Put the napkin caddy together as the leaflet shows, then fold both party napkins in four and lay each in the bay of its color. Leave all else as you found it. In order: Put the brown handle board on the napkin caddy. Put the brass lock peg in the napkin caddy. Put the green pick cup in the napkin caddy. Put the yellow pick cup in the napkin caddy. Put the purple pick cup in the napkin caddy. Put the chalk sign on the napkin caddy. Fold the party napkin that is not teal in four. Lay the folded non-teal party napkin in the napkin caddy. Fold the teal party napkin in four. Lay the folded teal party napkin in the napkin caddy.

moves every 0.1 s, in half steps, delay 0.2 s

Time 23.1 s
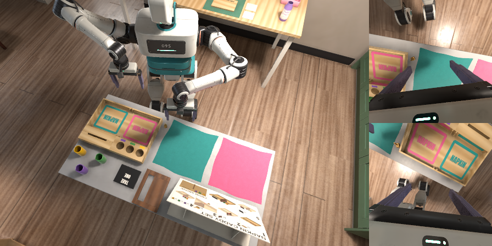C564 R428741425500600500400500504128e369654468 L498755382500600500600500496128e565689416

hold
R500496500 L500496500
R500484500e500482500 L500482500e500482500
R500466500e500464500 L500466500e500466500
R500454500e500458500 L500454500e500456500
R500448500e500458504 L500450500e500454500
R500454500e500458502 L500454500e500458500
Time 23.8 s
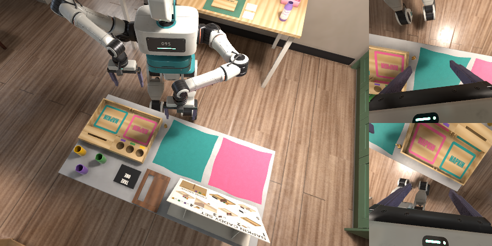C564 R428734425500600500400500504128e369647468 L498748382500600500600500496128e565683416

R500458500e500458500 L500458500e500458500
R500462500e500460498 L500460500e500460500
R500460500e500460500 L500460500e500460500
R500462500e500460500 L500464500e500462500
R500472500e500462496 L500472500e500464500
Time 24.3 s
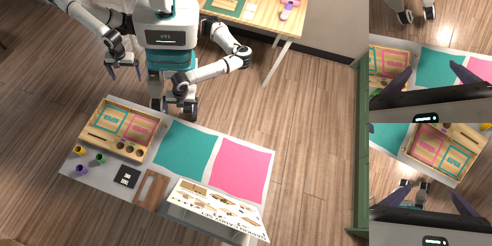C564 R428723425500600500400500504128e369638469 L498736381500600500600500496128e565673416

R500488500e500476494 L500488500
hold
hold
hold
hold
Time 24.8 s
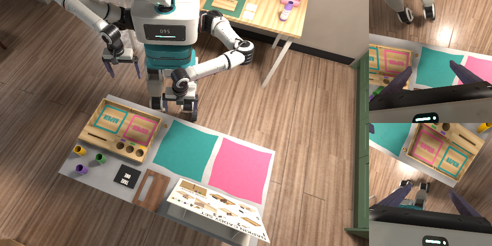C564 R428718425500600500400500504128e369630468 L498732382500600500600500496128e565666416

hold
R500500500 B501500493
B502500481
B503500467
B504500454
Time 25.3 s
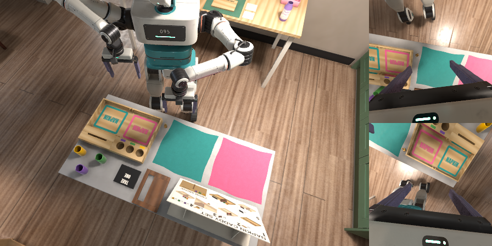C564 R427718426500600500400500506128e369630469 L496732381500600500600500495128e564666415

R498500502 L496500500 B505500443
B506499435
B506499431
B506500430
B506500432
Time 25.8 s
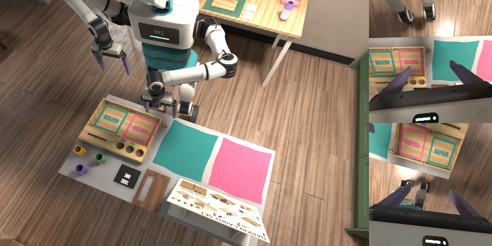C564 R409718437500600500404500529128e363631494 L466732378500600500596500471128e540666394

B506500437
B505500445
B504500455
L502498500 B503499467
B501499481
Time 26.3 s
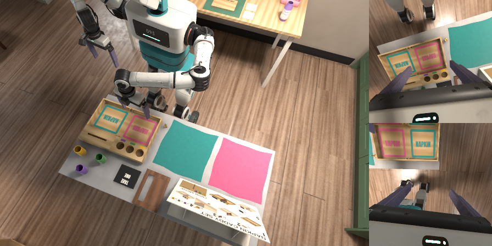C564 R397718451500600500413500549128e364631514 L440732381500600500587500451128e517666382

R500500498 L502500500
hold
L502500498
hold
hold
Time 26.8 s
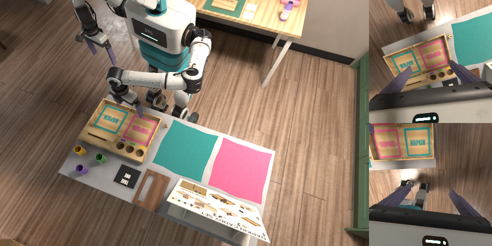C564 R395718455500600500415500553128e365630521 L434732382500600500585500447128e509666379

hold
hold
L504512472498498502460
L508524440494498502460
L514532416490496504460
L514534404486496506460
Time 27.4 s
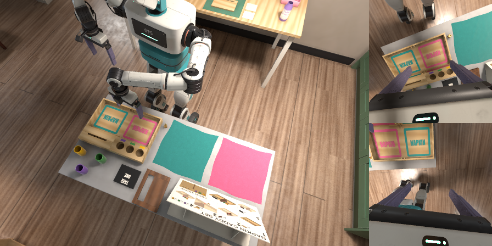C564 R394718455500600500415500553128e365630521 L435733380499600499585500448128e510667379

L515534398486496506460
L515534396484494506460
L513534394482492506472
L513536396482492508500
L513536396482494508500
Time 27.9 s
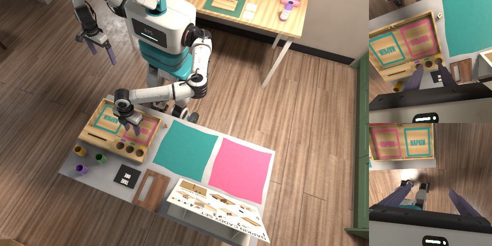C564 R395718455500600500415500553128e365630521 L438742353495599487588498452040e515672377

L513536396482494508500
L513538398482494510500
L512540400482494510500
L512544402484494508500
L510550404484494508500
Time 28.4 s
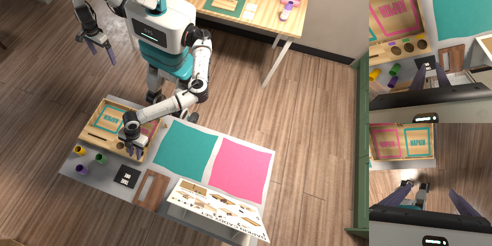C564 R394718455500600500415500553128e365630521 L442752324489595472591498458032e517680376

L510560412484494508500
L508566426486496508500
L504564452490498506500
L498556480
L496532496
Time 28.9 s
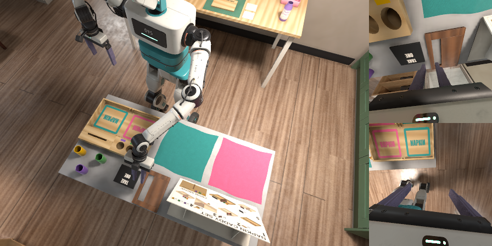C564 R395718455500600500415500553128e365630521 L446770298484589458593499463032e509694377

L498510500
hold
hold
hold
L498520500498498502500
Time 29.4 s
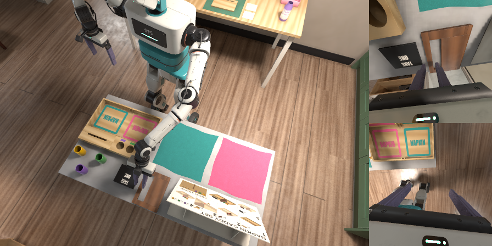C564 R395718455500600500415500553128e365630521 L446776297483589457593500463032e507697378

L498540500
L498546500
L500540500
L500524500
hold
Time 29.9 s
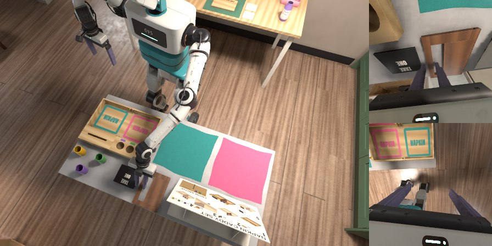C564 R394718455500600500415500553128e365630521 L445785297483588456593500464032e505702380

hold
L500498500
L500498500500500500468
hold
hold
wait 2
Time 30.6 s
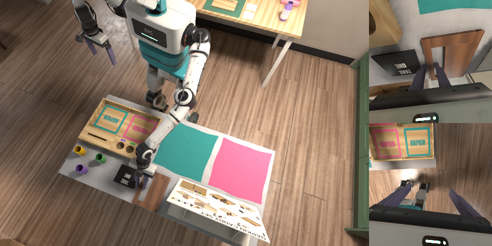C564 R395718455500600500415500553128e365630521 L445786297483588456593500464020e504702380

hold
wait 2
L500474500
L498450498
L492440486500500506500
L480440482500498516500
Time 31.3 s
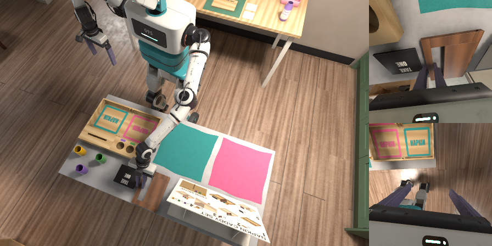C564 R395718455500600500415500553128e365630521 L445780296483588456593500464020e506699379

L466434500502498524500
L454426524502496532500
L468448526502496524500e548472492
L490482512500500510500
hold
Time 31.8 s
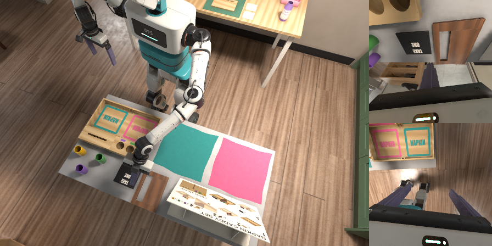C564 R395718455500600500415500553128e365631521 L437763298466583456592520467000e515692376

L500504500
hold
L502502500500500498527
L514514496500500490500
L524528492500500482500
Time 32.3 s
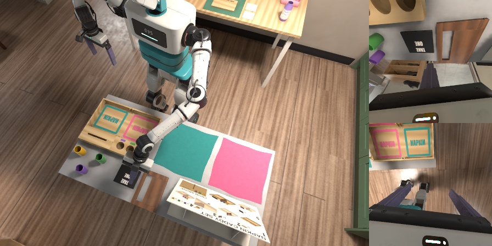C564 R395718455500600500415500553128e365631521 L437763298465583456592521466000e516692376

L528538490500502476500
L526540490500502472500
L518540494498500480500
L508538498498500490500
L504524500500500496500
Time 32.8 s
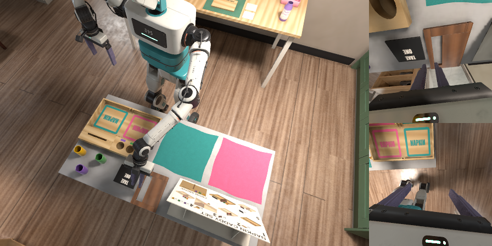C564 R395718455500600500415500553128e365631521 L443772296481588456594503465027e508694378

hold
hold
L502520502
L506540502500500498500
L506546502
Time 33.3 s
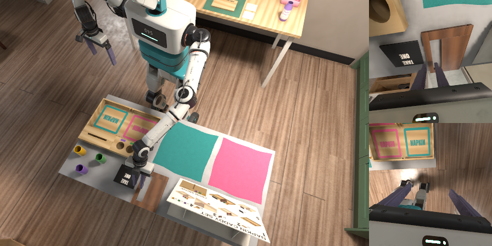C564 R395718455500600500415500553128e365631521 L444777296483588456594500465027e504698379

L502538500
L500522500
hold
hold
hold
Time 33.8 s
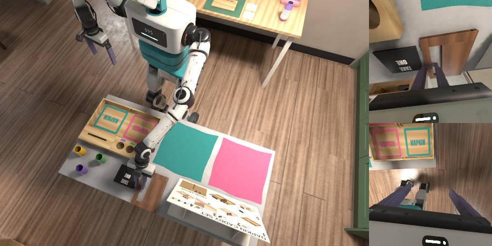C564 R395718455500600500415500553128e365630521 L445783296483588455594500465027e502701380

L502520502502500498473
hold
hold
hold
hold
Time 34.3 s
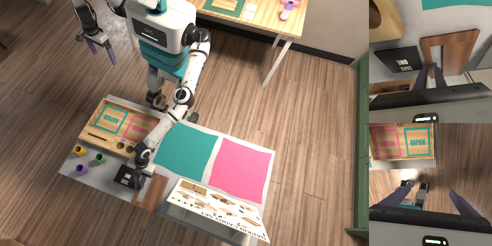C564 R395718455500600500415500553128e365631521 L444783296483588455594500465001e502701380

hold
hold
hold
L504520504502500498527
hold
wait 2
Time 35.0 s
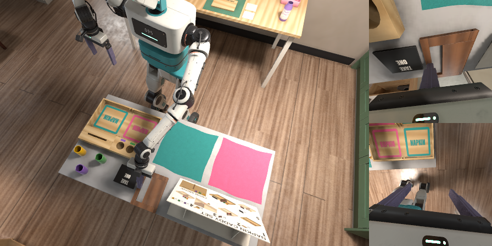C564 R395718455500600500415500553128e365631521 L444783296484588455594500465000e502701380

hold
hold
hold
hold
hold
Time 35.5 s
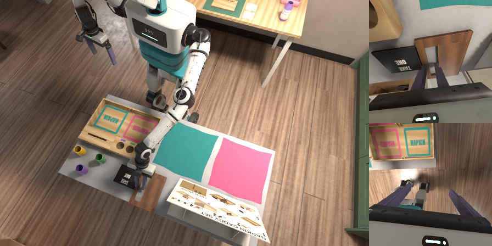C564 R395718455500600500415500553128e365631521 L445783296484588455594500465026e502701380

hold
L498506500
L500494494502500500500
L500492494
hold
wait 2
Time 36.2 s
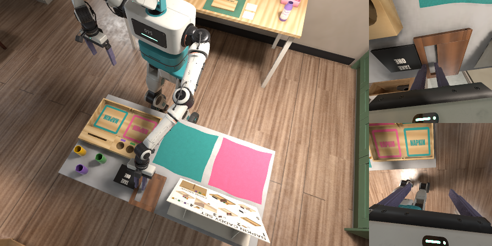C564 R394718455500600500415500553128e365631521 L445782295484588456594500465027e502701380

L506500496500500500473
L512500494
L514502496
L510502498
hold
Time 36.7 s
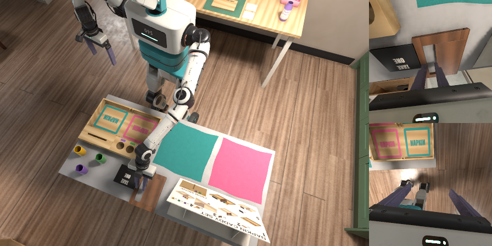C564 R395718455500600500415500553128e365631521 L447782294484588455594500466027e503701380

L500504500
L500514500
L504520500
L512514496
L518504492
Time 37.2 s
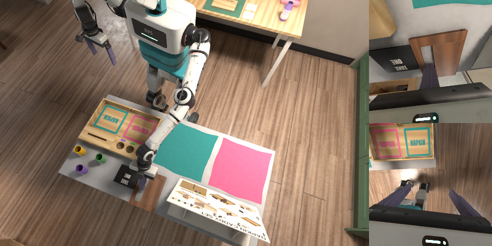C564 R395718455500600500415500553128e365631521 L448784294484588456594500465000e503702380

L524500490
L526498490
L516490494
L502480500
L498484502
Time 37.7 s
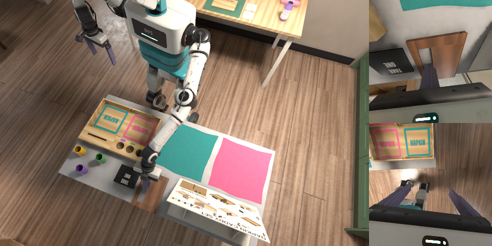C564 R394718455500600500415500553128e365631521 L453785292484588456594500465000e506703380

L500494500
hold
hold
L484488508502502500532
L470478514
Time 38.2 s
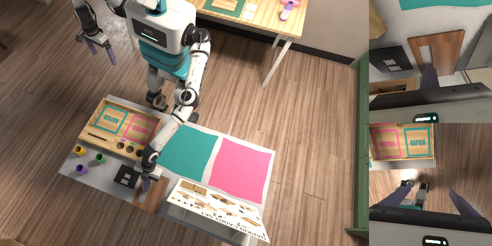C564 R395718455500600500415500553128e365631521 L453782292484588455594500466000e508701379

L464480516
L470490514
L482496510
hold
hold
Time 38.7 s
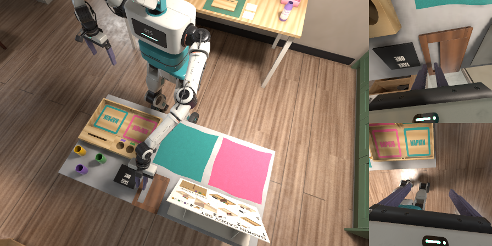C564 R394718455500600500415500553128e365631521 L446778295484588456594500465032e505698379

hold
hold
L500516500
L500532500498498500500
L500536500
L502530500
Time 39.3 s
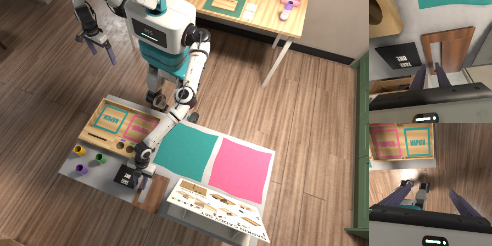C564 R395718455500600500415500553128e365631521 L445780295483588456594500465032e503700380

L500518500
L500506500
hold
hold
hold
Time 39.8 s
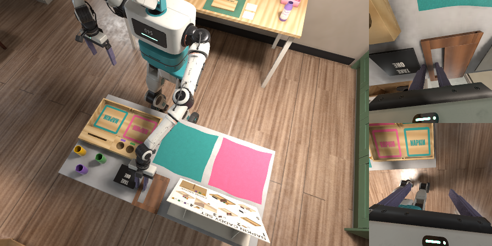C564 R394718455500600500415500553128e365631521 L446786296484588456594500465032e502703381

hold
L500500500500500498468
hold
hold
hold
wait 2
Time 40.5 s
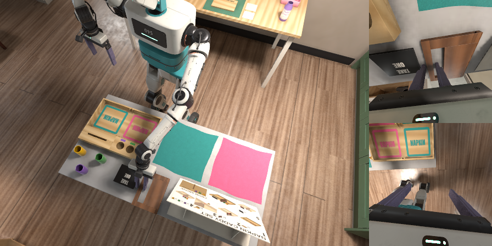C564 R395718455500600500415500553128e365631521 L446786295485588455594499466025e501703381

hold
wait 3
L500490500
L500478500
L500462498500500500500
L500458500
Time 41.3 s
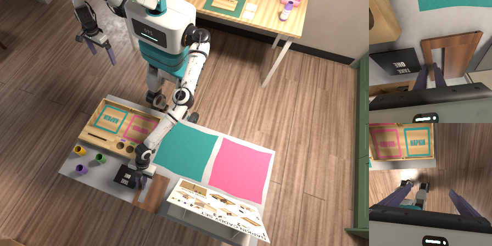C564 R394718455500600500415500553128e365631521 L445785296484588456594499465019e502702381

L500470500
hold
hold
hold
L496480494500500502500
L490460488500500506500
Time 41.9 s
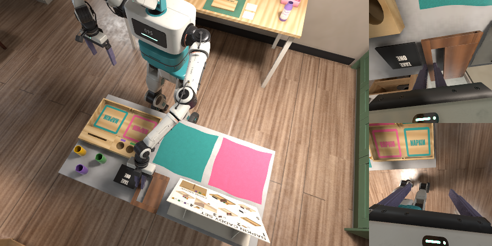C564 R395718455500600500415500553128e365631521 L446778295484588456594500465019e505698379

L478440488500498514500
L466432498500496524500
L458430524500498530500
L456436550500498534500
L460444564502498534500
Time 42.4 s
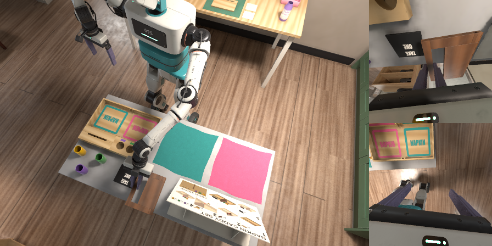C564 R394718455500600500415500553128e365631521 L441766294475586456594511467019e508693378

L464454568506498534500
L466462570506498536500
L468464570506500536500
L472468572508500534500
L472470570510500534500
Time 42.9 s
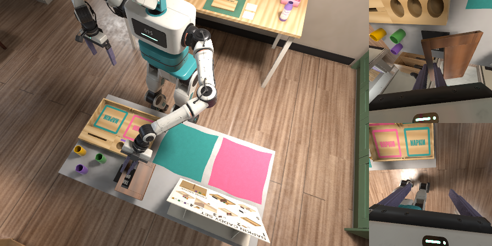C564 R394718455500600500415500553128e365631521 L430751310449575457586542470019e529689376

L472472570510502534500e544508510
L476476570510502534500
L478476572510502534500
L478476572510504534500
L478478574512504532500
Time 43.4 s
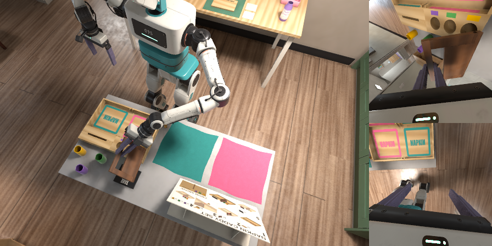C564 R394718455500600500415500553128e365631521 L423743330427557463567570475019e542692379

L478482576512506532500
L480482576512506532500
L482484580514506532500
L484486584514508532500e516588542
L484490588514510532500e512602554
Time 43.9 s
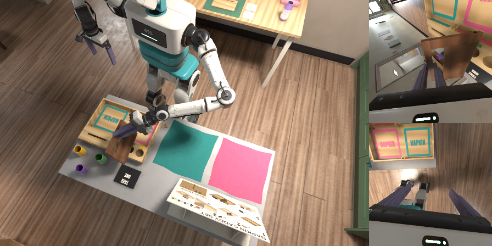C564 R394718455500600500415500553128e365631521 L417737351411535472541590483019e551705384

L488496592514510532500e508604566
L494502594514508530500e506596574
L500512588512508526500e508578572
L504524574510508520500e508554560
L504532546508506512500
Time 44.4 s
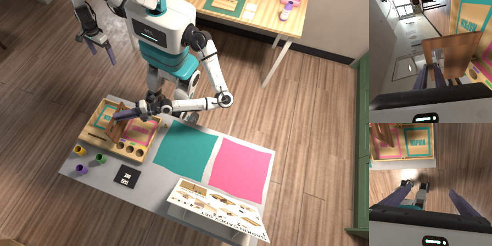C564 R395718455500600500415500553128e365631521 L414736379402508484509600495019e555735403

L502532520504502506500
L500522506
hold
hold
hold
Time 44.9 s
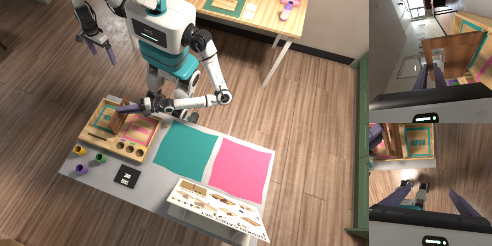C564 R395718455500600500415500553128e365631521 L415743387401500487500600500019e556739409

hold
L500500502
L500504500
L500512500
L500516500
L500512500
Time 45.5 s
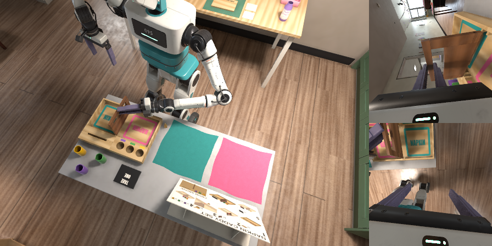C564 R395718455500600500415500553128e365631521 L415743387401500487500600500019e556739409

hold
hold
hold
L500514500
L500528500
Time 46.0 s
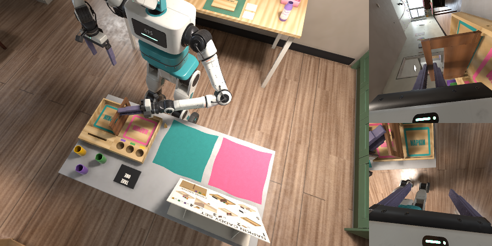C564 R395718455500600500415500553128e365631521 L415746387401501487501600500019e555739409

L500528502
L500520500
L500512500
L500508500
hold
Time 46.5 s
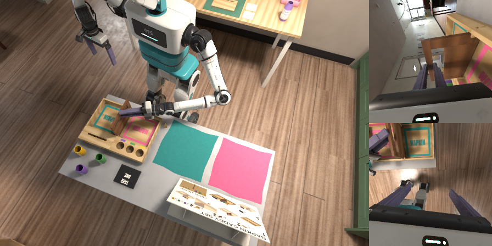C564 R395718455500600500415500553128e365631521 L415752387401500487500600500019e555740409

hold
L500504500500500500512
hold
hold
hold
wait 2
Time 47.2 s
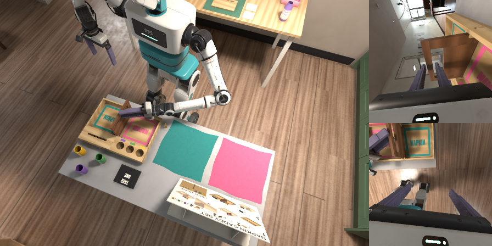C564 R395718455500600500415500553128e365631521 L415752387401500487500600500031e555740409

hold
hold
hold
L506500502
L528500504
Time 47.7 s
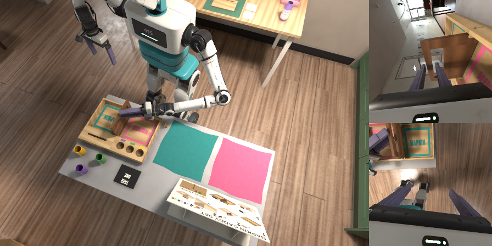C564 R395718455500600500415500553128e365631521 L415752387401500487500600500031e555740409

L550500506502500498500e548470502
L558502506510500488500
L552504506516500478500
L532504504512500484500
hold
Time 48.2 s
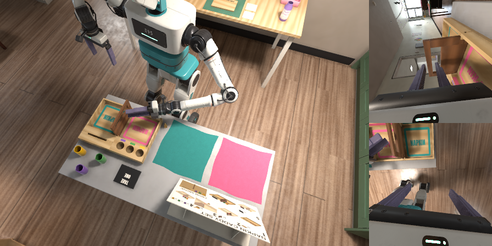C564 R395718455500600500415500553128e365631521 L425753389401508487507600505031e563734409

hold
hold
L518504500510498486495
L538506500520496472500
L544506500524494466500
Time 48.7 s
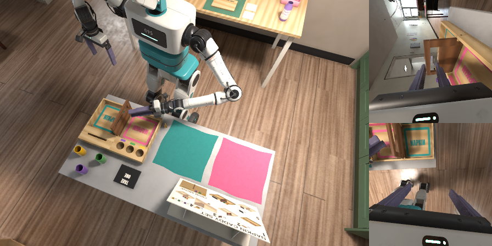C564 R394718455500600500415500553128e365631521 L429753389402517488516598512031e569730410

L542508498524494466500
L540508498522494468500
L538508498522492468500
L538508498522490468500
L538506496520488468500
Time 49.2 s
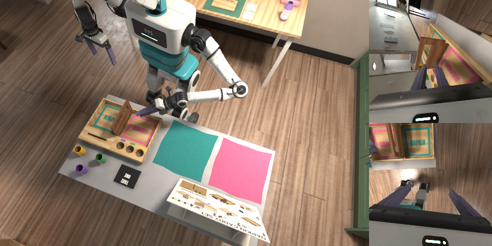C564 R395718455500600500415500553128e365631521 L440755388412547489542585532026e573724409

L540508496520488466500
L540508496520488466500
L540508498518486466500
L540510498516484466500
L540510496516484466500
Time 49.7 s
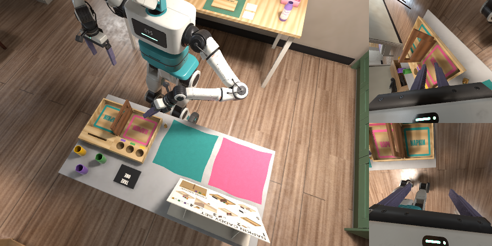C564 R395718455500600500415500553128e365631521 L452757387436576492561557554026e569719401

L542510496516484466500
L544510496514484464500
L544512496512482464500
L544514496512482466500
L544518496510482466500
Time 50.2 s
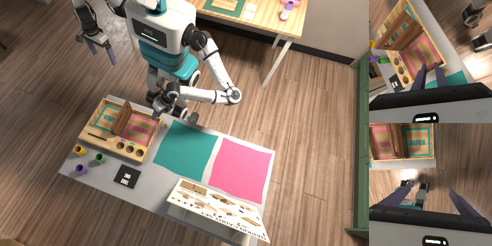C564 R395718455500600500415500553128e365631521 L464760386465594495565527571026e559720394

L542526496508482464500
L536532498508482466500e466490478
L524540498506486474500e478482480
L514542498502490482500e486490488
L506526500e492496494
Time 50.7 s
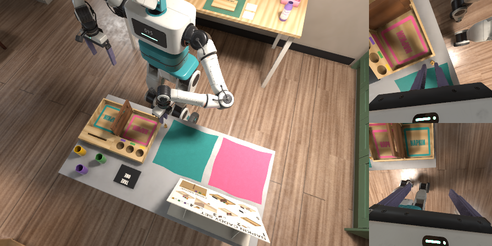C564 R394718455500600500415500553128e365630521 L474767385494600500558504582026e551719390

L500508500
hold
hold
hold
L500522500500496500500
L500544498500492498500
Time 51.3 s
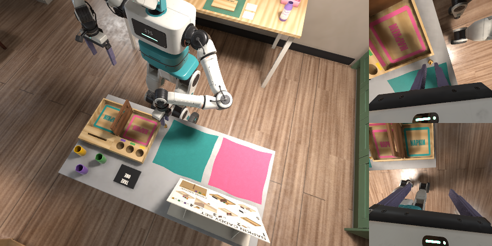C564 R395718455500600500415500553128e365631521 L475771385499600500555500583026e549718388

L500550500
L500544500500498500500
L500524500
L500508500
hold
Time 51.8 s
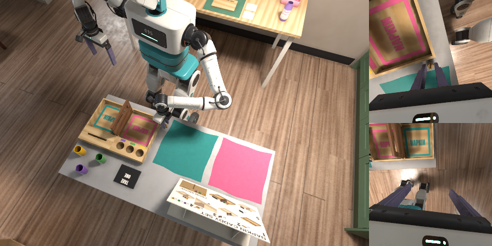C564 R395718455500600500415500553128e365631521 L475782385500600500552500585026e549721390

hold
L500498500500500500474
hold
hold
hold
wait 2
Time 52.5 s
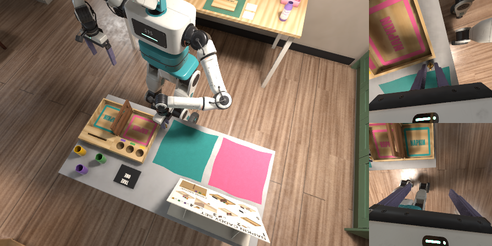C564 R395718455500600500415500553128e365631521 L475782385500600500552500585012e549721390

hold
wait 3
R528502496492488498460e484514502 L500470500
R556502490482474494460e478522504 L498438500500498502500
R566502480474462492460 L488416502506496510500
R568500466468456494460 L476404504512494516500
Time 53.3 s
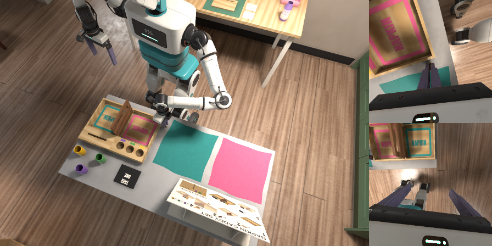C564 R399718454501600496412503547125e363633521 L475778385500600500552500586005e549719389

R560498454466454496460 L458402506516492522500
R546496446464454498460 L442408508518490526500
R532496440462454500460 L430416510520490528500
R524498436462456504460 L424424510520490528500
R516498434460458506473 L418432508520490528500
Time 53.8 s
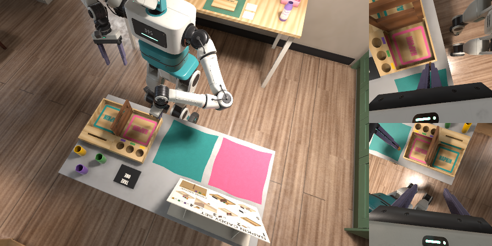C564 R414718442512594467401514503072e360636520 L464752387480597512545498589005e546714385

R508498432458460508500 L414436508522490528500
R500500432458462512500 L410440510522490528500
R494502430458462514500e476536488 L404444510522490526500
R486504426456466516500e478536484 L400448508522490526500
R480506424456470518500 L402454508520492524500
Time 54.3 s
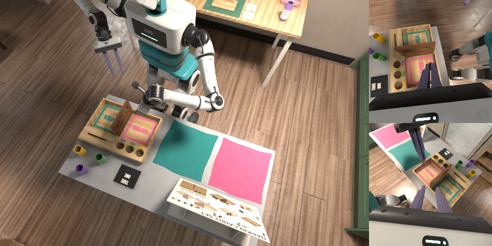C564 R417718423523578441408497461034e355644517 L440733390455584529538489592005e532715382

R478508430460474518500 L418466508514494518500
R476510436466480516500 L438478506508496512500
R486516448480488510500 L468490502504498506500
R498518464492496504500 L492498500
R502510480
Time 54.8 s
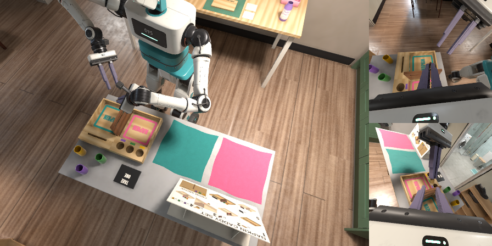C564 R412720404530557424424467445034e349655510 L418724392441571537536482592005e520716382

R500502494
hold
hold
B500500501
B500500510
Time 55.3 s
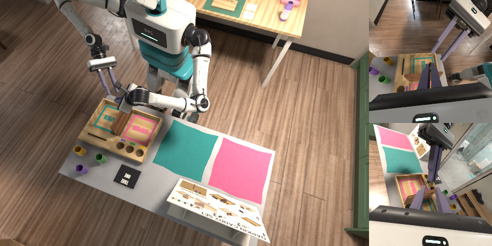C564 R412722401530556423424465445034e349657508 L418724392440571537536482592005e520716382

B500500527
R502500498 L502500498 B500500544
B500500555
B500500559
R500500500 B500500555
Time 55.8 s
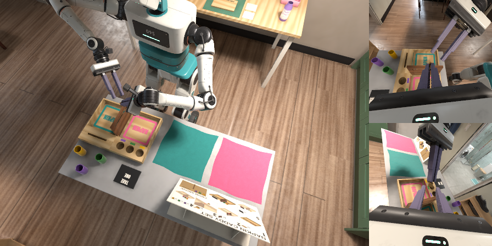C564 R425722393539556427432465436034e348657491 L431724385436571530524482595005e534716388

B500500544
B500500527
R498500502 B500500510
R496500502 L496500502
hold
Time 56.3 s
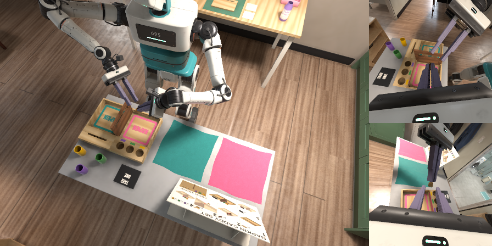C564 R440722387549556433441465427034e350657473 L447724380432571521511482598005e548716397

hold
hold
R510512486
R520524474
R522526470
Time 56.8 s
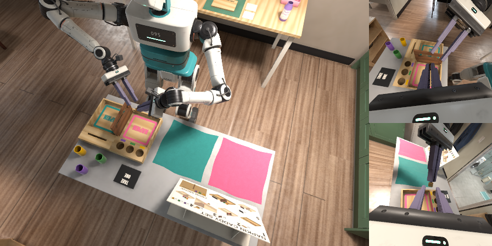C564 R440723386549556433441465427034e350658472 L447724380433571521511482598005e548716397

R520522474
R512512486
hold
hold
hold
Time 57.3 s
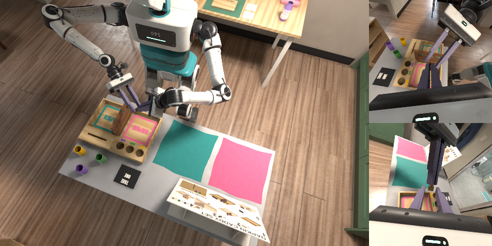C564 R444728380549556433441465427034e353662464 L447724380433571521511482598005e548716397

hold
R500502500500500500466
hold
hold
hold
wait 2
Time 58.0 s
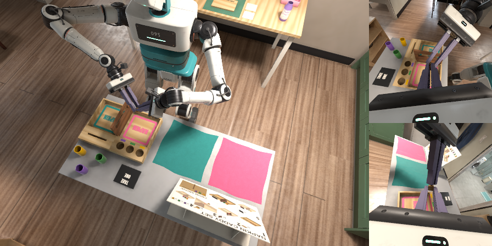C564 R444728380549556433441465427017e353662464 L447724380433571521511482598005e548716397

hold
hold
L500500500500500500540
L500500500500500500540
L500500500500500500540
L500500500500500500540
L500500500500500500540
L500500500500500500523
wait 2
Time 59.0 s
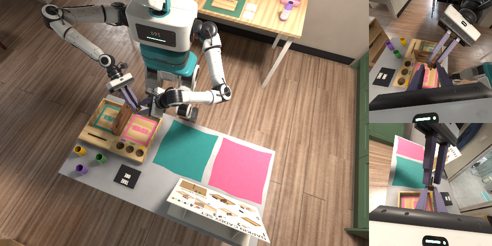C564 R444728381549556433441465427017e353662464 L447724380433571521511482598046e548716397

hold
hold
R480512508 L518480494
R460522518e478508534 L534460490
R448500538e474486562 L526450494
R444470554e478458588 L508450500
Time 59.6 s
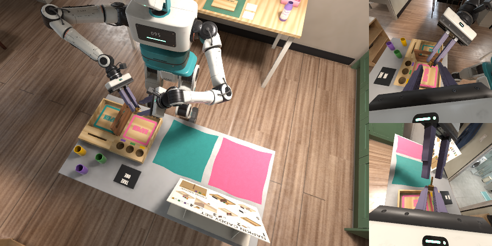C564 R440730382549556433441465427017e350663468 L450719379433571521511482598050e550714396

R452454556e488442594 L498468500
R460450550e506434586 L498490500
R466452546e520424582
R468458542e536416572
R472466532e544420558
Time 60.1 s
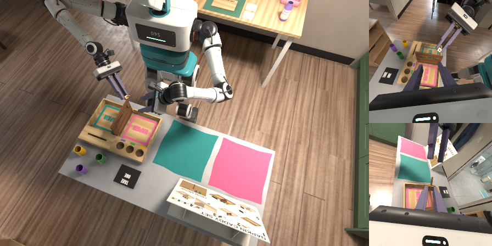C564 R428721395549556433441465427017e348653488 L451712378433571521511482598050e549710395

R484482516e532452530
Re514482508
Re502496500
Re500500500
Re498498502
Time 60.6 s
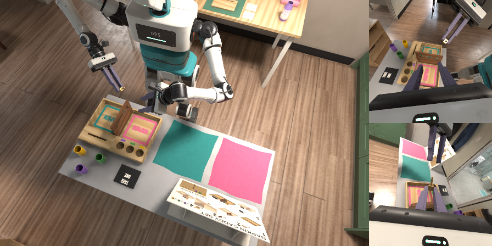C564 R423715401549556433441465427017e355638500 L451713378433571521511482598050e549710395

Re500498500
hold
hold
hold
R498500500
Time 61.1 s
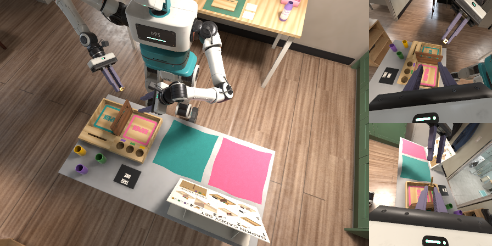C564 R423715401549556433441465427017e355638500 L451713378433571521511482598050e549710395

R494498498500504498500
R482494494502510496500
R466490490504516494500
R448484484506524490500
R428480482510534484500
R416478484512540480500e544452528
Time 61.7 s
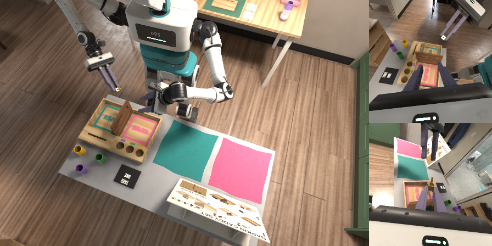C564 R416713399543556429431470434017e357636503 L451713378433571521511482598050e549710395

R418478488508540480500e538464526
R442484492504530486500
R466492494502518492500e456550532
R470496498504516490500e436576540
R462496502504520486500e450574540
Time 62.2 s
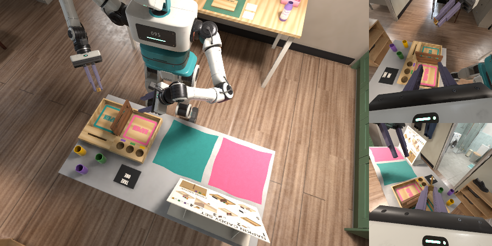C564 R399708396529555422411485456017e364628509 L452712378433571521511482598050e549710395

R458496502502524484500e458574538
R458496500502524482500e462578534
R462498500502524484500e466576528
R470500502500520484500e474572522
R478502502500516486500e482558516
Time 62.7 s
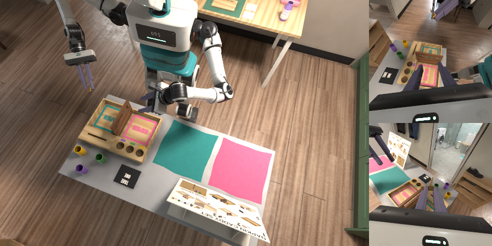C564 R388708396521554418403501475017e350650519 L451713378433571521511482598050e549710395

R484502500500512490500e488542510
R490502500500508494500e494526504
R496500500500504496500
hold
R500500500
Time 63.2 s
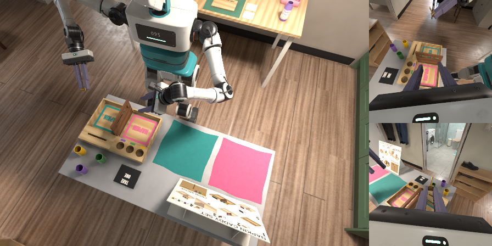C564 R383708397517552416401511487017e345664523 L451713378433571521511482598050e549710395

hold
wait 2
R496502500502504496500e498508498
R492506502506510490500e492528500
R490508502508512486500e488548498
R494512502512514482500e484562492
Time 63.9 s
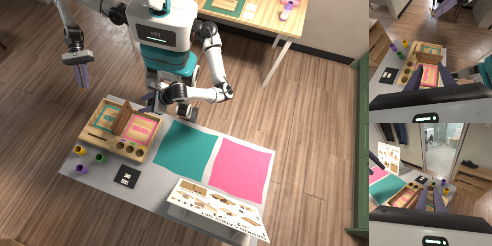C564 R383709397516553416402515491017e344667523 L451712378433571521511482598050e549710395

R498514504514514478500e486572484
R506516502514514474500e490572482
R516518500514512472500e490560478
R524522500514512470500e494542476 Le502496500
R534520500514510468500e496532474
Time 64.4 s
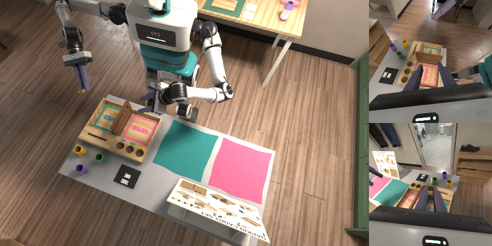C564 R383712398517559421406534505017e341682520 L451712378433571521511482598050e549710395

R544516500514506468500e496528474
R546514500512502470500e498516476
R536508500508500480500e498508484
R518504500504500490500
hold
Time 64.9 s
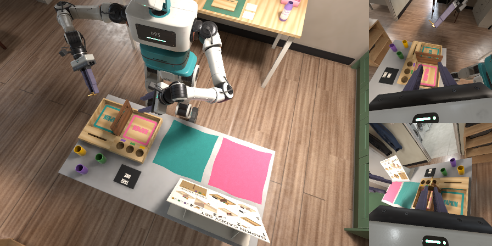C564 R394717397530561427421559517017e340691512 L451713378433571521511482598050e549710395

hold
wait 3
R502500500
R506502500502498500500
R514504502504498502500
R520506502508500504500
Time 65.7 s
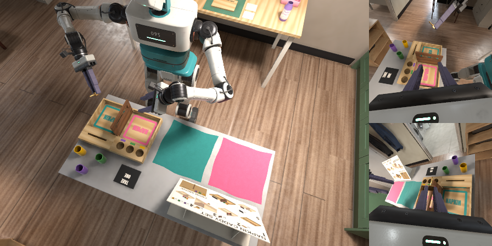C564 R395718397531561428422560517017e340692511 L451713378433571521511482598050e549710395

R528506502510498506500e498520458
R536508504512498506500e500514448
R544510506514498508500e500514438
R550510510516496510500e506510424
R554508512518494510500e512502414
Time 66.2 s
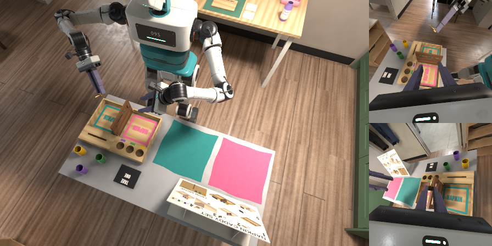C564 R402720398529569434419555521017e340697498 L451712378433571521511482598050e549710395

R558508516520494510500e518490408
R560510522522496512500e522478406
R562508530524496514500e530462404
R562508536526494516500e536452406
R556508542528494518500e540442412
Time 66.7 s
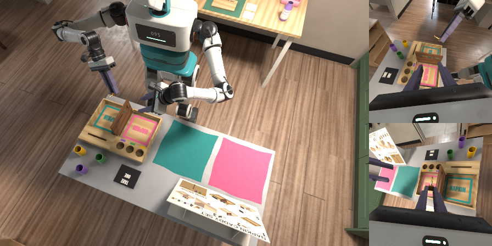C564 R418722403523583450413541527017e345693472 L451713378433571521511482598050e549710395

R546508548530496518500e544440424 Le498504500
R534506552530498518500e544438440
R518504554530500518500e540440456
R502502550528502518500e530448472
R490496540524502514500e522458486
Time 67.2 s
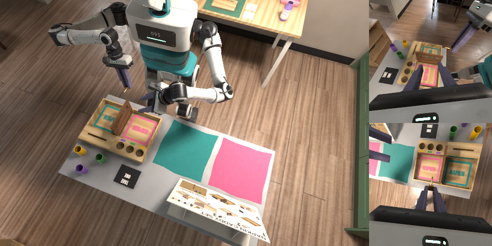C564 R431724416509597476407516532017e357676453 L451713378433571521511482598050e549710395

R484492528518502510500e510468498
R486494518512502506500e504480502
hold
hold
R500504500
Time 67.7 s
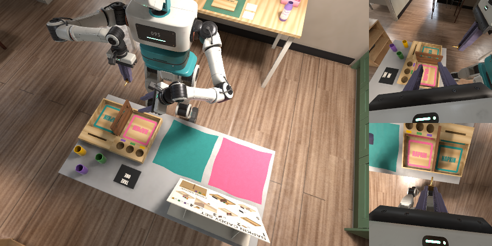C564 R429723424498600493407501535017e360668452 L451712378433571521511482598050e549710395

R500526500
R500554500
R500578500500500500500 L500500500
R498592500
R500598498
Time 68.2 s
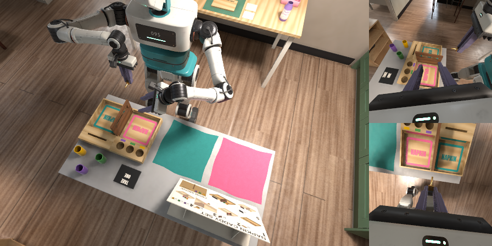C564 R429732424498600494406500535017e359674451 L451713378433571521511482598050e549710395

R500598500e500544498
R500598500
R500598500
R500596500
R500592500
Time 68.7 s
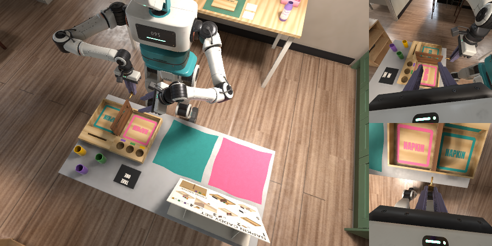C564 R428760424498600494407500535017e358689450 L451712379433571521511482598050e549710395

R500576500
R500556500
R500530500
hold
hold
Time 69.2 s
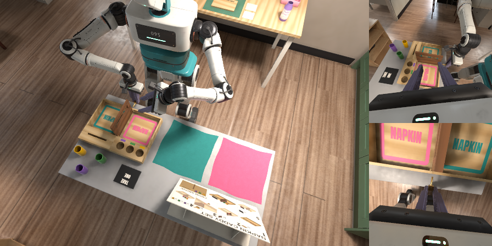C564 R428781424498600494407500535017e360699451 L451712378433571521511482598050e549710395

hold
R500498500500500502500
hold
hold
hold
R498500498500498500500
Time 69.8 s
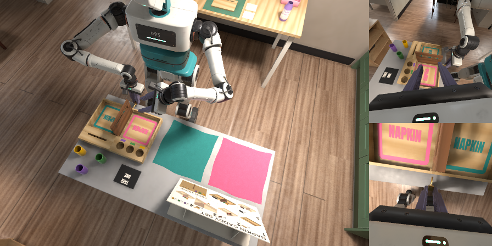C564 R428781424497600494407499535017e360699450 L451713379433571521511482598050e549710395

R498500494
R498500492
R498500492
R496500492
R496500492
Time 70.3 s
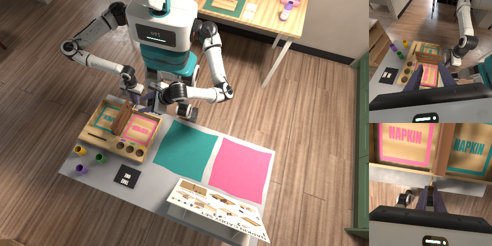C564 R428781422497600494406499535017e360699450 L451713379433571521511482598050e549710395

R498498492
R498498492
R498500494
hold
hold
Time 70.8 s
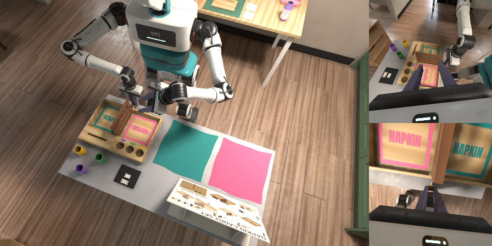C564 R427781420497600494406499535017e360698450 L451712379433571521511482598050e549710395

hold
R496500490
R492500478
R492498478
R494498482
R496500486
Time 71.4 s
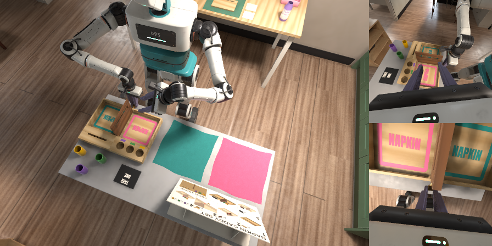C564 R426781417497600494406499535017e360698450 L451712378433571521511482598050e549710395

R498500490
R498500496
R498500496498500500500
hold
hold
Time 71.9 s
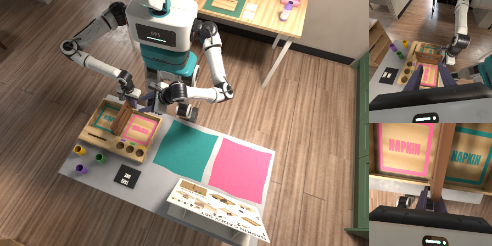C564 R425781415497600494406499535017e360698450 L451712379433571521511482598050e549710395

R498500496500500500513
hold
hold
hold
hold
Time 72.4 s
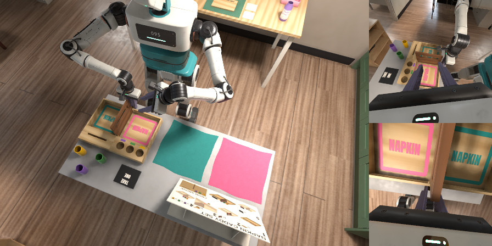C564 R425781415497600494406500535026e360698450 L451712379433571521511482598050e549710395

hold
hold
R504472510500500500532
R506442516
R502418506496498500500
R496406490492496502500
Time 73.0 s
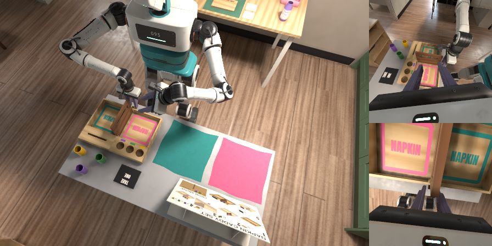C564 R426774416497600493406500535037e359695450 L451712379433571521511482598050e549710395

R486408470490494502500
R478414450490494502500
R470424434490494502500e496456506
R466436422488494502500e496466506
R464448414486494502500e498478504
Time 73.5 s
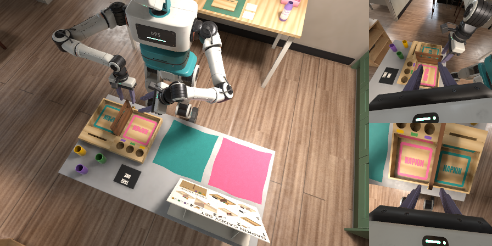C564 R421750406496599484405501530062e357682452 L451713379433571521511482598050e549710395

R462458410486494502500e502482500
R460466406484492502500
R460474404484492502500
R458482402484492504500
R458490400484492504500
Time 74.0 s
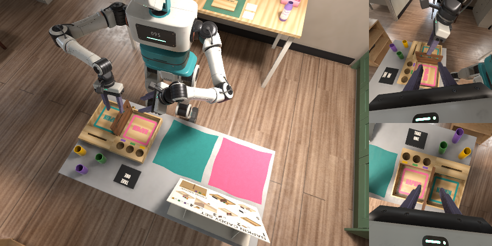C564 R411739384497596472403503523062e357678452 L451712379433571521511482598050e549710395

R458498400484494504500
R458506402484494504500
R460518402484494504500
R460528404484494504500
R464544412484494504500
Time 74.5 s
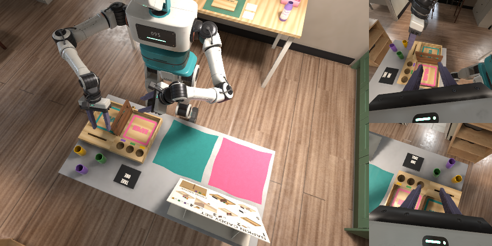C564 R398739354496591458401503516062e362681446 L451712379433571521511482598050e549710395

R468558420486494504500
R474576436486494504500
R482586454488496504500
R490580476492498502500
R498562492
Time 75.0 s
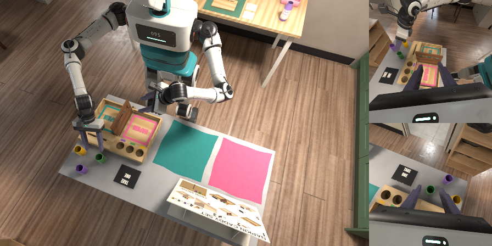C564 R389756334495585448401501510062e369692440 L451713378433571521511482598050e549710395

R502536500496500500500
R502512500
R500502500500500500500
hold
hold
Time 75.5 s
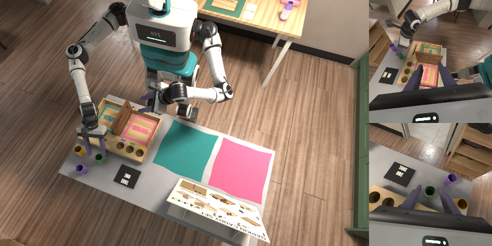C564 R389764333495584445400501510062e370696440 L451712379433571521511482598050e549710395

R502516502
R500532502500500502500
R500540502
R500538500
R500536500
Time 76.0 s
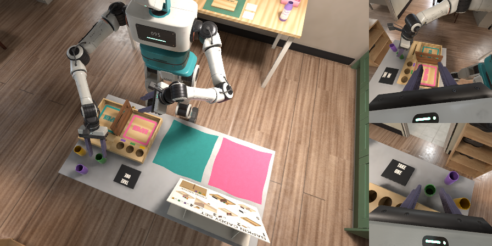C564 R389770333494584446400500509062e371699440 L451713378433571521511482598050e549710395

R500528500
R500516500
hold
hold
hold
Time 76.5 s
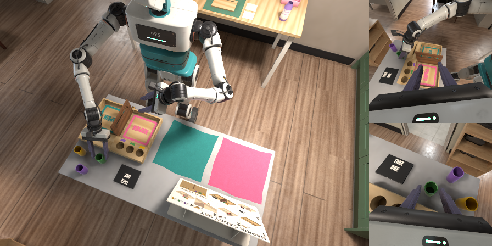C564 R389776333495584446400500509062e373702440 L451712379433571521511482598050e549710395

R498500500500500500460
R498500500500500500460
R500500500500500500460
hold
R500500500500500500460
R500500500500500500490
R500500500500500500490
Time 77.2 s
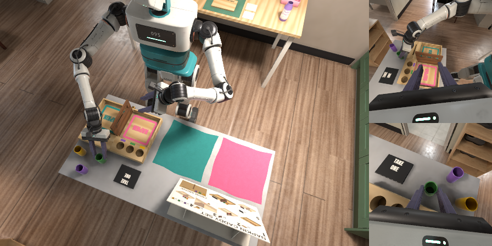C564 R389776333495584446400500509040e373702440 L451712379433571521511482598050e549710395

R500500500500500500490
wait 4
R500470500
R504440500
R524428508502490500500
R552430518504478500500
R574442524502470500500
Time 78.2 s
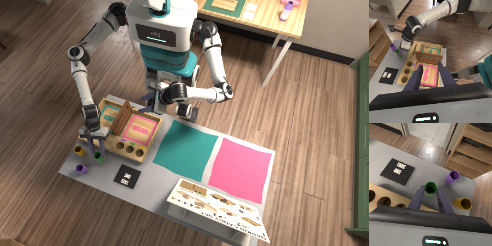C564 R391766334496584446400500506040e370697441 L451712379433571521511482598050e549710395

R590458530502464500500
R598472532502462498500
R600484532500464498500
R594504532498468498500
R582524528498472500500
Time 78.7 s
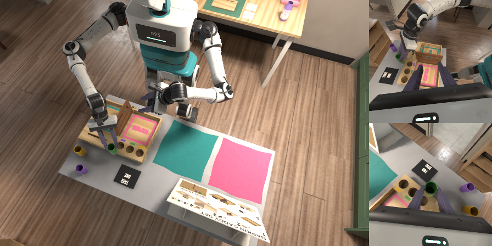C564 R413755341512585448403500477040e368692441 L451712379433571521511482598050e549710395

R550540518500480500500
R520546506500490498500
R504530502
hold
R498500500
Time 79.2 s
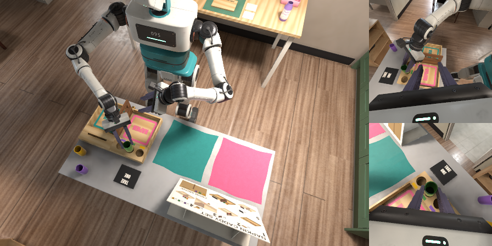C564 R428763346522584451409500459040e370696440 L451713378433571521511482598050e549710395

hold
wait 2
R498502498500500502500
R498506498498500502500
R498506498
R498506500
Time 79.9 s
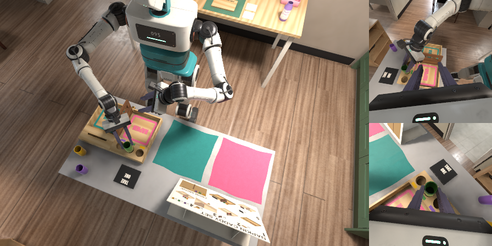C564 R427764345521584450409499459040e370697440 L451712378433571521511482598050e549710395

R500510500
R500514500
R500510500
hold
hold
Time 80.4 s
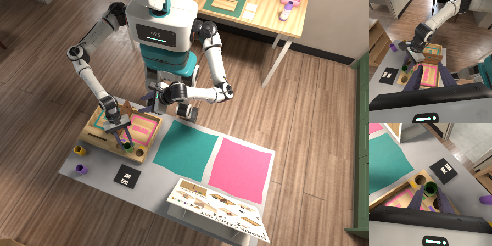C564 R427767345521584450409499459040e371698440 L451713378433571521511482598050e549710395

R500514500
R500530500
R500530500
R500520500
R500512500
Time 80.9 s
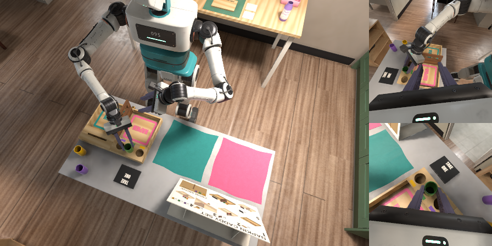C564 R427771345521584450409499459040e371700440 L451713378433571521511482598050e549710395

R500508500
R500504500
hold
hold
R500504500500500500514
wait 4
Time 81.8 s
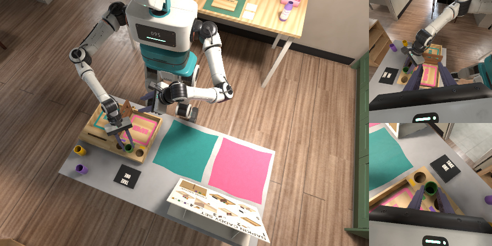C564 R427773345522584449409499459040e372702441 L451712379433571521511482598050e549710395

hold
hold
hold
R500470500500500500508
R496438500502502500500
R480426500504514500500
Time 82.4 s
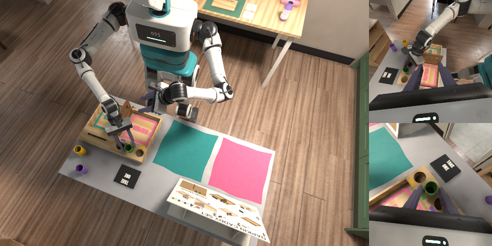C564 R427773345522584450409499459054e371701441 L451713378433571521511482598050e549710395

R462432498508526500500
R442446496508532502500
R432460498508534502500
R430474498508536500500
R430482496506538500500
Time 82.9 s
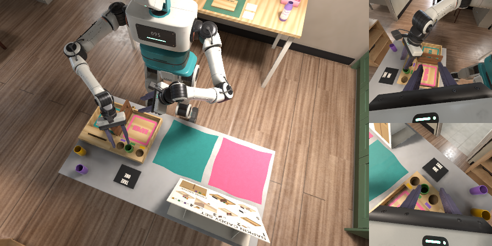C564 R419757345513586450403500475062e369692441 L451712379433571521511482598050e549710395

R430486496504538502500
R432488498504536502500
R432490498502536502500
R434494498500536502500
R434498498500538502500
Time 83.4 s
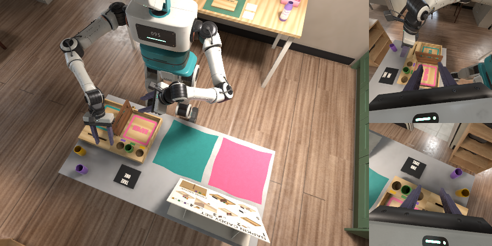C564 R398751344493589454401500514062e367687442 L451712379433571521511482598050e549710395

R432500498500538502500
R432502498498536504500
R430504498496536504500
R430510496494536504500
R428518498494536504500
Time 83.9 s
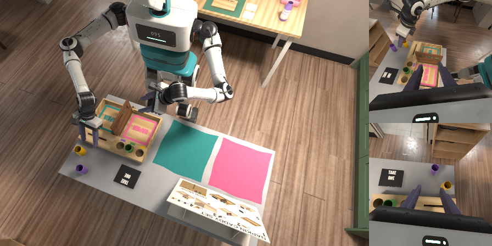C564 R379751344476588459412498548062e367687442 L451712379433571521511482598050e549710395

R428530498494536504500
R432540498492534504500
R456548498494524504500
R480550500496514502500
R494532500
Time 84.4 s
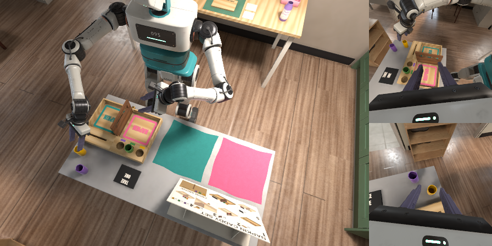C564 R361757344461585464432499573062e369690440 L451712379433571521511482598050e549710395

R500510500
hold
hold
hold
R502516500
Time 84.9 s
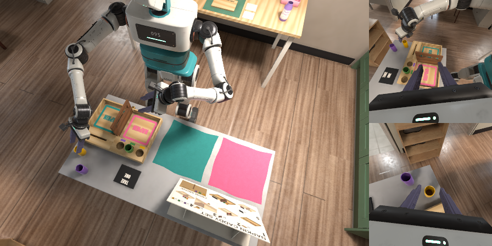C564 R358764344458584465437500577062e371694439 L451712379433571521511482598050e549710395

R502532500
R500540500500500502500
R500540500
R500536500
R500530500
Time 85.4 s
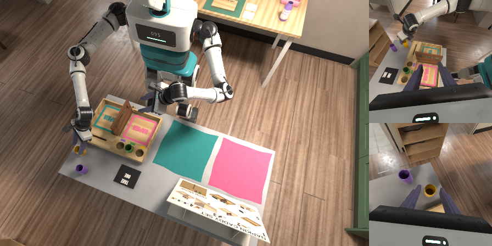C564 R358771344457584465436500577062e372696439 L451713378433571521511482598050e549710395

R500516500
R500506502
hold
hold
R500500498500500500460
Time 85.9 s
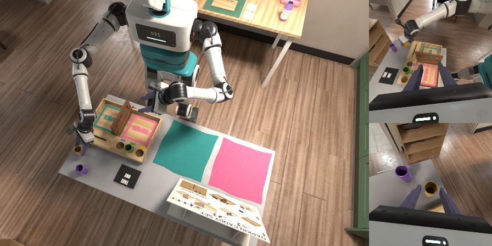C564 R358776344457584465436500577062e374700438 L451712379433571521511482598050e549710395

R500500498500500500460
R500500500500500500460
hold
R500500500500500500460
R500500500500500500490
R500500500500500500490
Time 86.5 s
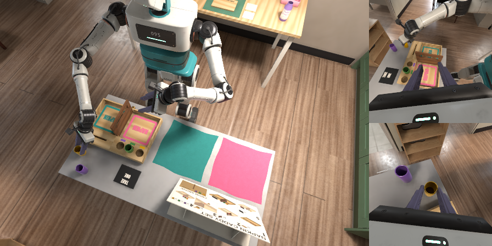C564 R358776344457584465437500577040e374700438 L451712379433571521511482598050e549710395

R500500500500500500490
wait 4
R500470500
R500442500
R500436500
R500446500
R500468500
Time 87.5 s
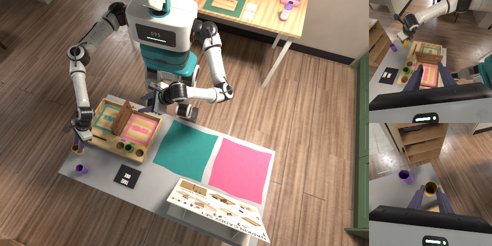C564 R358768344457583465436500577040e372696439 L451712379433571521511482598050e549710395

hold
hold
R500500500
hold
B500500507
B500500521
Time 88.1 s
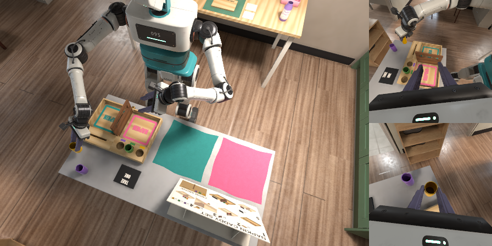C564 R358763344457584465436499577040e371693439 L451712379433571521511482598050e549710395

R504500498 L502500500 B500500536
L504500500 B500500548
R504498498 B500500557
L502500500 B500500565
B500500569
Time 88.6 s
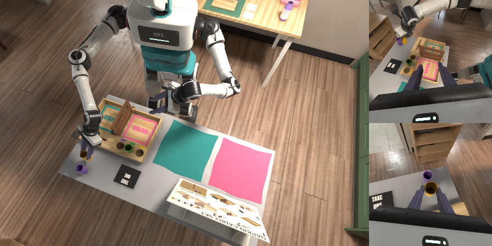C564 R378763330462584460427500569040e377693429 L466713376431571512499482598050e559710402

B500500571
R500500500 L500500500 B500500569
B500500564
B500500555
R498500500 B500500545
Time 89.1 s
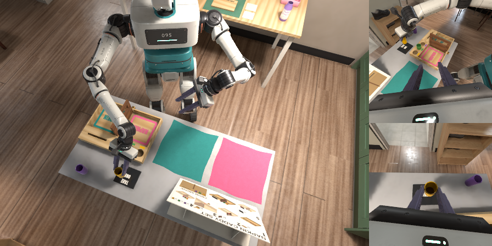C564 R426762309474584452412499547040e399693404 L499713377430571493473482594050e581710427

L498500500 B500500533
R496500500 B500500519
L496500500
R496500500
hold
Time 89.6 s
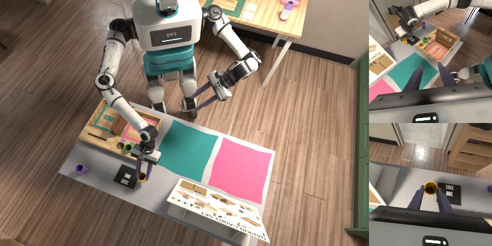C564 R451762304480583449406499535040e414693393 L514713381431571484460482590050e590710444

hold
hold
R494496524502512498500
R488492548502524498500
R484488556502530498500
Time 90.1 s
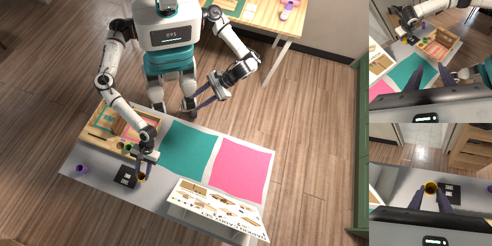C564 R450762305480584449407500536040e413693393 L514713381431571484461482590050e590710443

R484486556504532498500
R486486552504534498500
R488486550504534500500
R488488550502534500500
R488488550502534500500
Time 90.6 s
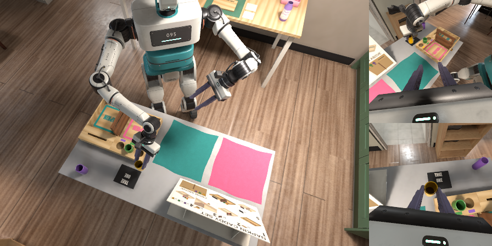C564 R446758321467585460424500565040e409690394 L514713381431571484461482590050e590710443

R486490552500536502500
R486494552500536502500
R488506552500532504500
R488518548498530504500
R492532530498522502500
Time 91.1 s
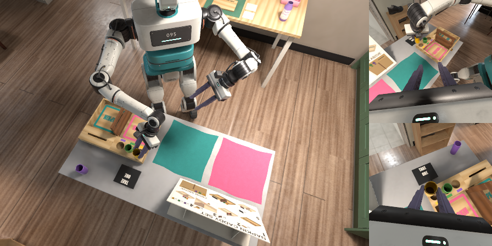C564 R443756334455585472447500585040e410690393 L514713381431571484461482590050e590710443

R498540512500512500500
R500528504
R500508500500500500500
hold
hold
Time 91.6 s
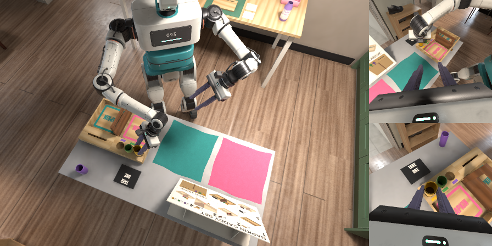C564 R441764340451584478459500591040e412694394 L514712381431571484461482590050e590710443

hold
R500502498500500502500
R502506498
R502514500500500502500
R500518500
R500512500
hold
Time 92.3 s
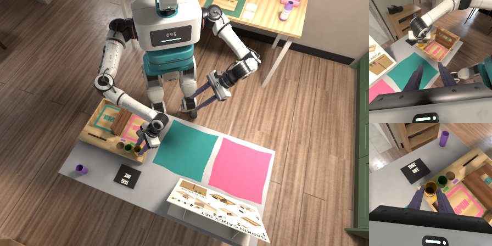C564 R442766340449583478459499591040e413695394 L514713381431571484461482590050e590710443

hold
R500514500
R500530500
R500530500
R500520500
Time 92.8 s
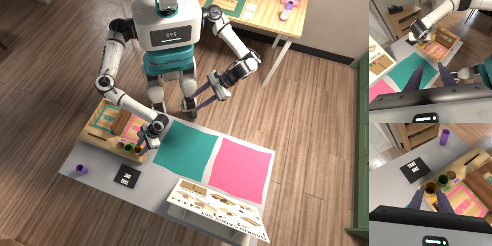C564 R442769340449583478459500591040e414697394 L514712381431571484461482590050e590710443

R500512500
R500508500
hold
hold
R500502500500500500514
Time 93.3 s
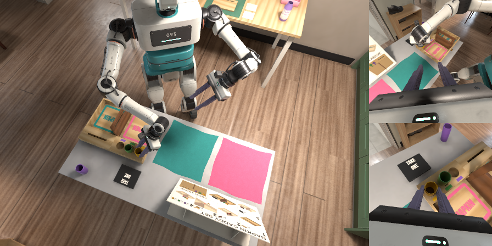C564 R442773340449583478459500591040e414699394 L514712381431571484461482590050e590710443

hold
hold
hold
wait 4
R500472500500500500508
R496444500
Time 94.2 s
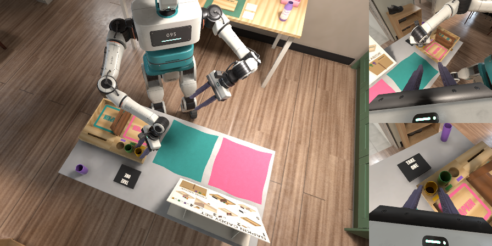C564 R442774340449583478459500591054e414699394 L514713381431571484461482590050e590710443

R484432494502494498500
R466432490506488496500
R440442482508484494500
R420458476510480494500
R410470472510476494500
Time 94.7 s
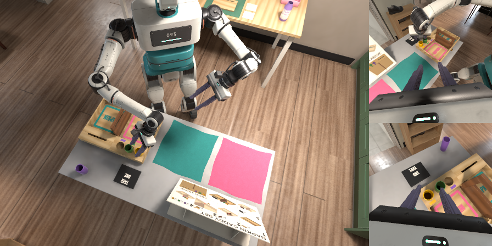C564 R436758338453585477453498588062e407691394 L514713381431571484461482590050e590710443

R408478472510474494500
R406484472508474492500
R406490472508472492500
R406494472508470492500
R406496470506470494500
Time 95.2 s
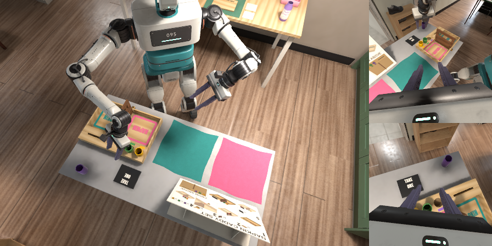C564 R408751330467591474431495572062e381685404 L514712381431571484461482590050e590710443

R406502472506472494500
R406508472506472494500
R406512472504472494500
R408518472502472494500
R416532474502476496500
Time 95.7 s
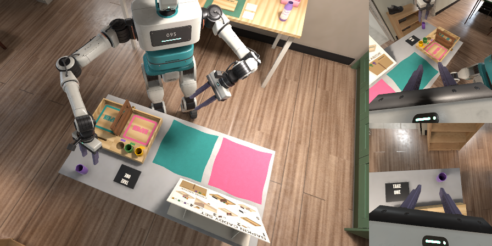C564 R381752322481594472414497550062e370686412 L514713381431571484461482590050e590710443

R428546478502480496500
R458550486500486498500
R484548494500492500500
R496528498
R500508500
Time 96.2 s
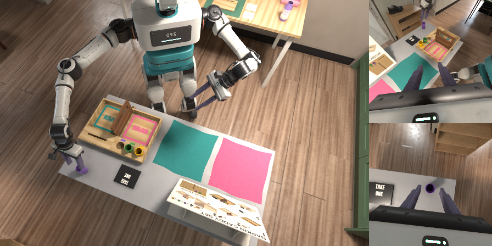C564 R366762318489595471407500536062e371690412 L514713381431571484460482590050e590710443

hold
hold
hold
R502516500
R502532500
R502540500
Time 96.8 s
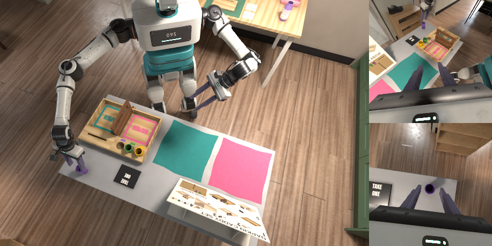C564 R366765318489595471406500535062e371692412 L514713381431571484461482590050e590710443

R500540500
R500538502
R500530500
R500516500
hold
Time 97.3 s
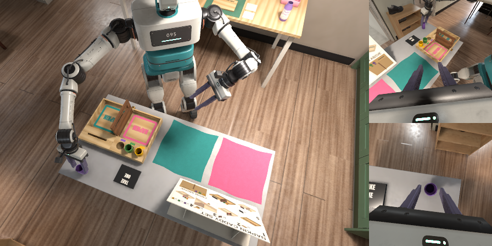C564 R366776318489595471407500535062e373696411 L514712381431571484461482590050e590710443

R500500500
hold
R500500500500500500460
R500500500500500500460
R500500500500500500460
R500500500500500500460
R500500500500500500460
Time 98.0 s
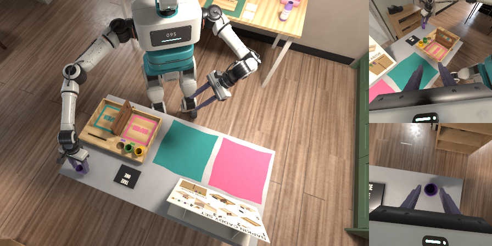C564 R366777318489595471406500535057e374696411 L514713381431571484461482590050e590710443

hold
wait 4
R500472500
R502442502500498500500
R518424512500488500500
R538424526502478500500
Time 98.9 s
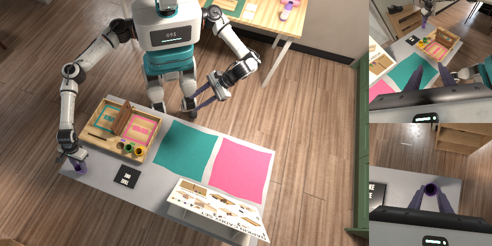C564 R366773318489595471406500535039e373695411 L514713381431571484461482590050e590710443

R558436540504472498500
R570450550504466498500
R576464554502464498500
R576474554502464498500
R578484554502464498500
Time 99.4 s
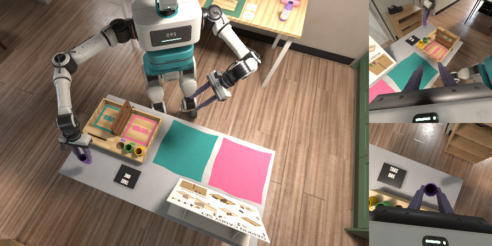C564 R380755328496595470401499511039e364688419 L514713381431571484461482590050e590710443

R580492556502464500500
R580500558500464500500
R580510558500464498500
R576528554500468498500e494502508
R564544544500472498500e498500502
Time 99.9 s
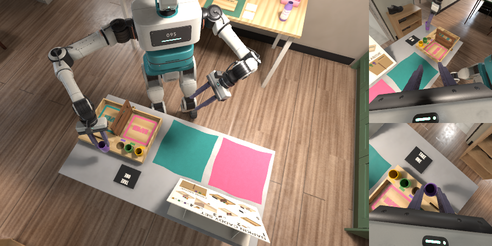C564 R404753345507595471404499473039e358687427 L514712381431571484461482590050e590710443

R538550526500482498500e498508504
R514550510500490498500e502512498
R504532502
R500510500
hold
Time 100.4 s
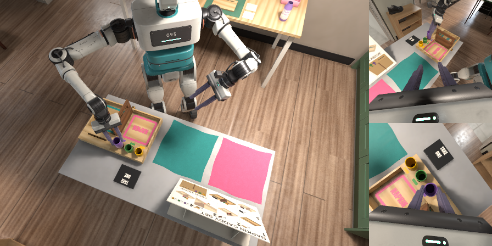C564 R413764351513595472409500459039e358689427 L514713381431571484461482590050e590710443

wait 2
R498500498
R498504498498502500500
R500512498
R500518500
R500512500
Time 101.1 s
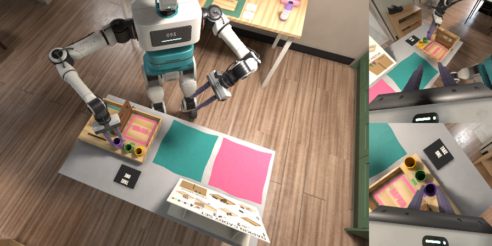C564 R413765351513595471409500460039e358689427 L514713381431571484461482590050e590710443

hold
hold
R500516500
R500530500
R500528500
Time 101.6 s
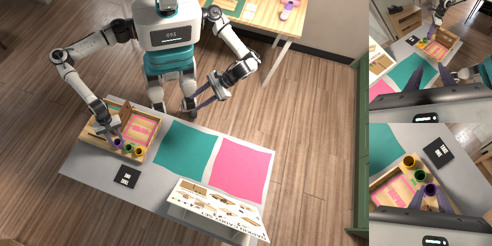C564 R413767351513595471408500460039e358690427 L514713381431571484461482590050e590710443

R500520500
R500514500
R500508500
R500504500
hold
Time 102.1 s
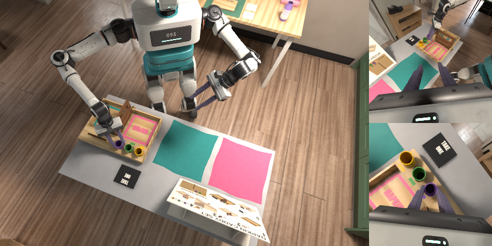C564 R413774351513595471408500460039e358692426 L514712381431571484461482590050e590710443

hold
R500504500500500500514
hold
hold
hold
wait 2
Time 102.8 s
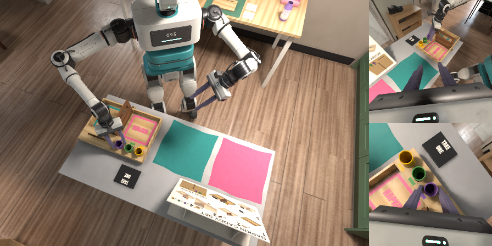C564 R413775351513595471408500460053e358692426 L514713381431571484461482590050e590710443

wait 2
R500468500
R500438500
R500432500
R500442500
R500466500
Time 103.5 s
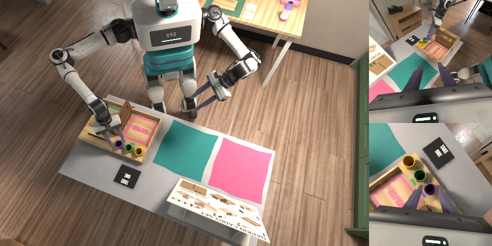C564 R413766351513595471408500460053e358690427 L514712381431571484461482590050e590710443

hold
hold
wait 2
R500500500
B500500506
B500500516
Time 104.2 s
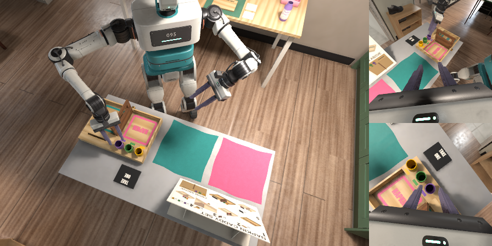C564 R413760351513595471408500460053e357688428 L514713381431571484461482590050e590710443

B500500528
R502500500 L502500500 B500500538
R502500500 B500500548
R502500500 B500500557
L502500502 B500500564
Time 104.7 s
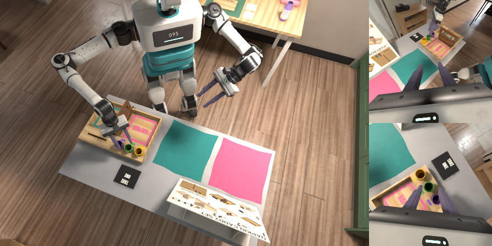C564 R428760345516595472413500451053e363688418 L525713385433571478452482586050e594710452

R502500500500498502500 B500500569
B500500573
R500500500500500500500 B500500575
R500500500 B500500575
L500500500 B500500574
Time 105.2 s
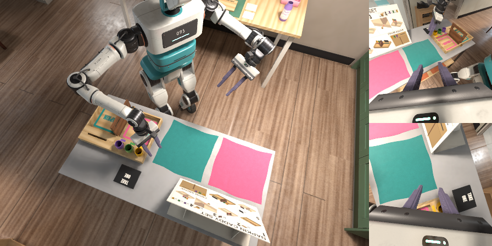C564 R474760337522595478432500427053e393688386 L555713404443571459429482568050e602710491

B500500572
B500500567
B500500560
B500500552
R498500498 B500500543
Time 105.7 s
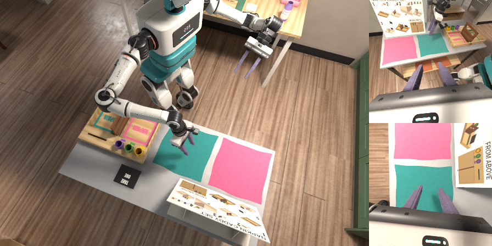C564 R517760342527595485453500412053e425689367 L577713427455571445413482547050e598710524

B500500533
L498500498 B500500522
R498500500 B500500511
R496500498 L498500496
hold
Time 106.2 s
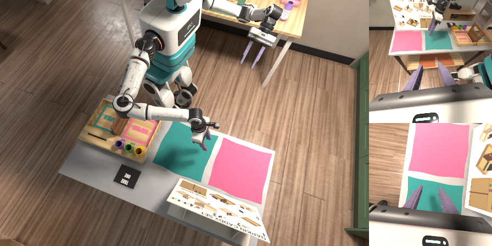C564 R534760347529595488463500407053e439688363 L584713439462571441409482537050e595710536

R500500500 L500500500
hold
hold
hold
R472502488508522498540
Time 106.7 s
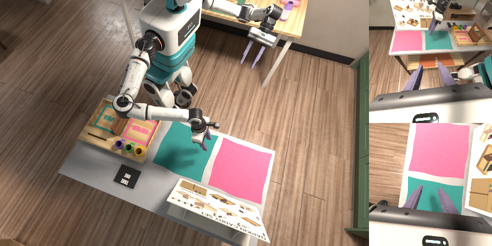C564 R533760347529595488463500407053e439688362 L584713439462571441409482537050e595710537

R444502476516544498540
R432502472520558498540
R430502472520564498540
R432502472520568498540
R436500472520568498534
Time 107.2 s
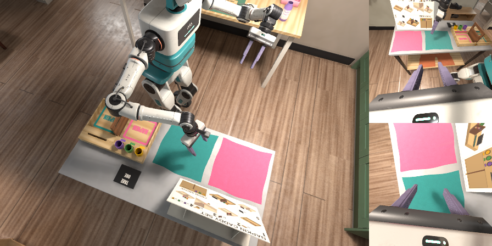C564 R519760341526596490429512431093e429687366 L584713439462571441409482537050e595710537

R438500474520568498500
R440500476520568498500
R444500476520568498500
R446500476520568498500
R446500478518568500500
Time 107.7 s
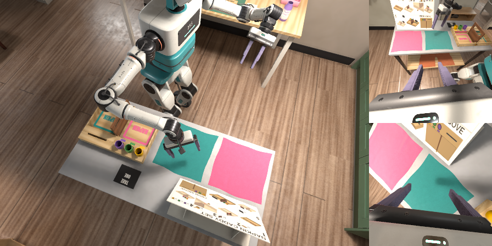C564 R504760335523597492403522486127e420686369 L584713439462571441409482537050e595710537

R446500480518568502500
R448502478516568502500
R448502478516568500500
R448500478516568500500
R450500480516570502500
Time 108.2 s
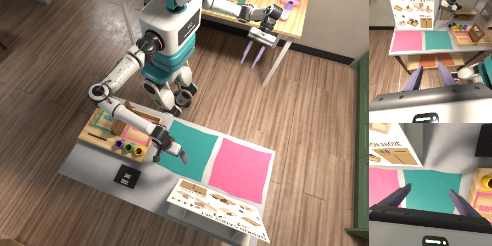C564 R487760328519598495420518558127e413684374 L584713439462571441409482537050e595710537

R450502480514570502500
R450502480514568502500e486502508
R450502480514568502500e490504504
R450502478512570504500e492502504
R450502478512570504500
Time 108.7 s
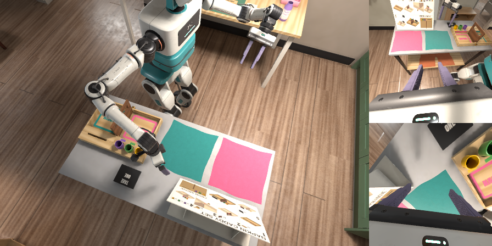C564 R473761323515599498475506597127e410684376 L584713439462571441409482537050e595710537

R448502480512570504500
R448502480512570504500
R448502478510568504500
R448504478510568506500
R448506478510570506500
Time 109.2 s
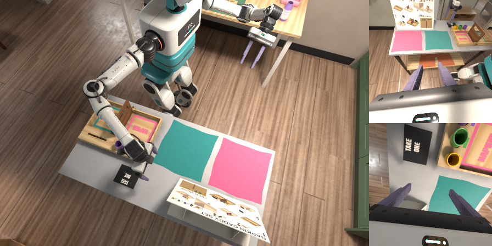C564 R458761317512599501542494591127e408683377 L584713439462571441409482537050e595710537

R446506476508570506500
R444506476508570506500
R444508476508570506500
R442510476508570508500
R438514474506570508500
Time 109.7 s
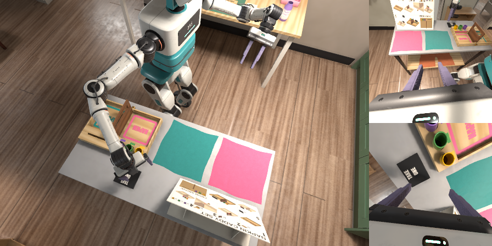C564 R445763311508600503587491549127e409683377 L584713439462571441409482537050e595710537

R436516474504570508500
R436526474506568510500
R440536474506564508500
R460546482502548506500
R480548492500528506500
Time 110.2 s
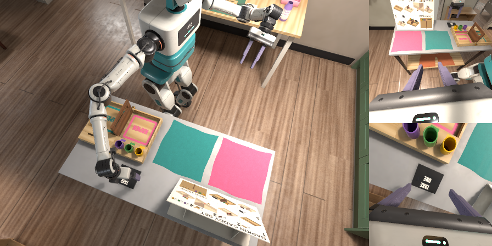C564 R426769303504600507597498477127e416686372 L584713439462571441409482537050e595710537

R494530498500512504500
hold
hold
hold
hold
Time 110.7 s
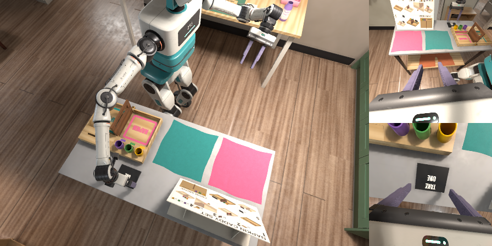C564 R423776303502600507593500464127e419688370 L584713439462571441409482537050e595710537

R496522498
R494542498
R498548498500500500500
R500542500
R500524500
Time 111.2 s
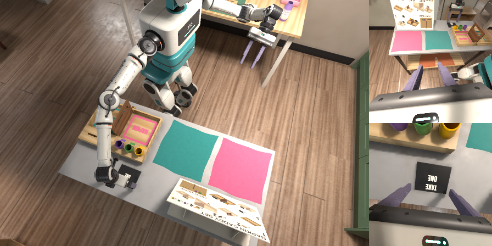C564 R422782302503600507594500465127e421690369 L584713439462571441409482537050e595710537

hold
R500500500
hold
R500500500500500500460
R500500500500500500460
R500500500500500500460
hold
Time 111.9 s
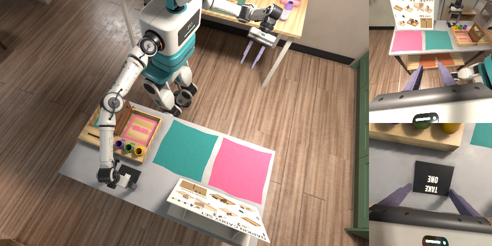C564 R422786302502600507593500464127e424692368 L584713439462571441409482537050e595710537

R500500500500500500490
R500500500500500500490
R500500500500500500490
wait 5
R500472500
R500440500
R500416500
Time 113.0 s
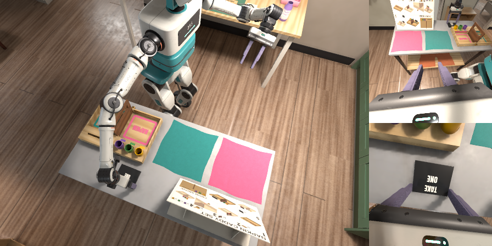C564 R422786302502600507594500465119e424692368 L584713439462571441409482537050e595710537

R500406502
R500418502
R500440500
R500470500
hold
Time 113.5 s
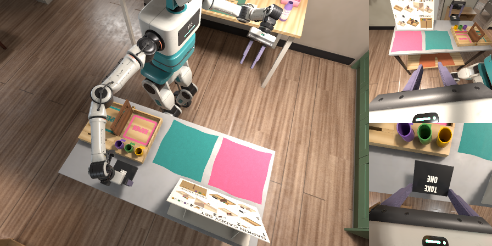C564 R422762302502600506594500465119e416685372 L584713439462571441409482537050e595710537

hold
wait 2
B500500498
B500500492
B500500483
B500500473
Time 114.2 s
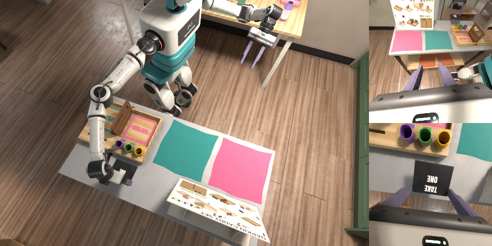C564 R421762302502600506593500464119e414685373 L584713438462571441409482537050e595710535

R498500500 L498500498 B500500464
B500500457
R498500502 B500500450
R498500502 B500500443
B500500436
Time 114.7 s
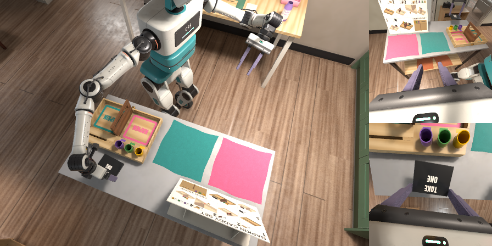C564 R396762312503600506588500452119e397685384 L575713425454571446415482549050e599710518

R498500500 B500500431
R498498500500502500500 L498500498 B500500428
B500500425
B500500422
B500500421
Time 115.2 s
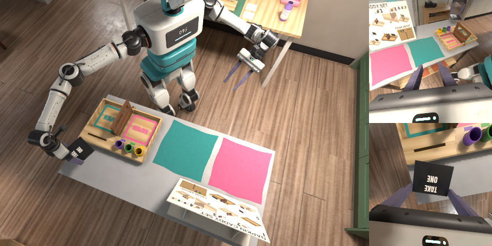C564 R355762336505600505574500433119e375685404 L556713404443571459428481567050e601710491

B500500421
B500500422
B500500424
B500500428
B500500432
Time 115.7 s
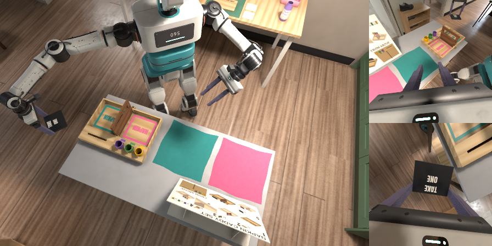C564 R309761386506600503547500412119e349685447 L521713383432571480455481587050e591710447

B500500437
L502500500 B500500443
B500500449
R502500498 B500500457
L502500500 B500500465
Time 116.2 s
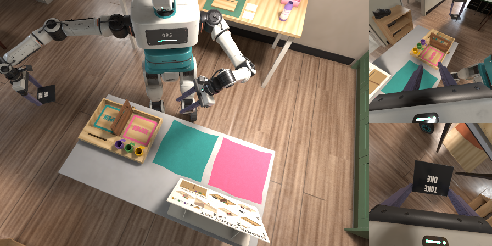C564 R289761427507600501526500403119e341685474 L494713377430571496476482595050e580710426

B500500473
B500500482
R502500496 L502500500 B500500491
hold
R500498498
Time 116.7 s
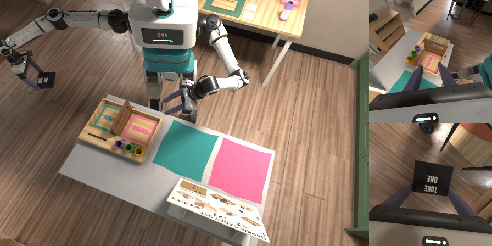C564 R282762451507600501514500401119e340685491 L479713376430571505488482598050e570710414

R500498502500498500500
hold
hold
hold
R500500498
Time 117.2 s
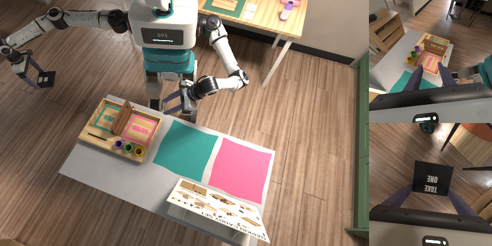C564 R282761451507600501514500401119e340685492 L479713376430571505488482598050e570710414

R500502488498496502500
R500506464494486506500
R502510432488476512500
R507514396482466520500
R517512366474456524500
R531506346466450524500
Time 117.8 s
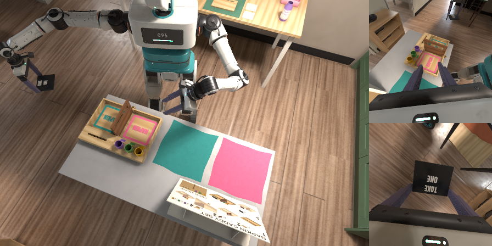C564 R282763440500600495528495404119e340685490 L479713376430571505488482598050e570710413

R547498338458448522500
R563488336452448520500
R577478340452450516500
R585470350452456510500
R587466368454462506500
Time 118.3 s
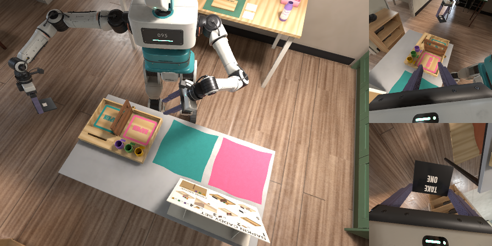C564 R294763397490589457571476434119e340686488 L479713376430571505488482598050e570710413

R579466398462472504500
R558470432474482502500
R534482464486490498500
R512494488494496498500
hold
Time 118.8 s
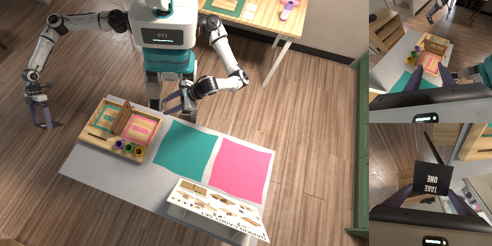C564 R314755368502570428587464466119e340688484 L479713376430571505488482598050e570710413

hold
hold
R498496526492502508500
R500492548484502514500
R512484552478502518500
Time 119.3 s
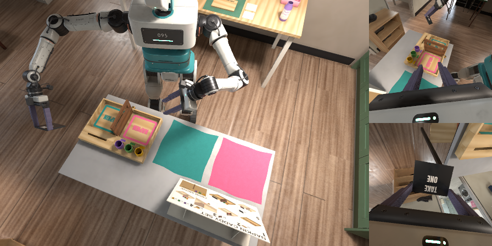C564 R315755367503569427587463468119e340688484 L479713376430571505488482598050e570710413

R524482544476504522500
R526486530480504518500
R528486516484502514500
R528486508486500512500
R528486508484502514500e502474492
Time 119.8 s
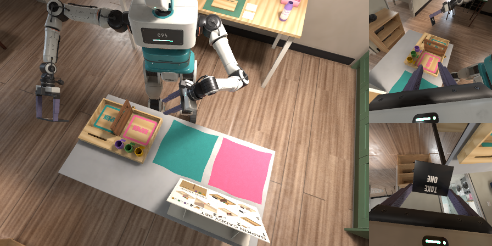C564 R319751380488552415592473471119e341677500 L479713376430571505488482598050e570710413

R538482506480504518500e502474486
R546482508478506522500e500488484
R550480504476508524500
R552480500476508526500
R558484498476508526500
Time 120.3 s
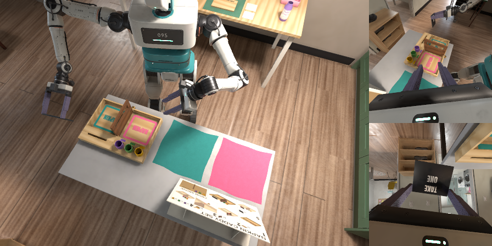C564 R330747382477533408595485471119e341673497 L479713376430571505488482598050e570710414

R566484494478508524500
R578488486482508518500
R588492480488506512500
R592500472
R592508462
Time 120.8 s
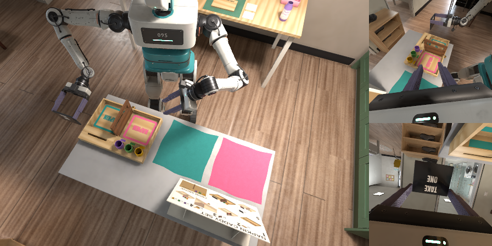C564 R349743380465509407594499465119e340690488 L479713376430571505488482598050e570710414

R590518456
R582524452
R568526452
R552530460
R530534476
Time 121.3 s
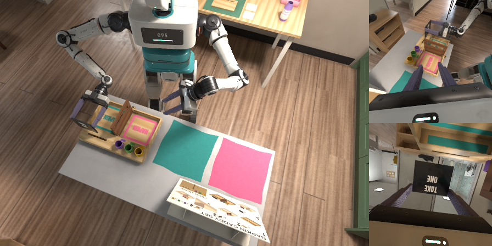C564 R373747368464508407593500464119e346713474 L479713376430571505488482598050e570710414

R512530490
R502518498
hold
hold
hold
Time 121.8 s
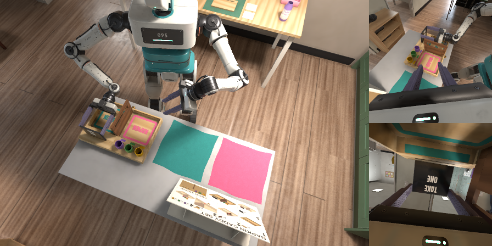C564 R379754363465508407594500465119e350719471 L479713376430571505488482598050e570710414

hold
R500500500498502502500
R500502502496502504500
R502510502
R500516500
R500512500
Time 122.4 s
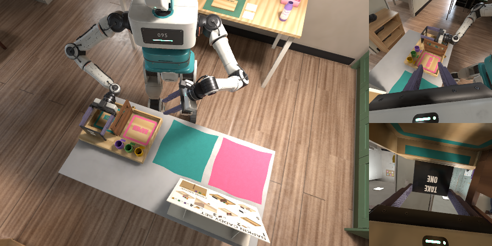C564 R379755364464506407593501464119e350721470 L479713376430571505488482598050e570710414

R500512500
hold
hold
R500502500
R500492500
R500490500e492486496
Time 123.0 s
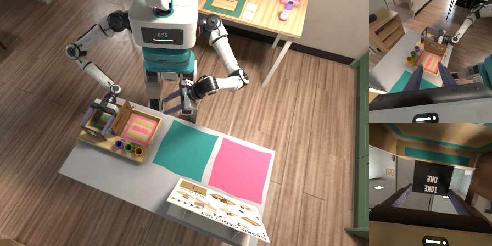C564 R379755364464504407593501464119e351721470 L479713376430571505488482598050e570710414

hold
hold
R500500500500500500500
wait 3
R500502498500498500500
R500510498
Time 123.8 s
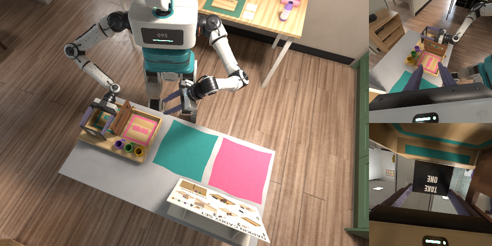C564 R379754364464506407593501464119e350719470 L479713376430571505488482598050e570710413

R500518500
hold
R500512500
R500512500
hold
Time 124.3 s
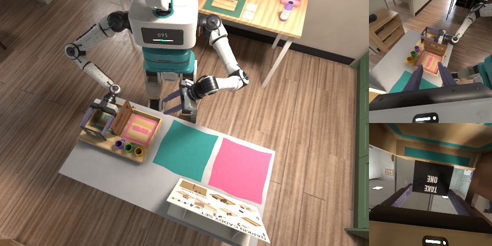C564 R379755363465504407594501465119e350720470 L479713376430571505488482598050e570710413

R500510500
R500502500
R500492500
R500490500
hold
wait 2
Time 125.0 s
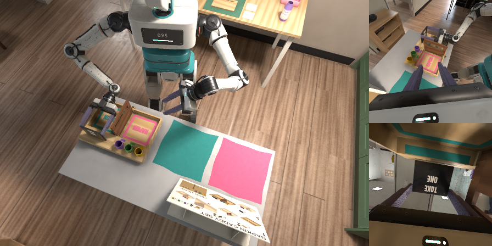C564 R379754363465506407594501465119e350719470 L479713376430571505488482598050e570710413

hold
R500502502
R500502504498500500500
R500504502
R500506500
R498510500
R498512500
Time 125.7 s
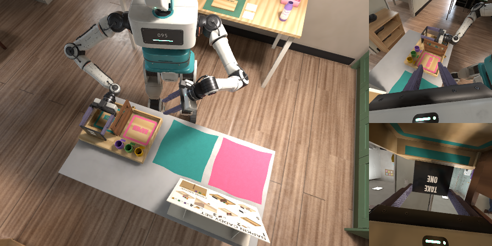C564 R379755364465505407594501465119e350720470 L479713376430571505488482598050e570710413

R500510500
hold
hold
hold
R500514500
R500528500
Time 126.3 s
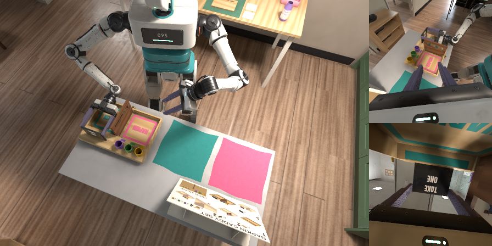C564 R379757364465505407594501465119e350721470 L479713376430571505488482598050e570710413

R500530500
R500520500
R500514500
R500510500
hold
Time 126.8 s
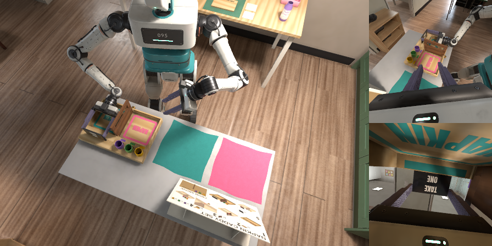C564 R379763364465505407594501465119e352724469 L479713376430571505488482598050e570710413

hold
R500504500500502500510
hold
R500504500502500500500
hold
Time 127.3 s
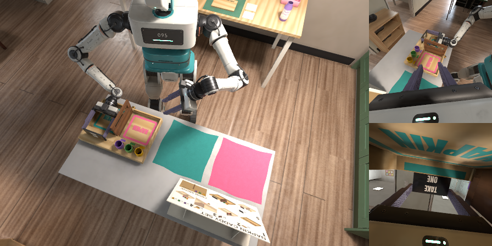C564 R379763364464504407593501464119e352724469 L479713376430571505488482598050e570710413

hold
hold
hold
hold
hold
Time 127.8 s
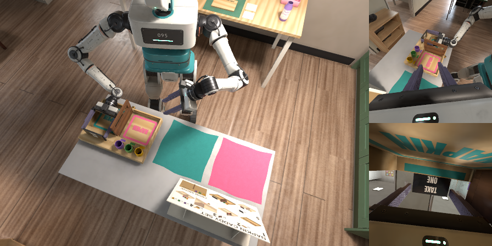C564 R379764364464505407593501464128e352724469 L479713376430571505488482598050e570710413

hold
hold
hold
R508484522
R516466546
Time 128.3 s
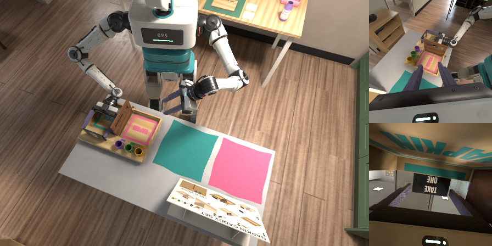C564 R379764364464505407593501464128e352724469 L479713376430571505488482598050e570710413

R512454550
R502446536
R480436504
R458430472
R446432450
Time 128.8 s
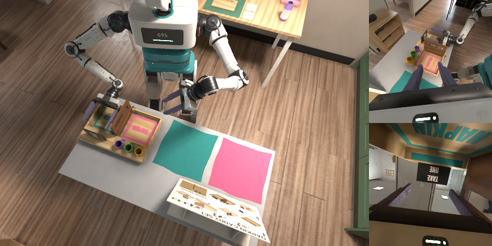C564 R381754373464506407593501464128e348719474 L479713376430571505488482598050e570710413

R440438442
R440442438
R440444436
R440444434
R440446434
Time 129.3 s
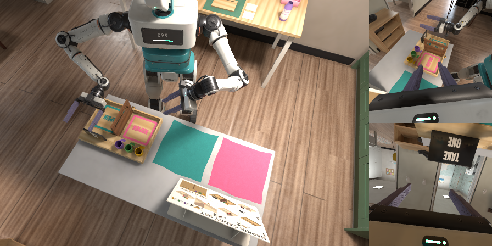C564 R365734359464505407593501464128e343704475 L479713376430571505488482598050e570710413

R440446436
R442448438
R452456450
R466466464
R482482482
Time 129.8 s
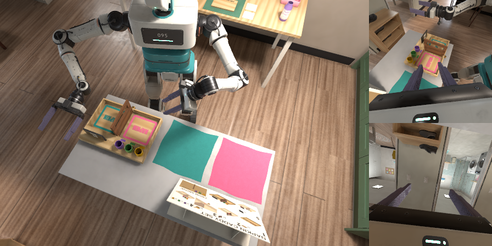C564 R348719341464505407593501464128e343701471 L479713376430571505488482598050e570710413

R496496494
R500500500e500494496
hold
hold
hold
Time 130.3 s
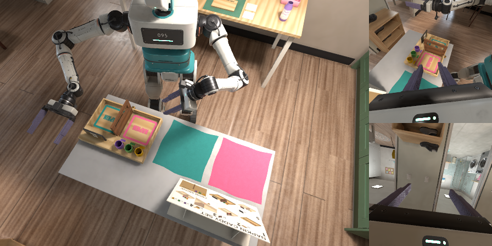C564 R344716337464505407593501464128e343700470 L479713376430571505488482598050e570710413

R502500500500500498500
R506500498498500492500
R510498494498502484500
R514500492498502478500e504498484
R522500492498504470500e504496482
R530502490500504462500e504496482
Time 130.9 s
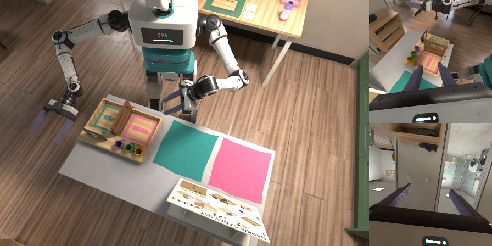C564 R346716337464507407593495464128e343701469 L479713376430571505488482598050e570710414

R538502490500504458500e506494476
R546502490502504452500e508492472
R558504490504504448500e508488470
R570506492506504444500e510486466
R582506498510504442500e512484464
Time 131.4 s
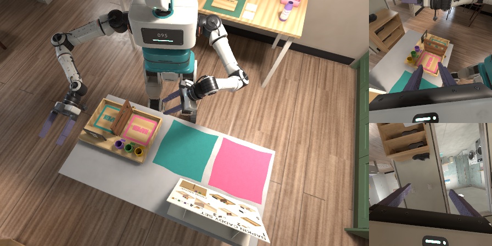C564 R357716334466521408581457460128e345698461 L479713376430571505488482598050e570710413

R594506506514504442500e512476464
R604506513518504442500e514472462
R612504523522502444500e514466464
R620502535526502448500e514460466
R620500549532502452500e518458464
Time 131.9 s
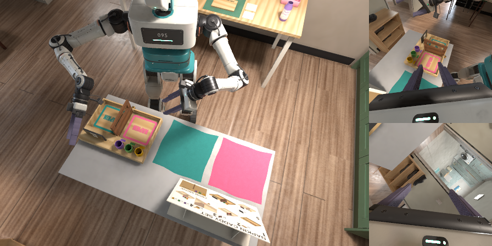C564 R382718335481547414545426450128e349692451 L479713376430571505488482598050e570710413

R620500565536502458500e518452468 Le500502500
R612500579538502464500e520448472
R602498591540502470500e520444478
R591496604542502476500e520446482
R579494610544504484500e520446484
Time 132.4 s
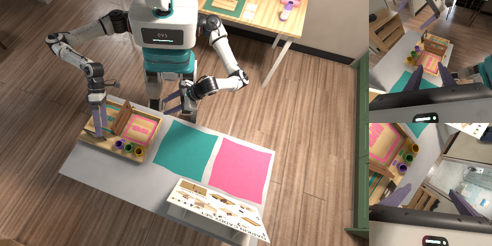C564 R415717352504575434512434426128e354678443 L479713376430571505488482598050e570710413

R565494614542504490500e522444488
R549494614540504496500e520446494
R535492612538506500500e520446498
R525490606536508502500e520450500
R514488598534508506500e518456502
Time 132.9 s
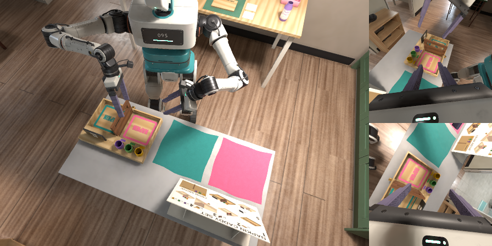C564 R433716383511593466502466406128e360662440 L479713376430571505488482598050e570710413

R506488588530506508500e516462504
R502488578524506508500e514468504
R500490566520506508500e512472504
R498490552516504506500e510476506
R498492536512504504500e508482504
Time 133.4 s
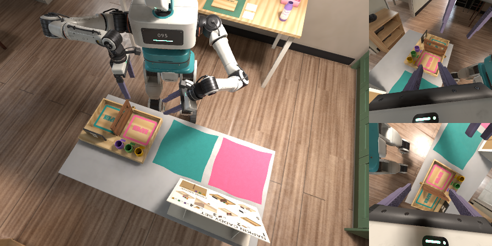C564 R436713407504599490496490401128e363654441 L479713376430571505488482598050e570710413

R498496522508502504500e506488502
R500498512e504496500
R500500502502500500500
R500500500
hold
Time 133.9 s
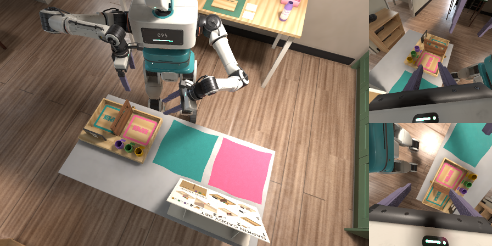C564 R436711416500600500494500400128e365649442 L479713376430571505488482598050e570710413

hold
R500530498 L514522516498502492500
R500562498 L528546534496504484500
R500586500 L536564546494506476500
R500600500e496534482 L542572552492508470500
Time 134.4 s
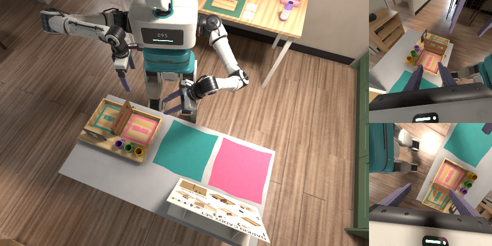C564 R435713416500600500494500400128e365650441 L480714377431573505488483598050e571711414

R500606500e500536480 L544570550492510466500
R500604500e502540478 L544566548494510466500
R500604500e506544476 L542564546494510466500
R500602500498500500500e506544476 L542562546494512466500e514488504
R500584500e506538480 L542562546496512466500e516476502
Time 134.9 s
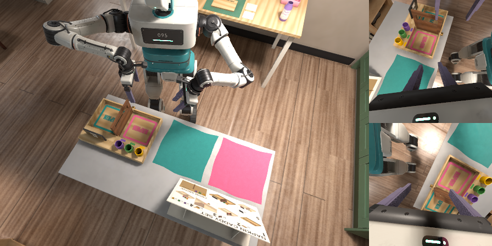C564 R435744416500600501494501400128e365663434 L493735392457590503493494600050e579712420

R500560500 L542564546496510466500e516470500
R500532498 L544566550496510466500e512480500
L546566552498512468500e508484500
R500500500 L540556546500510476500e504490502
L530542534500506484500
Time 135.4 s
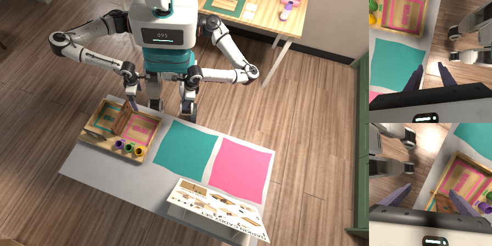C564 R435761416500600500494500400128e366670431 L505753405489599500503500600050e583707420

L514524518500502492500
L504508506
hold
hold
hold
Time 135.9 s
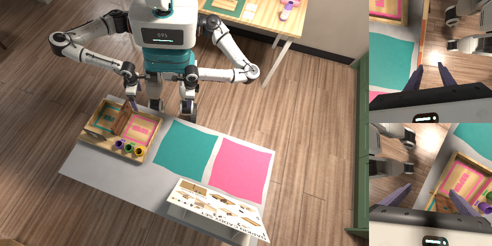C564 R435761416500600500494500400128e366670431 L510761411500600500506500600050e584707421

B500500505
B500500512
B500500521
R502500500 B500500529
B500500537
B500500545
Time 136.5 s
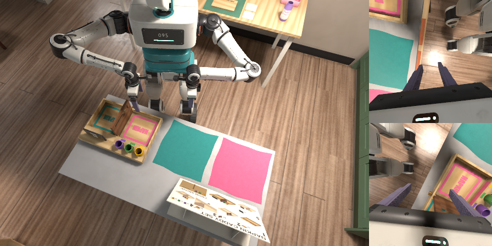C564 R439761414500600500498500400128e370670424 L514761413499600500502500600050e588707428

B500500552
L502500500 B500500558
B500500563
R502500500 B500500568
L500500502 B500500572
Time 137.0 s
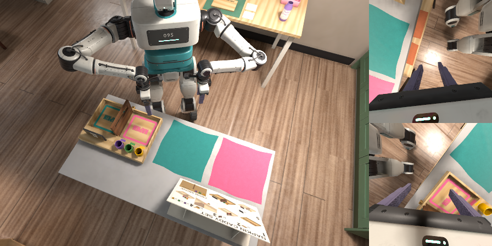C564 R454761408500600500516500401128e383670408 L528761420499600500484500599050e598707446

B500500576
B500500578
B500500579
B500500579
B500500579
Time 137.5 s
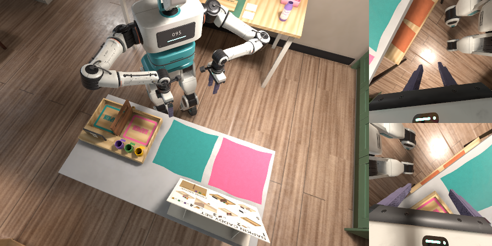C564 R480761405500600500543500410128e412670384 L548761438499600500457500590050e607707482

B500500577
B500500575
B500500572
B500500567
B500500562
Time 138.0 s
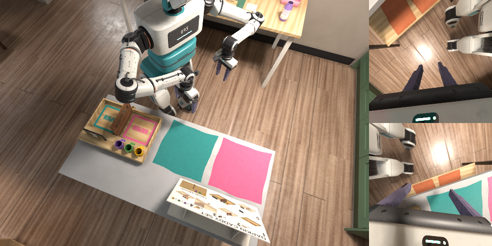C564 R510761411500600500570500429128e456670368 L563761464499600499430500571050e603707529

B500500557
B500500550
B500500543
R500500498 L500500498 B500500536
B500500528
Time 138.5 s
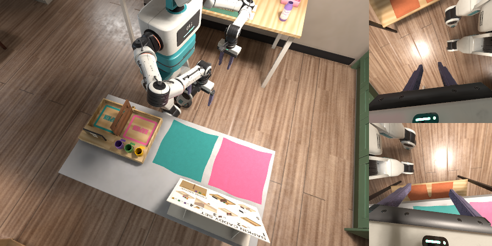C564 R528761420500600500584500446128e483670366 L568761483500600499416500554050e594707554

B500500519
B500500511
R498500498 B501500503
B507500500
R500500500 L500500498 B515500499
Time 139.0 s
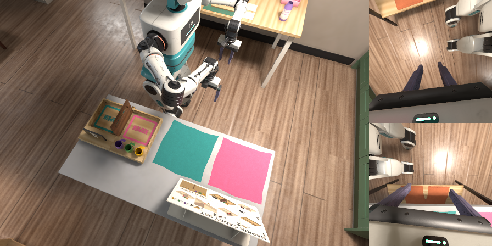C564 R534761424500600500588500453128e491670367 L569761490500600499412500547050e590707562

B524500500
B533500500
B541500500
B548500500
B554500500
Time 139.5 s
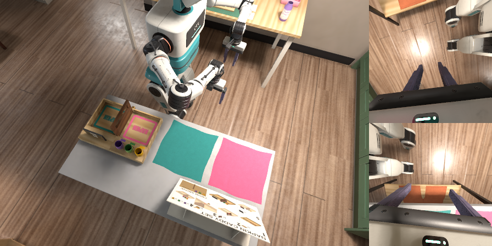C564 R542761419501600500588499453128e500670362 L577761485500600499412500547050e599707556

B559500500
B562500500
B565500500
B567500500
B567500500
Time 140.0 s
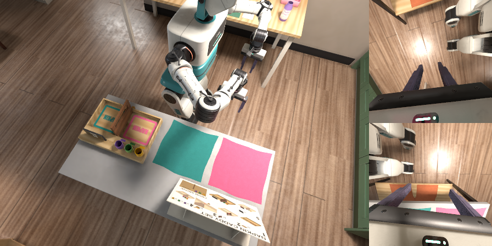C564 R570761404500600500588500453128e527670347 L605761471500600499412500547050e626707542

B566500499
B565500499
B562500500
B557500500
B552500500
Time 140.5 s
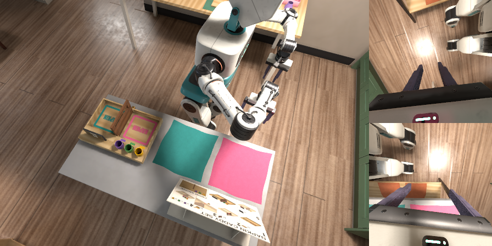C564 R606761385500600500588500453128e566670326 L641761451500600500412500547050e665707521

B546500500
B538500500
B530500500
B523500500
B514500500
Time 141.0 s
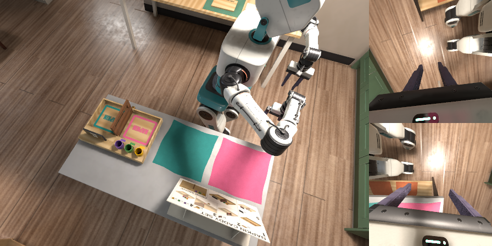C564 R628761373500600500588500453128e584670317 L663761439499600500412500547050e684707511

hold
B500500496
B500500488
B500500480
R500500498 B500500472
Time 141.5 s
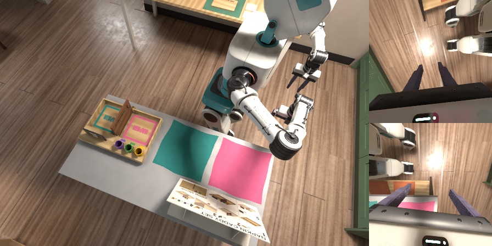C564 R633761370500600500588500452128e590670313 L668761436500600500412500548050e690707507

B501500465
B501500458
L500500498 B500500451
B500500445
R498500500500502500500 B500500439
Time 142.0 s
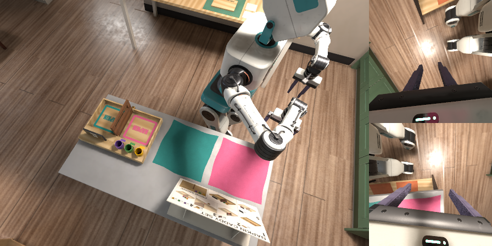C564 R622761363500600500581500441128e569670313 L667761424499600500419500559050e699707488

B500500434
L500500498 B500500430
R498500500 B500500426
B500500423
B500500421
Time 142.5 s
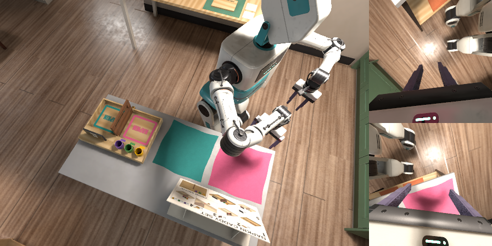C564 R601761354500600500562500422128e535670320 L659761402499600500437500578050e707707455

L500500500500502498500 B500500420
B500500420
L500500500500500500500 B500500421
B500500422
B500500423
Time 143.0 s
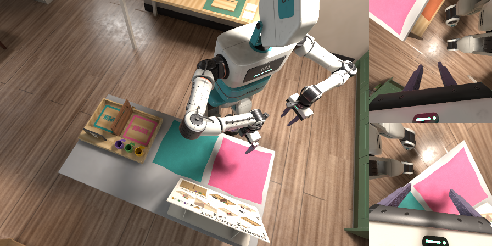C564 R573761352500600500535500406128e500670339 L642761379500600500465500594050e704707414

B500500426
B500500430
B500500435
B500500440
B500500446
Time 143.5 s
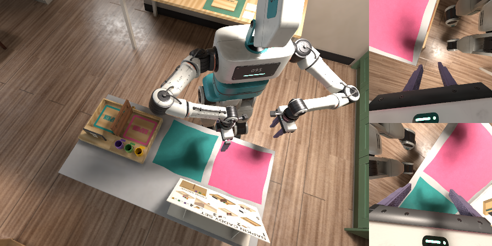C564 R549761356500600500510500400128e478670360 L624761364500600500490500599050e694707386

B500500452
B500500458
R502500500 L502500500 B500500465
B500500473
B500500481
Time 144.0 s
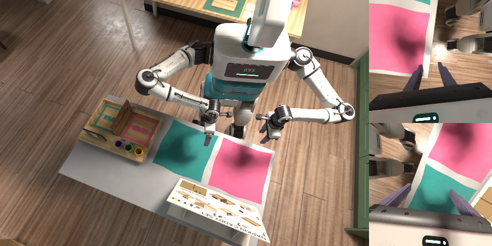C564 R532761364500600500489500401128e463670382 L607761356500600500510500599050e680707364

B500500489
R500500498500498500500 L502500502
hold
L500500500
hold
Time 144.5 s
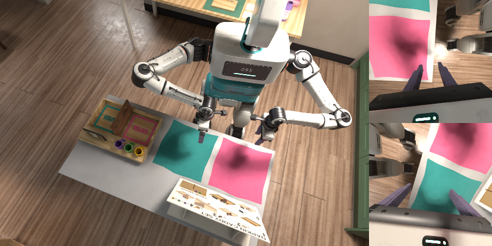C564 R527761367500600500484500401128e460670389 L602761355500600500517500599050e675707358

hold
hold
R526510498500502500460 L522514488500504500481
R552520496500506500460 L544528474500508500500
R576524494500510500460 L564538462498514500500
R590526494498514500500 L574544456498520500500
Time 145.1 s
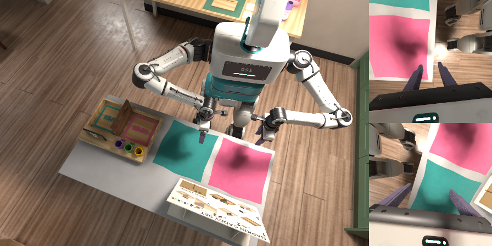C564 R530762367500600500483500401128e462670387 L603762354500600500518500598050e677707359

R594530494498516500460e592516438 L574552454498520500500
R594532494498516500460e594520446 L566558460498518500500
R586542494498516498460e586532458 L544558474498514500500
R572552494498514498479e572540470 L520550490498508500500
R544556496500510498500e550538482 L504530498
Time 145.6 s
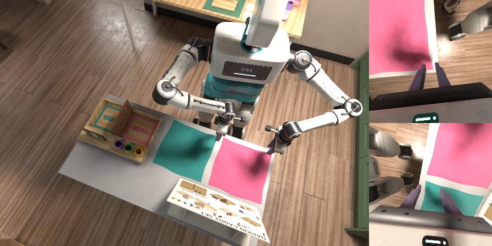C564 R556771364499600499469499405041e489677367 L623777342500600499535501594031e693706372

R520550498e522532492
R504528500
R500508500498500500500
hold
hold
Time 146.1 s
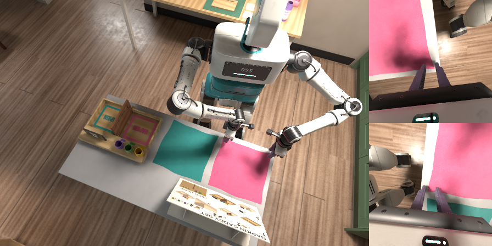C564 R565783364499600499463499407031e497684365 L624783341500600499537501593031e693708373

R498500500
hold
R500502500 L500502500
R500512500 L500512498
R498524502 L500524498
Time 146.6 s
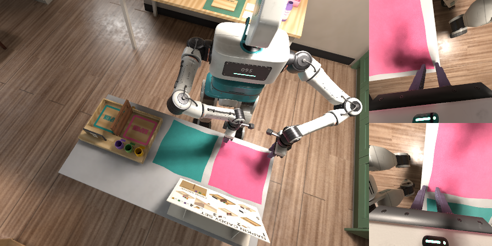C564 R564782364499600498463498407031e497684365 L624783341500600498537502593031e693708373

R498526502 L502526500
R500520500 L502520500
R500510500 L500512500
hold
hold
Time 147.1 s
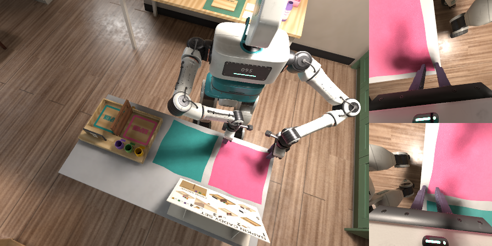C564 R564787364499600498463498407031e497687365 L624787341500600498537502593031e692709373

R500506502502500500469 L502506502502500500469
hold
hold
hold
hold
hold
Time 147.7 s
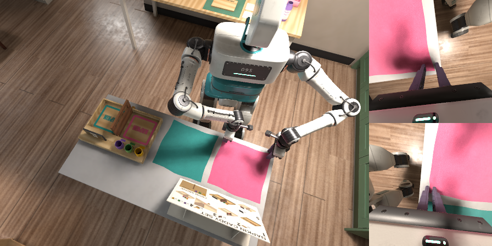C564 R564787364499600498463497407001e497687364 L624787340499600498537502593016e692709373

L502508502
hold
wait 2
R496482496 L500482496
R494454486 L496456488
R488436470 L490436472
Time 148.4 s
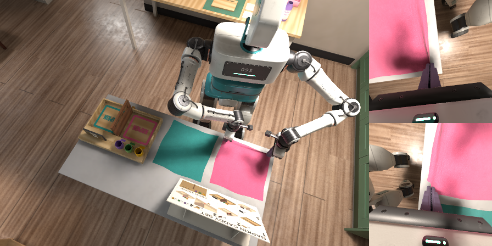C564 R564786363499600498463498407001e497686365 L624786340499600498537502593002e692709373

R484434458 L486432458
R480440444 L480438446
R476448436e478468510 L476448438
R474460430500498500500e482478508 L474460430500498500500
R472470424e490492504 L474470426
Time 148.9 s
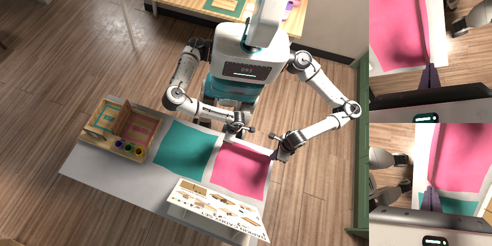C564 R560770352499600499463498407001e492679367 L620770330499600499537501593002e688706367

R472484420500500500500e494500502 L472482422
R472496420500500500500e504506498 L472494420
R470508420e506518496 L472508422500500498500
R472520422500498500500e512524494 L472522424
R474534426e520526492 L474534426498498500500
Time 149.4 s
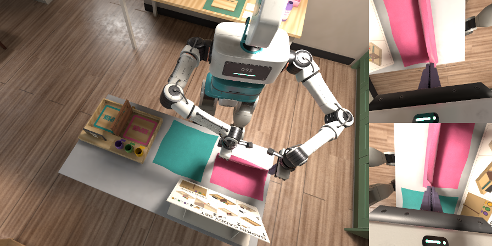C564 R551765329500600500464500407001e490678367 L612765307500600501536499593002e670703353

R476544432 L478546432
R478556440 L480558442
R482564452 L482566452
R488562468 L490564468
R494550482 L496554484
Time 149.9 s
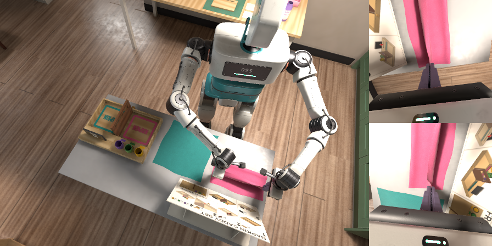C564 R545777312500600501464501407001e495686365 L605776291500600501535499594002e655706348

R498528494 L498530494
L500510498
R500500500
hold
hold
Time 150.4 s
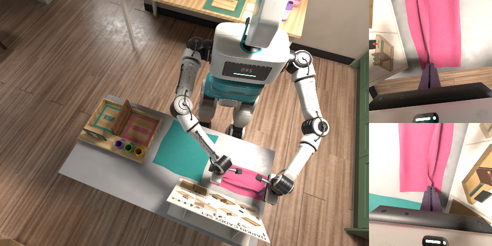C564 R544785309500600499464499407001e499693365 L604785287500600500535500593002e649709348

R502500500502500500513 L502500500500500500513
hold
hold
hold
hold
hold
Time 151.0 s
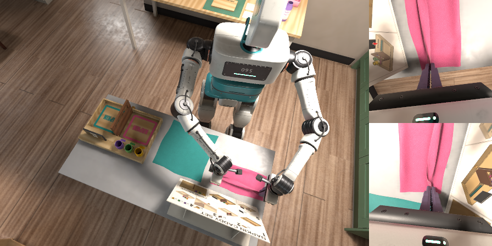C564 R544785309500600500464500407014e500694364 L604785287500600500536500593015e649709348

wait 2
R498500498 L498500496
R494498488 L494498486
R492496478 L490496478
R490492474 L488492474
R490484476 L490484476
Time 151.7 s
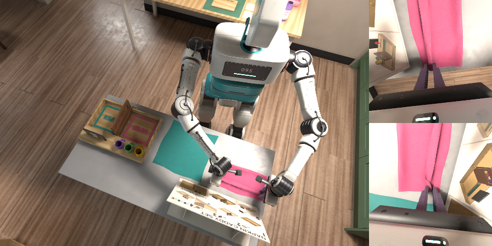C564 R543785306500600500465500407014e501694364 L603785285500600500535500594015e645708347

R494472480 L492470480
R496468486e504478500 L496468488
R498480494 L498480494
hold
hold
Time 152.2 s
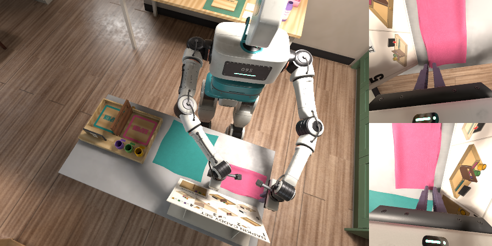C564 R541779302500600500464500407014e503691363 L601779280500600500535500593015e639704345

hold
R500480500 L500480500
R500462500 L500462500
R500458500 L500456500
R500464500 L500464500
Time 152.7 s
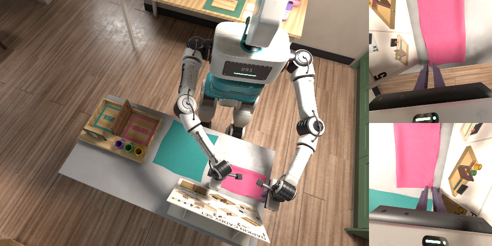C564 R541775302500600500465500406014e502689364 L601775280500600500536501593015e640702345

R500478500500500500500 L500480500
hold
hold
hold
L500500500 B500500504
B500500515
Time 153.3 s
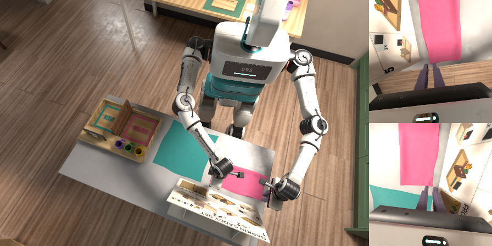C564 R541769302500600500465500407014e501686364 L601770280500600500535500594015e641700344

R500500500 B500500531
R502500500 L504500500 B500500545
R504500500 B500500556
L502500500 B500500564
R502500500 L502500500 B500500568
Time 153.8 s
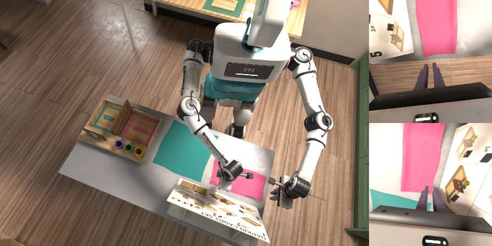C564 R557770298500600500475500403014e513687354 L619770284500600500525500597015e654700354

L502500502502498500500 B500500567
B500500561
L498500500500500500500 B500500552
B500500540
R498500498 L498500498 B500500526
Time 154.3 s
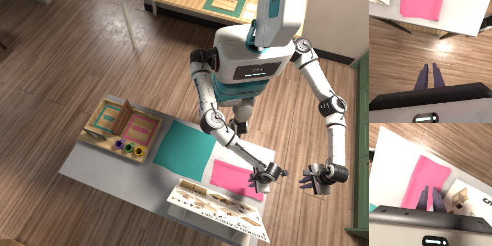C564 R593770298500600500500500400014e537687341 L658770299500600500499500600015e673700375

hold
R496500498 L496500498
hold
L500500500
hold
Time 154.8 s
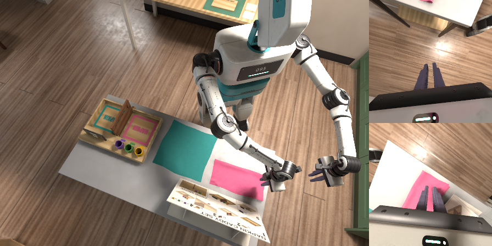C564 R602770299500600500506500400014e541687339 L666770304500600500493500600015e675700379

hold
hold
R470502508500520500528
R440502518500542500500
R424498522500556498500
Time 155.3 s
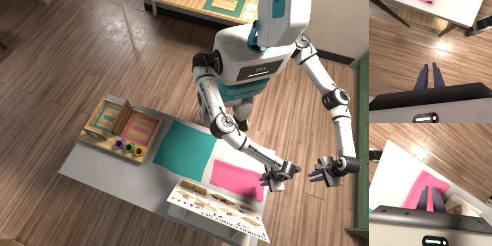C564 R600770300500600500500500400014e537686338 L666770304500600500493500600015e675700379

R420496524500566498500e406476496
R424494522502572498500e414476502
R428494522502572498500e422484506
R430494522502572500500e428486510
R432496522502572500500e432484514
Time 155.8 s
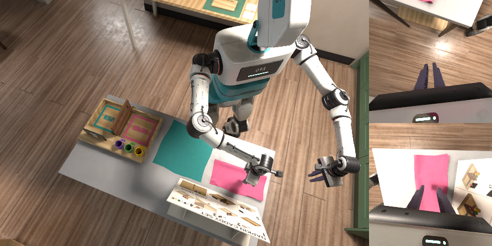C564 R581769305502600499447500415042e517681337 L666770304500600500493500600015e675700379

R434496520502572498500
R434498520502572498500
R432502520502572498500
R428508522504572500500
R428522522504572498500e442500528
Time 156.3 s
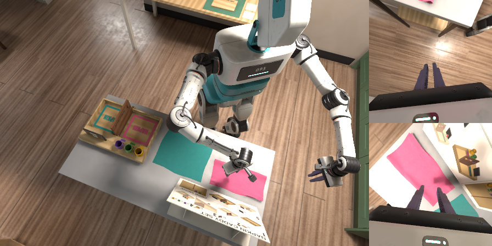C564 R560768312503600498403502476042e493678343 L666770304500600500493500600015e675700379

R434536518502568498500
R456546512502552500500
R480550508502532500500
R494534502500516500500
hold
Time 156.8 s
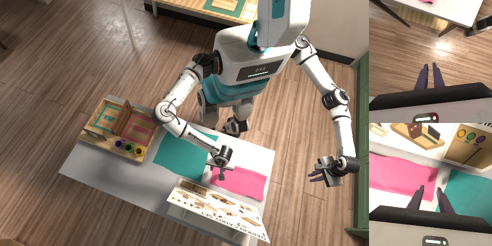C564 R546777316503600499404504527042e482680349 L666770304500600500493500600015e675700379

hold
hold
R500518500
R498536498500502500500
R498540498
R500532498500502500500
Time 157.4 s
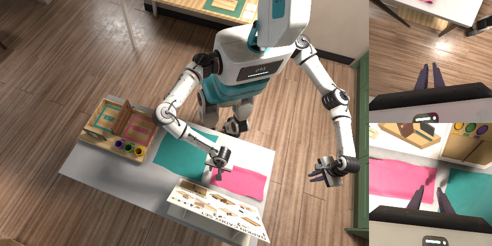C564 R545781316503600498405504532042e482683349 L666770304500600500493500600015e675700379

R500518500
hold
hold
R500508500500500498460
R500508500500500498460
R500508500500500498460
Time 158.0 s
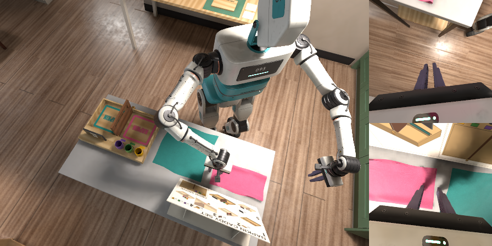C564 R545787316503600499406503533042e484686348 L666770304500600500493500600015e675700379

R502506500500500498460
hold
R498508502
hold
hold
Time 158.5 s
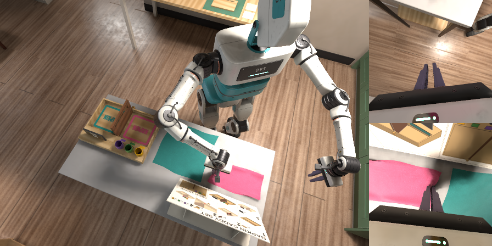C564 R545787316504600499406504533003e483686348 L666770304500600500493500600015e675700379

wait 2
R506482498
R514458496e504478498
R526440492e512468494
R540436488
R550442484500498498500
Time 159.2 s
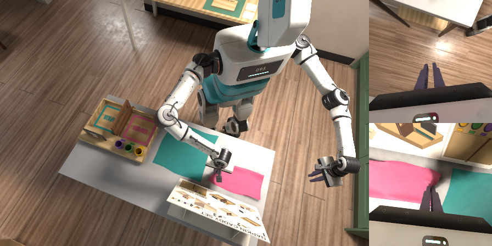C564 R547781315504600499406504533003e484684348 L666770304500600500493500600015e675700379

R556450480
R562460480498500498500
R566468478498500498500
R570476476
R572486476498498496500e566494480
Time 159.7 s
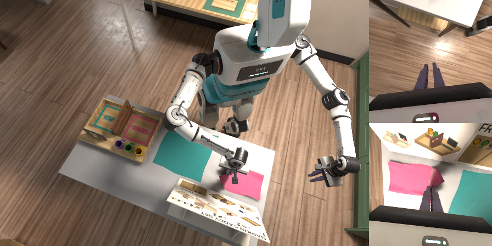C564 R565766309505600498406506532003e496678342 L666770304500600500493500600015e675700379

R574496476
R574504476498500496500
R572516476
R570524476498500496500
R566534478
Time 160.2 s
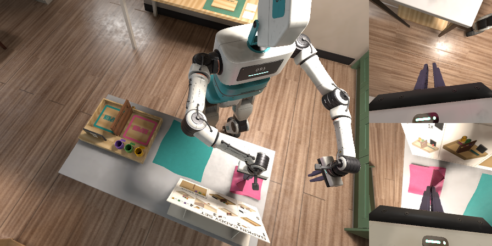C564 R585766303508600498405508532003e515680338 L666770304500600500493500600015e675700379

R560542478498498498500
R552552482498498498500
R544558486
R528556488498500498500e542532508
R514548492
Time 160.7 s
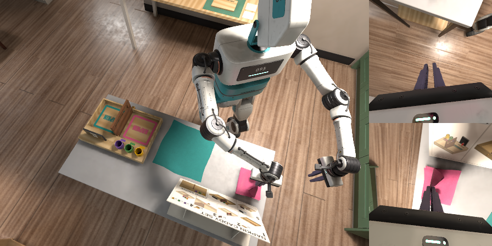C564 R600777298509600498405509531003e531688337 L666770304500600500493500600015e675700379

R506528498
hold
hold
R498504500
R498504500500500500513
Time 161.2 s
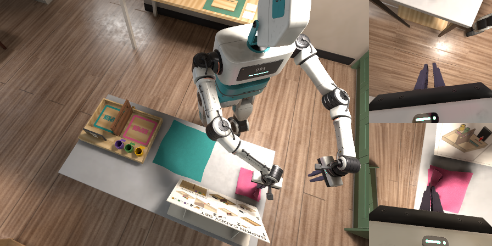C564 R603785296510599497405511531003e537694339 L666770304500600500493500600015e675700379

hold
hold
hold
hold
hold
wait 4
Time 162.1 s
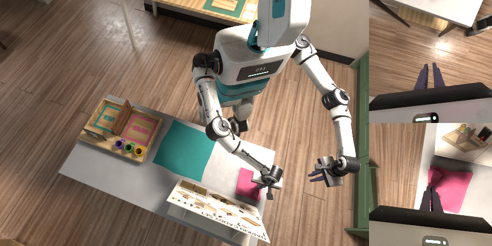C564 R603785296510599497405511531016e537694339 L666770304500600500493500600015e675700379

hold
hold
R502500498
R510498496
R522496494
R528492492
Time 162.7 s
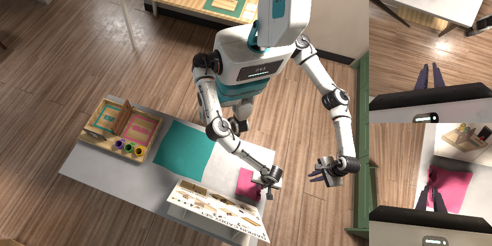C564 R603785296510599497405511531016e537694339 L666770304500600500493500600015e675700379

R526486492
R520474494
R514466496
R508478498
R502494498
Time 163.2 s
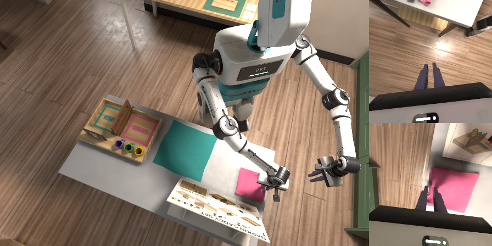C564 R609781294510599497405511531016e545694341 L666770304500600500493500600015e675700379

hold
hold
R496478502500500500524
R486456504
R458452512500502502500
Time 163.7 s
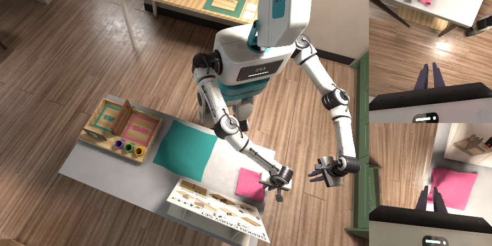C564 R610779294510599497405511531016e546693341 L666770304500600500493500600015e675700379

R428464522e410456480
R410480528502502502500e398460489
R406496532502504502500
R408518530
R418532526502502502500
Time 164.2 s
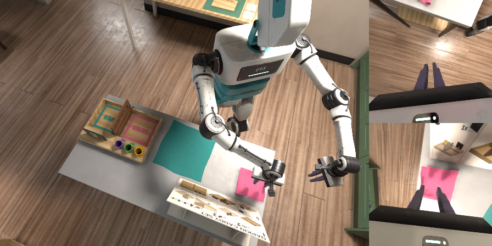C564 R593769299509600496406510532040e521682337 L666770304500600500493500600015e675700379

R446542518504502504500
R476542508
R492528502
hold
hold
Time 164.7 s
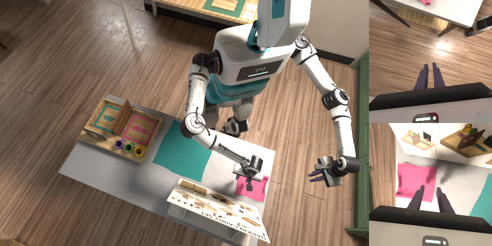C564 R579777304507600497406508534040e510685338 L666770304500600500493500600015e675700379

hold
hold
R502520500
R502538498500498500500e508514500
R500544498e510516500
R500538500
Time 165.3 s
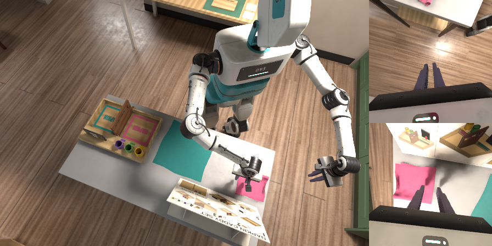C564 R578781304507600498406507534040e512687338 L666770304500600500493500600015e675700379

R500522500
R500508500
hold
hold
R500506500500500498460
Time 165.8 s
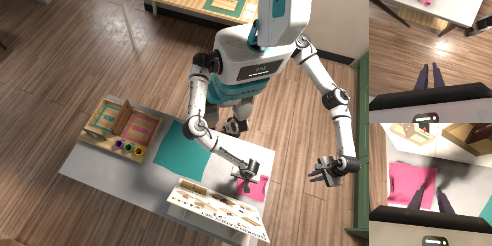C564 R578787304507600498406507533040e513690338 L666770304500600500493500600015e675700379

hold
hold
hold
hold
hold
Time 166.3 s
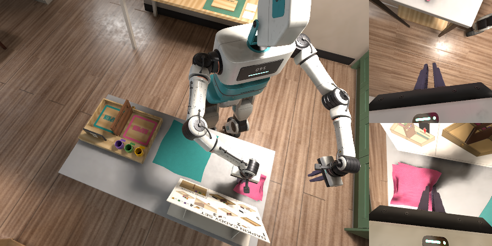C564 R579787304507600498406508533007e513690338 L666770304500600500493500600015e675700379

hold
hold
R498498502
R498492502
hold
R500496500
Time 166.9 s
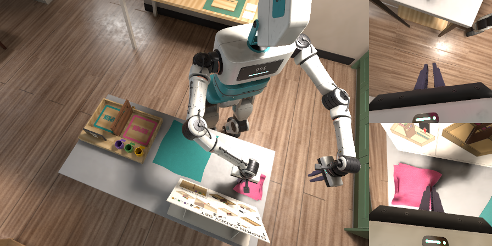C564 R578786304507600498406508533002e512689338 L666770304500600500493500600015e675700379

hold
hold
R496468502
R492436504
R490422506
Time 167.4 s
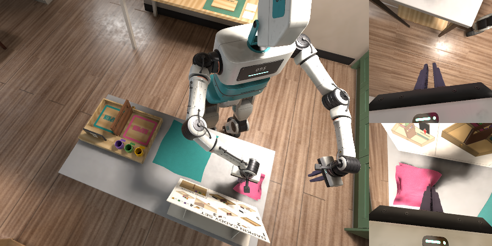C564 R578786304507600498406508533002e512689338 L666770304500600500493500600015e675700379

R488418506e476452506
R486414506e476450508
R482416510e474456510
R470424518
R452432528500500502500
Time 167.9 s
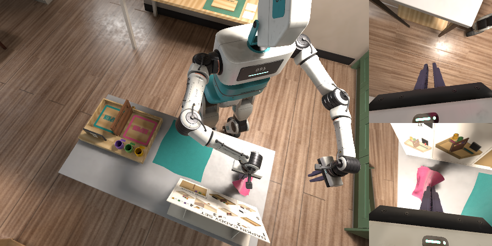C564 R575764306508600497406508533002e505678339 L666770304500600500493500600015e675700379

R430452538502500504500
R416470546
R408482552502502504500
R406488552502502504500e416496552
R406492552
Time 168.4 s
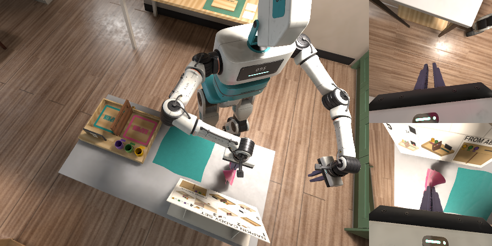C564 R557748316506600497406507533002e483670350 L666770304500600500493500600015e675700379

R406490554504500504500
R404490554504502506500
R406490552
R406492552502500504500
R404494552502500504500
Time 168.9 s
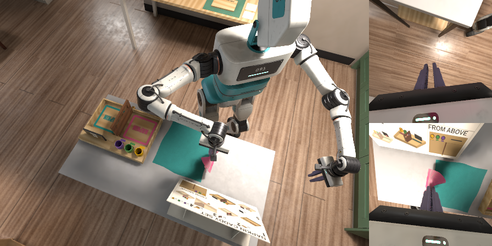C564 R534745330503600498406504535002e465673365 L666770304500600500493500600015e675700379

R404496552502502504500
R404498552502502504500
R404502552
R404506552e481562608
R406510552
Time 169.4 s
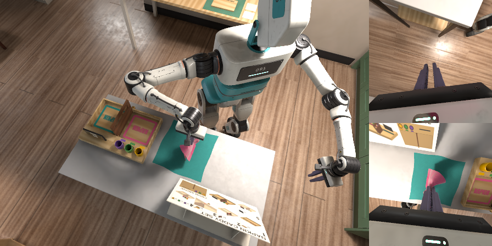C564 R505743346502600499407502535002e447688398 L666770304500600500493500600015e675700379

R406514552e501540610
R404516552e507508612
R406516550e513486604
R420512544502500504500e512474588
R438510534e512470564
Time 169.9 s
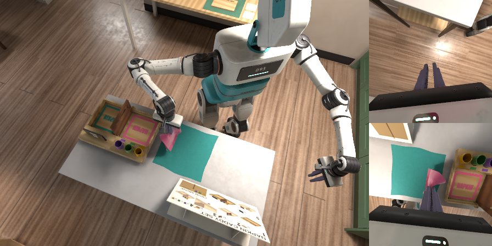C564 R482746359502600499406502535002e447697424 L666770304500600500493500600015e675700379

R464506518e506478538
hold
hold
hold
R500500500
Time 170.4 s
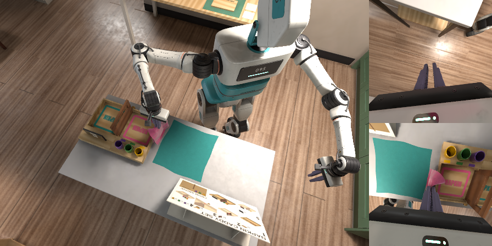C564 R469748367500600500406500535002e449692439 L666770304500600500493500600015e675700379

hold
hold
hold
hold
hold
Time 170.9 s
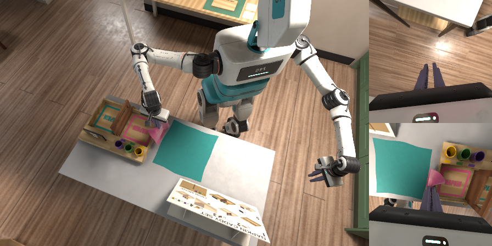C564 R469748367500600500406500535002e449692439 L666770304500600500493500600015e675700379

hold
hold
hold
R478514508500500502500
R454528516502500506500
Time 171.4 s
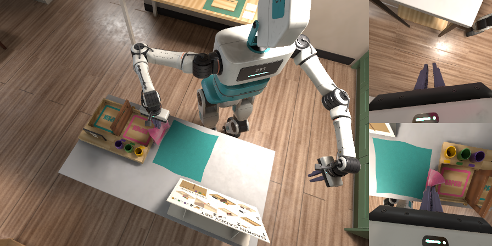C564 R469748367500600500406500535002e449692439 L666770304500600500493500600015e675700379

R444534522502500506500
R442536522502500508500
R442536520502500508500e510502524
R442536520502500508500e510506520
R446538520502500508500
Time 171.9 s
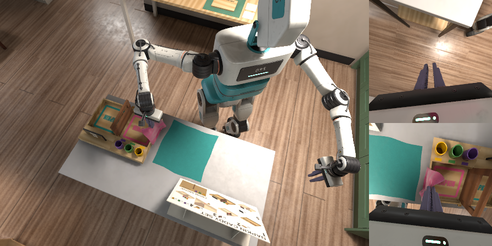C564 R457755371496600502407495535002e452691445 L666770304500600500493500600015e675700379

R450538520502500508500
R452538518502500506500
R452538516502500506500
R454538516502500506500
R454538518502500506500e502508502
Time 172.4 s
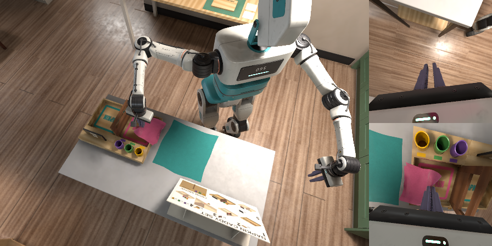C564 R442766377490599504407489535002e454691449 L666770304500600500493500600015e675700379

R454540518502500506500e502512502
R456540516500500506500
R458536514500500506500
R462532514502500506500
R478518508
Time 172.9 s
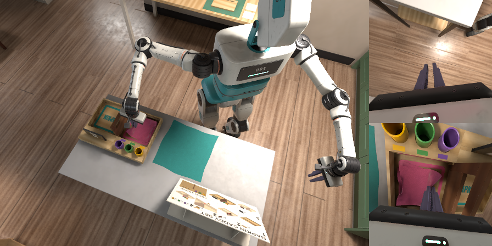C564 R428778382484599506408483535002e454692449 L666770304500600500493500600015e675700379

R494506502
R500500500
hold
R500500500500500500517
hold
R500500500
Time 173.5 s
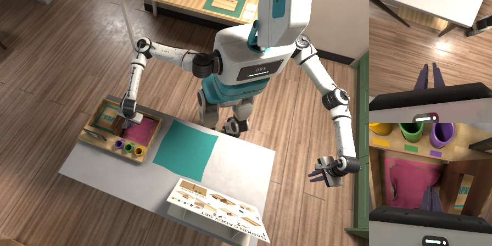C564 R424782384482598507408481535002e454693449 L666770304500600500493500600015e675700379

hold
hold
hold
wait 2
R500470500 L478502522500498500500
R502442498e504490510 L456504546500496500500
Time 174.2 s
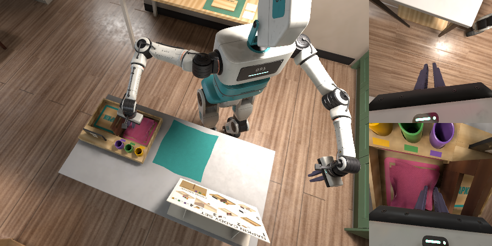C564 R424782384482598507408481535019e454693449 L666770304500600500493500600015e675700379

R510432498500494498500 L442504566500494500500
R522436496502486498500 L430506576500492500500
R552452486504476496500 L424506580500492500500
R582470476506464494500e496494494 L424506580500490500500
R598486470506456494500 L424506580502488502500
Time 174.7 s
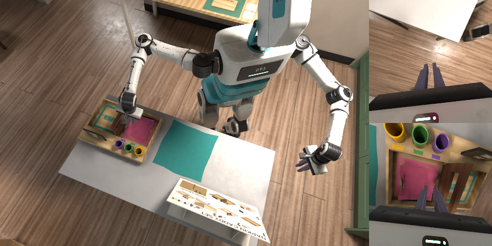C564 R428766383483598506406482527019e455689451 L651771320501600499488501599015e685704386

R602496469506452494500 L424506580502490502500
R602502471506448492500e484494464 L426508580502490500500
R602504469506446492500e482500456 L424508580502490500500
R602506469506442492500e480502448 L424506580500490502500
R602508469506440490500e480502436 L424504578500490502500
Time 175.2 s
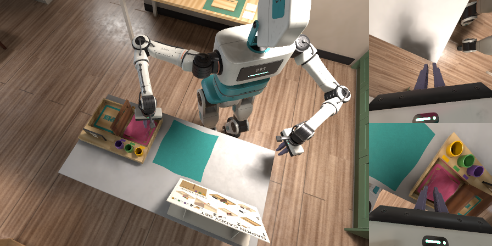C564 R456764375486599505403487482019e452686446 L631773342501600498478502598015e688710391

R602510469506440490500 L424508578502490500500
R602510469504440492500 L426506574502492500500
R602512469502440492500 L438504564500494500500
R602512469502438492500 L456504548500496500500e478500484
R602514469502438492500 L476502526e492488486
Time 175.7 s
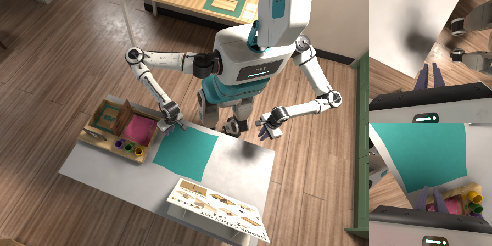C564 R487767365491600502433496426019e445686420 L609774365501600498470503595015e679718388

R602514469502440492500
R600514470500444494500 L498500500502500502500
R600514470500444494500
R602514469500446494500
R602512469498450494500e559498388
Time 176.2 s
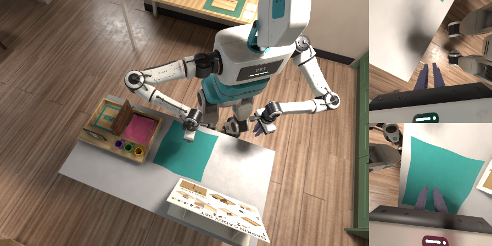C564 R513770357495600500479499402019e449686393 L606774368500600498469502595015e678716386

R602512469498452494500e569494396
R598512472498458496500
R582510478498468496500
R560506482498478496500
R532502490500488498500
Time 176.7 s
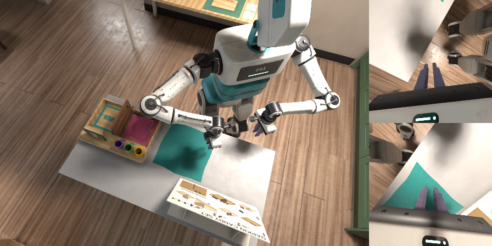C564 R542774348499600499526499404019e470687358 L606774368500600498469502595015e678716386

hold
hold
hold
hold
R500500500
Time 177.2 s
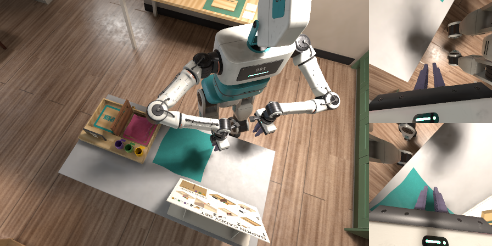C564 R546774347500600499531498405019e474687355 L606774368500600498469502595015e678716386

B500500497
B500500489
B500500477
B500500465
R498500500 B500500454
B500500445
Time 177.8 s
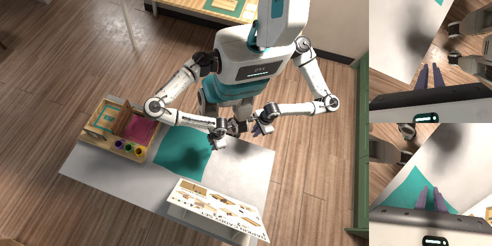C564 R541774349500600499527499404019e471687359 L602774367500600498474502596015e676716383

B500500438
R498500502 B500500432
L498500500 B500500428
B500500426
B500500426
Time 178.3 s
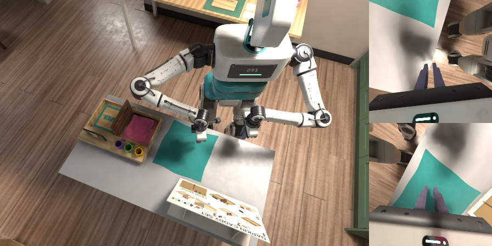C564 R518774362500600498500498400019e451687392 L581774363500600498500502600015e656716358

B500500427
B500500431
B500500437
B500500445
B500500454
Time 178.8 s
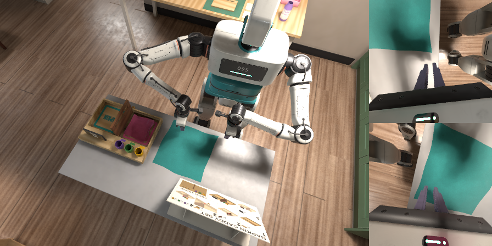C564 R498774381500600498473498404019e442687428 L560774366500600499527502596015e630716340

R502500498 B500500464
L502500498 B500500475
B500500487
hold
hold
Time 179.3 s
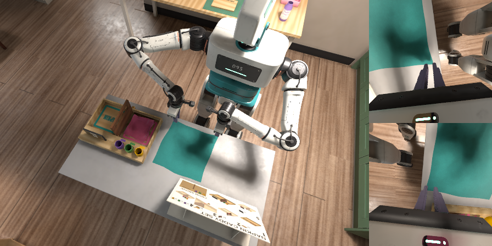C564 R491774392499600498461498408019e442687445 L550774368499600499539502592015e617716335

R500500498
hold
R500500500
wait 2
R496516506500502500511 L496518500500502500516
R492532512 L490534502
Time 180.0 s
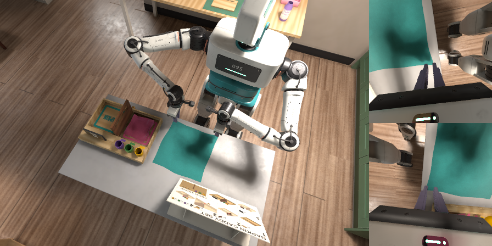C564 R492774391499600499462498408019e442687444 L551774368499600499539502592015e617716335

R492538512500502500500 L492536502500502500500
R496534506 L496532502
R498520502 L498520500
R500506500
hold
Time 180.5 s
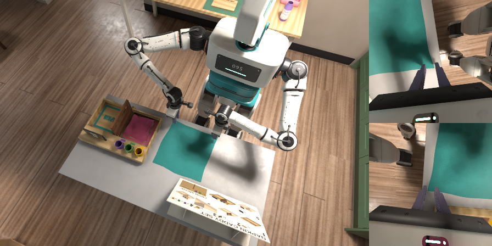C564 R490782394499600499460499408030e442691446 L549782369499600499540501592031e617720336

hold
R500512500 L500512498
R500524498 L498524498
R500524498 L498526500
R498520500 L498520502
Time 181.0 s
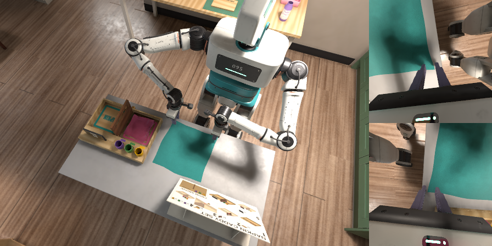C564 R490785393499600499460499408030e442691446 L549785368499600499540502592031e617720336

R500512500 L500512500
hold
hold
R500508502500502498469 L500508500500500500469
hold
R500508502502500500500
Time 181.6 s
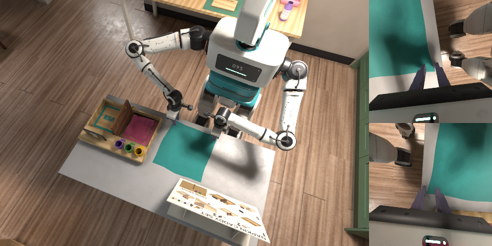C564 R490787393499600498460498408030e442693445 L549787368499600498540502592031e617721337

hold
hold
L504508502502500498500
hold
hold
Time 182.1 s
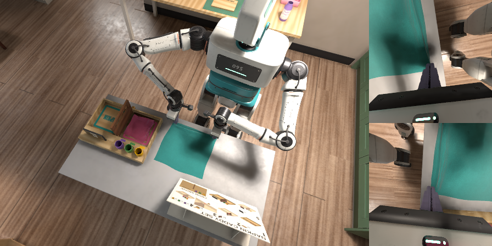C564 R490787393499600497460497408001e442693445 L548787368498600498540503592002e617721337

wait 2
R496482498 L502482496
R492456490 L498456488
R484438472 L490438470
R480434458e500466486 L484434458
R476440446502500500500e502466476 L480438446
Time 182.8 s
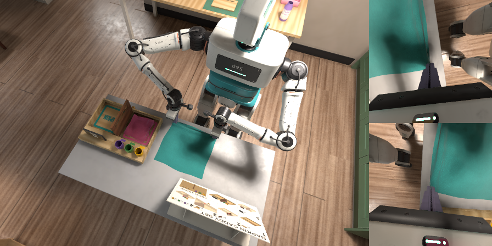C564 R489781391500600498460498408001e442690445 L547781366499600498540502592002e616717335

R472448438 L476448438
R470460432 L472460432
R468470428 L472470426502500500500
R466484424500498502500 L470482422
R466496422 L468494420
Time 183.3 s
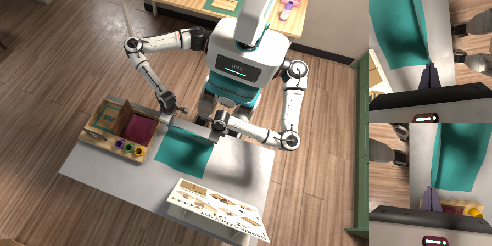C564 R482766374500600499460499408001e444684436 L541766350499600499540501592002e613708332

R466510422e520502448 L468508422498498498500
R464522424500500502500e524506444 L470522424
R466534428 L472536426498500500500
R470548434500500502500 L472546430
R474560442 L476560440
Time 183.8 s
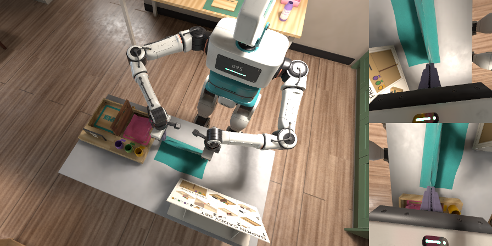C564 R473767353501600500460500408001e450685421 L532767329500600500539500592002e606705333

R476568454 L482568452498500500500
R484564470 L490564468
R490554484 L496552482
R494532494 L498532492
R496514500
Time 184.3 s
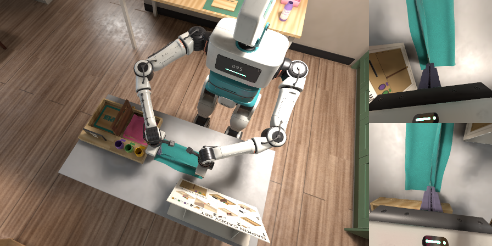C564 R468783340501600500460500408001e457695411 L526783316500600501539499592002e598709337

hold
hold
R498504502502500500513 L502504498500500500513
hold
L502502500
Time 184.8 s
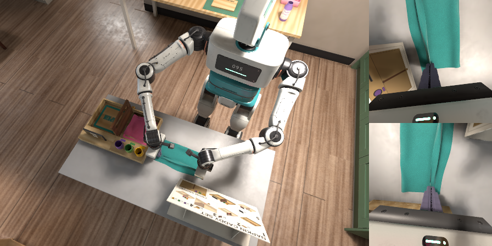C564 R467785340500600500461500408001e457695411 L526785316500600500539500592002e598710337

hold
hold
hold
hold
hold
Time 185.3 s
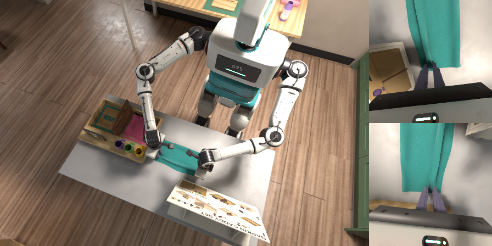C564 R467785340500600500460500408014e457696411 L526785316500600500539500592015e598710337

R500500498 L500500498
R496498490 L496498490
R492496480 L490496480
R490492474e518494478 L488492474
R490486474 L488486474
R490474480 L492474480
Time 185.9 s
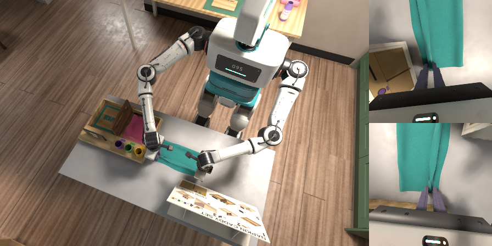C564 R466785337500600501460501408014e458696409 L525785313500600500539500592015e596709338

R494468486 L494466486
R496478492 L496476492
hold
hold
R500500500500500500528 L502478500
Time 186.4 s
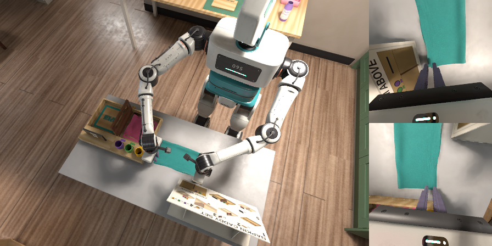C564 R464779333500600501461501408014e461693406 L523779309500600500539500592015e592705338

L506452498
L522434490
R500496500498498500500 L540428482
R504472498498492502500 L552432474
R514448496498484502500 L560440470
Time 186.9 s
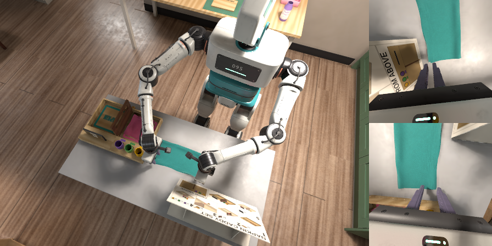C564 R464779333500600500461500408042e461693406 L528766306499600500539501592015e598699334

R544442494498468502500 L568446468
R574448490498452502500e508468488 L570450468e556486484
R592462486498440504500e518474480 L570452468
R598476484498434506500e526484472 L566454470
R600488484498432506500e532490470 L552460476
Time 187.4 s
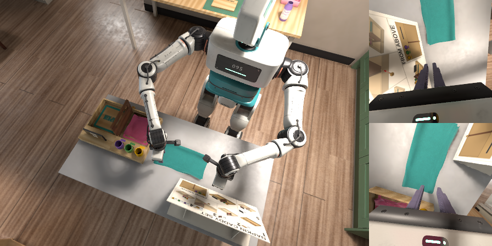C564 R479765331498600497497497400042e462686404 L546750297499600500539500592015e614694329

R598496486498432506500e534496470 L536470484
R594502486498432506500e538500468 L518484490
R596506484498432506500e544502466
R596514484498434508500e550504464 L500500500
R596522486498434508500e558510462
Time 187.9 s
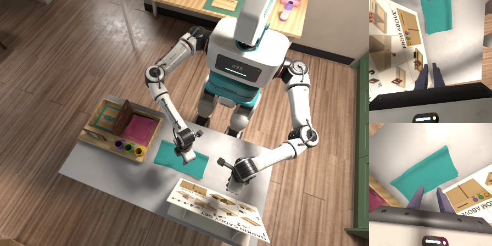C564 R506764326495600493560497420042e472684395 L554743293499600500540500592015e620690328

R592536486500438508500e560522466
R582550486500446508500e562526470 L500502500
R554556492500462504500
R524550496498478502500
R506532500
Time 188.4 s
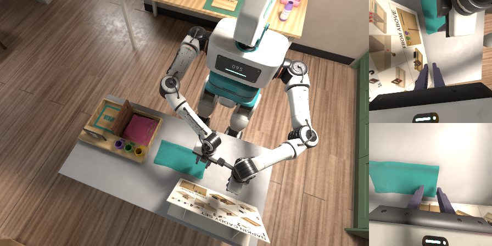C564 R528773322492599489591503459042e486689387 L555743293500600500540500592015e620691328

hold
R500500500500500500500
hold
hold
R498518502
R498534502500502500500
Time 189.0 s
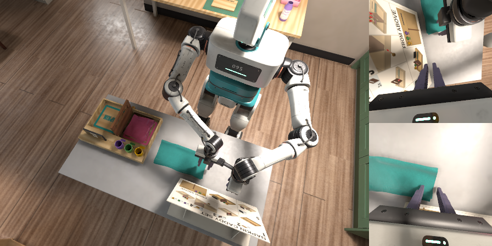C564 R530779322492599488594504465042e489692386 L555744293500600500539500592015e620690328

R498538502
R500532500
R500520500
hold
hold
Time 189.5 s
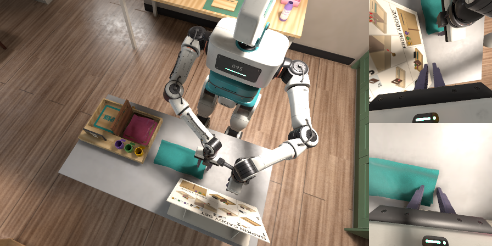C564 R529787323492599489593504465042e490697386 L555743293500600500539500592015e620690328

R498506500500500500460
R498506500500500500460
R500506500500500502460
R500506500500500502464
hold
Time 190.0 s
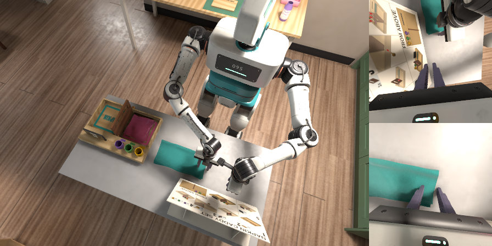C564 R529787322493599488594503465035e490697386 L555743293500600500539500592015e620690328

hold
hold
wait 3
R492482502
R484458506
R474440510e466460510
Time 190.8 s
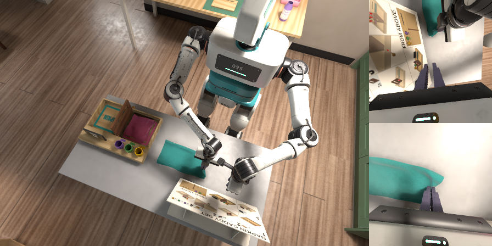C564 R529787322492599488594504465003e490697386 L555743293500600500539500592015e620690328

R462438516e458458516
R452444518500500498500e450460522
R446452520
R440458524
R436466524
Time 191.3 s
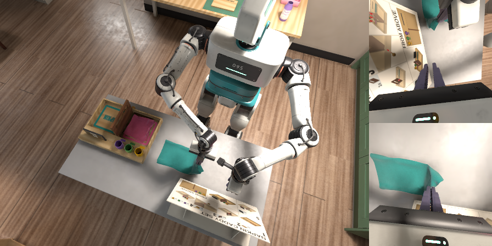C564 R519771326493599487594502465003e476686392 L555744293500600500539500592015e620690328

R434478526502500498500
R430486528
R430496528
R430506528500500500500
R432516526e462500544
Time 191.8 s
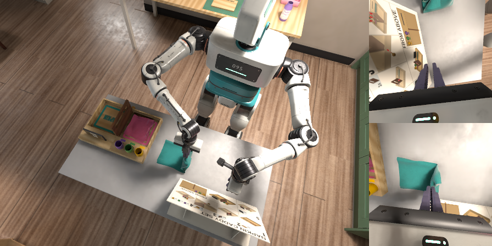C564 R503764333494599488594501465003e464683402 L555743293500600500539500592015e620690328

R432526526e466506542
R438534524500500498500e470514540
R442544522e476516534
R450554520
R460558516
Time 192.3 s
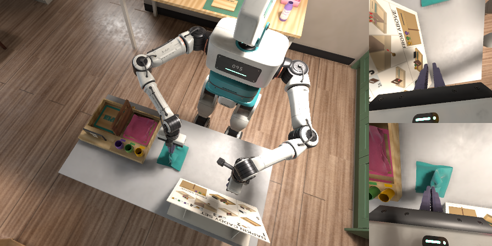C564 R483771341495599487594500465003e453685416 L555743293500600500539500592015e620690328

R472556510
R484546506
R494526502
hold
R500500500
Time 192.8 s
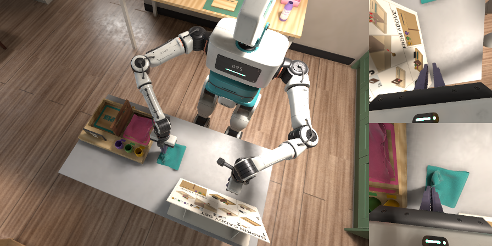C564 R474785345495599488594500465003e451692418 L555743293500600500539500592015e620690328

R500500500
R500500500500500500514
hold
hold
hold
hold
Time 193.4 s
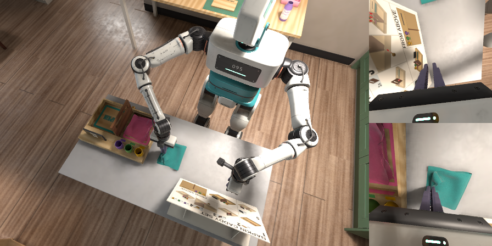C564 R474785345495599487594500465017e451692418 L555743293500600500539500592015e620690328

hold
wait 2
R498500500
R488498504
R478496508
R476492508
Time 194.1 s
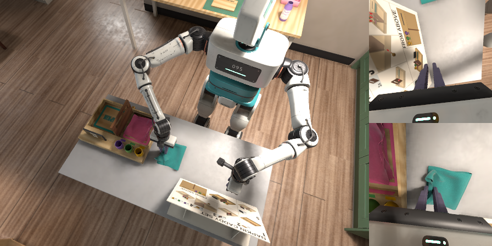C564 R474785345495599487594500465017e451692418 L555744293500600500539500592015e620690328

R476486508
R480474508
R486468506
R492478504
hold
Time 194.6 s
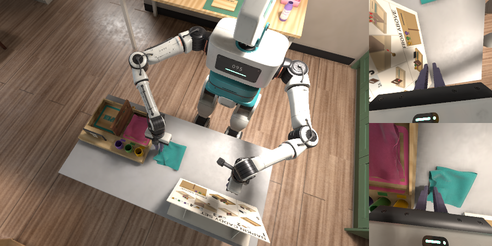C564 R467779347495599487594500465017e448689424 L555743293500600500539500592015e620690328

hold
hold
R504478498500500500524
R514456494502500500500
R540454486506502500500e516474466
R570464476510502500500e534478440
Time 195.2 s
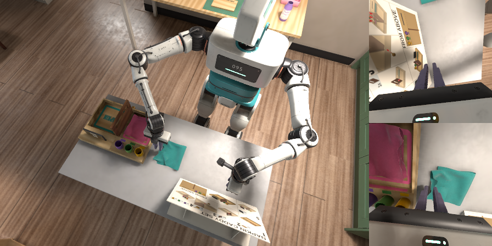C564 R467777347495599487594500465017e448688424 L555744293500600500539500592015e620690328

R586480470512502502500e546488428
R590498466514502502500e558500422
R588516468512502502500e566510420
R578532472510502502500
R550540484508500500500
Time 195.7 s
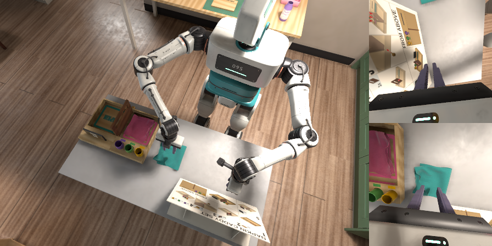C564 R486769340494600497593504463041e458684408 L555744293500600500539500592015e620690328

R524542494504500500500
R506526498
R502508498
hold
hold
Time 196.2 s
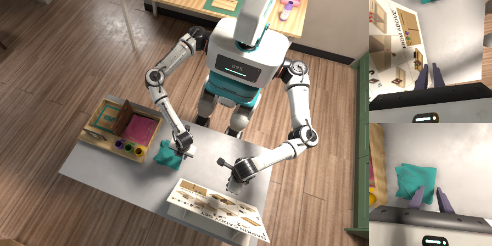C564 R498778336493600504593508463041e469690398 L554743293500600500539500592015e620690328

hold
R498520502500496500500
R498540504500494500500
R498544504500494500500
R500538500
R500522500500498500500
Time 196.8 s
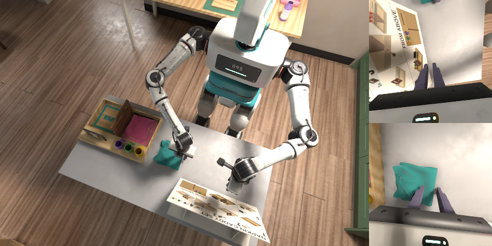C564 R498784337493600503594508466041e469693398 L555744293500600500539500592015e620690328

R500506500
hold
hold
R500506500500500500460
hold
hold
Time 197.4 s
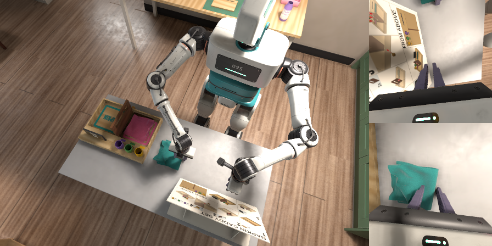C564 R498787336493600502594507467040e470695398 L555743293500600500539500592015e620690328

hold
hold
hold
hold
hold
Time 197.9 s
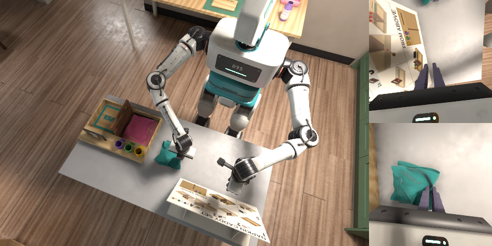C564 R498787336493600502594507467008e470695398 L555743293500600500539500592015e620690328

hold
hold
R498498504
R498492504
R500492500
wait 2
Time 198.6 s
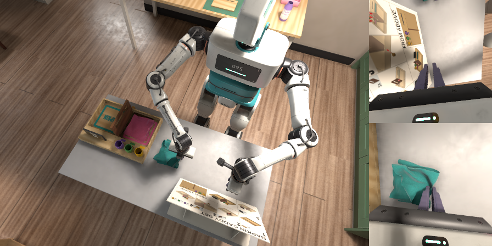C564 R497786337493600502594507467008e469694398 L555744293500600500539500592015e620690328

hold
R502492498506500516500
R506486498510500530500e556482458
R510484496512500536500e572480454
R508484498510500534500e572490458
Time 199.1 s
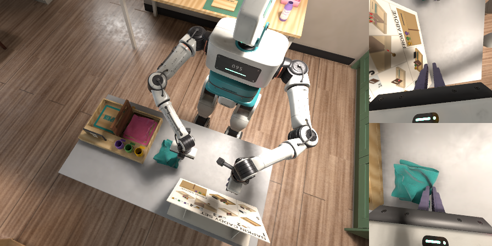C564 R498784336482598507593519468008e475692393 L554743293500600500540500592015e620690328

R506490498506500522500e546498478
hold
hold
hold
hold
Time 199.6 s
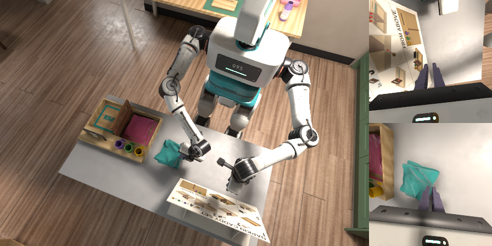C564 R499782336466593512588536469008e486691387 L555744293500600500539500592015e620690328

R500500500500500500539
hold
hold
hold
hold
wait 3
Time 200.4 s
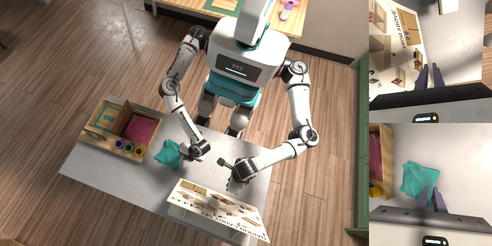C564 R499782336466593512588536469029e485691387 L555743293500600500539500592015e620690328

hold
hold
R506492498496500484500
R510486496490500470500
R510482496488500464500
R512482496490500466500
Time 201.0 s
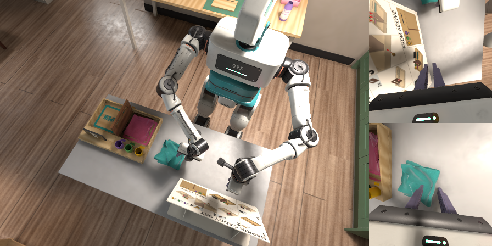C564 R501780335477597508591524468047e479690391 L555744293500600500539500592015e620690328

R508488498494500480500
hold
R502502500
R500502500500500500500
hold
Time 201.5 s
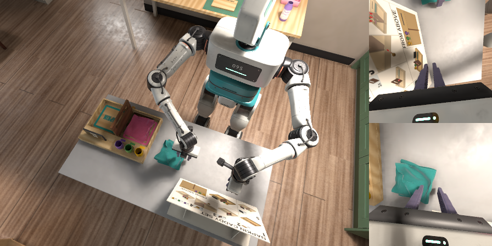C564 R502778335493600503594508467047e471690396 L555744293500600500539500592015e620690328

R500500500
R500502500
R492512502500504500500
R484524504500508500500
R482530504500510500500
R484530504500510500500
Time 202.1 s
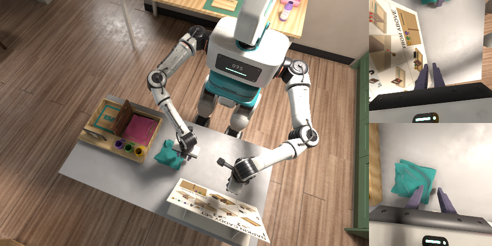C564 R502779335493600503594508466047e471691396 L555743293500600500539500592015e620690328

R492528502500508500500
R498524500
R500514500
hold
hold
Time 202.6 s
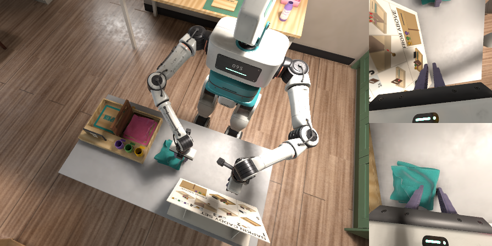C564 R499787336493600503591507459047e471695397 L555743293500600500539500592015e620690328

R500506502500500500460
R500506502500500502460
R500506500502500502460
hold
R496506502500500502462
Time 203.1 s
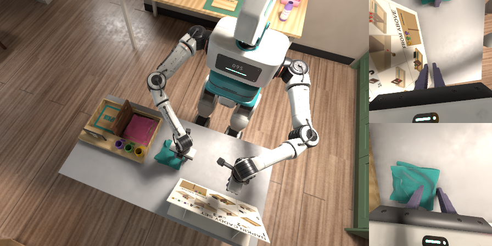C564 R499787336494600503591507459047e470695397 L555743293500600500539500592015e620690328

hold
hold
hold
hold
hold
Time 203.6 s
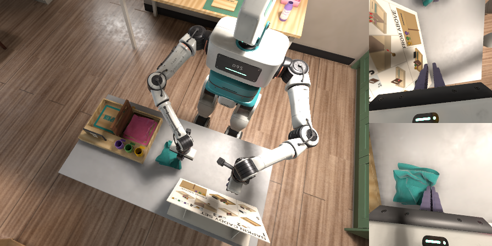C564 R499787336493600503591507459002e471695397 L555743293500600500539500592015e620690328

hold
hold
R496482506e492482502
R494456508e484468508
R494434508e482462510
R494426510e482460512
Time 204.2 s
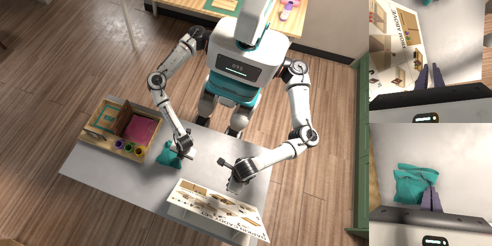C564 R498785336493600503591508459002e470694397 L555744293500600500539500592015e620690328

R496426510e484462510
R494426508e488460510 Le500500500
R494426508
R494428508
R494436508
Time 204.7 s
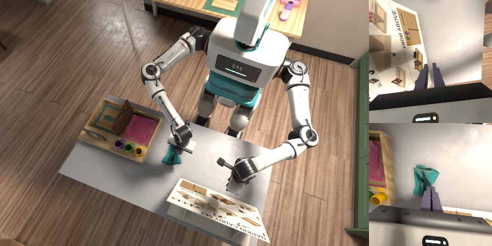C564 R496763339493600502591507459002e464681402 L555743293500600500539500592015e620690328

R496446508
R498470504
hold
hold
hold
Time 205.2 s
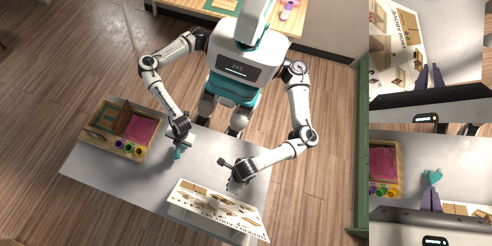C564 R495750340493600503591507459002e463676404 L555743293500600500539500592015e620690328

hold
hold
hold
hold
hold
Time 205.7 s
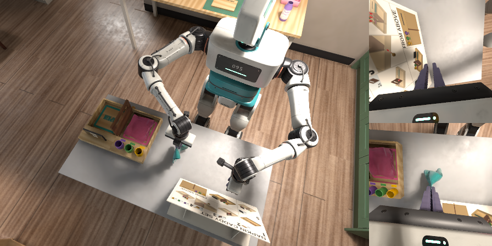C564 R495750340493600503591507459002e463676403 L555743293500600500539500592015e620690328

hold
hold
hold
hold
hold
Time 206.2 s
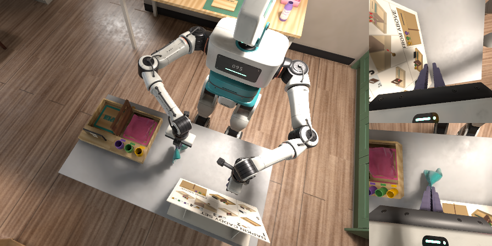C564 R495750340493600503591507459002e463676403 L555743293500600500539500592015e620690328

hold
hold
hold
hold
hold
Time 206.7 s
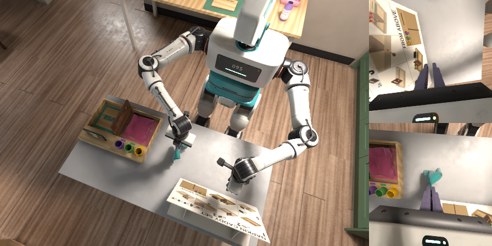C564 R495750340493600503591507459002e463676403 L555743293500600500539500592015e620690328

hold
hold
hold
R496498506500502500500
R482488526496514498500
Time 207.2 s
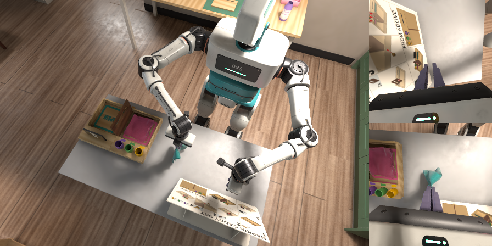C564 R495750340493600503591507459002e463676403 L555743293500600500539500592015e620690328

R466478550490530494500e446484566
R452474570486540492500e430484598
R446474580484546492500e433490614
R444474582484548492500
R444478584484548492500
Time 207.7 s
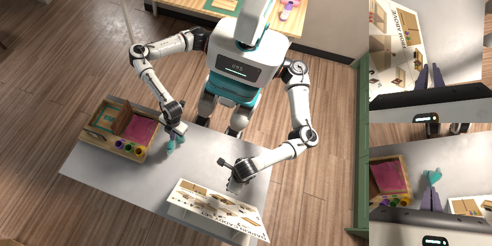C564 R486745355497600493575497434002e449673424 L554744293500600500539500592015e620690328

R442480584484550492500
R440480584486550492500
R440482584486548494500
R442486584484548494500
R440490584484548492500
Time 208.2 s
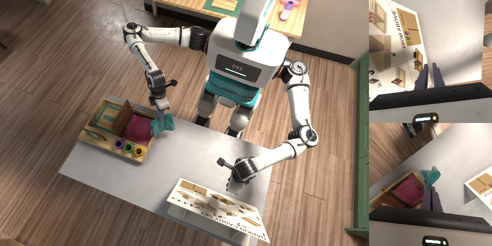C564 R470739379498597477537480409002e441678463 L555744293500600500539500592015e620691328

R438492584484548492500
R436494582484548494500
R434498580486546494500
R428506576488540494500e566542600
R422512572490534494500e564542578
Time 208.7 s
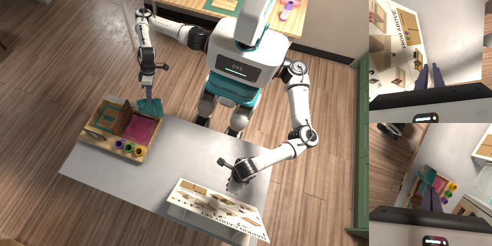C564 R453737402491593464492463408002e453688500 L555743293500600500539500592015e620691328

R414514564492528496500e554528558
R410514556494520498500e540518538
R406516546496512500500e522510518
R402518538498508500500e506504504
R400520534e492500492
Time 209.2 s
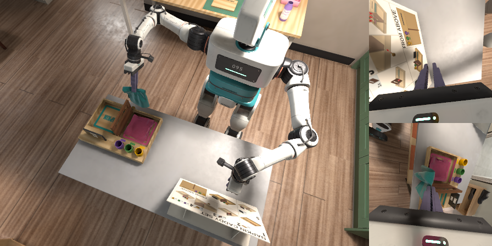C564 R429741419485590459469457415002e467696515 L555743293499600500539500592015e620690328

R402520528
R416518524
R434514520
R464508510
R490502502
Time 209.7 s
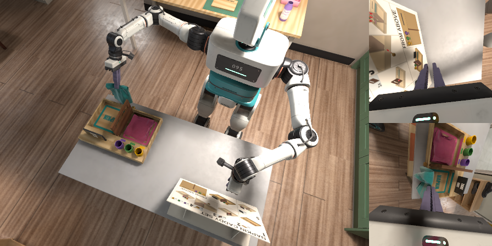C564 R406745427485590459468456416002e464695512 L555744293500600500539500592015e620690328

hold
hold
hold
hold
hold
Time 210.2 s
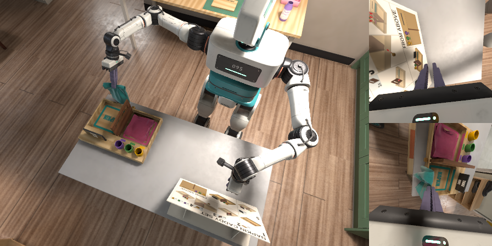C564 R403746428484590459468456416002e463694511 L555743293500600500539500592015e620690328

hold
hold
hold
hold
hold
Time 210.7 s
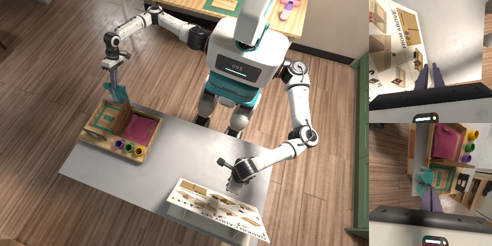C564 R403746428485590459468456416002e463694511 L555743293500600500539500592015e620690328

hold
hold
hold
R492514478506500498500
R484530458512500496500
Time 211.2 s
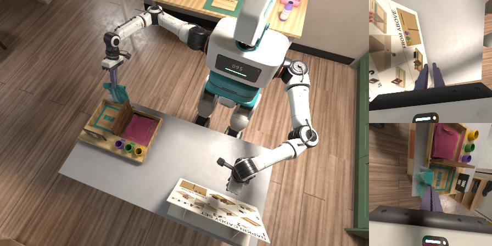C564 R403746428485590459468456416002e463694511 L555743293500600500539500592015e620690328

R480538448516500494500
R480540446516500496500
R480540446514502496500
R480538446514502496500
R480540448514500498500
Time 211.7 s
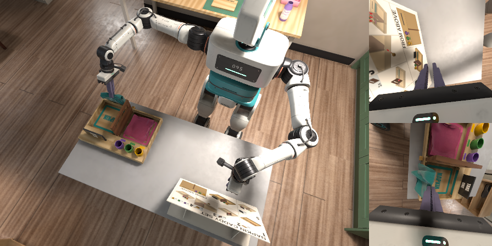C564 R399755415489595471467469411002e452688498 L555743293500600500539500592015e620690328

R482540450512500500500
R482540452510500502500
R482540456508500502500e486492424
R484540456508500504500
R484540456508502504500
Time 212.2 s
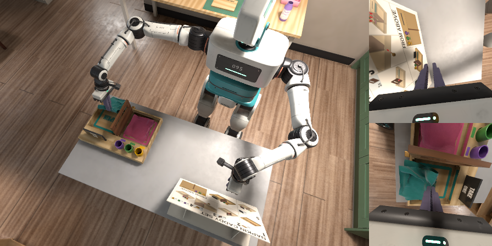C564 R393768400491598483466481408002e442683471 L555743293500600500539500592015e620690328

R484542456508502504500
R484542456506500504500
R484540458506500504500
R486534462506500504500
R492520478504500504500
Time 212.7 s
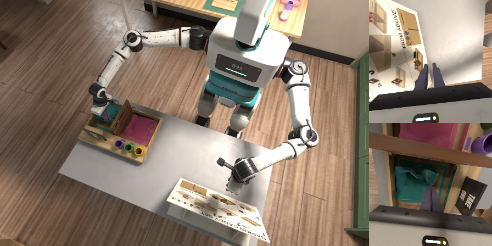C564 R388779388488599490465487407002e441687449 L555744293500600500539500592015e620690328

hold
hold
hold
hold
R500500500500500500517
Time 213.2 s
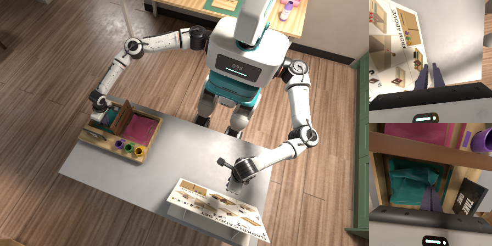C564 R387782385486599492466488407002e442689444 L555743293500600500539500592015e620690328

hold
hold
hold
hold
hold
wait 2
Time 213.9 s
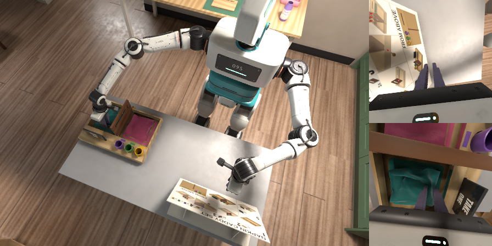C564 R387782385486599492466488407019e442689444 L555743293500600500539500592015e620690328

R500474500
R498446500e498470510 Le502500500
R500424500
R500412500
R500406500
R500406500
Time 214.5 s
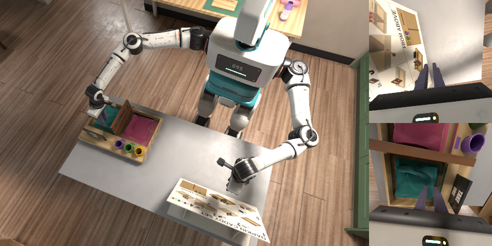C564 R387766385486599492466487407019e441682448 L555744293500600500539500592015e620690328

R500406500
R500410500e502464496
R500428500
R500448500
R500474500
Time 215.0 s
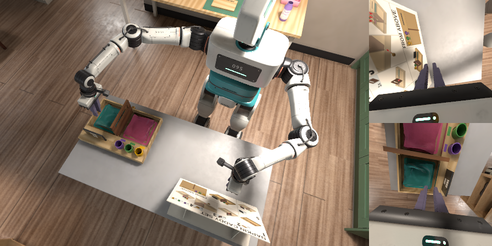C564 R387743385486599492466487407019e442675450 L555744293500600500539500592015e620690328

R500492498
hold
hold
hold
hold
R500500500500500500540 L500500500500500500540
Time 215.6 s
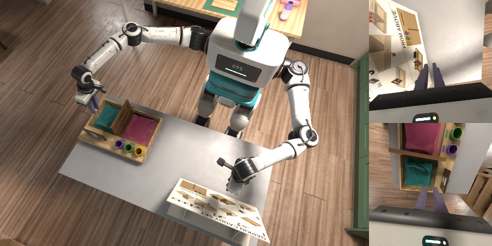C564 R387738385486599492466488407019e442672450 L555743293500600500539500592015e620690328

R500500500500500500540 L500500500500500500540
R500500500500500500540 L500500500500500500540
R500500500500500500540 L500500500500500500540
R500500500500500500540 L500500500500500500540
R500500500500500500540 L500500500500500500540
R500500500500500500540 L500500500500500500540
R500500500500500500540 L500500500500500500540
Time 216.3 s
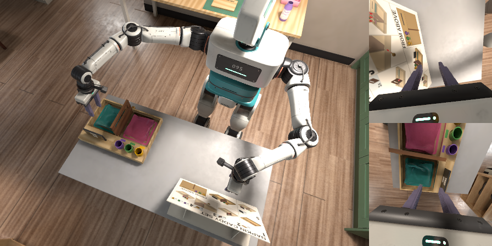C564 R387738385486599492466488407059e442672450 L555743293500600500539500592055e620690328

R500500500500500500540 L500500500500500500540
R500500500500500500540 L500500500500500500523
R500500500500500500533
hold
hold
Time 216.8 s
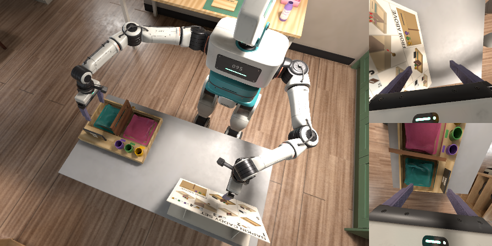C564 R387738385486599492466488407128e442672450 L555743293500600500539500592128e620690328

hold
hold
hold
hold
hold
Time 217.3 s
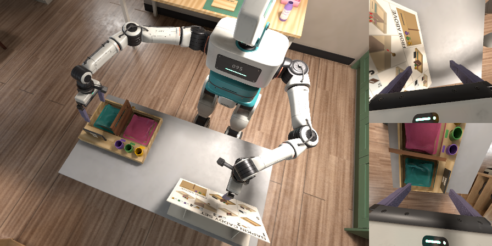C564 R387738385486599492466488407128e442672450 L555743293500600500539500592128e620690328

hold
hold
hold
hold
hold
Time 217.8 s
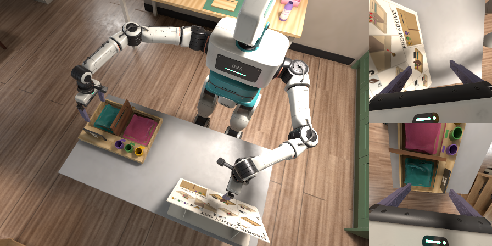C564 R387738385486599492466488407128e442672450 L555743293500600500539500592128e620690328

done
